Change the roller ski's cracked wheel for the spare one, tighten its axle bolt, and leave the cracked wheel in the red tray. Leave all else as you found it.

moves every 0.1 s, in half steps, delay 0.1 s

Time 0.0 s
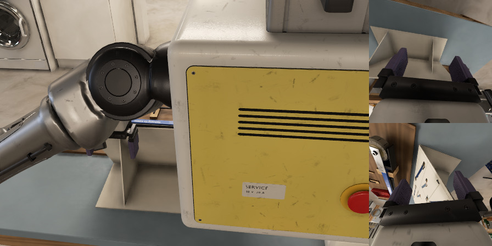C536 R534667464486599506534511406094e605640415 L448648429500600500401500516094e393615370

hold
R500494500 L500494500
R500480500e500482500 L500480500e500482500
R500464500e500464500 L500466500e500464500
R499458502e500456500 L500458500e501456498
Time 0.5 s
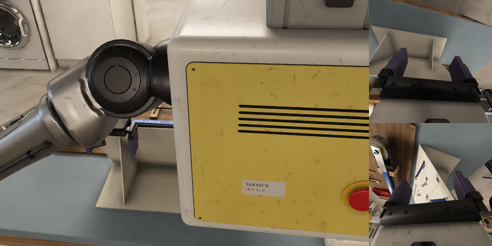C536 R534663464486599506534511407094e605636415 L448644429500600500401500516094e393611370

R500466500e501462498 L500466500e501462498
R500480500e501476498 L500480500e501476498
hold
hold
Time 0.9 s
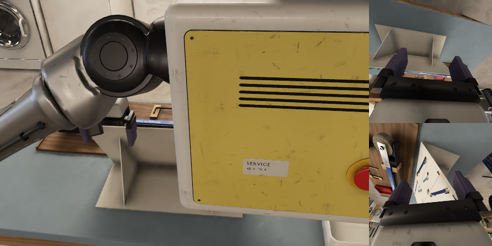C536 R533658464486599506534511406094e605630415 L448639429500600500401500516094e394606370

hold
R500498500 L500498500
hold
B504500499
B513500498
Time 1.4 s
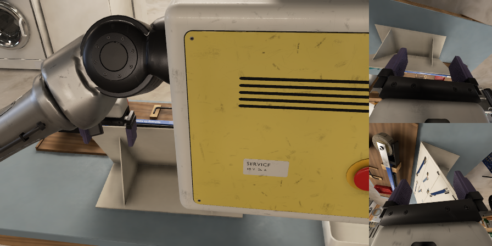C536 R534658464486599506534511406094e605630415 L448639429500600500401500516094e394606370

B526500495
B539500493
B549500491
B557500489
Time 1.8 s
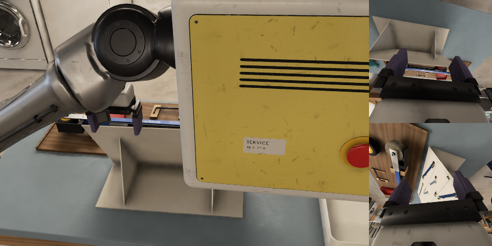C536 R538658479486599507532511406094e609630428 L452639445500600500402500518094e396606387

B562500488
B565501487
B564502488
B561502488
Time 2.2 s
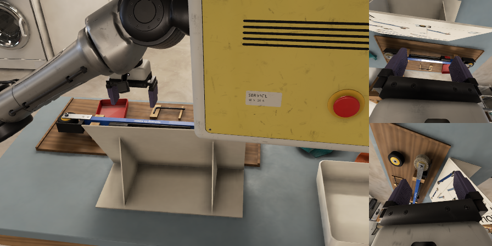C536 R547658506486599507528511405094e616630452 L460639476500600500402500522094e402606419

B554502490
B546503491
B535503493
B523501495
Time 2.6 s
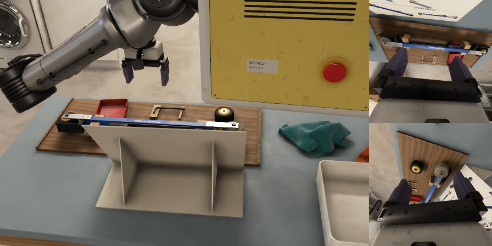C536 R553658526486599508526511404094e620630470 L466639498500600500403500524094e406606443

B510500498
hold
hold
hold
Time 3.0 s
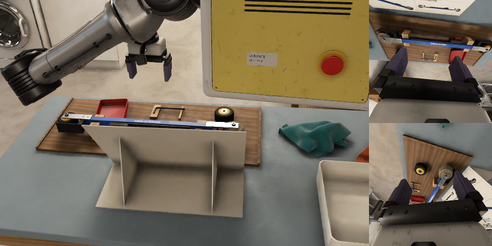C536 R554658527486599507525511404094e621630472 L466639500500600500403500524094e407606446

hold
hold
hold
R516502495504490498460 L502504517506508502460e490478520
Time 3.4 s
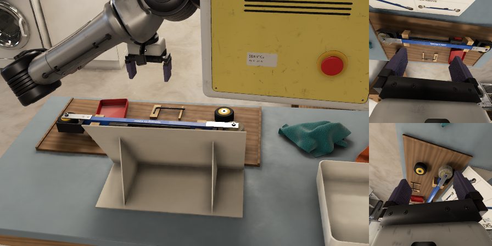C536 R554658527486599508525511404094e621630472 L466639500500600500403500524094e407606446

R538504489508478496460 L507508540512520504460e482460544
R570508480512462494460 L510514573521536506460e492466564
R592512474517450490460 L516520595526548509500e504490568
R604516468520442487460 L516526605525554514460e518512566
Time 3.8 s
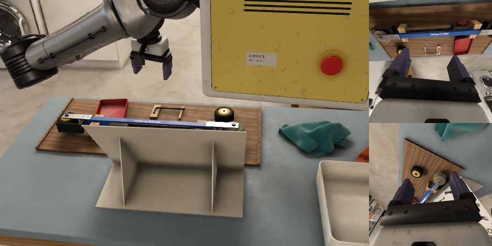C536 R567660524489598513550517415071e636629467 L468642514497599514412491546076e405600458

R600514467520440487460 L513532602519554514460
R582516467518440486460 L508544596505554514463
R564520465516440485467 L506554589492554514500
R535520466514440485500 L499564582480554510500
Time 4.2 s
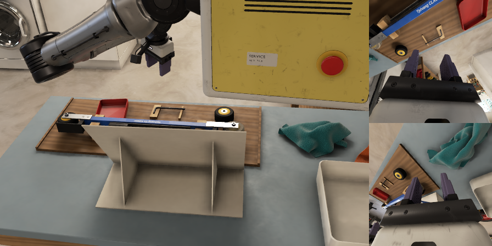C536 R585663516491597523583520448035e655623458 L470651534494598520438481576040e412606471

R509522464514438485500 L495572574470554507500
R479524464512438487500e514490498 L493576570462552504500
R456526462511440486500e494498511 L494576568459552502500
R430528463510440487500e470510523 L494576568460554497500
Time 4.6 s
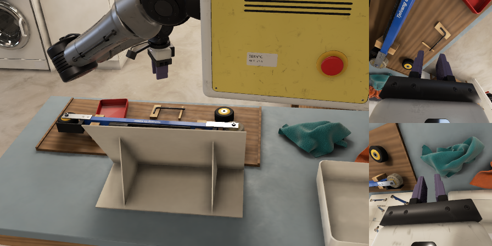C536 R583668509490596527599513492020e659621457 L469667550494600496473502596030e424614485

R410530463510440487500e454518531 L492574567462552494500
R406530465508442489500e448518533 L493570560464546491500
R412526467508446489500e446516532 L496566555468542489500
R429522472509456492500e452512527 L498564539476532492500
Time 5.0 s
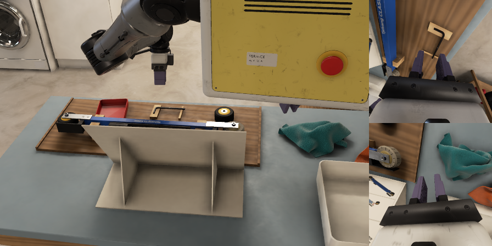C536 R564675501486595529594503535020e648625463 L467682563495596472508529595030e443617501

R448516479506468495500 L500562520488518496500
R471510488502482497500 L501552506496508499500
R489504494 L502536501
L502518501
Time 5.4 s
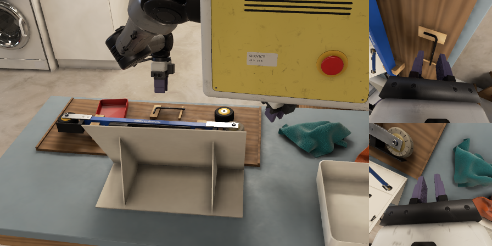C536 R556677498485594529587499549020e643626466 L467693566493594466517534592030e454618507

hold
L501502498
hold
hold
hold
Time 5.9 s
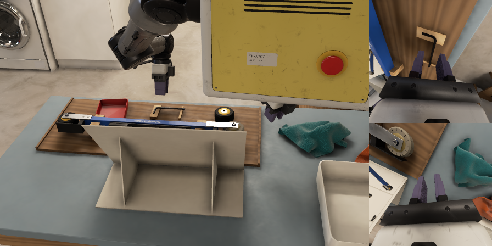C536 R556677498484594529587499548020e643626466 L467693566493594467517534593030e455618507

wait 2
Le492484511
Le485474516
L498498503e487472518
Le492474517
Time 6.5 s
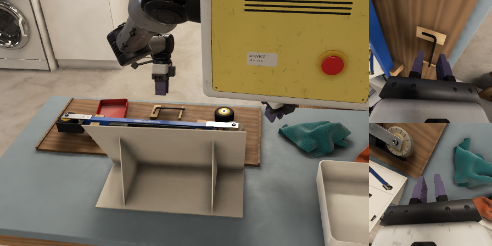C536 R556677498484594529587499548020e643626466 L467693566493594467517534593030e453614510

L500500500e492472517
Le495474516
Le495474516
Le498474516
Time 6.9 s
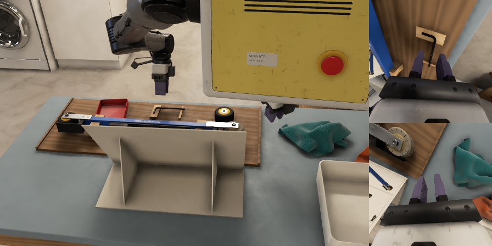C536 R556677498484594529587499548020e643626466 L467694566493594467517534593030e451609513

Le500474517
Le502476517
Le502476517
Le504476518
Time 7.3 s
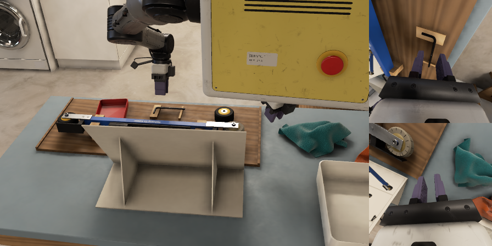C536 R556677498484594529587499548020e643626466 L467694566493594467516534593030e452603517

Le507476518
Le508478516
hold
L500500500498500499500
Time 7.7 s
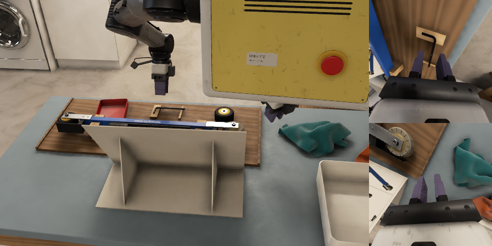C536 R556677498484594529587499548020e643626466 L467693566493594467516534593030e453599519

hold
hold
L500500500
L500502500500500500486
L504506498
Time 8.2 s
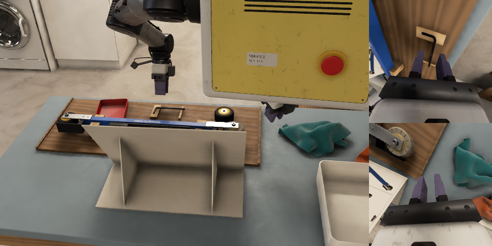C536 R556677498484594529587499548020e643626466 L467694566494594466517534592030e453600519

L508512496
L515524494
L519534492502498501500
L523540490
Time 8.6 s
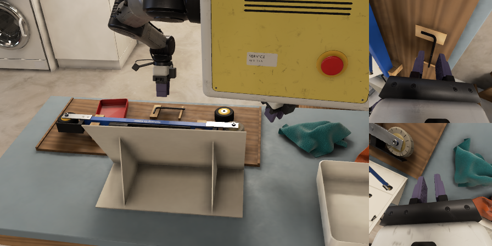C536 R556677498484594529587499548020e643626466 L469697565494594466516535592019e456603519

L520538490
L514534491
L508528493
L500524493
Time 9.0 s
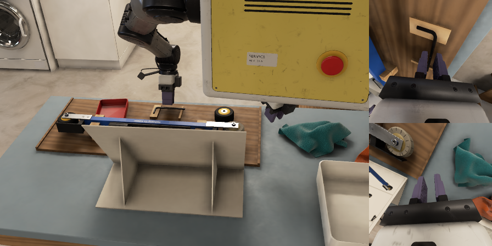C536 R556677498484594529587499548020e643626466 L473705563494594466516534593016e462608518

L498522493
L499516494
L501510496
L500504500
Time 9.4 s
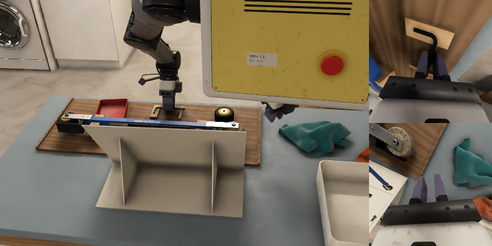C536 R557677498484594529587499548020e643626466 L473709561494594466516534593016e464611517

hold
R500500500 L500502500500500500484
hold
hold
hold
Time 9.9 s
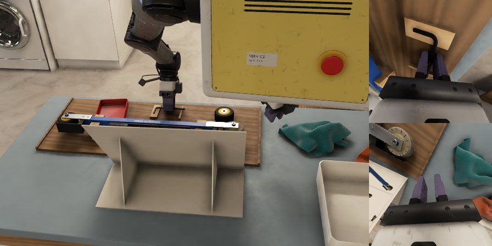C536 R556677498484594529587499548020e643626466 L473709561494594466516534593015e465611517

hold
hold
hold
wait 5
L500490503
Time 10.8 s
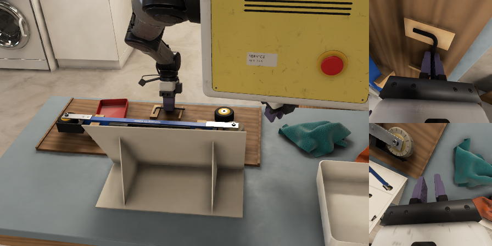C536 R556677498484594529587499548020e643626466 L473709561494594466516534593005e465611517

L502476507e482474511
L503456512500496500500e472460517
L506444512498490506500
L518446499495474516500
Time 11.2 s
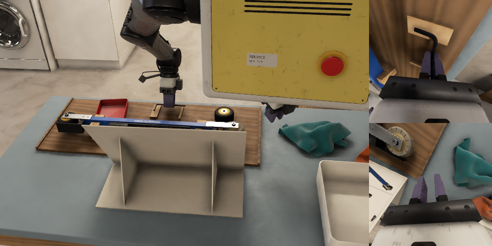C536 R556677498484594529587500548020e643626466 L474703563494594466514534593005e460604520

L530458480495460526500
L537466468494450535500
L539468464494446538500
L540468463496444542500
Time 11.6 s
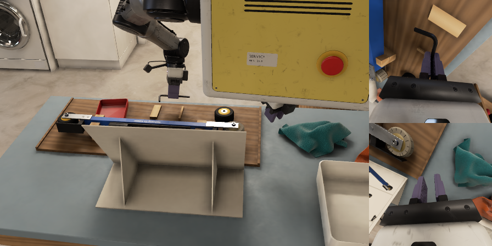C536 R556677498484594529587500548020e643626466 L480694559486591460478536590005e458599522

L539468464499444544500e516480515
L540470463501446546500e522482517
L540468463501446546500e524484515
L539470462502448547500
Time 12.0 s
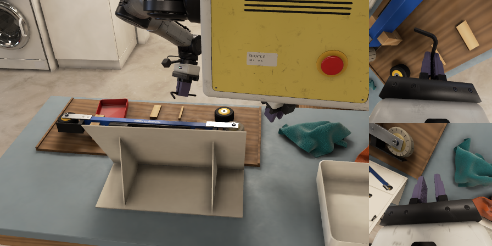C536 R556677498484594529587499548020e643626466 L488687551475584452434522572005e462594525

L539470462506450549500
R500500500 L540472460507450550500
L540472460509452552500
L538476459509454554500
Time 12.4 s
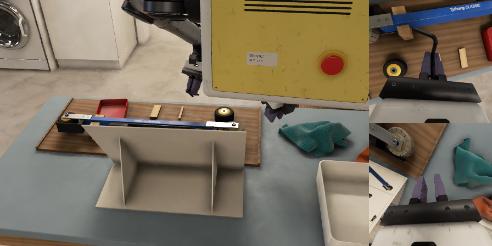C536 R556677498484594529587499548020e643626466 L497681542465575444410490543005e467593527

L538478459512456554500e537496510
L538480456514458555500e537494510
L536480455515460556500
L536482452517462558500
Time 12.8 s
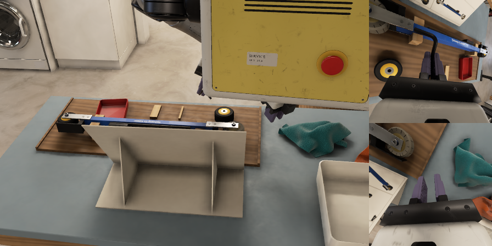C536 R556677498484594529587499548020e643626466 L505676533455565438414451511005e475592529

L537484450520464557500
L536486452521466558500
L536486452521466558500e543504502
L532492457520472553500e544504501
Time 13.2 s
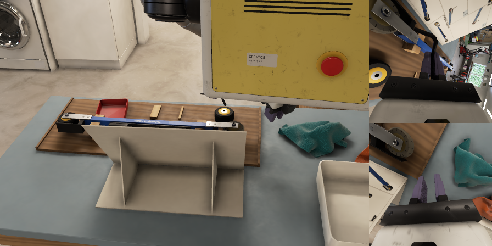C536 R556677498484594529587499548020e643626466 L512673523447553434443420482005e483593530

L528500463516478545500
L518518476510486530500
L510532487506492515500
L504532495
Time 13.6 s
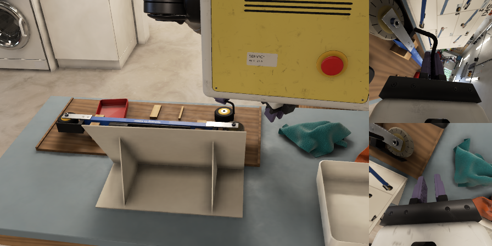C536 R556677498484594529587499548020e643626466 L518675516442544431471410467005e490597528

L500524500
L499512502
hold
hold
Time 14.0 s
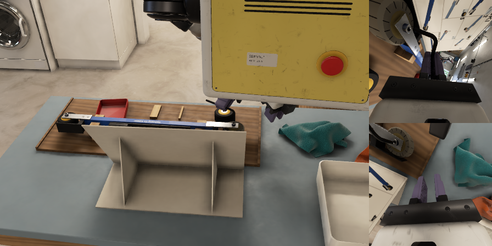C536 R556677498484594529587499548020e643626466 L518679516442544431472410466005e491600527

L500500500
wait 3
L502504501499500502500
L500506503
L500510503498502503500
L499510504
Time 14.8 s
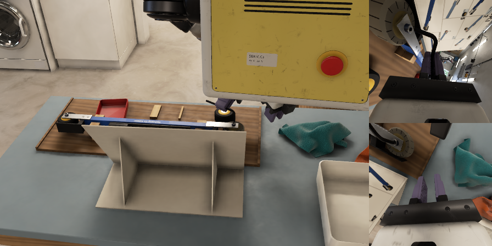C536 R556677498484594529587499548020e643626466 L518680516442543431472410467005e493601526

L500510503499502502500
L499508502
L499508502
L500506500
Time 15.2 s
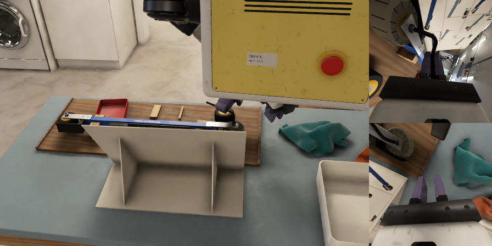C536 R556677498484594529587499548020e643626466 L518682517441542431473409468005e494603525

L500504500
hold
hold
hold
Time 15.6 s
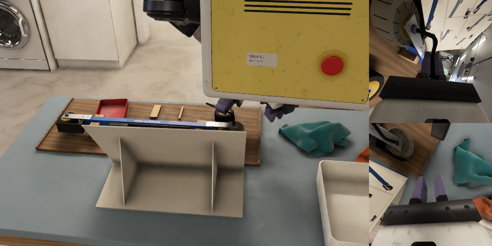C536 R556677498484594529587499548020e643626466 L518683517441542431473409468005e494603525

L498500499500496500500
L498500496500492500500
L495500494500484500500
L493500490500480500500
L492500487499478502500
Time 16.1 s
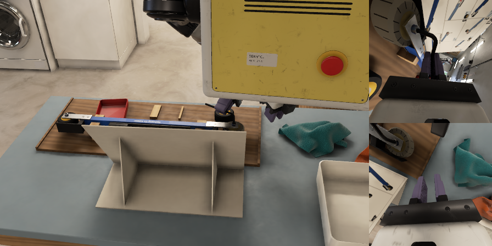C536 R556677498484594529587499548020e643626466 L517683516447542427475409465005e490604525

L494500485499476502500
L494500485499474502500e470498500
L493500482500470500500
L495502484499470502500
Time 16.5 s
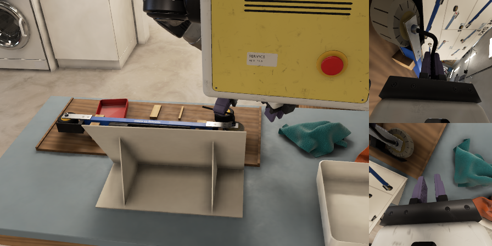C536 R556677498484594529587499548020e643626466 L516683514460543419482410462005e484603525

L496502485499468502500
L498502486499468502500
L498502486500466500500
L499500484500466500500
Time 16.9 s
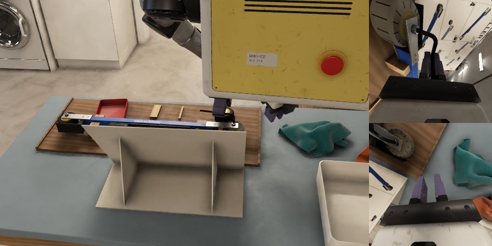C536 R556677498484594529587500548020e643626466 L516683511479542412490409459005e475604524

L501500486499466502500
L501500486499468502500
L501502488500472500500e463496492
L502502491500480500500
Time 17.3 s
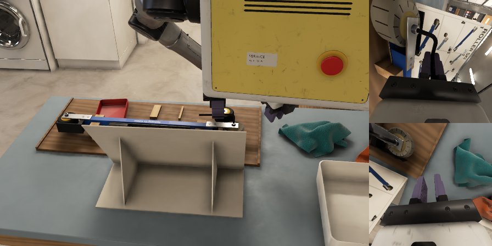C536 R556677498484594529587500548020e643626466 L516683508501542409501409458005e466604522

L501500496499488502500
L501500498500494503500
hold
hold
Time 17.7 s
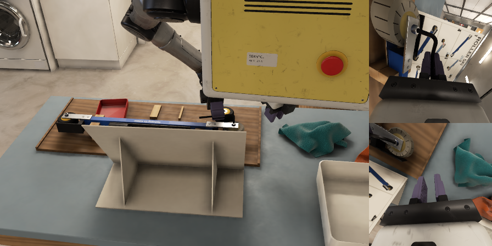C536 R556677498484594529587500548020e643626466 L516683507508542410504409458005e464603521

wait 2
L499502502500504500500
L498502503503506500500
hold
L500500500502502501500
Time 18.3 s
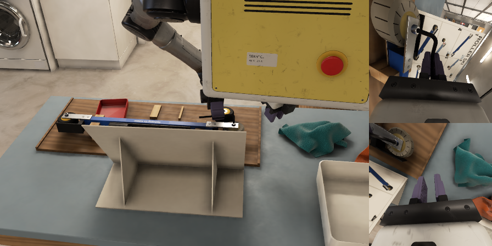C536 R556677498484594529587499548020e643626466 L516683508506543410502410457005e464603522

L500496500
L500492500
L500488500
L500486500
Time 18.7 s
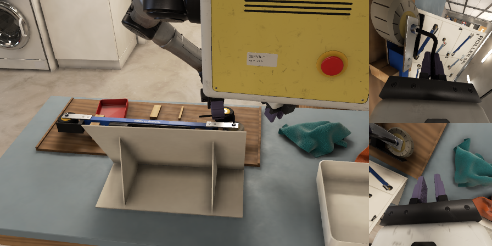C536 R556677498484594529587499548020e643626466 L516682508505543410503410457005e464602522

L500490500
hold
hold
hold
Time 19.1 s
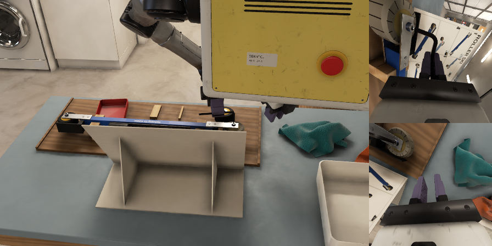C536 R556677498484594529587499548020e643626466 L516680508505543410503410457005e463602522

hold
L500486500
R499500502500502500500 L499474502500502497500
R492500504498510503500 L494466508503506490500
R481498508494520505500 L486468515507512478500
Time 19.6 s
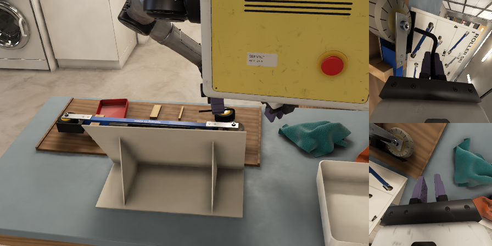C536 R556677498484594529589501546020e642627466 L516676508505544410499410456005e461599523

R466496515488536509500 L479482524510520463500
R456494522486552512500 L472498534514528451500
R449494524485560514500 L470506537516534445500e482492497
R449494524485562514500 L468506536516536445500e484492498
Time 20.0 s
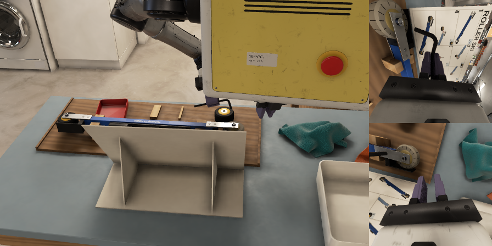C536 R547676502486596525599511513020e631633465 L510674514504551414461422452005e456596522

R448494526485562514500 L468506539517538448500
R448494526483562512500e427520498 L468506539517538448500
R449494524484564511500e426516499 L470506537516540449500
R450494527486564509500e424514498 L468506539516542449500
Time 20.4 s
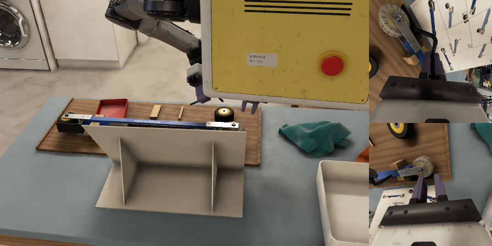C536 R536674508488597519592519465020e616637465 L503675523502560420423450460005e452595521

R449494524486562509500e421512496 L470508537514544451500
R452494521485562506500e422508494 L470508537516544452500
R471502508481558498500e432504494 L470510537515546454500
R491512496476550489500 L470512537515546454500
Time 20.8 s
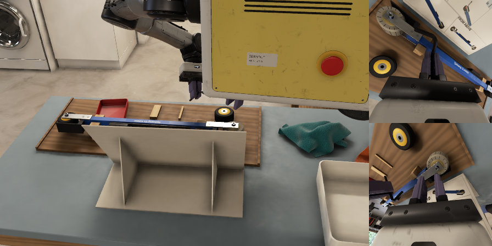C536 R527674512491599512566514426020e600639463 L497677531500569427402485486005e450595520

R506524489477536488500 L474514535514548455500
R510534487484522491500 L471516536515550456500
R507534490492510494500 L471518536514552458500
R502526497 L471520536513552460500
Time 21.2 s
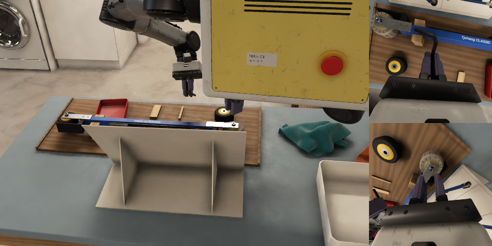C536 R528680510500600500551500414020e594640462 L490680539498576435404517523005e449596519

R499514502 L472518537513554460500
L472520537513554462500e503498502
L471522536512556464500
L471520536512556464500
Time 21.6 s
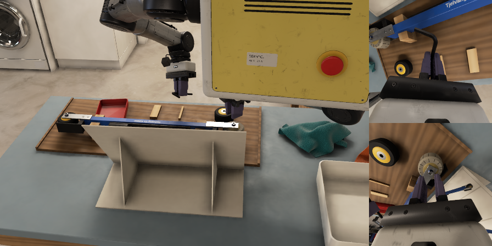C536 R528682510500600500551500414020e594640461 L484684546496582443429538559005e450596519

L472520534512558467500
L472522534514558468500
L474522535513560470500
L472522537512560471500
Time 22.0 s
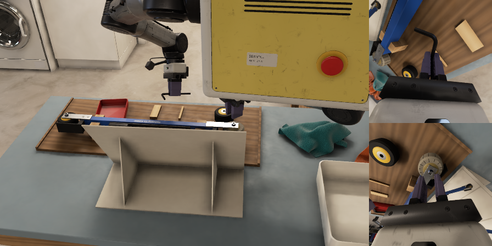C536 R528682510500600500551500414020e594640461 L478689554495588453471543585005e450599518

L475524534509556474500
L478528529508550479500
L482538521506538485500
L489550514504524491500
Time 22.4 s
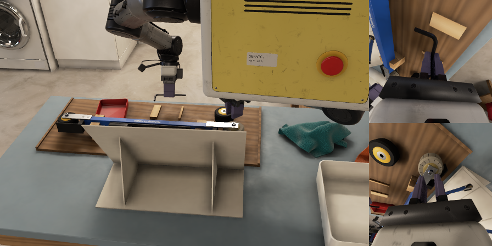C536 R528682510500600500551500414020e594640461 L473695560493592461510540591005e454603518

L496558505502512497500
L502558501
L500544500
L500530500
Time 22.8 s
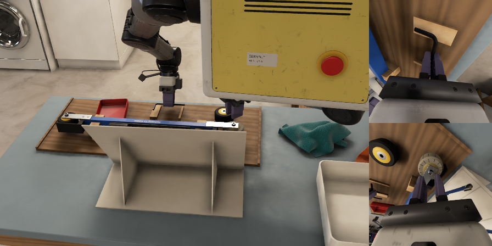C536 R528682510500600500551500414020e594640461 L473707561493592461516539591005e465612517

L499516502
R500500500 L500510500500500500510
hold
L500504500
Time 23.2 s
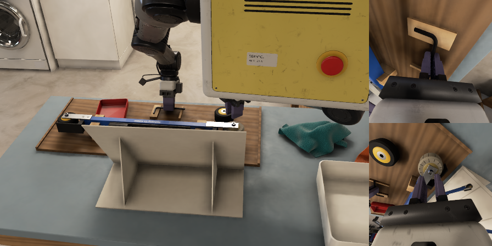C536 R528682510500600500551500414020e594640461 L473709561493592461515539591005e469614516

hold
hold
hold
hold
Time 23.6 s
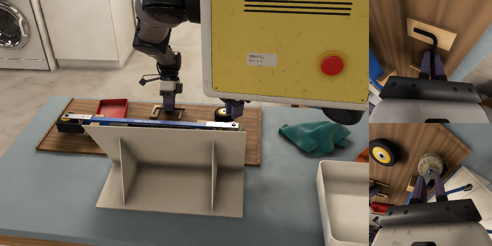C536 R528682510500600500551500414020e594640461 L473709560493592461515540590013e469614516

hold
hold
hold
R502506501 L501492508
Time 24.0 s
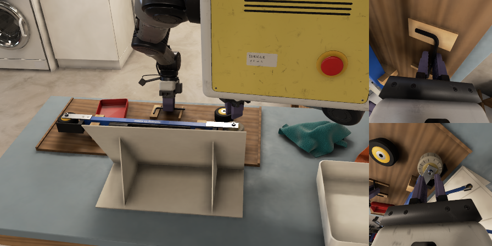C536 R528682510500600500551500414020e594640461 L473709560493592461516540590014e469614516

R502516501 L502478514
R499530502 L504458518504500501500e464462515
R497536500 L502446517506502499500e444446515
R498530499 L495446506514506498500e416440505
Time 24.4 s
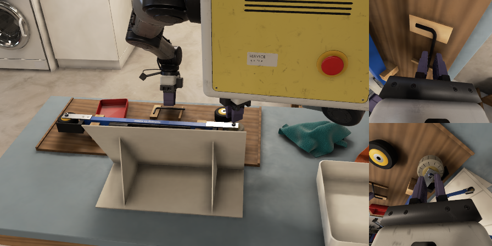C536 R528688510500600500551500414020e593641460 L473701564493593464516537591015e462607519

R500518500 L494456488524510498500
R500514500 L494460478528512496500
R500512500 L492458474534516495500
R502508501 L490452470542520497500
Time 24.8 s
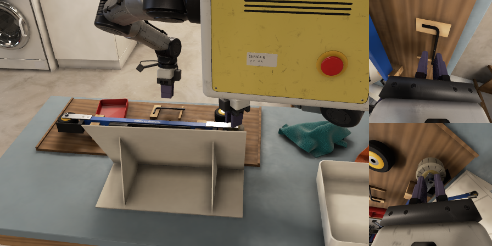C536 R528691510500600500551500414020e593641460 L472692560492598484526517595015e441595515

R500506500500500500480 L490444460547522498500
L490438453548526499500
L492430447547528500500
L496424439535528504500
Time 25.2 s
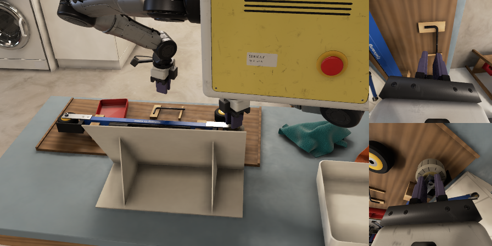C536 R528692510500600500551500414017e593641460 L470679551493597521543484589015e421583503

L498426439521526506500
L500442453511522506500
L500464467506514505500
L501484486
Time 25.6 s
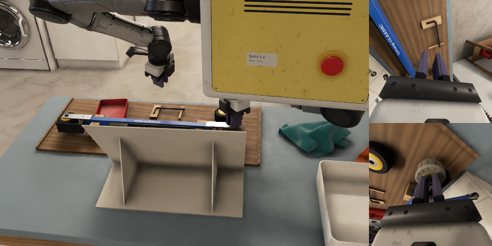C536 R528692510500600500551500414012e593641460 L470666540494594533556476579015e412577494

L501496496499502502500
hold
R500500500500488500500
R500500500500448500500e516488522
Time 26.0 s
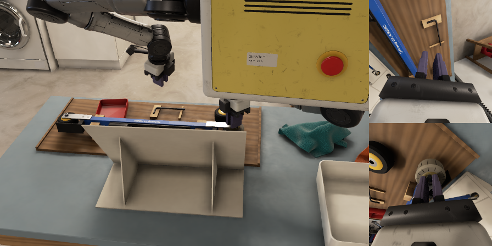C536 R528692510500600500554500416012e593641460 L470665540493594533557476579015e412577493

R500500500500410500500
R500500500500392500500
R500500500500386500500e525472544
R500500500500386500500
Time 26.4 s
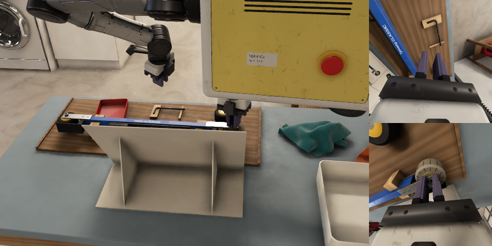C536 R528692510500600500597500474012e598636468 L470665540493594533557476579015e412577493

R500500500500388500500
R500500500500388500500
R500500500500388500500e514466538
R502500501500386500500
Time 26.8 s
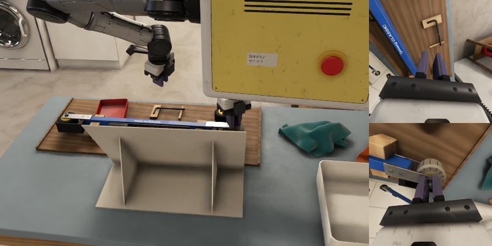C536 R528692510500600500584500554012e601630476 L470665540493594533557476579015e412577493

R503500500500386500500
R503500500500388500500
R503500500500388500500 L500500500
R502502501500388500500e499464532
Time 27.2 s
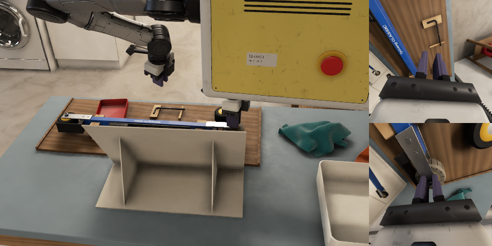C536 R528692510500600500517500599012e602623483 L469665540493594533557477579015e412577493

R502502501500388500500
R502502501501388498500
R502502501501388498500
R502502501500386500500
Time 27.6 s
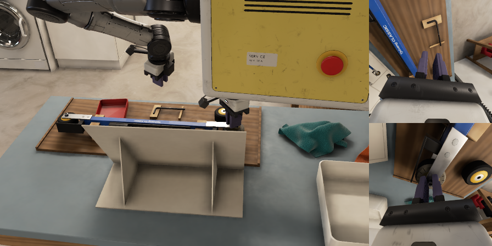C536 R528692510500600500439500579012e601616488 L469665540493594533557477579015e412577493

R502502501500386500500e492466524
R502502501500388500500
R500502503501388498500
R500502503503388500500
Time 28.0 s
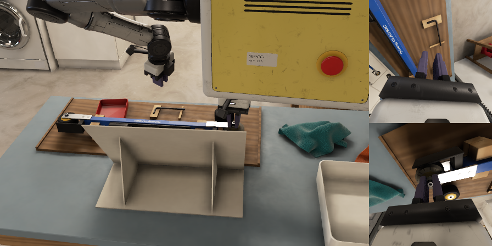C536 R528692510500600500400500508012e600609493 L469665540493594533557477579015e412577493

R500502503502386501500
R499502502500386500500
R499502502500398500500e485474514
R499502502500438500500
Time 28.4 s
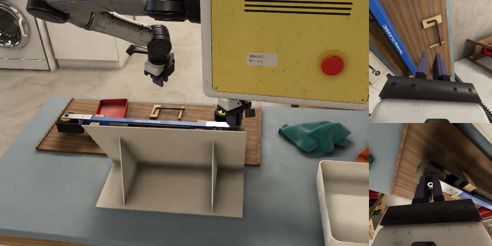C536 R529692510500600500425500434012e598604496 L470665540493594533557476579015e412577493

hold
R499502502502496501500
hold
hold
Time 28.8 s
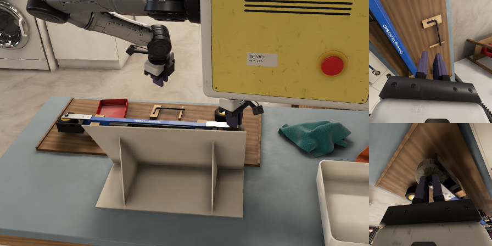C536 R529692510500600500433500426012e597603496 L469665540493594533557477579015e412577493

R499502502500502500510
R499502502500502500508
hold
hold
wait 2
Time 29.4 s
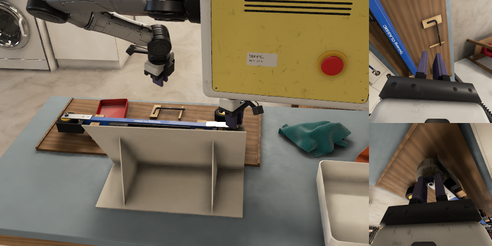C536 R529692510500600500432500426020e597603496 L469665540493594533557477579015e412577493

R498500499500512500500
R498500499500552500500
R500500500500590500500
R500500500500608500500
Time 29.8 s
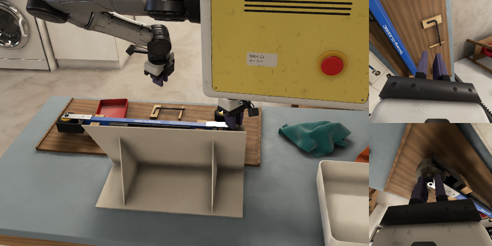C536 R528692510500600500411500454020e598606495 L469665540493594533557476579015e412577493

R500500500500612500500
R500500500500614500500e508524486
R500500500500614500500
R500500500500612500500
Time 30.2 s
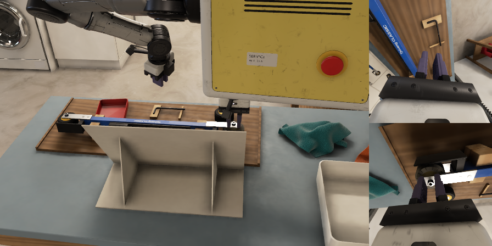C536 R528692510500600500406500535020e600611492 L469665540493594533557476579015e412577493

R500502500500612500500
R500502500501612498500
R500500500501612498500
R498500499500614500500e504528478
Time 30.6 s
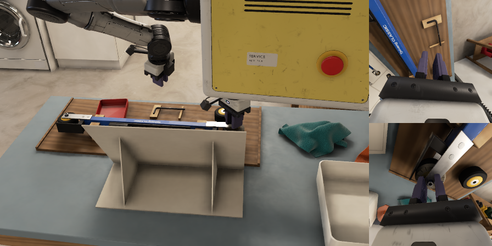C536 R528692510500600500463500593020e602618487 L469665540493594533557477579015e412577493

R500500500500614500500
R500500500500612500500
R500500500500612500500
R500502500500612500500
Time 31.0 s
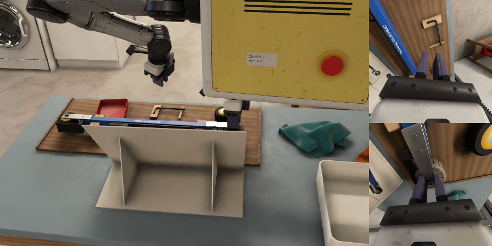C536 R528692510500600500544500590020e602625481 L469665540493594533557477579015e412577493

R500502500500614500500e494528471
R500500500500612500500
R500500500501612498500
R498500499501612498500
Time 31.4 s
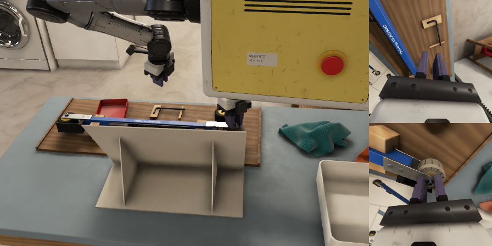C536 R529692510500600500596500528020e600631474 L470665540493594533557476579015e412577493

R498500499502612501500
R500500500502612501500e485528464
R501502498500612500500
R500500500500612500500
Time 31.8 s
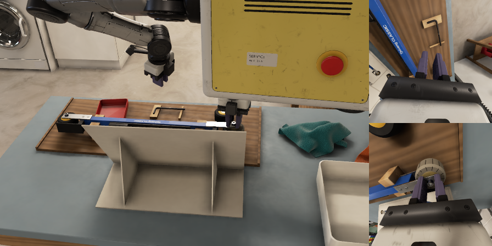C536 R528692510500600500585500448020e597638466 L470665540493594533557477579015e412577493

R500500500500602500500e478520463
R500500500500562500500
R502500501501522498500
hold
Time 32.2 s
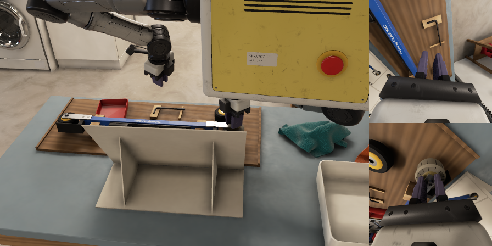C536 R528692510500600500551500414020e593641461 L469665540493594533557476579015e412577493

R500500500500498500480
hold
hold
hold
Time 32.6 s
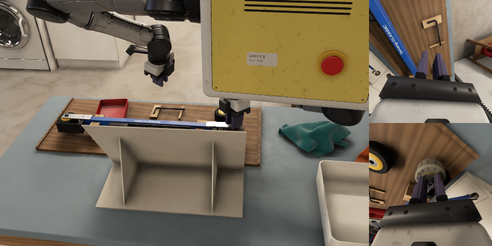C536 R528692510500600500551500414013e593640461 L469665540493594533557477579015e412577493

hold
hold
R498500499500490500500
R498500499500450500500
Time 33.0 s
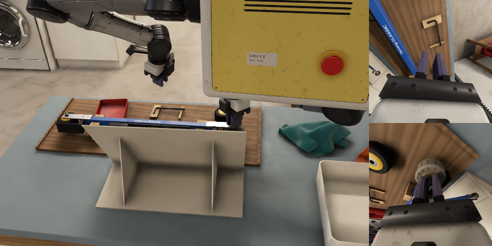C536 R528692510500600500554500416012e593640461 L470665540493594533557476579015e412577493

R498500499500410500500
R500500500500390500500e528474543
R500500500500388500500
R500500500500388500500
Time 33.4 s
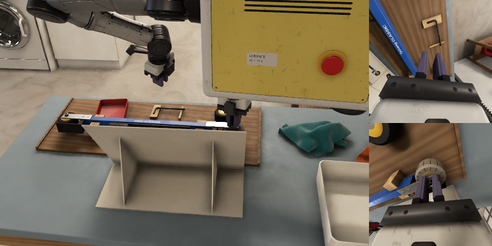C536 R528692510500600500596500473012e598636469 L470665540493594533557476579015e412577493

R500500500500386500500
R500500500500386500500e514466541
R500500500500388500500
R500500500500388500500
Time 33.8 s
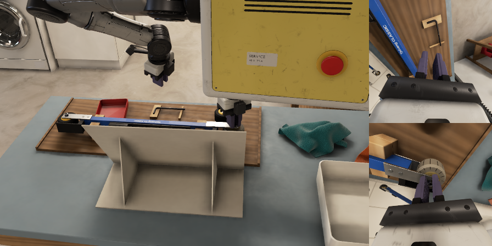C536 R528692510500600500584500554012e601629477 L469665540493594533557476579015e412577493

R500500500500388500500
R500500500500386500500
R500500500500388500500e502464534
R502500501501388498500
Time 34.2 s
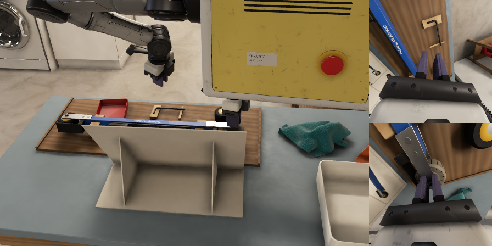C536 R528692510500600500517500599012e602622483 L469665540493594533557477579015e412577493

R502500501501388498500
R502500501500386500500
R502502501500388500500
R502502501500388500500
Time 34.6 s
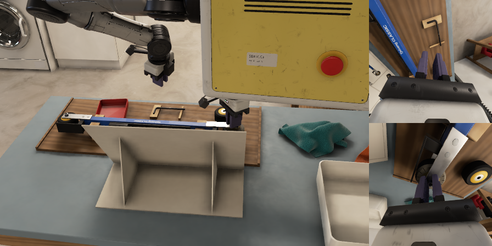C536 R528692510500600500439500579012e601616489 L469665540493594533557477579015e412577493

R502502501500386500500e490466523
R502502501503386500500
R500502503503388500500
R500502503500388500500
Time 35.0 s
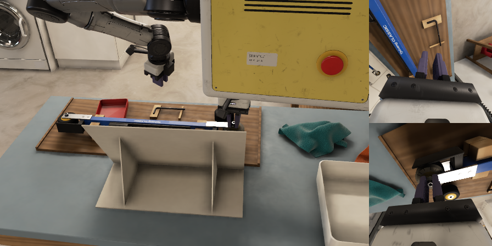C536 R528692510500600500400500508012e600609493 L469665540493594533557477579015e412577493

R499502502500386500500
R499502502502386501500e485472516
R499502502502398501500
R499502502500438500500
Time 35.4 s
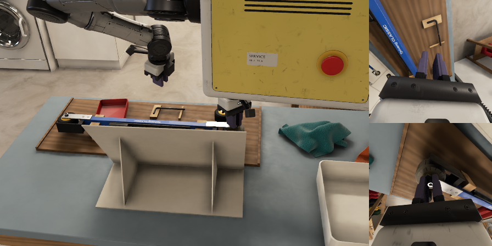C536 R528692510500600500425500434012e597603496 L470665540493594533557477579015e412577493

R499502502500478500500
hold
hold
R499502502502500501510
R499502502502500501508
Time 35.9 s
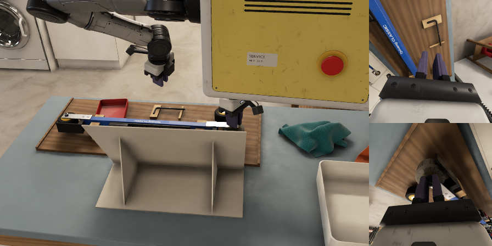C536 R529692510500600500432500426012e597603497 L470665540493594533557477579015e412577493

hold
R497500500500502500500
R498500499500512500500
R500500500500552500500
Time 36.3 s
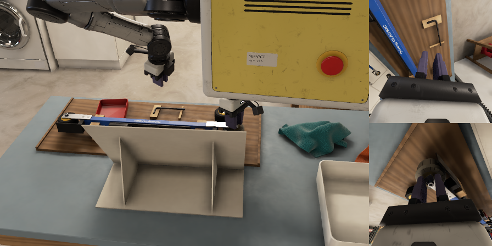C536 R528692510500600500432500427022e597603496 L469665540493594533557477579015e412577493

R500500500500592500500
R500500500500610500500
R500500500500612500500
R500500500500612500500e508522486
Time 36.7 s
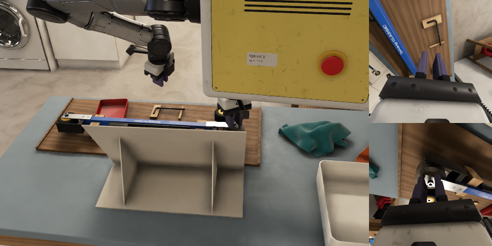C536 R528692510500600500401500484020e600609493 L469665540493594533557477579015e412577493

R500500500500612500500
R498500499500614500500
R500502500500612500500
R500502500500612500500
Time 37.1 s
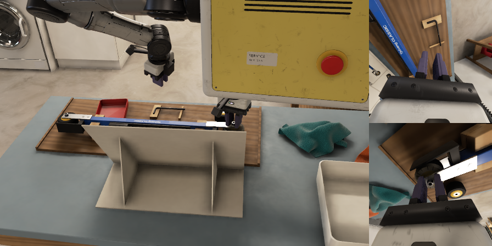C536 R528692510500600500422500562020e601614489 L469665540493594533557477579015e412577493

R500500500500614500500e504528481
R498500499500614500500
R500500500500612500500
R500500500500612500500
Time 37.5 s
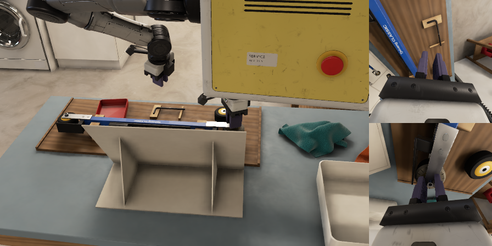C536 R528692510500600500493500600020e602621484 L470665540493594533557476579015e412577493

R500500500500612500500
R500502500500612500500e498528473
R500502500500612500500
R500500500500614500500
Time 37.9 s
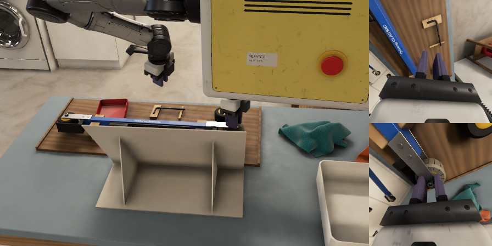C536 R528692510500600500569500572020e602628478 L469665540493594533557477579015e412577493

R500500497500614500500
R500500500500612500500
R500500500500612500500e485526466
R500500500501612498500
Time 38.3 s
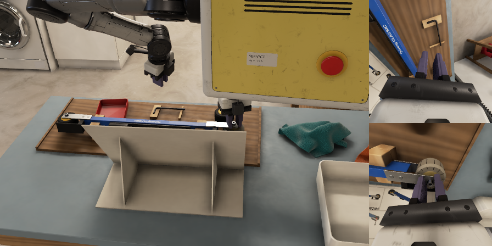C536 R528692510500600500600500497020e599634470 L469665540493594533557477579015e412577493

R500500500501612498500
R498502499500614500500
R500502500500602500500e479522464
R500500500500560500500
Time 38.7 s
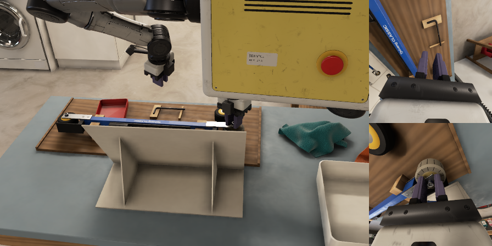C536 R528692510500600500566500424020e594640462 L469665540493594533557477579015e412577493

R502498501501522498500
R500500500
R498500499500500500480
hold
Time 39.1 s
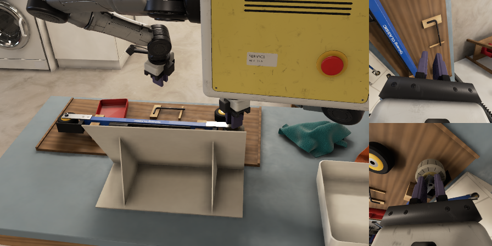C536 R528692510501600500551500414020e593640461 L469665540493594533557477579015e412577493

R500500500
hold
hold
hold
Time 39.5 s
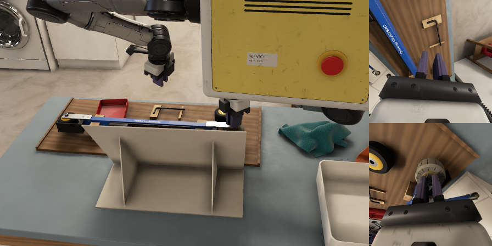C536 R528692510500600500551500414012e593640461 L469665540493594533557476579015e412577493

R500502500502488501500
R500502500502448501500
R500500500500408500500
R500500500500390500500e525472544
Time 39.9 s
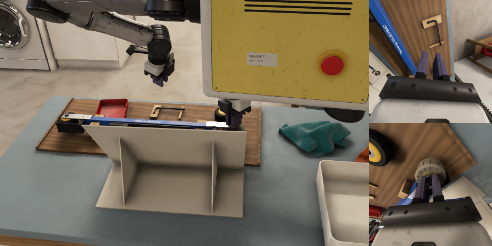C536 R528692510500600500578500437012e596638464 L469665540493594533557476579015e412577493

R500502500500388500500
R500502500500388500500
R500502500500388500500
R500502500500386500500e513466542
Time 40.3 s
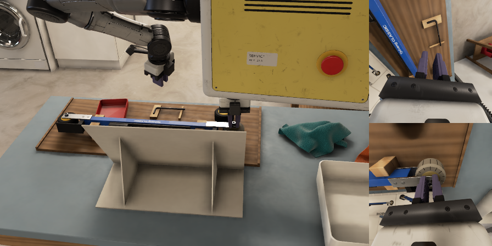C536 R528692510500600500599500515012e600632473 L470665540493594533557476579015e412577493

R500502500500386500500
R500502500500388500500
R500502500501388498500
R500502500501386498500
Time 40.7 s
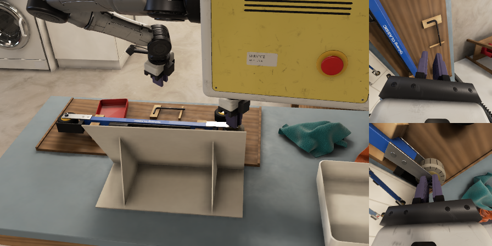C536 R528692510500600500556500583012e602625480 L469665540493594533557476579015e412577493

R500502500500386500500
R500502500500388500500e499464532
R500502500500388500500
R500502500500388500500
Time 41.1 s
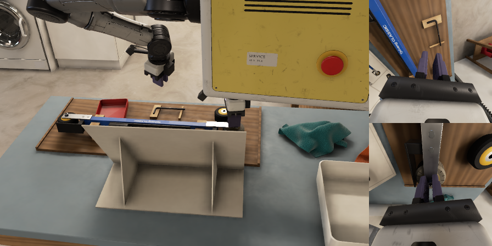C536 R528692510500600500476500597012e602618487 L470665540493594533557476579015e412577493

R500502500501386498500
R500502500501386498500
R500502500500388500500
R500502500500388500500e490468520
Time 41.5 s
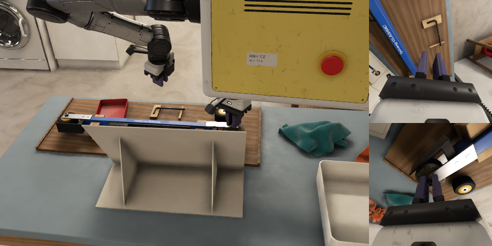C536 R528692510500600500412500547012e601612491 L469665540493594533557476579015e412577493

R500502500500388500500
R500502500500386500500
R500502500500386500500
R500502500500386500500
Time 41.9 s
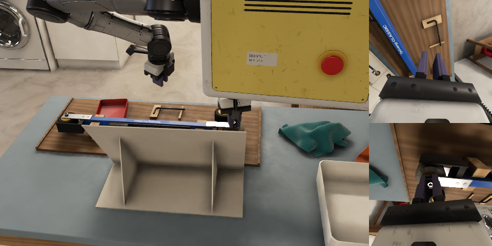C536 R528692510500600500406500467012e598606495 L469665540493594533557476579015e412577493

R500502500500398500500e488476513
R500502500500438500500
hold
hold
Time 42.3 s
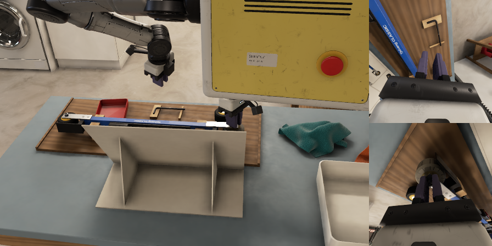C536 R528691510500600500432500426012e597603497 L469665540493594533557477579015e412577493

R500502500500500500510
R500502500500500500508
hold
hold
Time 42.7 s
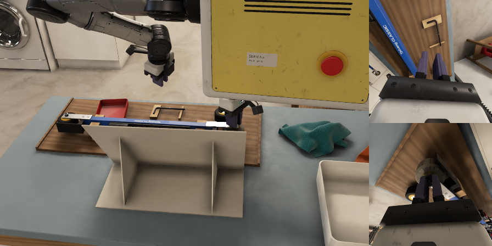C536 R529692510500600500433500426020e597603497 L469665540493594533557476579015e412577493

hold
R497500500502530501500
R500500500500574500500
R501500498500604500500
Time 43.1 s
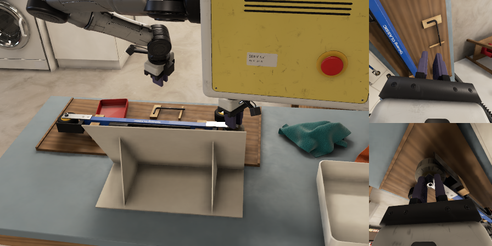C536 R528692510500600500416500445020e598605496 L469665540493594533557477579015e412577493

R500500500500612500500e510522487
R497500500500612500500
R500500500500614500500
R501500498500614500500
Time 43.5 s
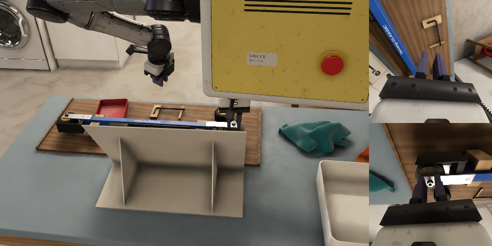C536 R528692510500600500403500525020e600610492 L469665540493594533557476579015e412577493

R500502500500612500500
R499502502500612500500e505526484
R500500500500614500500
R500500500500612500500
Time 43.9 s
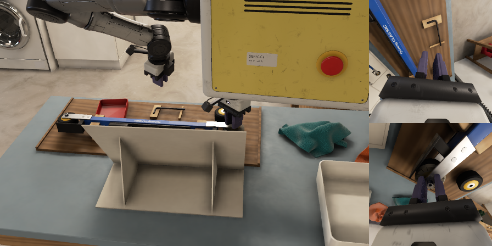C536 R528692510500600500454500589020e602616488 L469665540493594533557477579015e412577493

R501500498500612500500
R500500500500612500500
R500500500500614500500e499528474
R500502500500614500500
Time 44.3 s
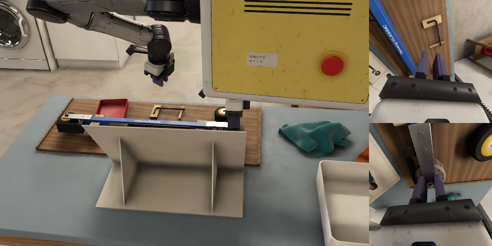C536 R528692510500600500534500594020e602623483 L469665540493594533557476579015e412577493

R500500500501612498500
R500502500500612500500
R498500499500614500500
R500500500500612500500e491528468
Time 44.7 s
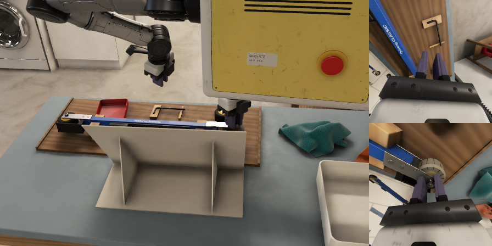C536 R528692510500600500593500537020e601630475 L469665540493594533557477579015e412577493

R498500499500612500500
R500500500500612500500
R498502499500612500500
R500500500501612498500e480526463
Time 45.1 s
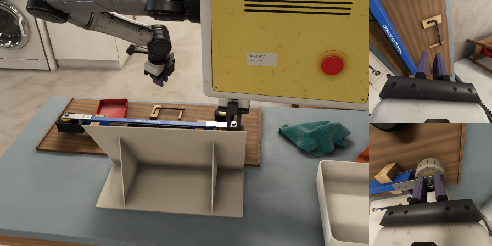C536 R528692510500600500590500457020e597636467 L470665540493594533557477579015e412577493

R500500500501612498500
R500500500500584500500
R498502499500538500500
R502500501
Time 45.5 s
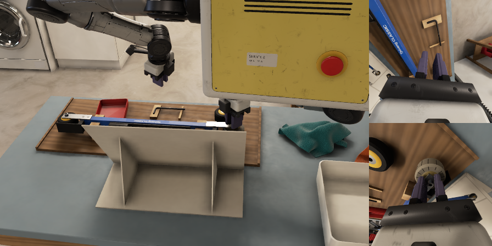C536 R528692510500600500551500414020e594640461 L469665540493594533557477579015e412577493

R502500501500500500480
R500500500500500500500
hold
hold
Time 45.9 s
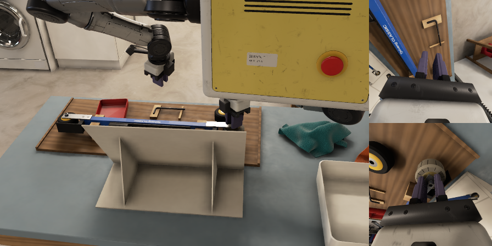C536 R528692510500600500551500414019e594640461 L469665540493594533557477579015e412577493

hold
hold
hold
R500500500500470500500
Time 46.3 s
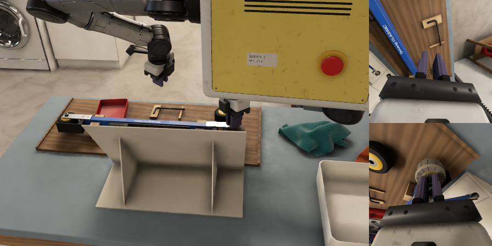C536 R528692510500600500551500414012e594640461 L469665540493594533557477579015e412577493

R500500500502426501500e522482531
R500500500500398500500
R500500500500388500500
R500500500500386500500
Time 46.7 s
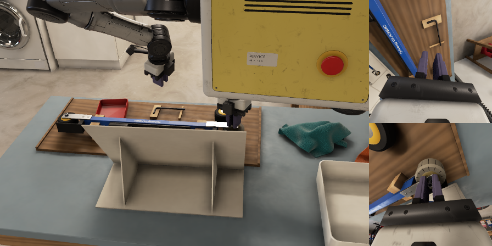C536 R528692510500600500593500464012e598636468 L470665540493594533557476579015e412577493

R500500500500386500500e518468543
R500500500500388500500
R500500500500388500500
R500500500500388500500
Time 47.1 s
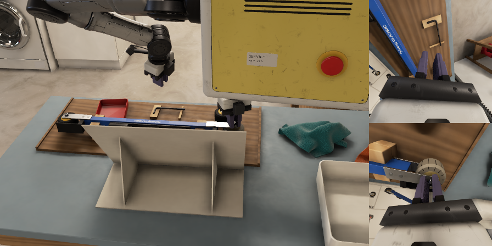C536 R528692510500600500589500545012e601629477 L469665540493594533557476579015e412577493

R500500500500388500500e506464535
R500500500500388500500
R500500500500388500500
R500500500500388500500
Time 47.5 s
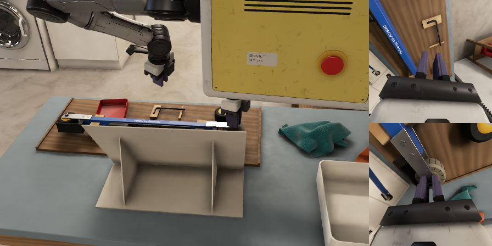C536 R528692510500600500528500596012e602622483 L469665540493594533557476579015e412577493

R500500500500386500500
R500500500500386500500e496466529
R500500500500388500500
R500500500500388500500
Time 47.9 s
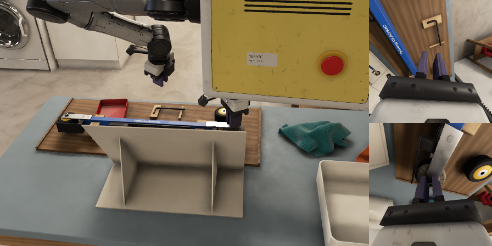C536 R528692510500600500447500585012e601615489 L470665540493594533557477579015e412577493

R500500500500386500500
R500500500500386500500e490468520
R500500500502388501500
R500500500502388501500
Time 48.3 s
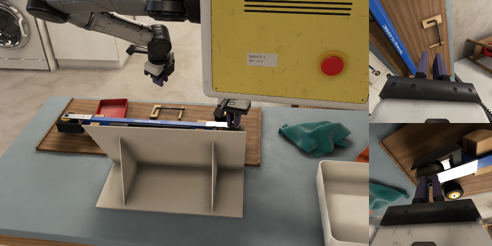C536 R528692510500600500402500518012e600609493 L469665540493594533557476579015e412577493

R500500500500388500500
R500500500500388500500
R500502500500388500500e486472515
R500502500500416500500
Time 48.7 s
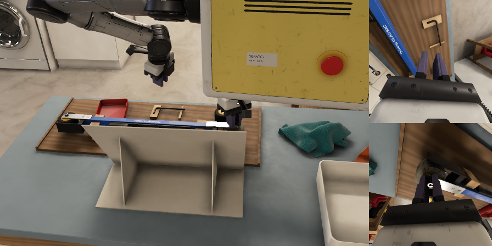C536 R528692510500600500420500439012e597604496 L470665540493594533557477579015e412577493

R500502500500460500500
hold
hold
R500502500500502500510
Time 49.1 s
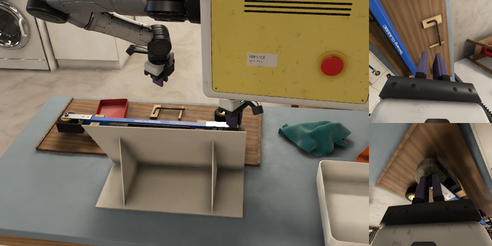C536 R528692510500600500433500426012e597602497 L469665540493594533557476579015e412577493

R500502500500502500508
hold
hold
hold
hold
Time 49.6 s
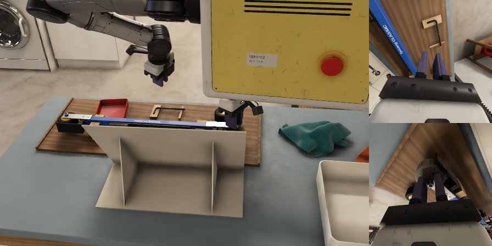C536 R528692510500600500432500426020e597603497 L469665540493594533557477579015e412577493

hold
R500498500500528500500e511522488
R500500500500574500500
R501502498500604500500
R500500500502612501500
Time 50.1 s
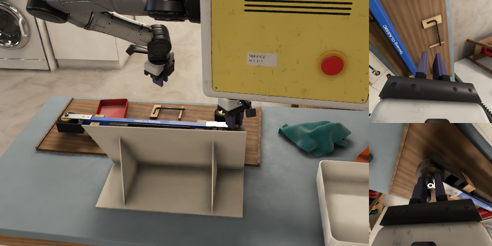C536 R528692510500600500407500463020e599608494 L469665540493594533557477579015e412577493

R499500502501614498500
R500500500500614500500
R500500500500614500500
R502500501500612500500
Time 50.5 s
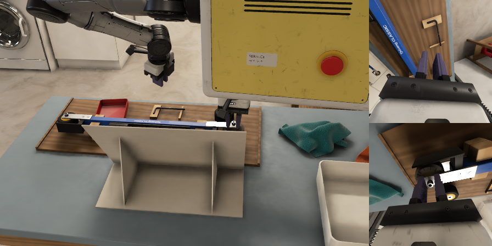C536 R528692510500600500411500545020e601615490 L469665540493594533557477579015e412577493

R500502500500612500500
R498502499500612500500
R500500500500612500500
R500500500500614500500e501528476
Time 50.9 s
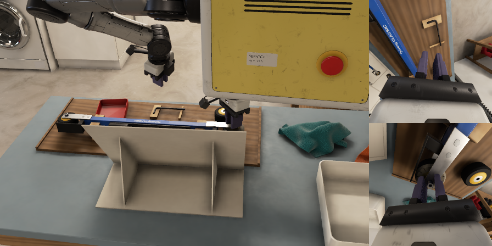C536 R528692510500600500472500596020e602622484 L469665540493594533557477579015e412577493

R500500500500614500500
R500500500500612500500
R500500500500612500500
R500500500501612498500
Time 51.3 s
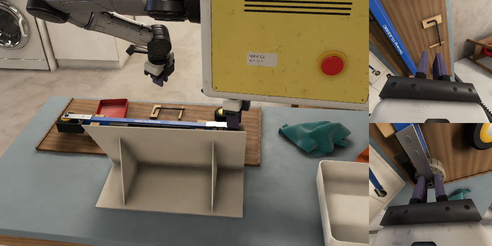C536 R528692510500600500553500585020e602628477 L469665540493594533557477579015e412577493

R498502499500612500500e490528467
R498502499500612500500
R500500500500614500500
R500500500500612500500
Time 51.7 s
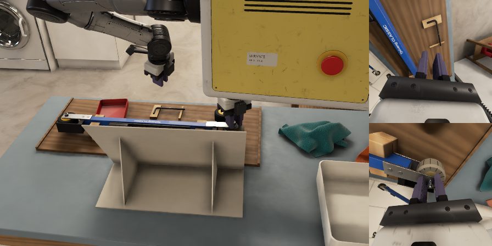C536 R528692510500600500598500518020e599635470 L469665540493594533557476579015e412577493

R500500500500612500500e484522468
R500500500501612498500
R500500500501614498500e480520467
R498502499500612500500
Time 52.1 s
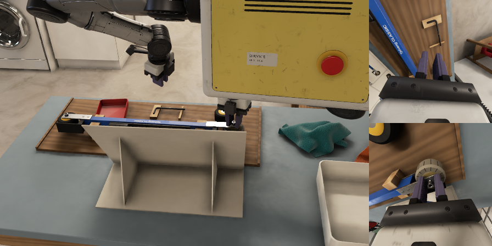C536 R528692510500600500579500439020e594640462 L469665540493594533557477579015e412577493

R500500500500584500500
R500500500500540500500
hold
R500500500500500500480
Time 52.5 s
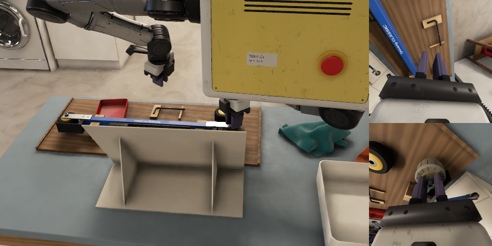C536 R528692510500600500551500414020e591642458 L470665540493594533557476579015e412577493

hold
hold
hold
hold
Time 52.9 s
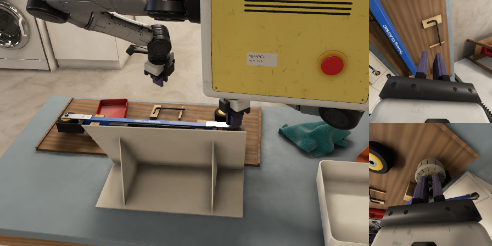C536 R528692510500600500551500414012e591642458 L469665540493594533557476579015e412577493

hold
hold
R500500500502470501500
R500500500502426501500
R500500500500396500500e529478542
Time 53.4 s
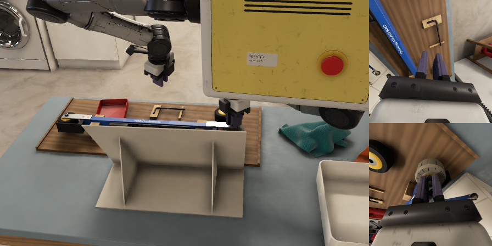C536 R528692510500600500564500423012e593641461 L469665540493594533557477579015e412577493

R500500500500388500500
R500500500500388500500
R500500500500388500500
R500500500500388500500e519468542
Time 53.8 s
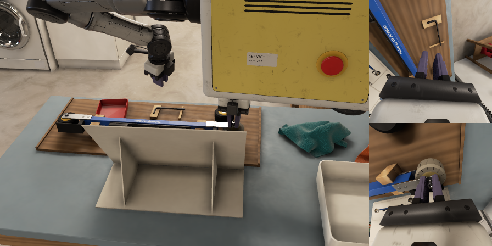C536 R528692510500600500600500494012e599635469 L470665540493594533557476579015e412577493

R500500500500386500500
R500500500500388500500
R500500500500388500500
R500500500500386500500
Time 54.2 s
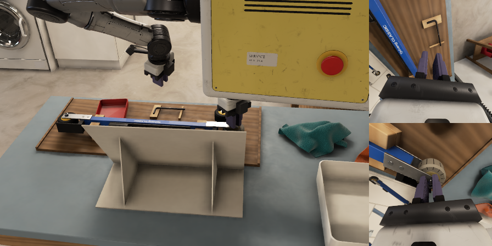C536 R528692510500600500572500570012e601628477 L469665540493594533557476579015e412577493

R500500500500386500500e505464536
R500500500500388500500
R500500500500388500500
R500500500500388500500
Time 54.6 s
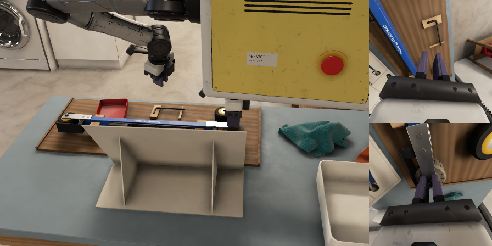C536 R528692510500600500496500600012e602621484 L469665540493594533557476579015e412577493

R500500500500386500500
R500500500500388500500e495466526
R500500500502388501500
R500500500502388501500
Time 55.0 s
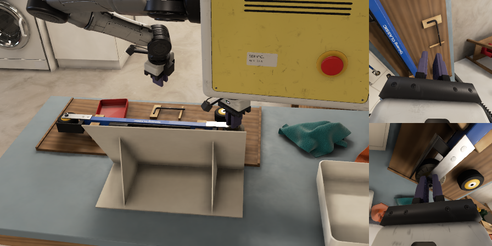C536 R528692510500600500424500565012e601615490 L469665540493594533557476579015e412577493

R500500500500388500500
R500500500500388500500
R500500500500386500500e488468519
R500500500500386500500
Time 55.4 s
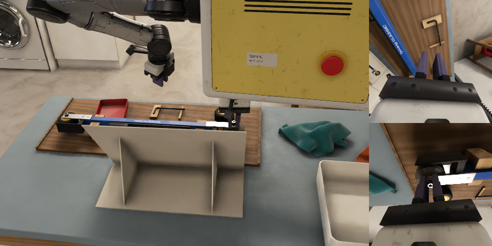C536 R528692510500600500401500487012e599608494 L469665540493594533557476579015e412577493

R500500500500386500500
R500500500500416500500
R500500500500460500500
hold
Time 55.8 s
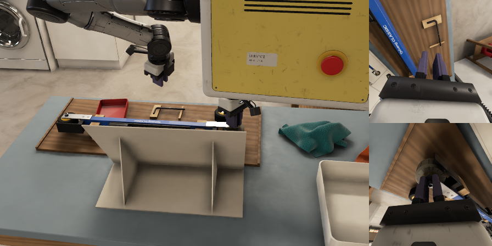C536 R528692510500600500431500427012e598605496 L469665540493594533557477579015e412577493

hold
R500496500
R500492500
R500488500
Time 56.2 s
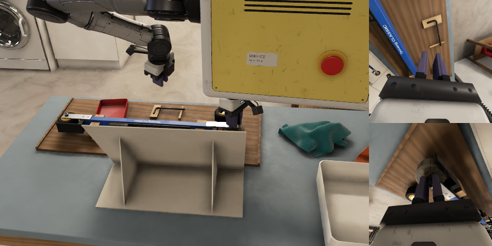C536 R528691510500600500432500426012e598604496 L469665540493594533557477579015e412577493

R500488500
hold
hold
hold
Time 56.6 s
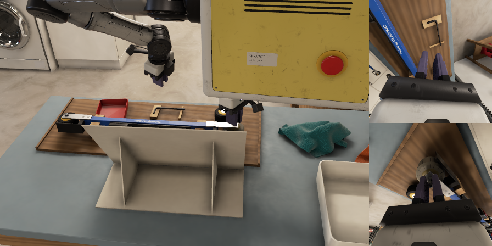C536 R528689510500600500432500426012e598603496 L469665540493594533557477579015e412577493

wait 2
R500494500
R500486500
R499476502
R499466502 L503500500501498498540
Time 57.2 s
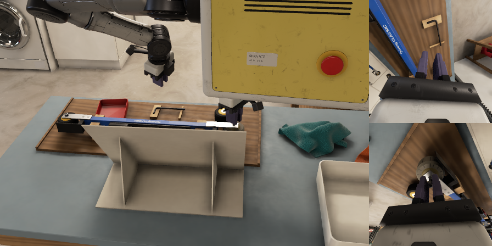C536 R528687510500600500432500427012e599602497 L469665540493594533557477579015e412577493

R500462500 L518500493501492496540
R503462500e508474513 L539502484500482490540
R503462500e508470513 L568502473502466481540
R506462502502500501500 L592502464501454476540
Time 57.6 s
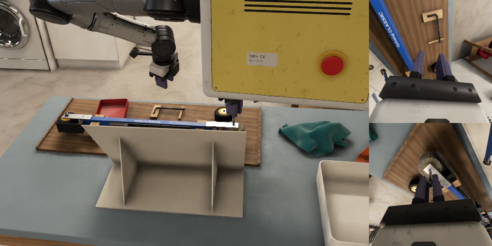C536 R528678510500600500432500426012e601596500 L477666537496594533544472585038e414580496

R536464509509500504500 L604506458498446473540e544540541
R570468517520502507500 L607512458493444472535e553548542
R592468524526502509500 L607518458489442474500e560556540
R596470522527502510500 L604526455484442478500e568564536
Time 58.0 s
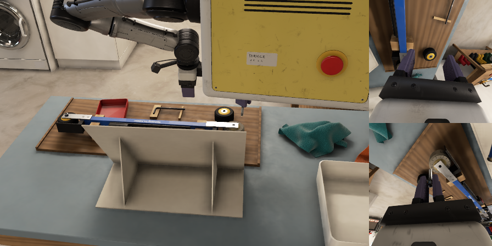C536 R541671513495599513431506428012e616589501 L500668528502596529500471596074e425590504

R598472516524502511500 L599532454479442484500e576566535
R598476509521504508500 L599538454476440489500
R598484496516504505500 L598542456472440494500
R596490485513504500500 L591546458472442497500
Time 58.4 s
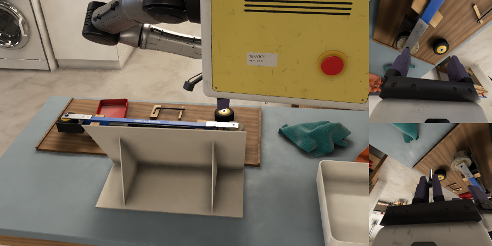C536 R562666515490595528429513431012e638584496 L521676518501599512457489590082e442605510

R596498472507504498500 L572548467478454499500
R594502461504504495500 L547548478484470501500
R592506454502504494500 L521540488493484500500
R586508455499504494500 L505530496
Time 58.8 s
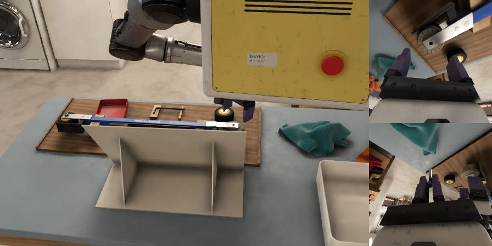C536 R582666507493594533428518433012e656581487 L532686513500600500436500576082e454615510

R565506464498504496500
R542504477 L499504502500502500500
R521502488500502497500
hold
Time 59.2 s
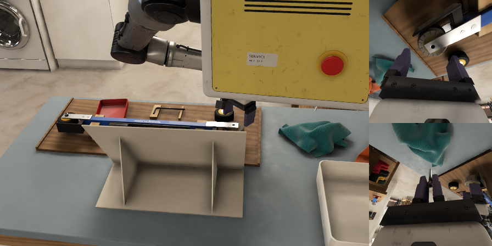C536 R592667502496595532427519435012e664580481 L532687513500600500436500577082e454616509

hold
hold
hold
L500508500
L500518500
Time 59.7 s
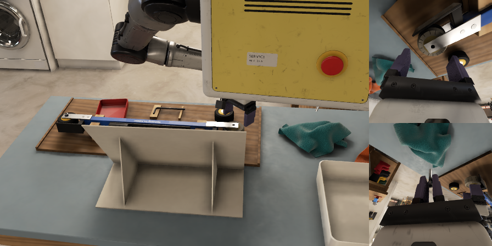C536 R592667502497595532427519435012e664580481 L532688513500600500436500577082e455616509

L502530501
L500540503
L497540500
L495536496e505508496
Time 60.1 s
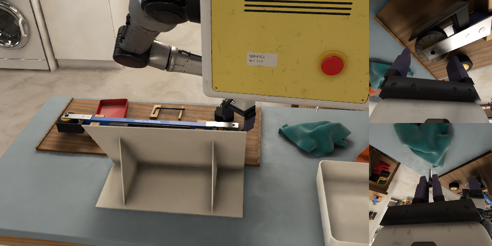C536 R592667502497595532427519435012e663580481 L532695513500600500436500577082e456619507

L494530495
L494524498
L494516495
L495510496
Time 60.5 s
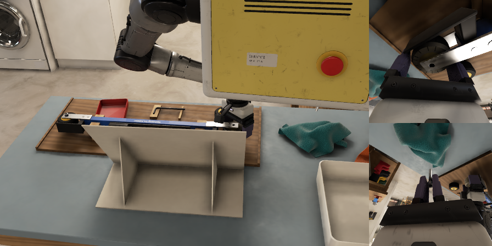C536 R592667502496595532427519435012e664580481 L531701512500600500436500577082e457621506

L498506499
hold
hold
L500500500500498500473
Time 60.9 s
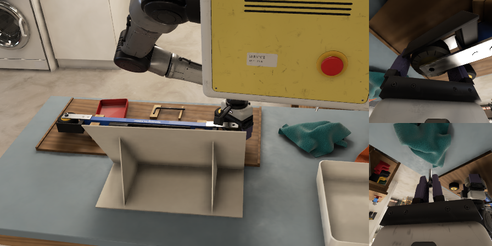C536 R592667502497595532427519435012e664580481 L531702512500600500436500577082e457621506

hold
hold
hold
hold
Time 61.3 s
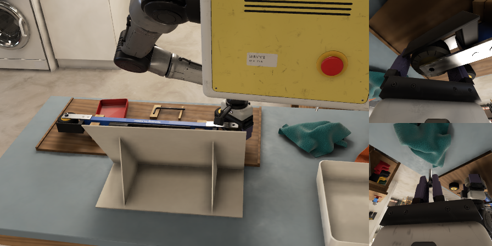C536 R592667502497595532427519435012e664580481 L531702512500600500435500576076e457621506

hold
hold
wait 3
L505498504
L513498510
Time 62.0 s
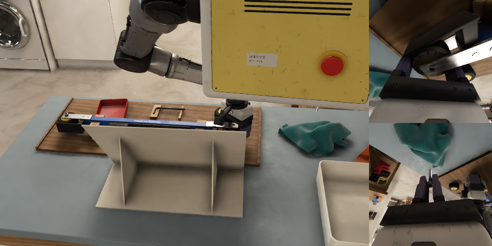C536 R592667502496595532427519435012e664580481 L531702512500600500435500576069e457621506

L523498520
L531500526
L533498530
L534498531
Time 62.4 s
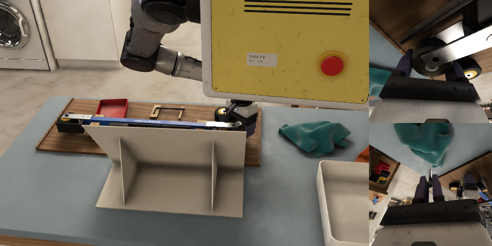C536 R592667502497595532427519435012e663580481 L537702517500600500435500576069e463622508

L534498531
L532492527
L526466522
L514440518
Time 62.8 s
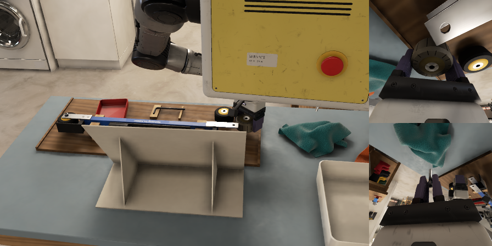C536 R592667501497595532427519435012e664580481 L543699523500600500435500576069e469621511

L494434518503490500500e480468520
L470442520504478501500
L438460523510464500500
L411472528514450498500
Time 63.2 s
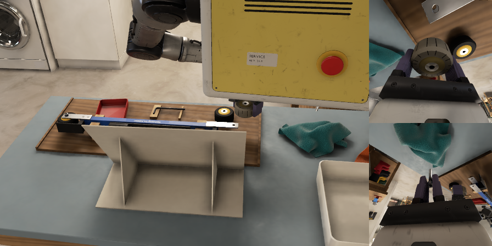C536 R592667502496595532427519435012e664580481 L537687527500600505424497565069e461615513

L396480529515442496500
L392482531516442495500
L393482532518442493500
L392482531516442492500e414466461
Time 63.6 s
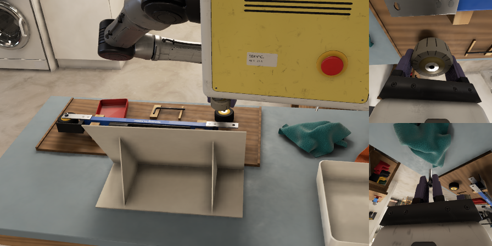C536 R592667502496595532427519435012e664580481 L515682534499599517404495527069e441611505

L392482531516442489500
L392484531514442488500
L393488530510440487500
L394492531505440486500
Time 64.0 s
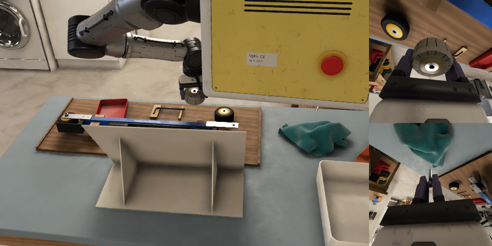C536 R592667501496595532427519435012e664580481 L492679540498597525401503483069e425604495

L392494531502440484500
L390496530499440484500e454456471
L391500528494440485500
L394504531491440486500
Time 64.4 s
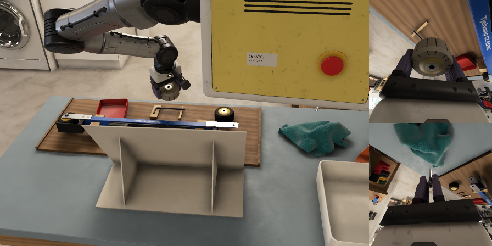C536 R592667501496595532427519435012e664580481 L469679547498597524419513442069e415595489

L394508528488438486500
L392508527487438488500
L392510527484438491500
L391510528483436492500
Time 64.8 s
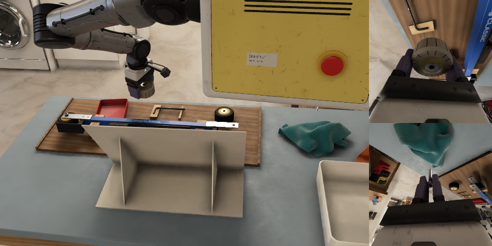C536 R592667502496595532427519435012e664580481 L446681553499599513455511411069e412592486

L394510528483438492500
L402514524484442495500
L431526518488458499500
L462536511494476501500
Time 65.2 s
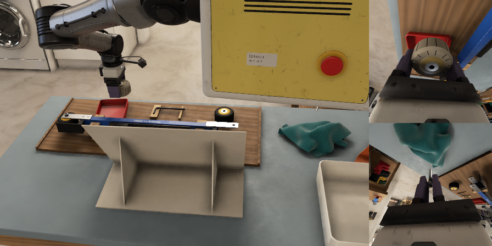C536 R592667502496595532427519435012e664580481 L426684558500600501495501400069e415595488

L485536504497490500500
L496528499
L500514500
hold
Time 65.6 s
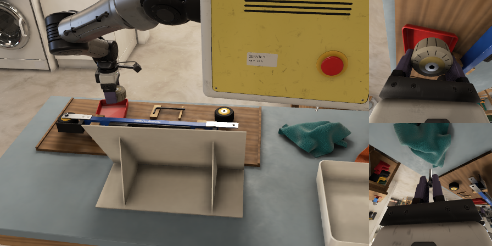C536 R592667502497595532427519435012e664580481 L424691558500600500500500400069e418599490

hold
hold
L500500500
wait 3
L496504502
L489512502
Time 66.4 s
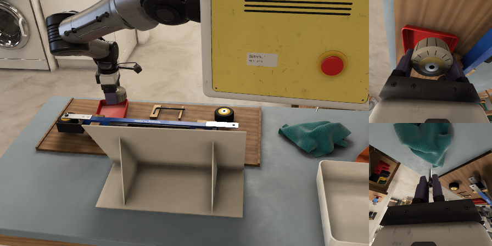C536 R592667502496595532427519435012e664580481 L424691558500600500499500400069e418600490

L482522501e513510510
L476532502e519516512
L478538503
L482540501500498500500
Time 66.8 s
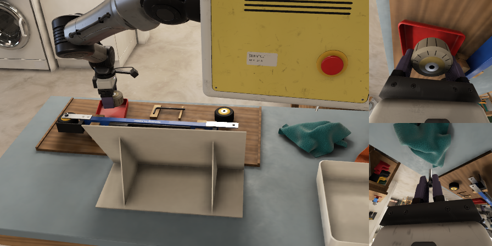C536 R592667502497595532427519435012e663580481 L419698559500600500499500400069e422604492

R500500500 L490540500
L496540502
L499532502
L500522500
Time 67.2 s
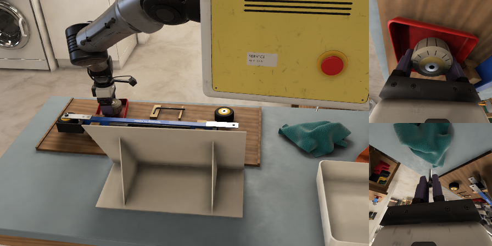C536 R592667502497595532427519435012e663580481 L418706559501600500500500400069e429610495

L498512499
L500508500500500500511
hold
hold
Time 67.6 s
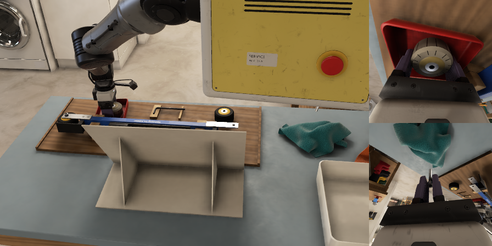C536 R592667502497595532427519435012e663580481 L418708559500600500500500400071e431612496

hold
hold
L500502500
hold
hold
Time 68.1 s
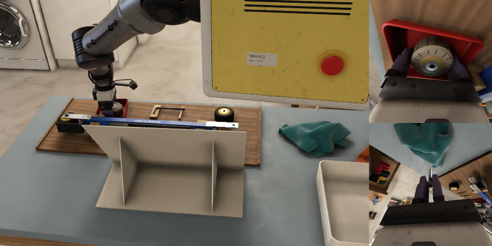C536 R592667502497595532427519435012e663580481 L418708559500600500500500400080e432612496

hold
L500488500
L500474500
L498456499
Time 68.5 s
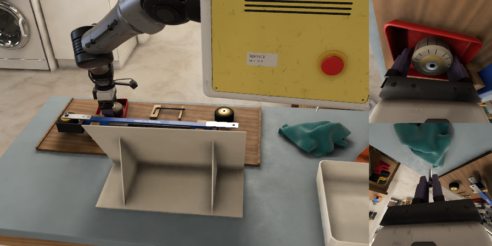C536 R592667502496595532427519435012e663580481 L418705559500600500500500400080e429610495

L503444500500502500508
L521442498504512501500
L546446495509526502500
L576458489514542505500
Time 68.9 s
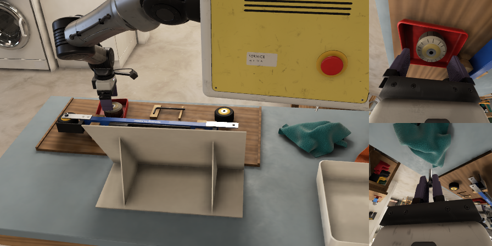C536 R592667502496595532427519435012e663580481 L422694558499600503491503400088e419601490

L598466489518554506500e471464486
L610470487518560509500
L610470487517560510500
L610472487516560512500
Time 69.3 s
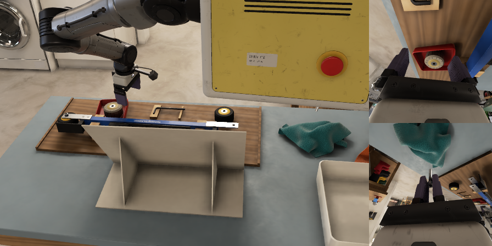C536 R592667502496595532427519435012e663581481 L444686556496598518450513414088e414595488

L611474486512560514500
L612480484508560516500
L610486483504558515500
L610490480498558513500e535520534
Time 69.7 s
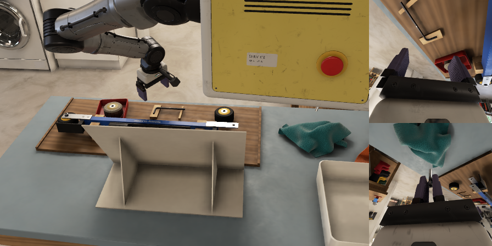C536 R592667502497595532427519435012e663581481 L468682552495596526417511445088e418598491

L608496479493558512500
L611500478489560512500
L614506475484560511500
L612510474481560508500
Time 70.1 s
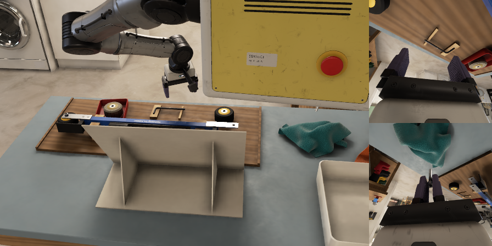C536 R592667502497595532427519435012e663581481 L491682547497598520401500486088e428604499

L610514473478560506500
L610514473476560505500e580522547
L605516474479558502500e581518546
L582526481483544500500
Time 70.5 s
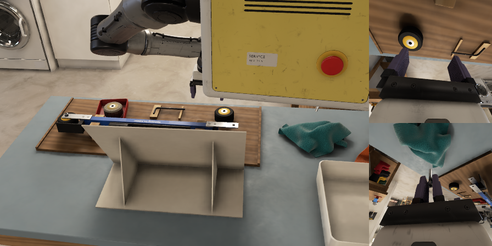C536 R592667502497595532427519435012e663580481 L515685542499600505405498530088e445609509

L551536486488528499500
L523534492496514499500
L507528498
L500516500500500500500
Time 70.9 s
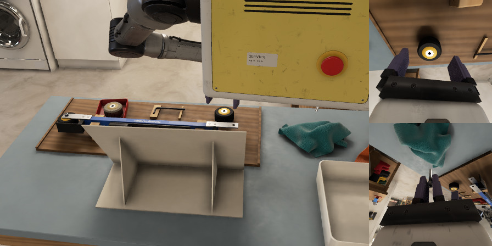C536 R592667502497595532427519435012e663580481 L522692540500600500410500543088e453613510

hold
L500500500
hold
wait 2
L502504504
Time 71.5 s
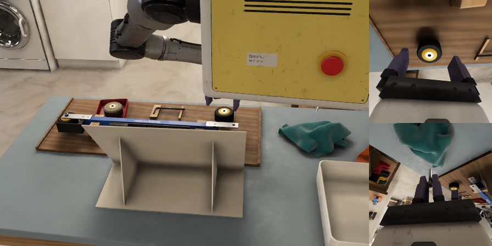C536 R592667502496595532427519435012e663581481 L522693540500600500410500543088e453614510

L504510511
L508520519
L511530526
L512534524
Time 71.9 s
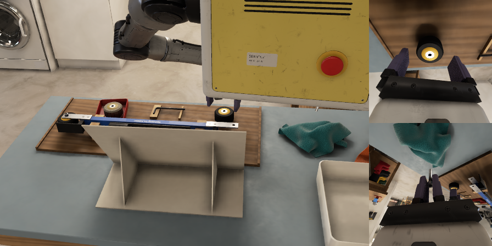C536 R592667502497595532427519435012e663581481 L523697543500600500409500542088e457616511

L510534520
L506532512
L501532506
L500532500
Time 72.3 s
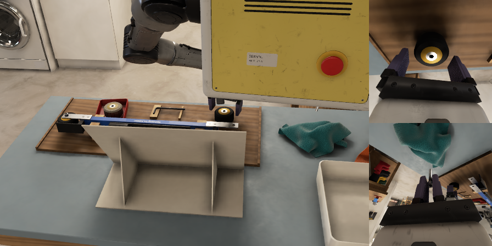C536 R592667502497595532427519435012e663581481 L525704546500600500409500542088e462619510

L500530500
L500522500
L500512500
L499506502
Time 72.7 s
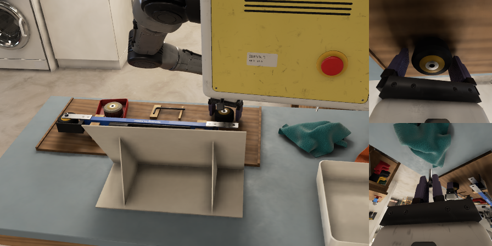C536 R592667502497595532427519435012e663581481 L525709546500600500409500542088e465621509

L500502500
hold
L500500500500500500467
hold
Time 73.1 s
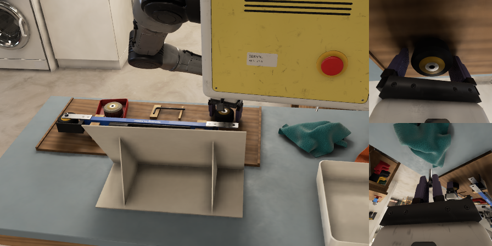C536 R592667502496595532427519435012e663581481 L525709546500600500409500543088e465621509

hold
hold
hold
hold
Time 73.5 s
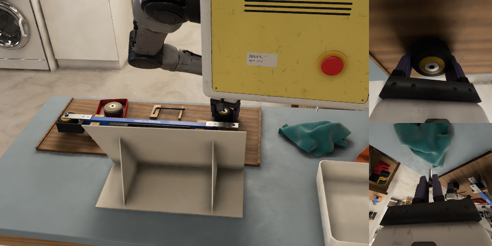C536 R592667502497595532427519435012e663581481 L525709546500600500409500542069e465621509

hold
hold
L500486500
L501472498
L512458491500506500500e486480512
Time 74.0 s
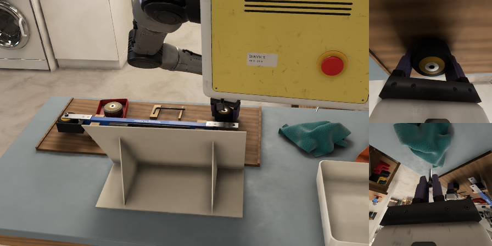C536 R592667502496595532427519435012e664581481 L525706546500600500410500543069e463620510

L528452476500516500500e490480513
L551458456500528500500e506488512
L568472436498538499500
L577486428498542499500
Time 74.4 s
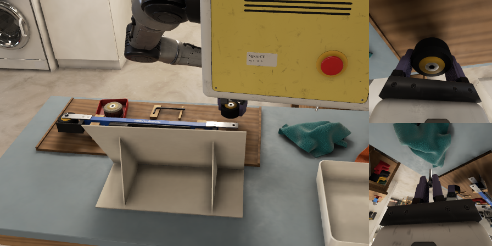C536 R592667502496595532427519435012e663580481 L534698537500600500419500559069e464618512

L573498430500542500500
L546510442500530500500
L517514458500518500500
L495514474
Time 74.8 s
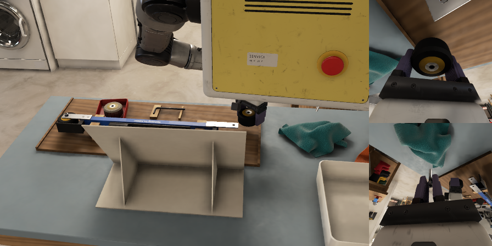C536 R592667502497595532427519435012e663580481 L545699525500600500435500576069e470621511

L491510486
L495506494
hold
hold
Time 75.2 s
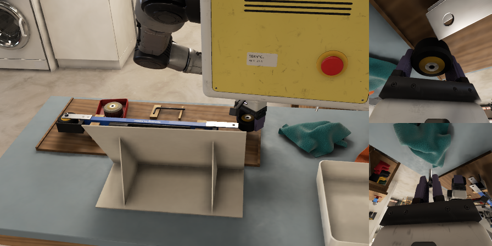C536 R592667502496595532427519435012e663580481 L543701523500600500435500576069e469622510

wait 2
L497500498
L491500496499502502500
L484500491
L482500487
L479500482
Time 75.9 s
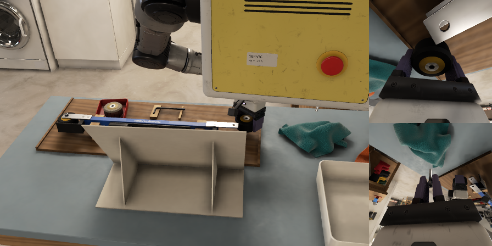C536 R592667502496595532427519435012e663580481 L541701521500600500436500577069e467622510

L476500479e475494496
L474500478
L474498481
L474498478
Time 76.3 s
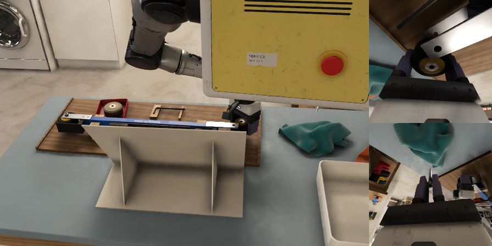C536 R592667502496595532427519435012e663580481 L536701517500600500436500577069e462621508

L476498479
L479500482
L484498488
L490498493
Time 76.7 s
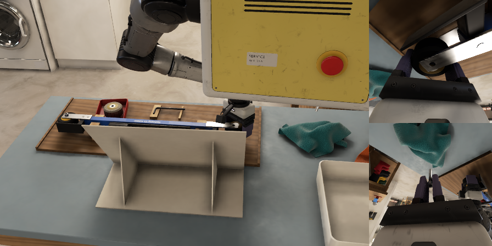C536 R592667502496595532427519435012e663580481 L531701513500600500436500577069e457621507

L495498496
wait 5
L498498499
hold
L498498496
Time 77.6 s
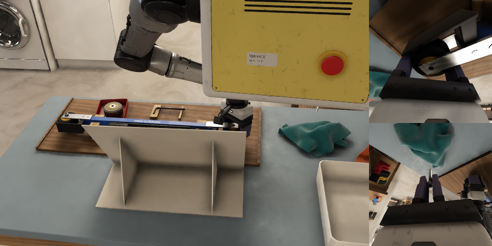C536 R592667502497595532427519435012e663580481 L530701512500600500436500577069e457621506

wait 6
L500500500500500500511
hold
hold
hold
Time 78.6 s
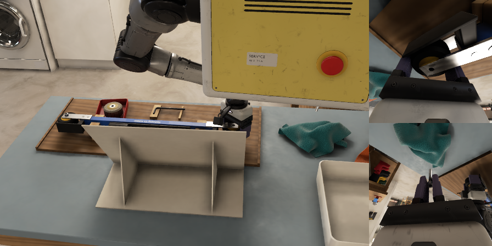C536 R592667502496595532427519435012e663580481 L530701512500600500436500577069e456621506

hold
hold
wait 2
L502490501
R498500499 L503480502
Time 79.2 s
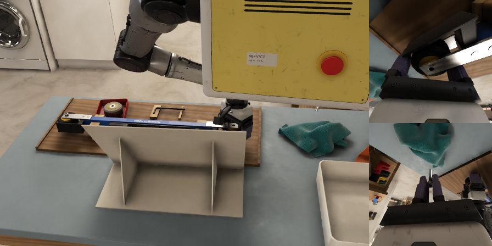C536 R592667502497595532427519435012e663580481 L530701512500600500436500577080e456620506

R486498492499498502500 L505466506
R469496482499498504500 L506456509500500500460
R442494464498498506500 L493452520503506500460
R421494448497496508500 L475456534508512499460
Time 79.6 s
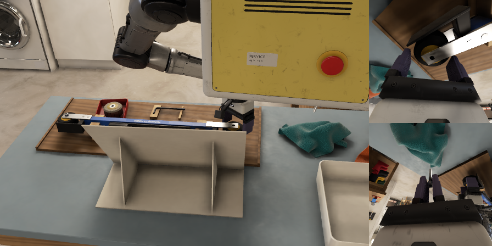C536 R588666499494595531427518434012e660583483 L531693513500600500436500577080e454617508

R409494442496494509500 L448462553517520500500e453452512
R408494443496494509500 L430470567523528500460
R409494454494496508500 L422474577523532500500
R412498467491496506500 L421476576520532503500
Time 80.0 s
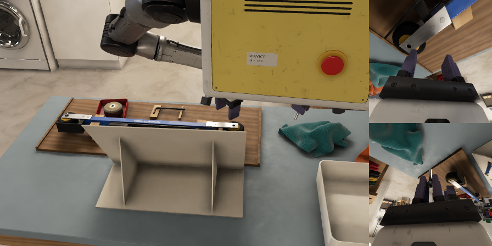C536 R569665487487595528429511431012e648592489 L520686525502599513450489586048e443606510

R417502488490496503500e428528526 L420478573515530504500
R422504504490496500500e428520526 L422484571508530506500
R425508524488498496500e425510526 L420492570497530508500
R429510542486498492500 L420498570487530508500
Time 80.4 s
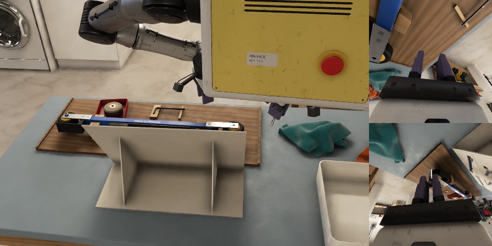C536 R551666485486597521430505428012e632596495 L503682541502598521471481594030e433596509

R434514561484498491500 L420504567477532508500
R438516573484498488500 L418510563467532508500
R440518577484498488500 L419514564458532509500
R441518576484498488500 L420516563455530506500
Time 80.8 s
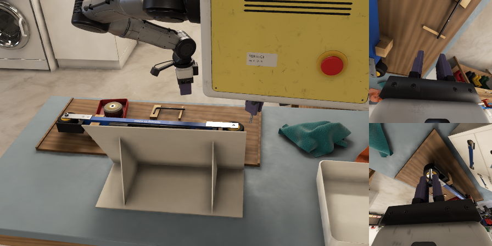C536 R537669499494599509432502427012e614594500 L485683555499600501494499600030e435592512

R457522558487500490500 L429516554456528502500
R472524537492500494500 L438518546460524500500
R488526519 L456528532470518500500
R496524509 L477542518483512500500
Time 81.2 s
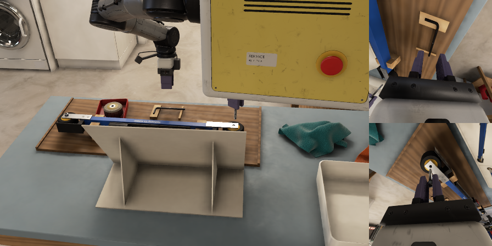C536 R529674510500600500432500427012e603596500 L471687566496596471513529595030e449598518

R499516502 L489544504492506501500
L496536499
R500500500 L498520499
L500508500
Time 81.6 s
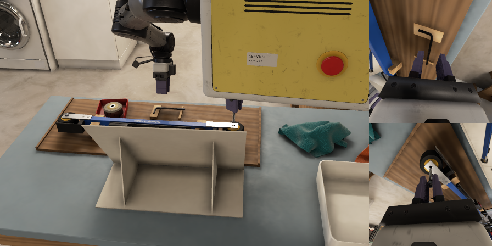C536 R528677510500600500432500427012e602598499 L468695568495594465516535592030e457604519

hold
hold
hold
hold
R500504500
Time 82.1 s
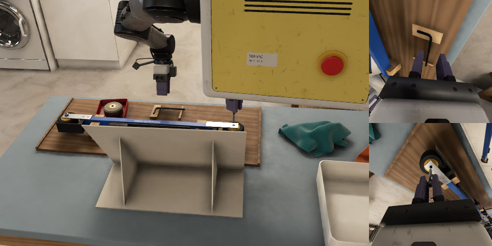C536 R528677510500600500432500427012e603598499 L468695568494594466516535592030e457604519

R501510498
R500512497498500499500
R500514497
R498514499
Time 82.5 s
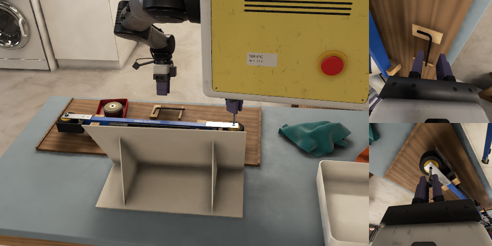C536 R528679510500600500432500427012e602599499 L468695568494594466516535592030e457604519

R500514500
R500510500
R500506500
hold
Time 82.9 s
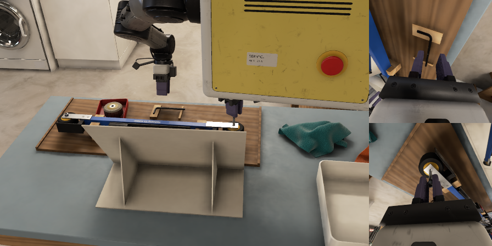C536 R528681510500600500432500427012e601600498 L468695568494594466516535592030e457604519

hold
hold
R500506500
R500512500
R500522500
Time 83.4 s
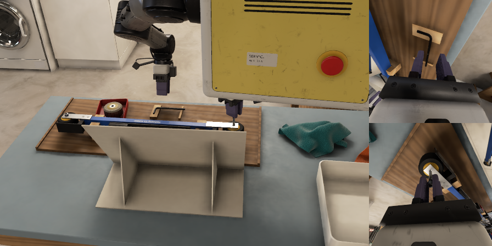C536 R528682510500600500432500427012e601601498 L468695568494594466516535592030e457604519

R500530500
R500532500
R500530500
R500524500
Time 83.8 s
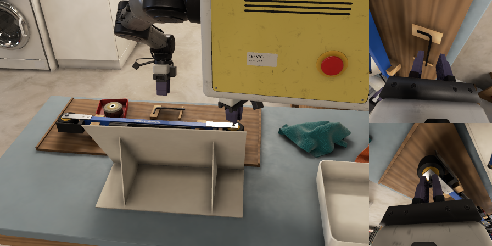C536 R528688510501600500432500427012e599605495 L468695568494594466516535592030e457604519

R501518498
R500510500
R502506501
hold
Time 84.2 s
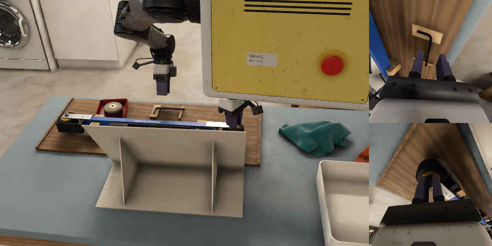C536 R528692510500600500432500427012e599607495 L468695568494594466516535592030e457604519

hold
R500502500500546500500
R500502500500592500500
R500502500500612500500
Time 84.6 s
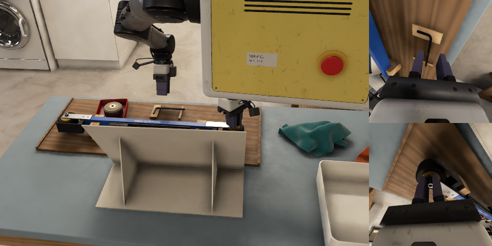C536 R528692510500600500412500452012e600609493 L468695568494594466516535592030e457604519

R500502500500614500500
R500502500500616500500e508526483
R500502500500616500500
R500500500500614500500
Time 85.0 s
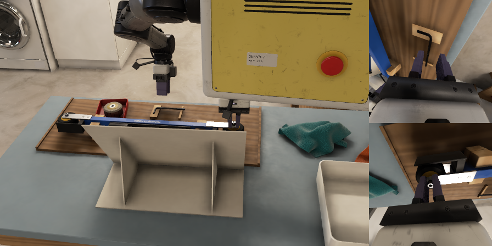C536 R528692510500600500406500533012e601615489 L468695568494594466516535592030e457604519

R500500500500614500500
R500500500500614500500
R502500501500614500500
R501500498500614500500e499528474
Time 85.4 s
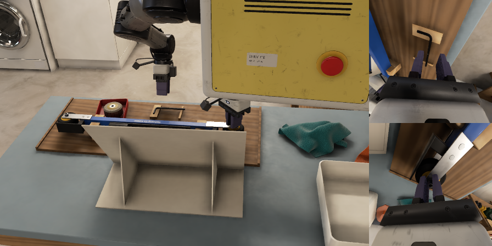C536 R528692510500600500462500592012e602622484 L468695568494594466516535592030e457604519

R501500498498614499500
R500500500500614500500
R500500500500612500500
R500500500500614500500
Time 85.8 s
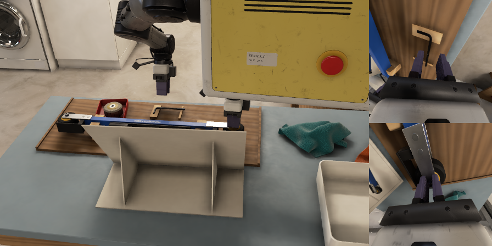C536 R528692510500600500543500590012e602629477 L468695568494594466516535592030e457604519

R500500500500614500500
R500500500500614500500e487528468
R500500500500612500500
R500500500500612500500
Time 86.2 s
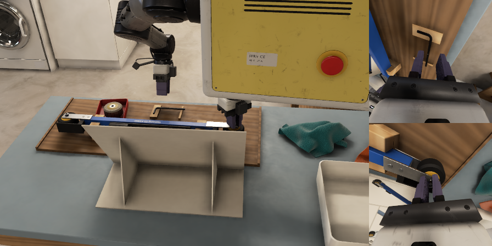C536 R528692510500600500596500528012e599635469 L468695568494594466516535592030e457604519

R500500500500612500500
R500500500500614500500
R498500499500614500500e473522460
R498500499500612500500
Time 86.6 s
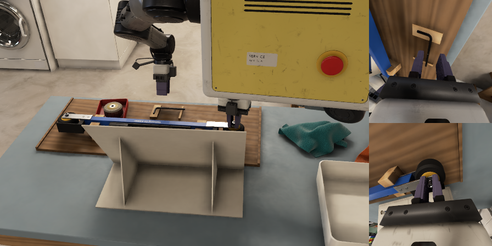C536 R529692510500600500585500447012e593641460 L468695568494594466516535592030e457604519

R500500500500606500500e476514469
R498500499500566500500
R500500500500524500500
hold
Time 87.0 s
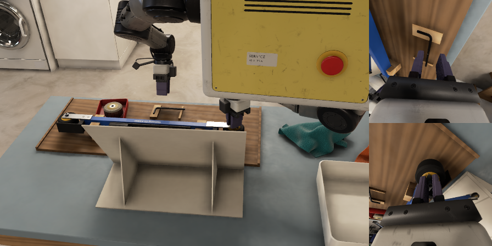C536 R529692510500600500549500413012e590643456 L468695568494594466516535592030e457604519

hold
R500500500500500500510
R498500499500500500508
hold
hold
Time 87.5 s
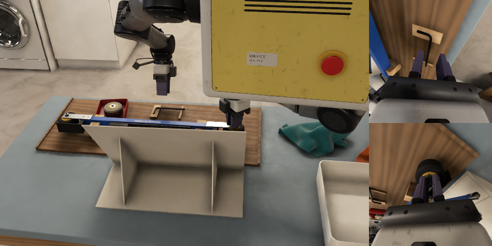C536 R528692510500600500549500413022e590643456 L468695568494594466516535592030e457604519

R500500500500492500500
R502500501500454500500
R502500501500412500500e528482539
R502500501500390500500
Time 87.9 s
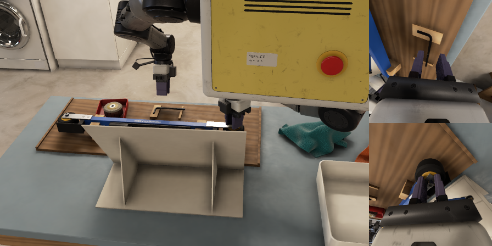C536 R528692510500600500575500433020e593641460 L468695568494594466516535592030e457604519

R502500501500386500500
R498500499497386500500
R498500499497388500500e522472544
R502500501500388500500
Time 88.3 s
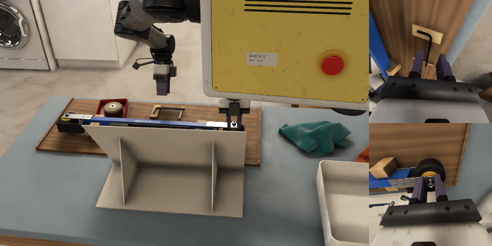C536 R528692510500600500599500511020e598636469 L468695568494594466516535592030e457604519

R502498501500388500500
R500498500499386502500
R497500500499386502500e511466538
R500500500500388500500
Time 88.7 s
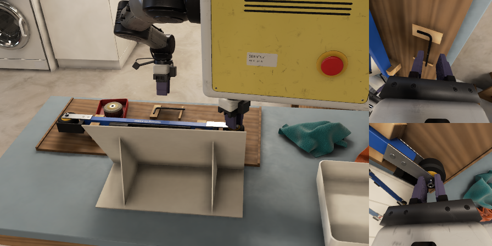C536 R528692510500600500558500581020e601629477 L468695568494594466516535592030e457604519

R500498500500388500500
R500500500500386500500
R500500500500386500500
R500500500500388500500
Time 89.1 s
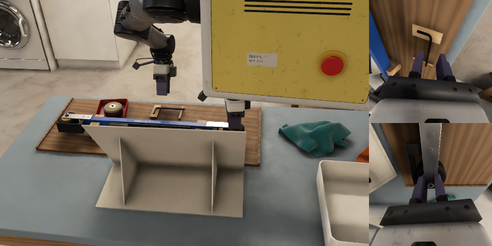C536 R529692510500600500479500598020e602623483 L468695568494594466516535592030e457604519

R499498502500386500500e497462530
R499498502500386500500
R502500501498386499500
R501500498498386499500
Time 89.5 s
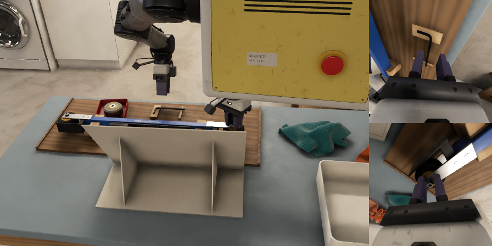C536 R529692510500600500413500550020e601615489 L468695568494594466516535592030e457604519

R498500499499388502500
R499498502499388502500
R502500501500386500500e490468520
R500500500500386500500
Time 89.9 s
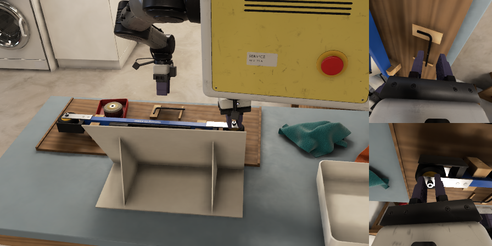C536 R529692510500600500405500469020e600609493 L468695568494594466516535592030e457604519

R498500499500394500500
R500500500500434500500
R500500500500476500500
hold
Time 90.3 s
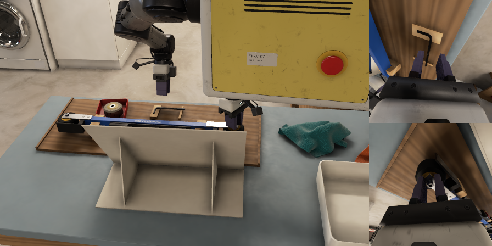C536 R528692510500600500432500426020e598606495 L468695568494594466516535592030e457604519

R500498500500500500480
hold
hold
hold
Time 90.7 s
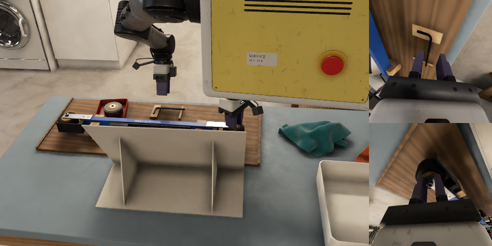C536 R528692510500600500432500426015e598606495 L468695568494594466516535592030e457604519

hold
hold
R500500500500508500500
R500500500500546500500
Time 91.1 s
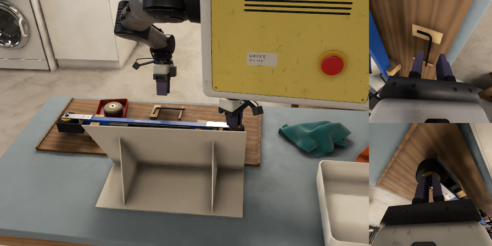C536 R529692510500600500431500428012e598606495 L468695568494594466516535592030e457604519

R500500500500588500500
R500500500500610500500e510522487
R500500500500614500500
R500500500500614500500
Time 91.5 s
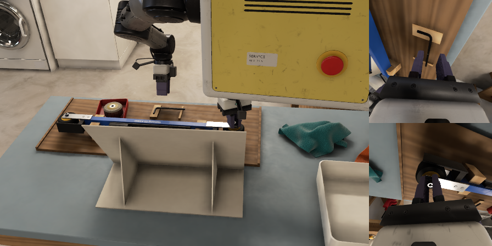C536 R529692510500600500400500492012e600611492 L468695568494594466516535592030e457604519

R500500500500614500500
R498500499500612500500
R500500500500612500500e504528481
R500500500500612500500
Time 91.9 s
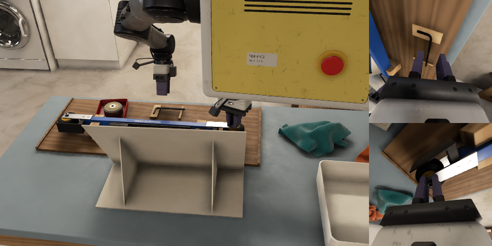C536 R529692510500600500427500569012e602617488 L468695568494594466516535592030e457604519

R500500500500614500500
R498500499500614500500 L500500500
R498500499500614500500
R500500500500614500500e496530472
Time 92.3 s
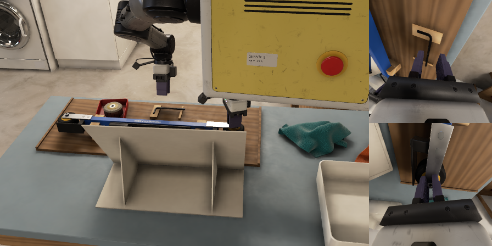C536 R529692510500600500503500600012e602624482 L468695568494594466516535592030e457604519

R500500500500614500500
R499500502500612500500
R498500499500612500500
R498500499500612500500e487528468
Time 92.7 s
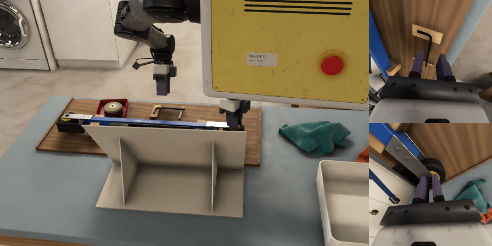C536 R529692510500600500576500565012e601631474 L468695568494594466516535592030e457604519

R498500499500614500500
R499500502500614500500
R500500500500612500500
R498500499500612500500e478526463
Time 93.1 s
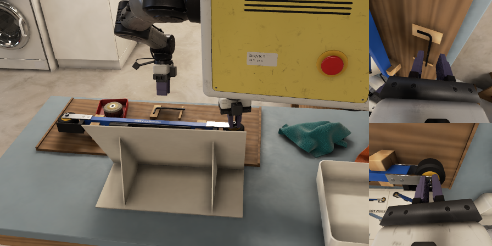C536 R529692510500600500599500487012e597637466 L468695568494594466516535592030e457604519

R498500499500612500500
R500500500500612500500
R500500500500606500500
R500500500500568500500
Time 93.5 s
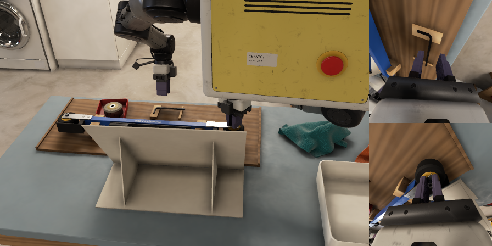C536 R528692510500600500558500419012e591642457 L468695568494594466516535592030e457604519

hold
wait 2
R500500500500500500510
R500500500500500500508
hold
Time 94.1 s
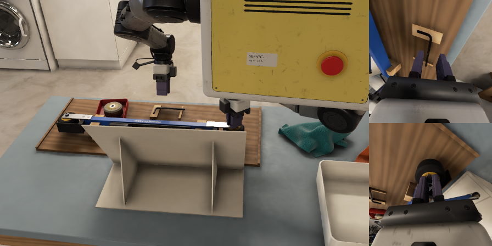C536 R529692510500600500549500413012e590643456 L468695568494594466516535592030e457604519

hold
hold
hold
R500500500500492500500
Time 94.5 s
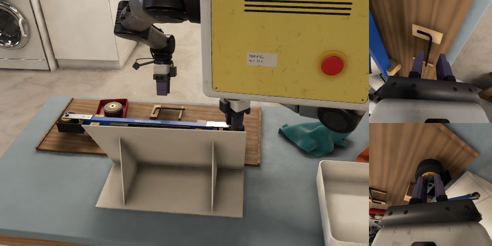C536 R529692510500600500549500413020e590643456 L468695568494594466516535592030e457604519

R500500500500454500500e518490523
R500500500500412500500
R502498501500390500500
R500500500500386500500
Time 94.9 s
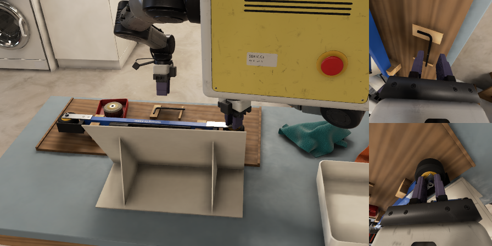C536 R528692510500600500581500441020e595640462 L468695568494594466516535592030e457604519

R498500499500386500500e525470546
R500500500498388499500
R502498501498388499500
R500500500499386502500
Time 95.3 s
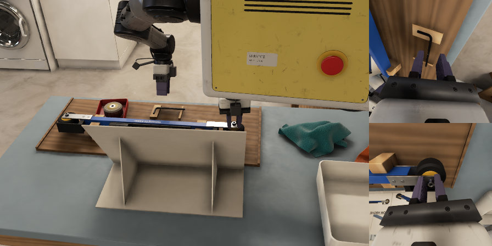C536 R528692510501600500598499521020e599634471 L468695568494594466516535592030e457604519

R500500500499386502500
R500500500500388500500
R499498502500386500500e508464539
R500498500500386500500
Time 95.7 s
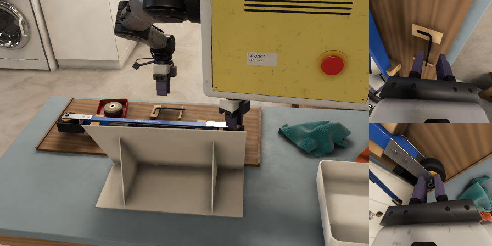C536 R528692510500600500550500587020e602627479 L468695568494594466516535592030e457604519

R500498500498386499500
R498500499497388500500
R499500502499388502500
R502500501500386500500e498464529
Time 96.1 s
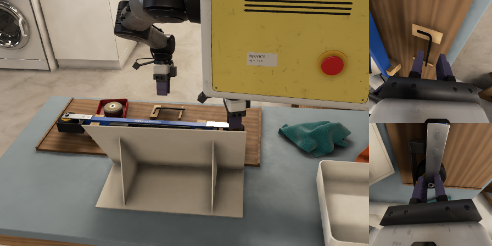C536 R528692510500600500469500595020e602620485 L468695568494594466516535592030e457604519

R500500500500386500500
R500500500500386500500
R500500500500386500500
R500498500500388500500
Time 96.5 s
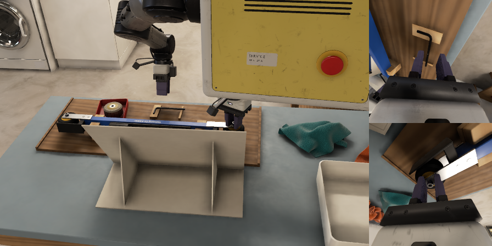C536 R529692510500600500408500540020e601613490 L468695568494594466516535592030e457604519

R500498500500388500500
R500500500499386502500
R500500500497386500500e487468520
R500500500500394500500
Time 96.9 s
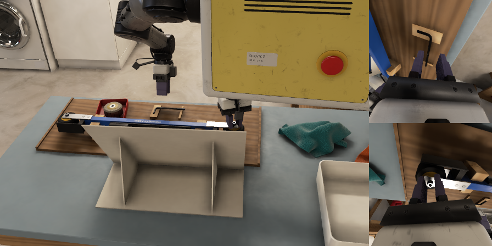C536 R529692510500600500409500459020e599607494 L468695568494594466516535592030e457604519

R499498502500432500500
hold
R500500500500496500500
R500500500500500500480
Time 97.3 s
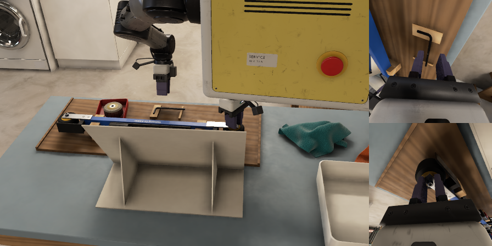C536 R528692510500600500432500426020e598605495 L468695568494594466516535592030e457604519

hold
R500500500
hold
hold
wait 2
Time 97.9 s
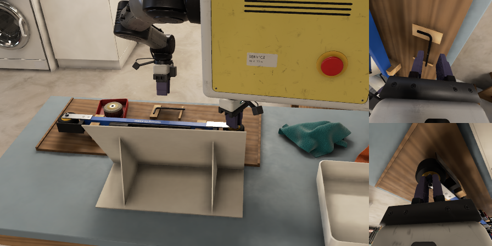C536 R528692510500600500432500427012e598605495 L468695568494594466516535592030e457604519

hold
R500500500500508500500
R500500500500546500500
R500500500500588500500
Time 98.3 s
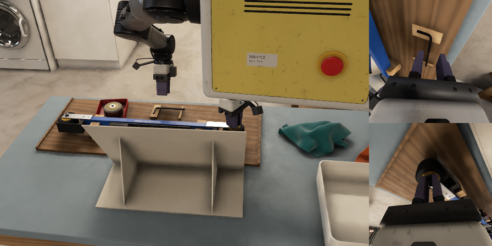C536 R528692510500600500428500431012e598606495 L468695568494594466516535592030e457604519

R500500500500610500500
R500500500500614500500
R498500499500614500500e506524485
R498500499501614498500
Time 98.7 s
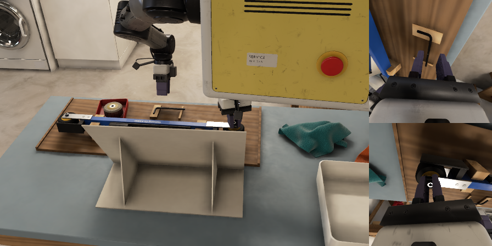C536 R529692510500600500400500503012e601612491 L468695568494594466516535592030e457604519

R498500499500614500500
R498500499500612500500
R498500499500614500500
R498500499500614500500
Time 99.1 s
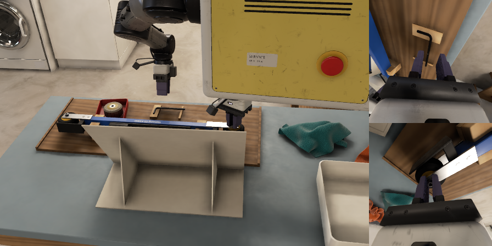C536 R529692510500600500435500576012e602619487 L468695568494594466516535592030e457604519

R497500500500614500500e501528476
R497500500500614500500
R497500500500612500500
R498500499500612500500
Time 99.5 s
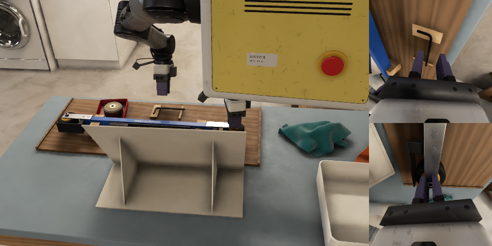C536 R529692510501600500513500599012e602625481 L468695568494594466516535592030e457604519

R498500499500614500500
R497500500502614501500e492528467
R499500502502612501500
R499500502500614500500
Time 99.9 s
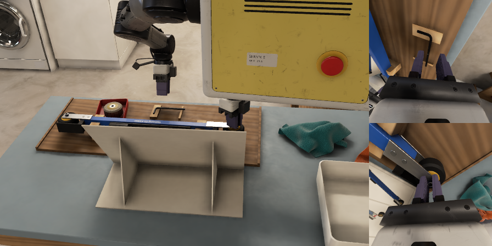C536 R529692510500600500583500556012e600632473 L468695568494594466516535592030e457604519

R498500499500614500500
R498500499500612500500e483528462
R500500500500612500500
R500500500500614500500
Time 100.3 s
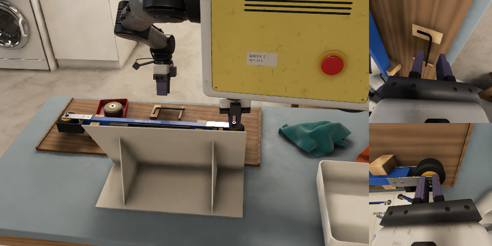C536 R528692510500600500597500477012e596638465 L468695568494594466516535592030e457604519

R500500500501614498500
R500500500501606498500e472518464
R500500500500566500500
R500500500500524500500
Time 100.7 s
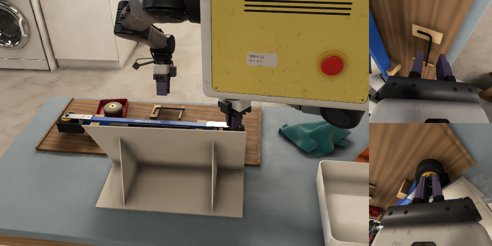C536 R528692510500600500552500415012e591642458 L468695568494594466516535592030e457604519

hold
hold
R500498500500500500510
R500498500500500500508
hold
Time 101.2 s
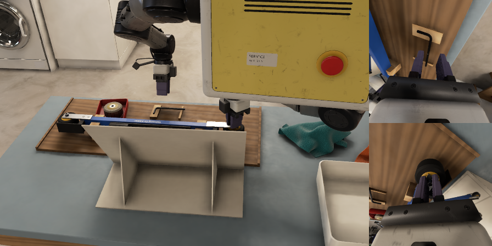C536 R528692510500600500549500413012e591642457 L468695568494594466516535592030e457604519

hold
R500500500500492500500
R500500500500452500500
R500500500500410500500
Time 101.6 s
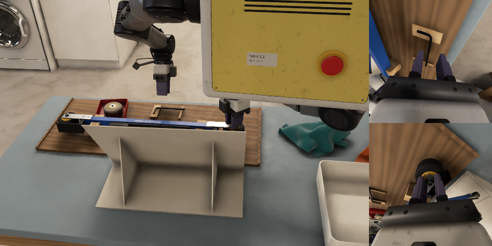C536 R528692510500600500554500416020e592642459 L468695568494594466516535592030e457604519

R502500501500390500500e530476543
R502500501500388500500
R500500500500388500500
R498500499497386500500
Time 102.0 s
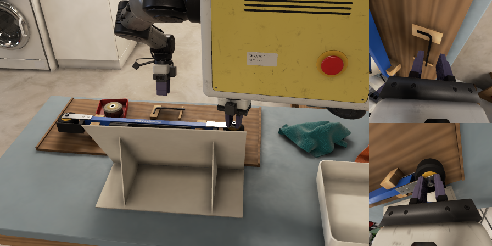C536 R528692510500600501598500480020e598636467 L468695568494594466516535592030e457604519

R500500500497388500500e519468544
R502500501500388500500
R502500501500386500500
R498500499499386502500
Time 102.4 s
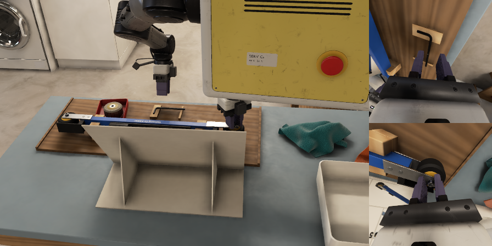C536 R529692510500600500581499559020e601630476 L469695568494594466516535592030e457604519

R498500499499386502500
R500498500500386500500
R500498500500388500500e502462534
R499500502500388500500
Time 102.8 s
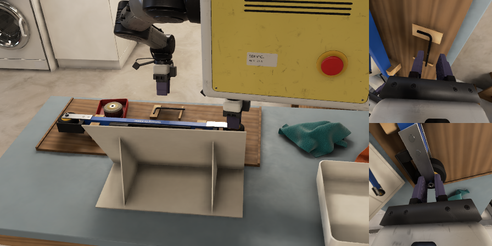C536 R528692510500600500510500599020e602623483 L468695568494594466516535592030e457604519

R499500502500386500500
R500500500498386499500
R501498498498388499500
R500498500499388502500
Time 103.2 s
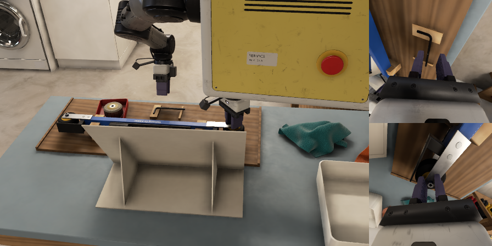C536 R528692510501600500433500574020e601616488 L468695568494594466516535592030e457604519

R500500500499386502500e494466525
R500500500500386500500
R500500500500386500500
R500500500500386500500
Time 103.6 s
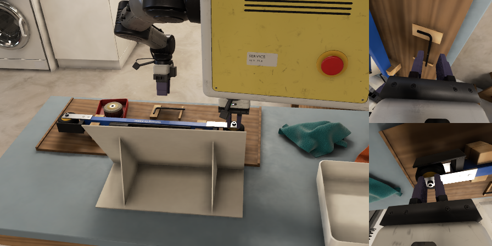C536 R528692510500600500400500500020e600610493 L468695568494594466516535592030e457604519

R500500500500386500500
R500498500500394500500
R500498500500434500500
R500500500
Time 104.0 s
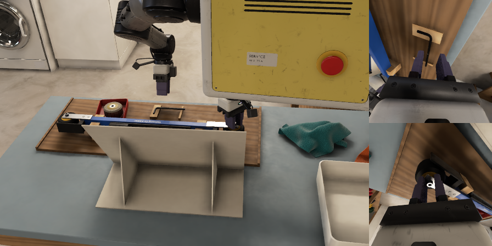C536 R528692510500600500429500430020e598605495 L468695568494594466516535592030e457604519

R500500500500496500500
R500500500500500500480
hold
hold
hold
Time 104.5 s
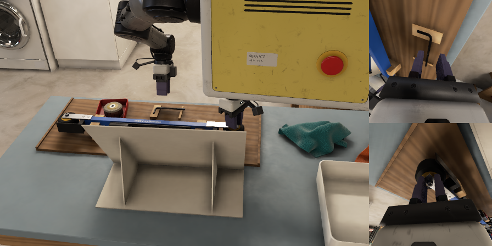C536 R528692510500600500432500426020e598605495 L468695568494594466516535592030e457604519

hold
hold
R500500500499508502500
R500500500499546502500e501506498
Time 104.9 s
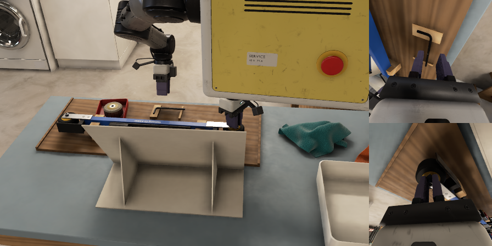C536 R529692510500600500431500428012e598606495 L468695568494594466516535592030e457604519

R500500500500588500500
R500500500500608500500
R498500499500614500500
R500500500500614500500
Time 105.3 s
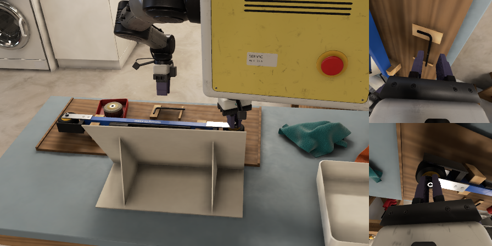C536 R529692510500600500400500492012e600610493 L468695568494594466516535592030e457604519

R500500500500614500500
R500500500500614500500e506526482
R498500499500614500500
R498500499500614500500
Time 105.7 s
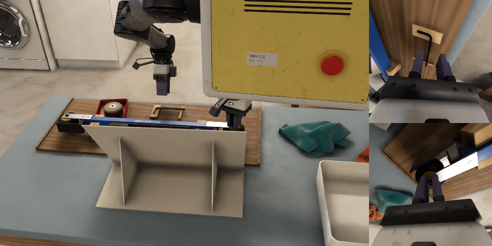C536 R529692510500600500428500569012e602616488 L468695568494594466516535592030e457604519

R498500499500612500500
R499500502500612500500
R499500502500614500500e501528476
R499500502500614500500
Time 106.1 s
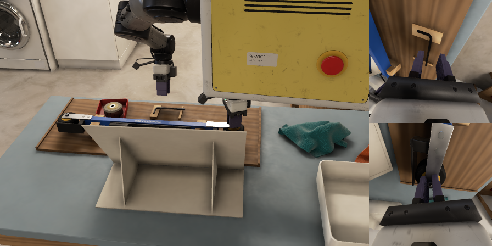C536 R529692510500600500503500600012e602623483 L468695568494594466516535592030e457604519

R498500499500614500500
R498500499500614500500
R498500499500614500500
R498500499500612500500e491528468
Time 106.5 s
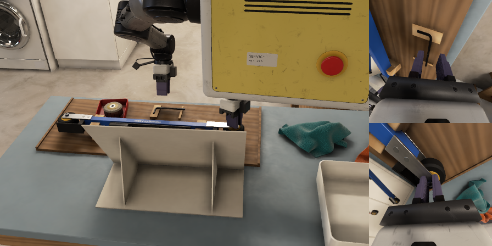C536 R529692510500600500576500565012e601630475 L468695568494594466516535592030e457604519

R498500499500612500500
R500500500500612500500
R500500500500614500500
R500498500500614500500
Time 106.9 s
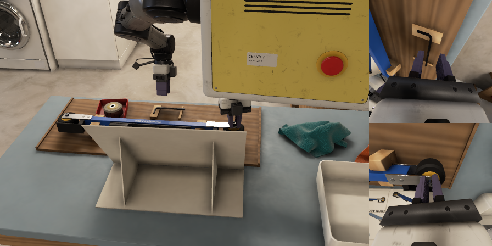C536 R529692510500600500599500487012e598637468 L468695568494594466516535592030e457604519

R500498500500614500500e476524462
R500498500501614498500
R500498500501606498500
R498500499500566500500
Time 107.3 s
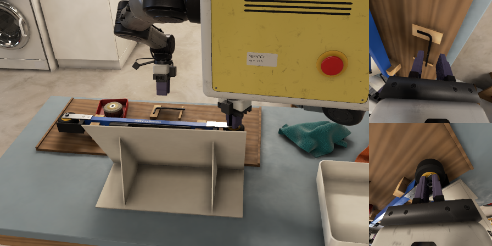C536 R529692510500600500558500418012e592642459 L468695568494594466516535592030e457604519

R500500500500524500500
hold
hold
R500498500500500500510
R500498500500500500508
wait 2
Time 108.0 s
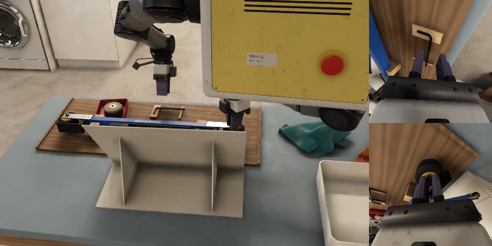C536 R529692510500600500549500413012e591642457 L468695568494594466516535592030e457604519

hold
R500500500
R500502500500492500500
R499500502500454500500e516490522
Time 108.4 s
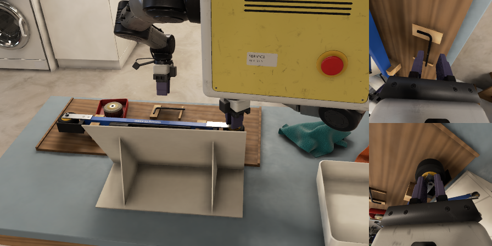C536 R528692510500600500549500413020e591642458 L468695568494594466516535592030e457604519

R500500500500412500500
R502500501500390500500
R500500500500386500500e526472545
R500500500500386500500
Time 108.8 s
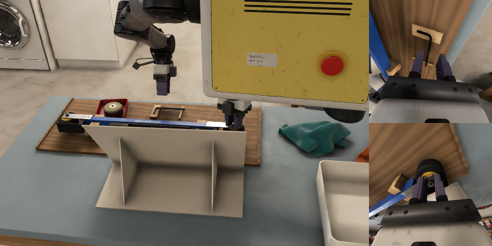C536 R528692510500600500592500460020e597638466 L468695568494594466516535592030e457604519

R502500501500388500500
R500500500497388500500
R500498500497386500500
R500498500500386500500e513466542
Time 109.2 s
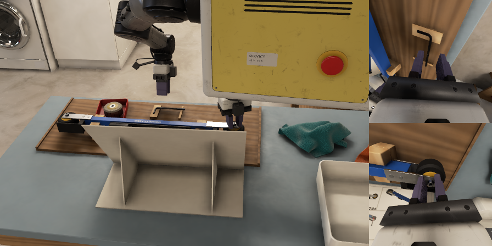C536 R528692510500600500591500541020e600632474 L468695568494594466516535592030e457604519

R500500500500386500500
R500500500500388500500
R497500500499388502500
R500500500497388500500
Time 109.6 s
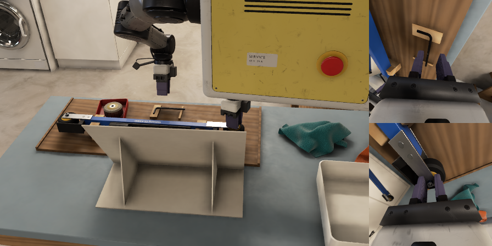C536 R528692510500600500531499595020e602625481 L468695568494594466516535592030e457604519

R500498500498386499500
R500498500500386500500e497462530
R500500500500388500500
R502500501500386500500
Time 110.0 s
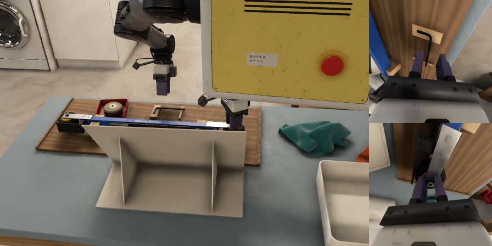C536 R528692510501600500450500586020e602617488 L468695568494594466516535592030e457604519

R500500500499386502500
R500498500499386502500
R500500500500386500500
R500500500500388500500e489468522
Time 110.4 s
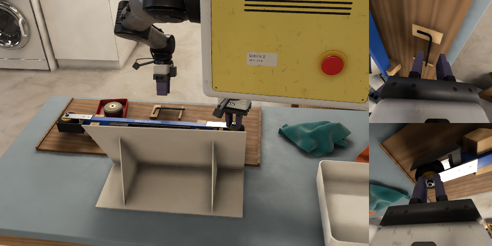C536 R529692510500600500402500520020e600611492 L468695568494594466516535592030e457604519

R500500500500388500500
R499498502500386500500
R500500500500394500500
R500500500500434500500
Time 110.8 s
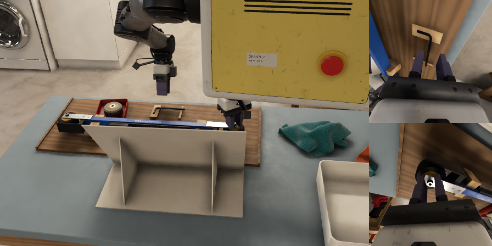C536 R528692510500600500419500441020e598606495 L468695568494594466516535592030e457604519

R500500500500476500500
hold
R500500500500500500480
hold
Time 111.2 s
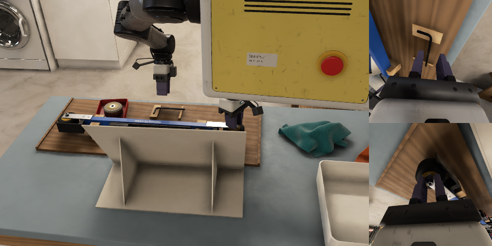C536 R528692510500600500432500426020e598605496 L468695568494594466516535592030e457604519

hold
hold
hold
hold
R500500500500508500500
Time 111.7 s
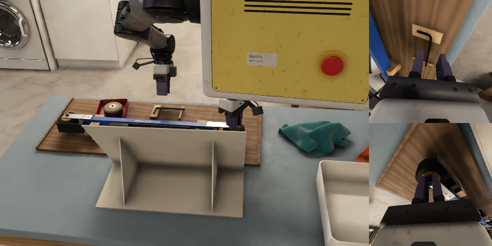C536 R528692510500600500432500426012e598605496 L468695568494594466516535592030e457604519

R500500500500546500500
R500500500500588500500e507516490
R500500500500610500500
R498500499500614500500
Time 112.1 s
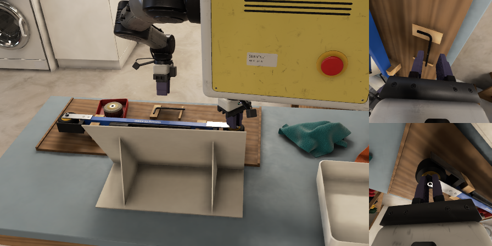C536 R529692510500600500408500462012e599608494 L468695568494594466516535592030e457604519

R498500499500614500500
R498500499500612500500e508526483
R498500499500612500500
R498500499500614500500
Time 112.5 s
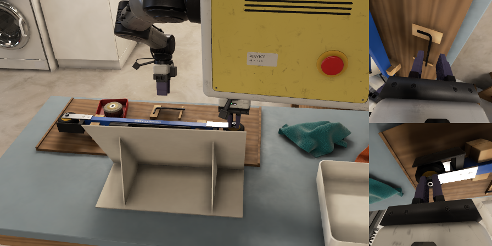C536 R529692510501600500410500543012e601614490 L469695568494594466516535592030e457604519

R498500499500614500500
R497500500500614500500
R497500500500614500500e502528477
R497500500500614500500 L500502500500500500485
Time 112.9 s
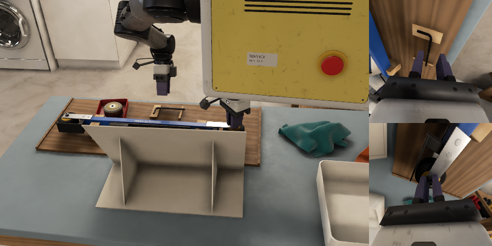C536 R529692510501600500472500596012e602621485 L469695568494594466516535592030e457604519

R497500500502614501500 L501506498
R497498500502612501500 L506512495
R497498498500612500500 L511520488
R497498500500614500500e491528468 L516528485
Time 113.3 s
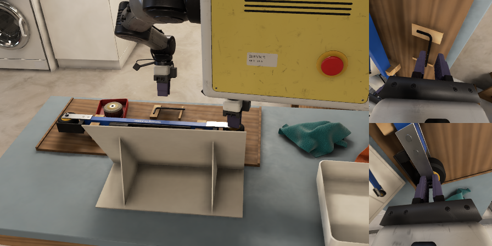C536 R529692510500600500552500585012e602628478 L469697567494594466516535592016e458606518

R497500500500614500500 L516534482503498500500
R497500500502614501500 L516534482
R498498499501614498500 L511530486
R500498500500612500500e484526465 L506526489
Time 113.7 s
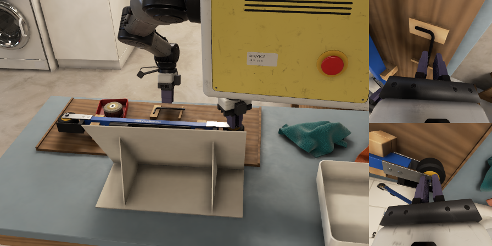C536 R529692510500600500598500518012e599635470 L473704563494594467515534593015e461610517

R499500502500612500500 L500522493
R499498502501614498500 L499518494
R500498500501614498500 L501514496
R500498500500606500500e478522463 L500510497
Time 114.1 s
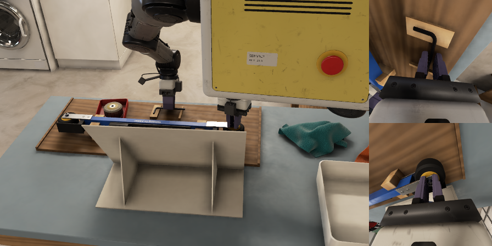C536 R528692510500600500579499439012e594640461 L473709561495594467515534593015e463612516

R500498500500568500500
hold
R500498500503504500500
R500498500500500500510 L500502500500500500485
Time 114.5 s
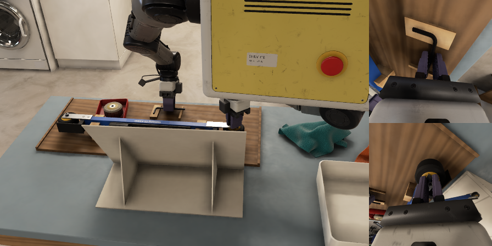C536 R528692510500600499549499413012e592642459 L473709561495594467515534593015e463613516

R500500500500500500508
hold
hold
hold
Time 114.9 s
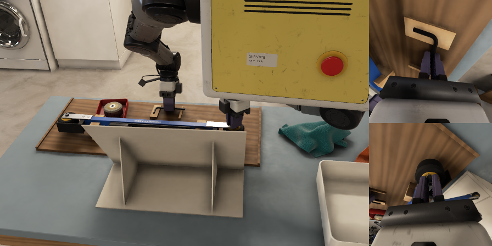C536 R528692510500600500549500413014e592642459 L473709561495594467515534593006e463613516

hold
R500498500
R500492500
R500486500
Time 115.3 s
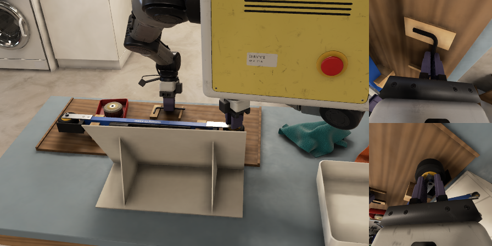C536 R528691510500600500549500413020e592642459 L473709561495594467515534593005e463613516

R500476500
R500468500
R500470500
R500480500
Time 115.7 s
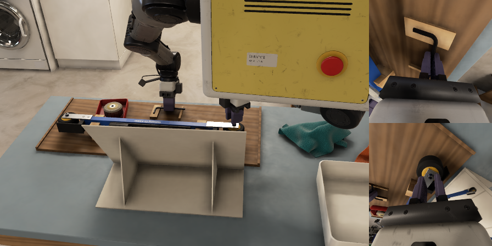C536 R528685510500600500549500413020e593642459 L473709561495594467515534593005e463613516

hold
R500498500
hold
hold
R512496501503492502500 L499490504e497488508
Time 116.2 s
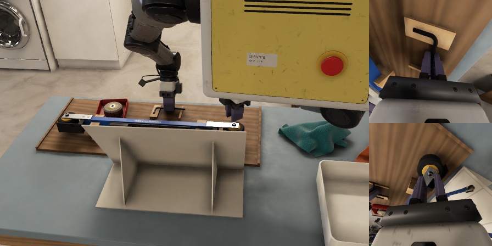C536 R528684510500600500549500413020e593641459 L473709561494594467515534593005e463613516

R527490500509484504500 L501476508
R552482501520470507500 L504458515499498502500
R567476500527458508500e607504490 L507448510498492503500
R580474500531450506500 L514450498494474508500
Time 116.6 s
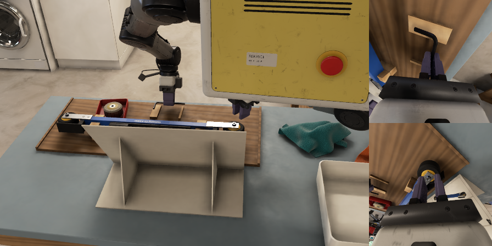C536 R538681510495599512565513425020e607643458 L474702563494594466513534593005e459607518

R584476501530448503500 L520458483492456514500
R590482497525448496500 L527466470488446519500
R595490496520448490500 L526470465487440520500
R597498498516448485500e606460495 L529472464488438523500e486484502
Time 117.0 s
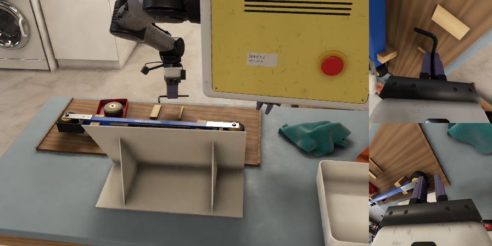C536 R557677509488595528589523459020e632639455 L479694558497591458474540588005e454603518

R592502497513452482500e597454498 L526474462487438528500e488482503
R572502497509464484500 L529474462486438529500
R547502498506476489500 L528472463484440531500
R518502499502488494500 L525472464484442531500
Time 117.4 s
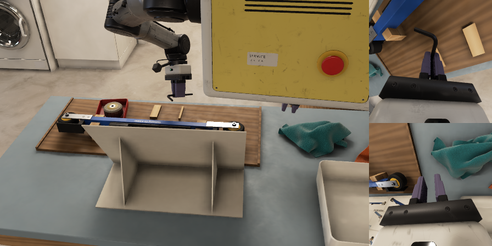C536 R572677509490594532598515487020e648631454 L485688550499586448431537562005e451599518

L528472463483442532500
R500500500 L529472462484442535500
L529474462484444535500e495488504
L528476463482444537500
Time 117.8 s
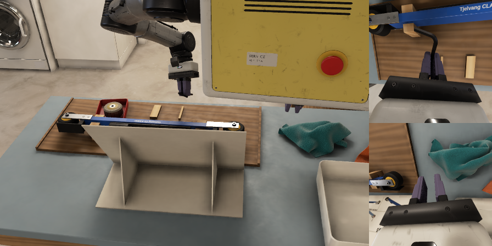C536 R573677509491594532598513489020e649631454 L491682542502579439405520523005e449597518

L528478463483446540500
L527480460482448541500
L528482459482448541500
L530482460480450543500
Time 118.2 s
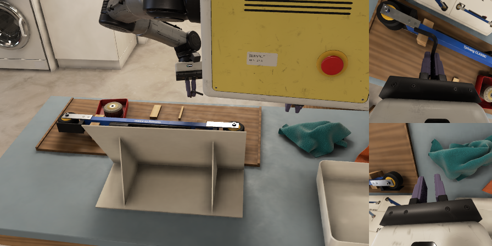C536 R573677509491594532598513489020e649631454 L497678534505572431402491483005e448597518

L530484460479452544500
L531486458481454546500e505498504
L530488457480454547500e507494508
L530490457480456547500
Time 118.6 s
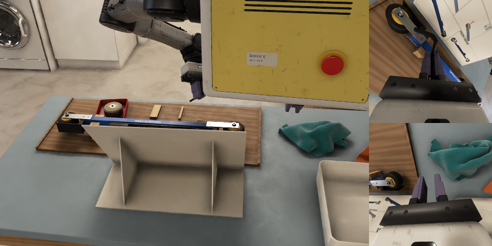C536 R573677509491594532598513489020e649631454 L503675525508563423422456456005e449596519

L531490458478458549500
L531490458479458552500
L530490457479460552500
L530488457479462552500
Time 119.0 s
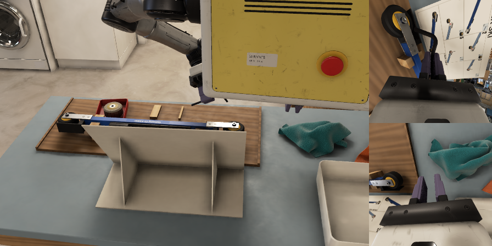C536 R573677509491594532598513489020e649631454 L510673516511554417460426446005e451597520

L528490459478464553500
L526496465480470547500
L523506470483476540500
L514522481489484524500
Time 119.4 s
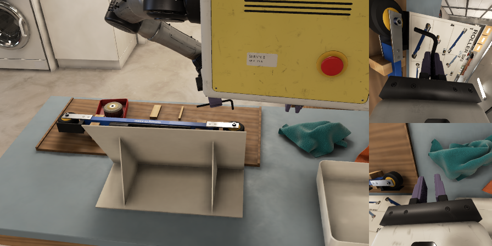C536 R573677509491594532598513489020e649631454 L515672508513546412500411454005e454598520

L507534490494492511500
L501532498e520516500
L501522498499500502500
L500510503
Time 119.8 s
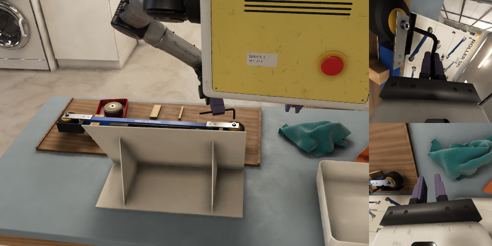C536 R573677509491594532598513489020e649631454 L516678507513544411506410457005e458602520

hold
L500500500
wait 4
L500504500
L500506500
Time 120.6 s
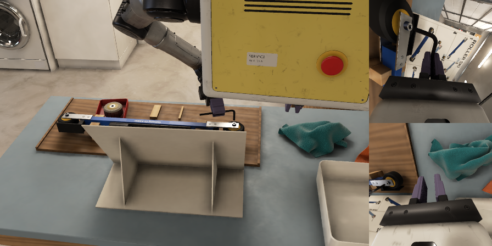C536 R573677509491594532598513489020e649631454 L516679507513544411506410457005e458602520

L501510498497502500500
L498512499496502502500
L498512499
L500510500
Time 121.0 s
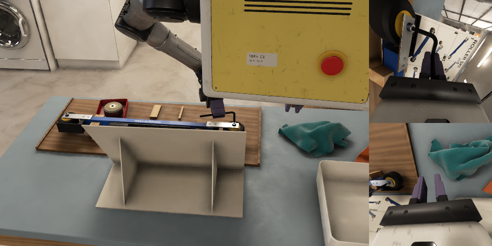C536 R573677509491594532598513489020e649631454 L516681506512542410507409458005e460604520

L500506500
L500508500
hold
hold
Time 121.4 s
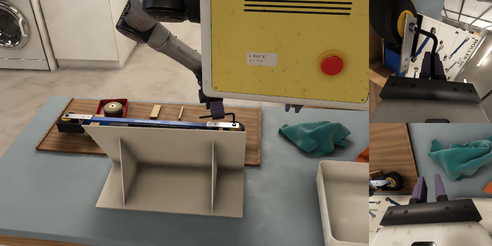C536 R573677509491594532598514489020e649631454 L516682507513541410505409459005e460605519

hold
L501504496
L501502496500500503500
L501504496500504503500
R500500500 L501504496500508503500
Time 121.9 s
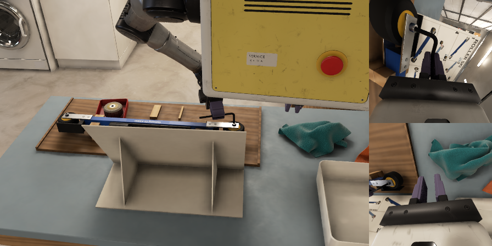C536 R573677509491594532598514489020e649631454 L516682507512542410505409459005e460605520

L501502498500510503500
L502502501499510502500
L502502504499510502500
L501502506500510500500
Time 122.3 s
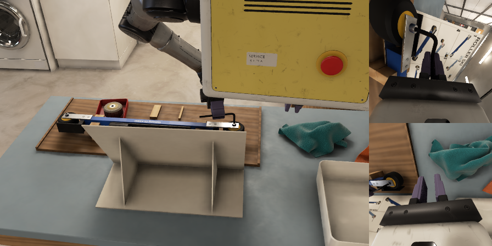C536 R573677509491594532598514489020e649631454 L516682507506542409503409458005e463605521

L500502507502508501500
L500502507502508501500
L498502506502508501500
L498502503500508500500
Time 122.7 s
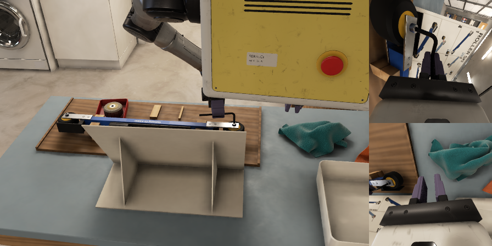C536 R573677509491594532598513489020e649631454 L516682509500542409500409458005e466605521

L497502500500508500500
L498504499500508503500
L500504497500506503500
L501506496
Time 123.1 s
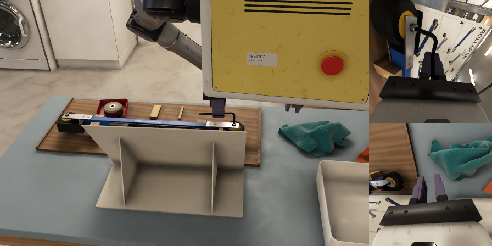C536 R573677509491594532598513489020e649631454 L516682509496542409498409458005e468605522

hold
hold
hold
L498504496
L498502496
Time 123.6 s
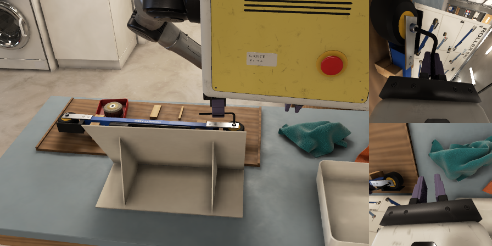C536 R573677509491594532598514489020e649631454 L516682509495542409497409458005e468605522

L498502496500504503500
L498502496500508503500
L500502497500510503500
L501502498499510502500
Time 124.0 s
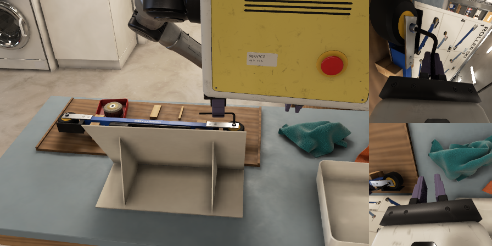C536 R573677509491594532598513489020e649631454 L516682509492542410496409458005e469605522

L502502501499510502500
L502502504500510500500
L501502506500510500500
L501502506500510500500
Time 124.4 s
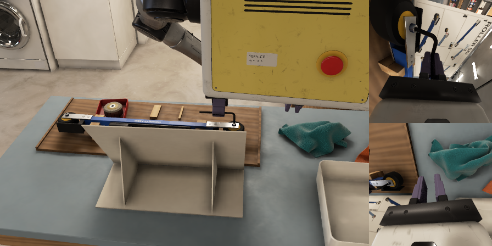C536 R573677509491594532598513489020e649631454 L516682510485542410493409459005e472605523

L498500506502508501500
L498502506502508501500
L499502502502508501500
L500504500500508503500
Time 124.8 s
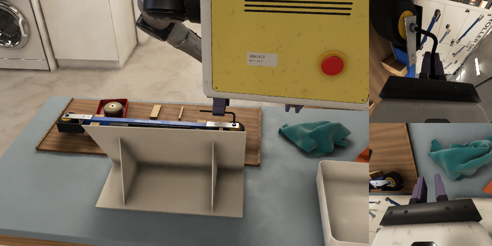C536 R573677509491594532598513489020e649631454 L516682511480542412491409459005e474605523

hold
L500506497
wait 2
L499504494
L498502496
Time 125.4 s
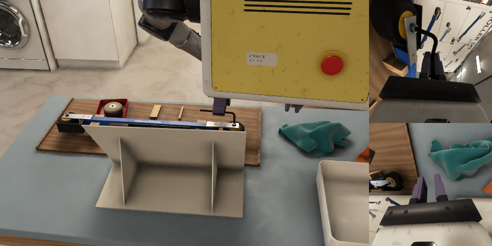C536 R573677509491594532598514489020e649631454 L516682512478542412490409460005e475605523

L500496497
L500492497
L498492499500502500500
L499494502
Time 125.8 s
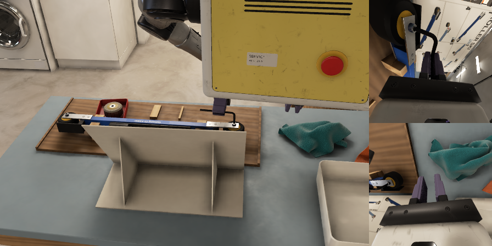C536 R573677509491594532598514489020e649631454 L516681511477542412491409459005e475604524

hold
hold
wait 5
L502500497500494500500e496494502
L502500494500484500500
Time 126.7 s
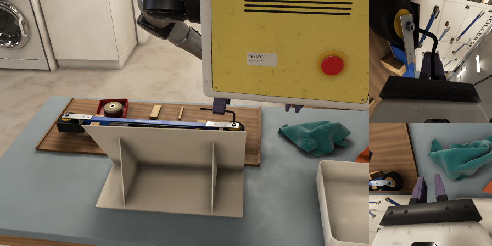C536 R573677509491594532598513489020e649631454 L516680511477542412491409459005e474604524

L501500488503474500500
L502500484504466501500
L503502482504462501500
L503502482503460500500
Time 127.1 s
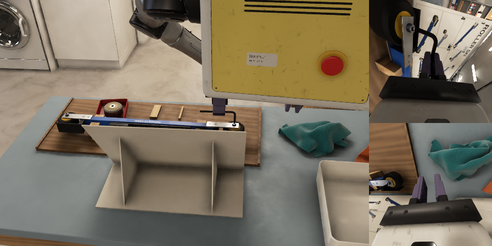C536 R573677509491594532598514489020e649631454 L517680509495544410500410456005e465603522

L503502482503460500500
L502502484503460500500
L504502485503462500500
L502502487503466500500e454496481
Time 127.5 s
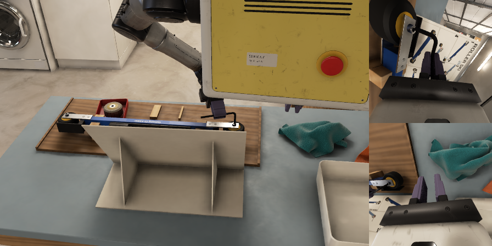C536 R573677509491594532598514489020e649631454 L517681505521546414512411456005e453603517

L503504492503478500500e474494491
L500506497e492500497
L500506500
L500506500
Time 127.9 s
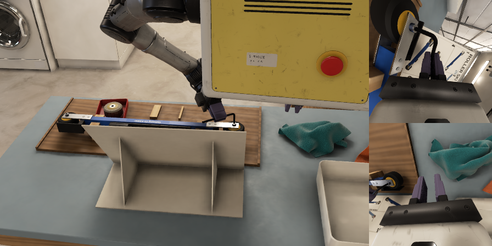C536 R573677509491594532598513489020e649631454 L518682504532547418518412456005e450603516

hold
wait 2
L500502500
L497500500
L497500500500504503500
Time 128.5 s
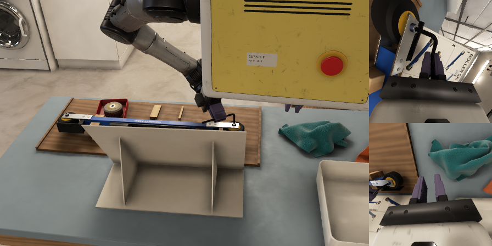C536 R573677509491594532598513489020e649631454 L517682504533547418517412456005e450603516

L498502499500508503500
L498502499499508502500
L501502498500508500500
L503502500500510500500
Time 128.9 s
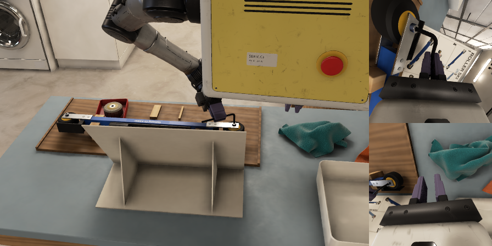C536 R573677509491594532598513489020e649631454 L517682504529547417516412455005e451603517

L502502501499510502500
L502500504499510502500
L500500507500510500500
L500500507500510500500
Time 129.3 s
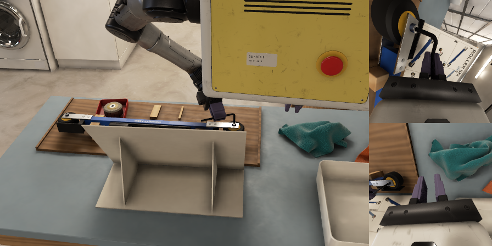C536 R573677509491594532598513489020e649631454 L517682505523547415514412455005e454603518

L497500508500508500500
L499502504500508500500
L500504500500508500500
hold
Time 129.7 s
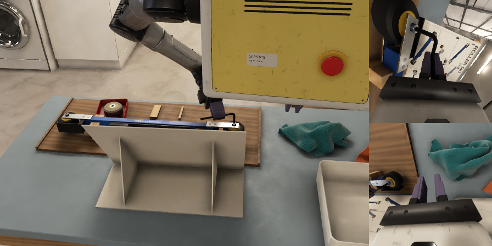C536 R573677509491594532598513489020e649631454 L517682506517547413510412454005e457603519

L501502498
hold
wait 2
L499502502500506500500
L498502506500514500500
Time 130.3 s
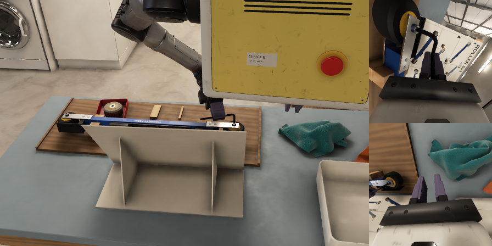C536 R573677509491594532598514489020e649631454 L517682506516547413510412454005e458603519

L499502512500520500500
L498502516500526500500
L498502519500528500500
L500502520502528501500
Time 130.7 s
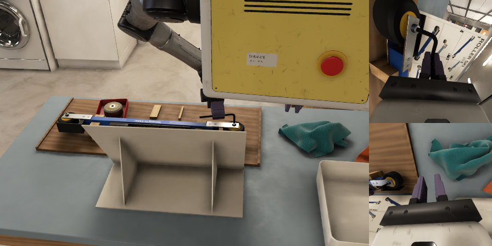C536 R573677509491594532598513489020e649631454 L516682508502547412502411453005e465604521

L500502520502530501500
L501502518502530501500
L503502520503528500500
L504502518503526500500e543494510
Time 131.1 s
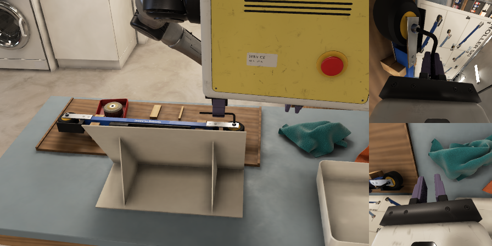C536 R573677509491594532598513489020e649631454 L516682511484546413492411455005e473604523

L504502515503518502500
L503502510
L502502507
L502502507503502500500
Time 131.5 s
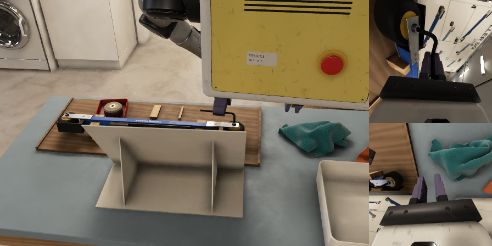C536 R573677509491594532598514489020e649631454 L516682512476546415488411456005e476604524

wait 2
L504502511503514500500
L506502515503524500500
L506502515503520500500
hold
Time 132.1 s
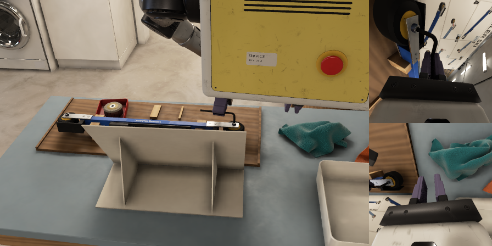C536 R573677508491594532598514489020e649631454 L516682513468546417486411457006e480604525

hold
hold
hold
L504500498507490498500
L500500487512476501500
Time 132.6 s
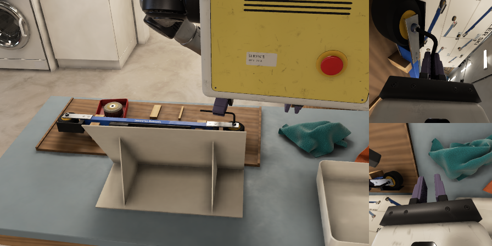C536 R573677509491594532598514489020e649631454 L516682512470547417487412455005e478603525

L500500487509478502500
hold
L500496500500498500500
L502494501
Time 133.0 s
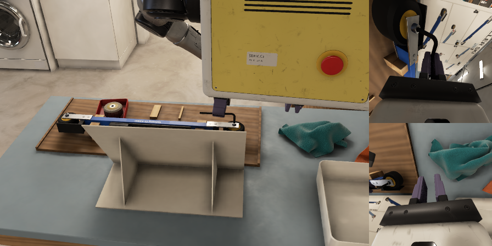C536 R573677509491594532598514489020e649631454 L516682511477550416492413451005e473602524

L500488500
L500486500
L500490500
hold
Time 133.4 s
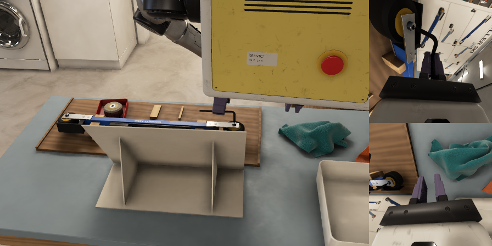C536 R573677509491594532598514489020e649631454 L516680511477550416492413451005e472601525

hold
hold
hold
L500486500
L499472502500502497500
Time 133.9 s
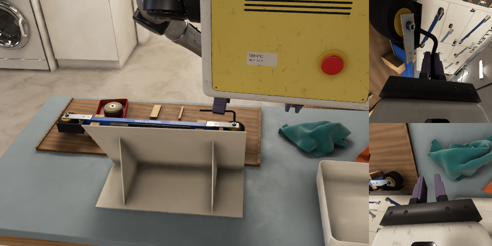C536 R573677509491594532598513489020e649631454 L516679510477550416492413451005e472600525

L493466510501506488500
L485468516500512477500e474470508
L476482525499522462500
L471498536498530449500
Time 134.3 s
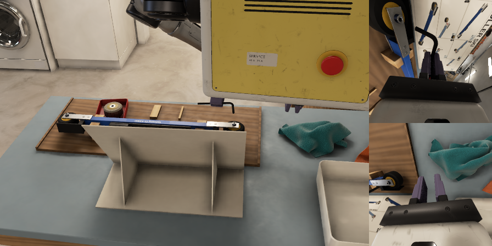C536 R573677509491594532598513489020e649631454 L513673514478554418473416452005e466595526

L467506538498536443500
L466506539499538444500
L466506539499538444500
L467506538501540446500
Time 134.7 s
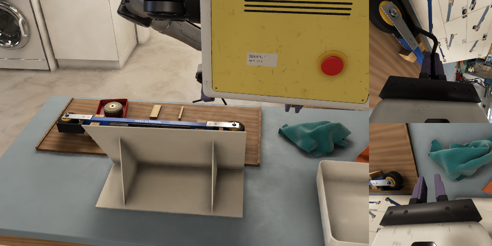C536 R573677509491594532598514489020e649631454 L506674522481561423431436466005e460595524

L467508538501542446500
L466508539501544446500e479494494
L466508539502544447500e481492496
L468508539503544450500e482496494
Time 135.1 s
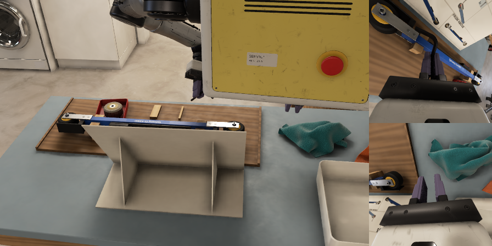C536 R573677509491594532598514489020e649631454 L499676530484569430405470493005e455594523

L470512537504546451500e482498494
L468516536504548451500e485500494
L467516538503550452500
L467518538505550454500
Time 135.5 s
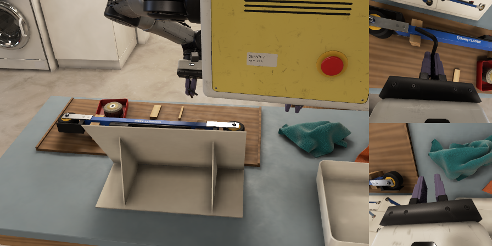C536 R573677509491594532598514489020e649631454 L492679539487576437404505527005e452594522

L471520536506552455500
L469522534507552458500
L471522536506554459500
L471524536506554459500
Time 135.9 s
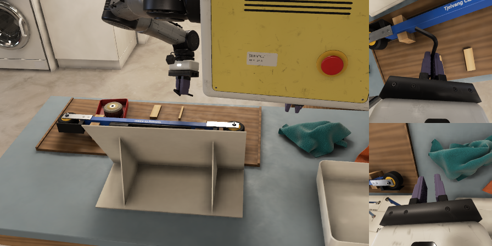C536 R573677509491594532598513489020e649631454 L485683546490583444427532561005e450596520

L471524536507556460500
L470524537509556462500e500504497
L471524536509558462500e501504498
L471522536509558464500
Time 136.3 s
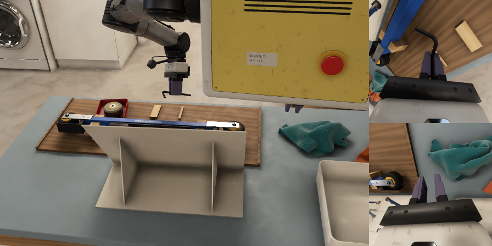C536 R573677509491594532598513489020e649631454 L479688554493588453469543585005e451598519

L472526534508554469500
L474530531509550472500
L482540521507538480500
L489550514505524486500
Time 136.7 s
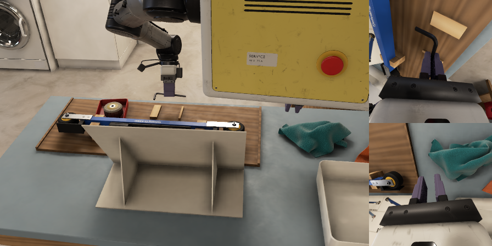C536 R573677509491594532598513489020e649631454 L474695560496591460509540591005e454602518

L495558506502512494500
L500558503
L502546501
L500530500502500501500
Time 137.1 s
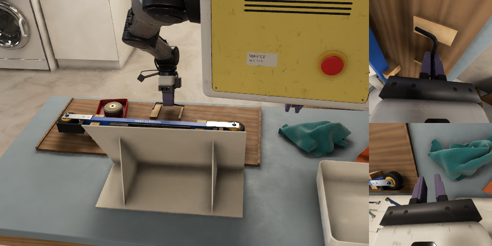C536 R573677509491594532598513489020e649631454 L473706561497592461515540591005e466612517

L499518502
L498512499500500500510
hold
hold
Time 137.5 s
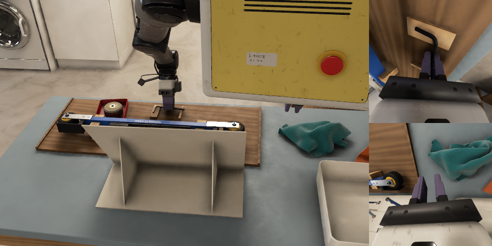C536 R573677509491594532598513489020e649631454 L473708561498592461516539591005e470614516

hold
hold
hold
hold
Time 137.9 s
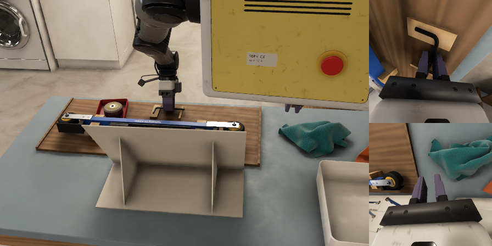C536 R573677509491594532598514489020e649631454 L473709561496592461515539591014e470614516

hold
L501494506
L503482510503500500540
L502462514504500501540
L498448513507500500540e432448511
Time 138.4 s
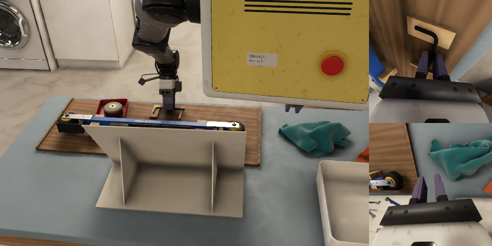C536 R573677509491594532598513489020e649631454 L473706562496592462515538591015e465611517

L500448503516500499540e412438504
L503454490523500500540
L503458480527502500532
L501456478530502500500
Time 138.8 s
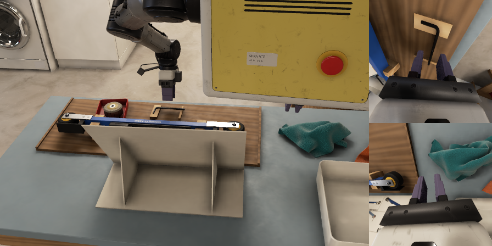C536 R573677509491594532598514489020e649631454 L473696562495597474515526595041e446598516

L504444475538502499500
L503432470547502500500
L505424464553502500500
L507420460556502499500
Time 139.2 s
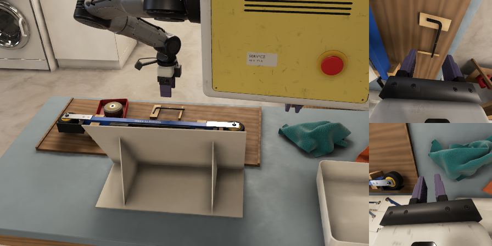C536 R573677509491594532598514489020e649631454 L474683556494600506517496598060e427586508

L508430466547502498500
L507450478531502498500
L503474490517502500500
hold
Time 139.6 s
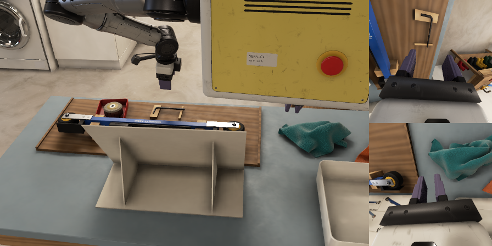C536 R573677509491594532598514489020e649631454 L475670550496594535518466592060e418581500

hold
hold
hold
hold
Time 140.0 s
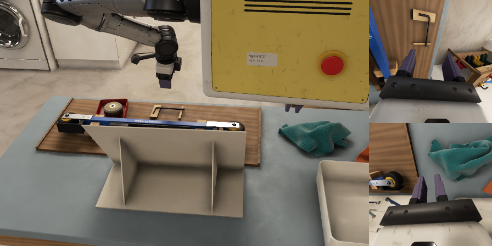C536 R573677509491594532598513489020e649631454 L475669550495593536519465592060e418581500

hold
hold
hold
hold
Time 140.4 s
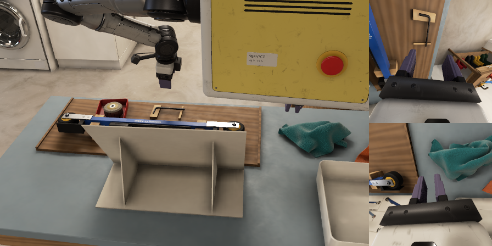C536 R573677509491594532598513489020e649631454 L475670550495593536519465592060e418582500

hold
hold
hold
hold
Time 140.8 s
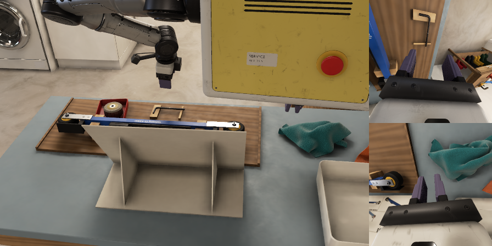C536 R573677509491594532598513489020e649631454 L475670550495593536519465592060e418582500

done
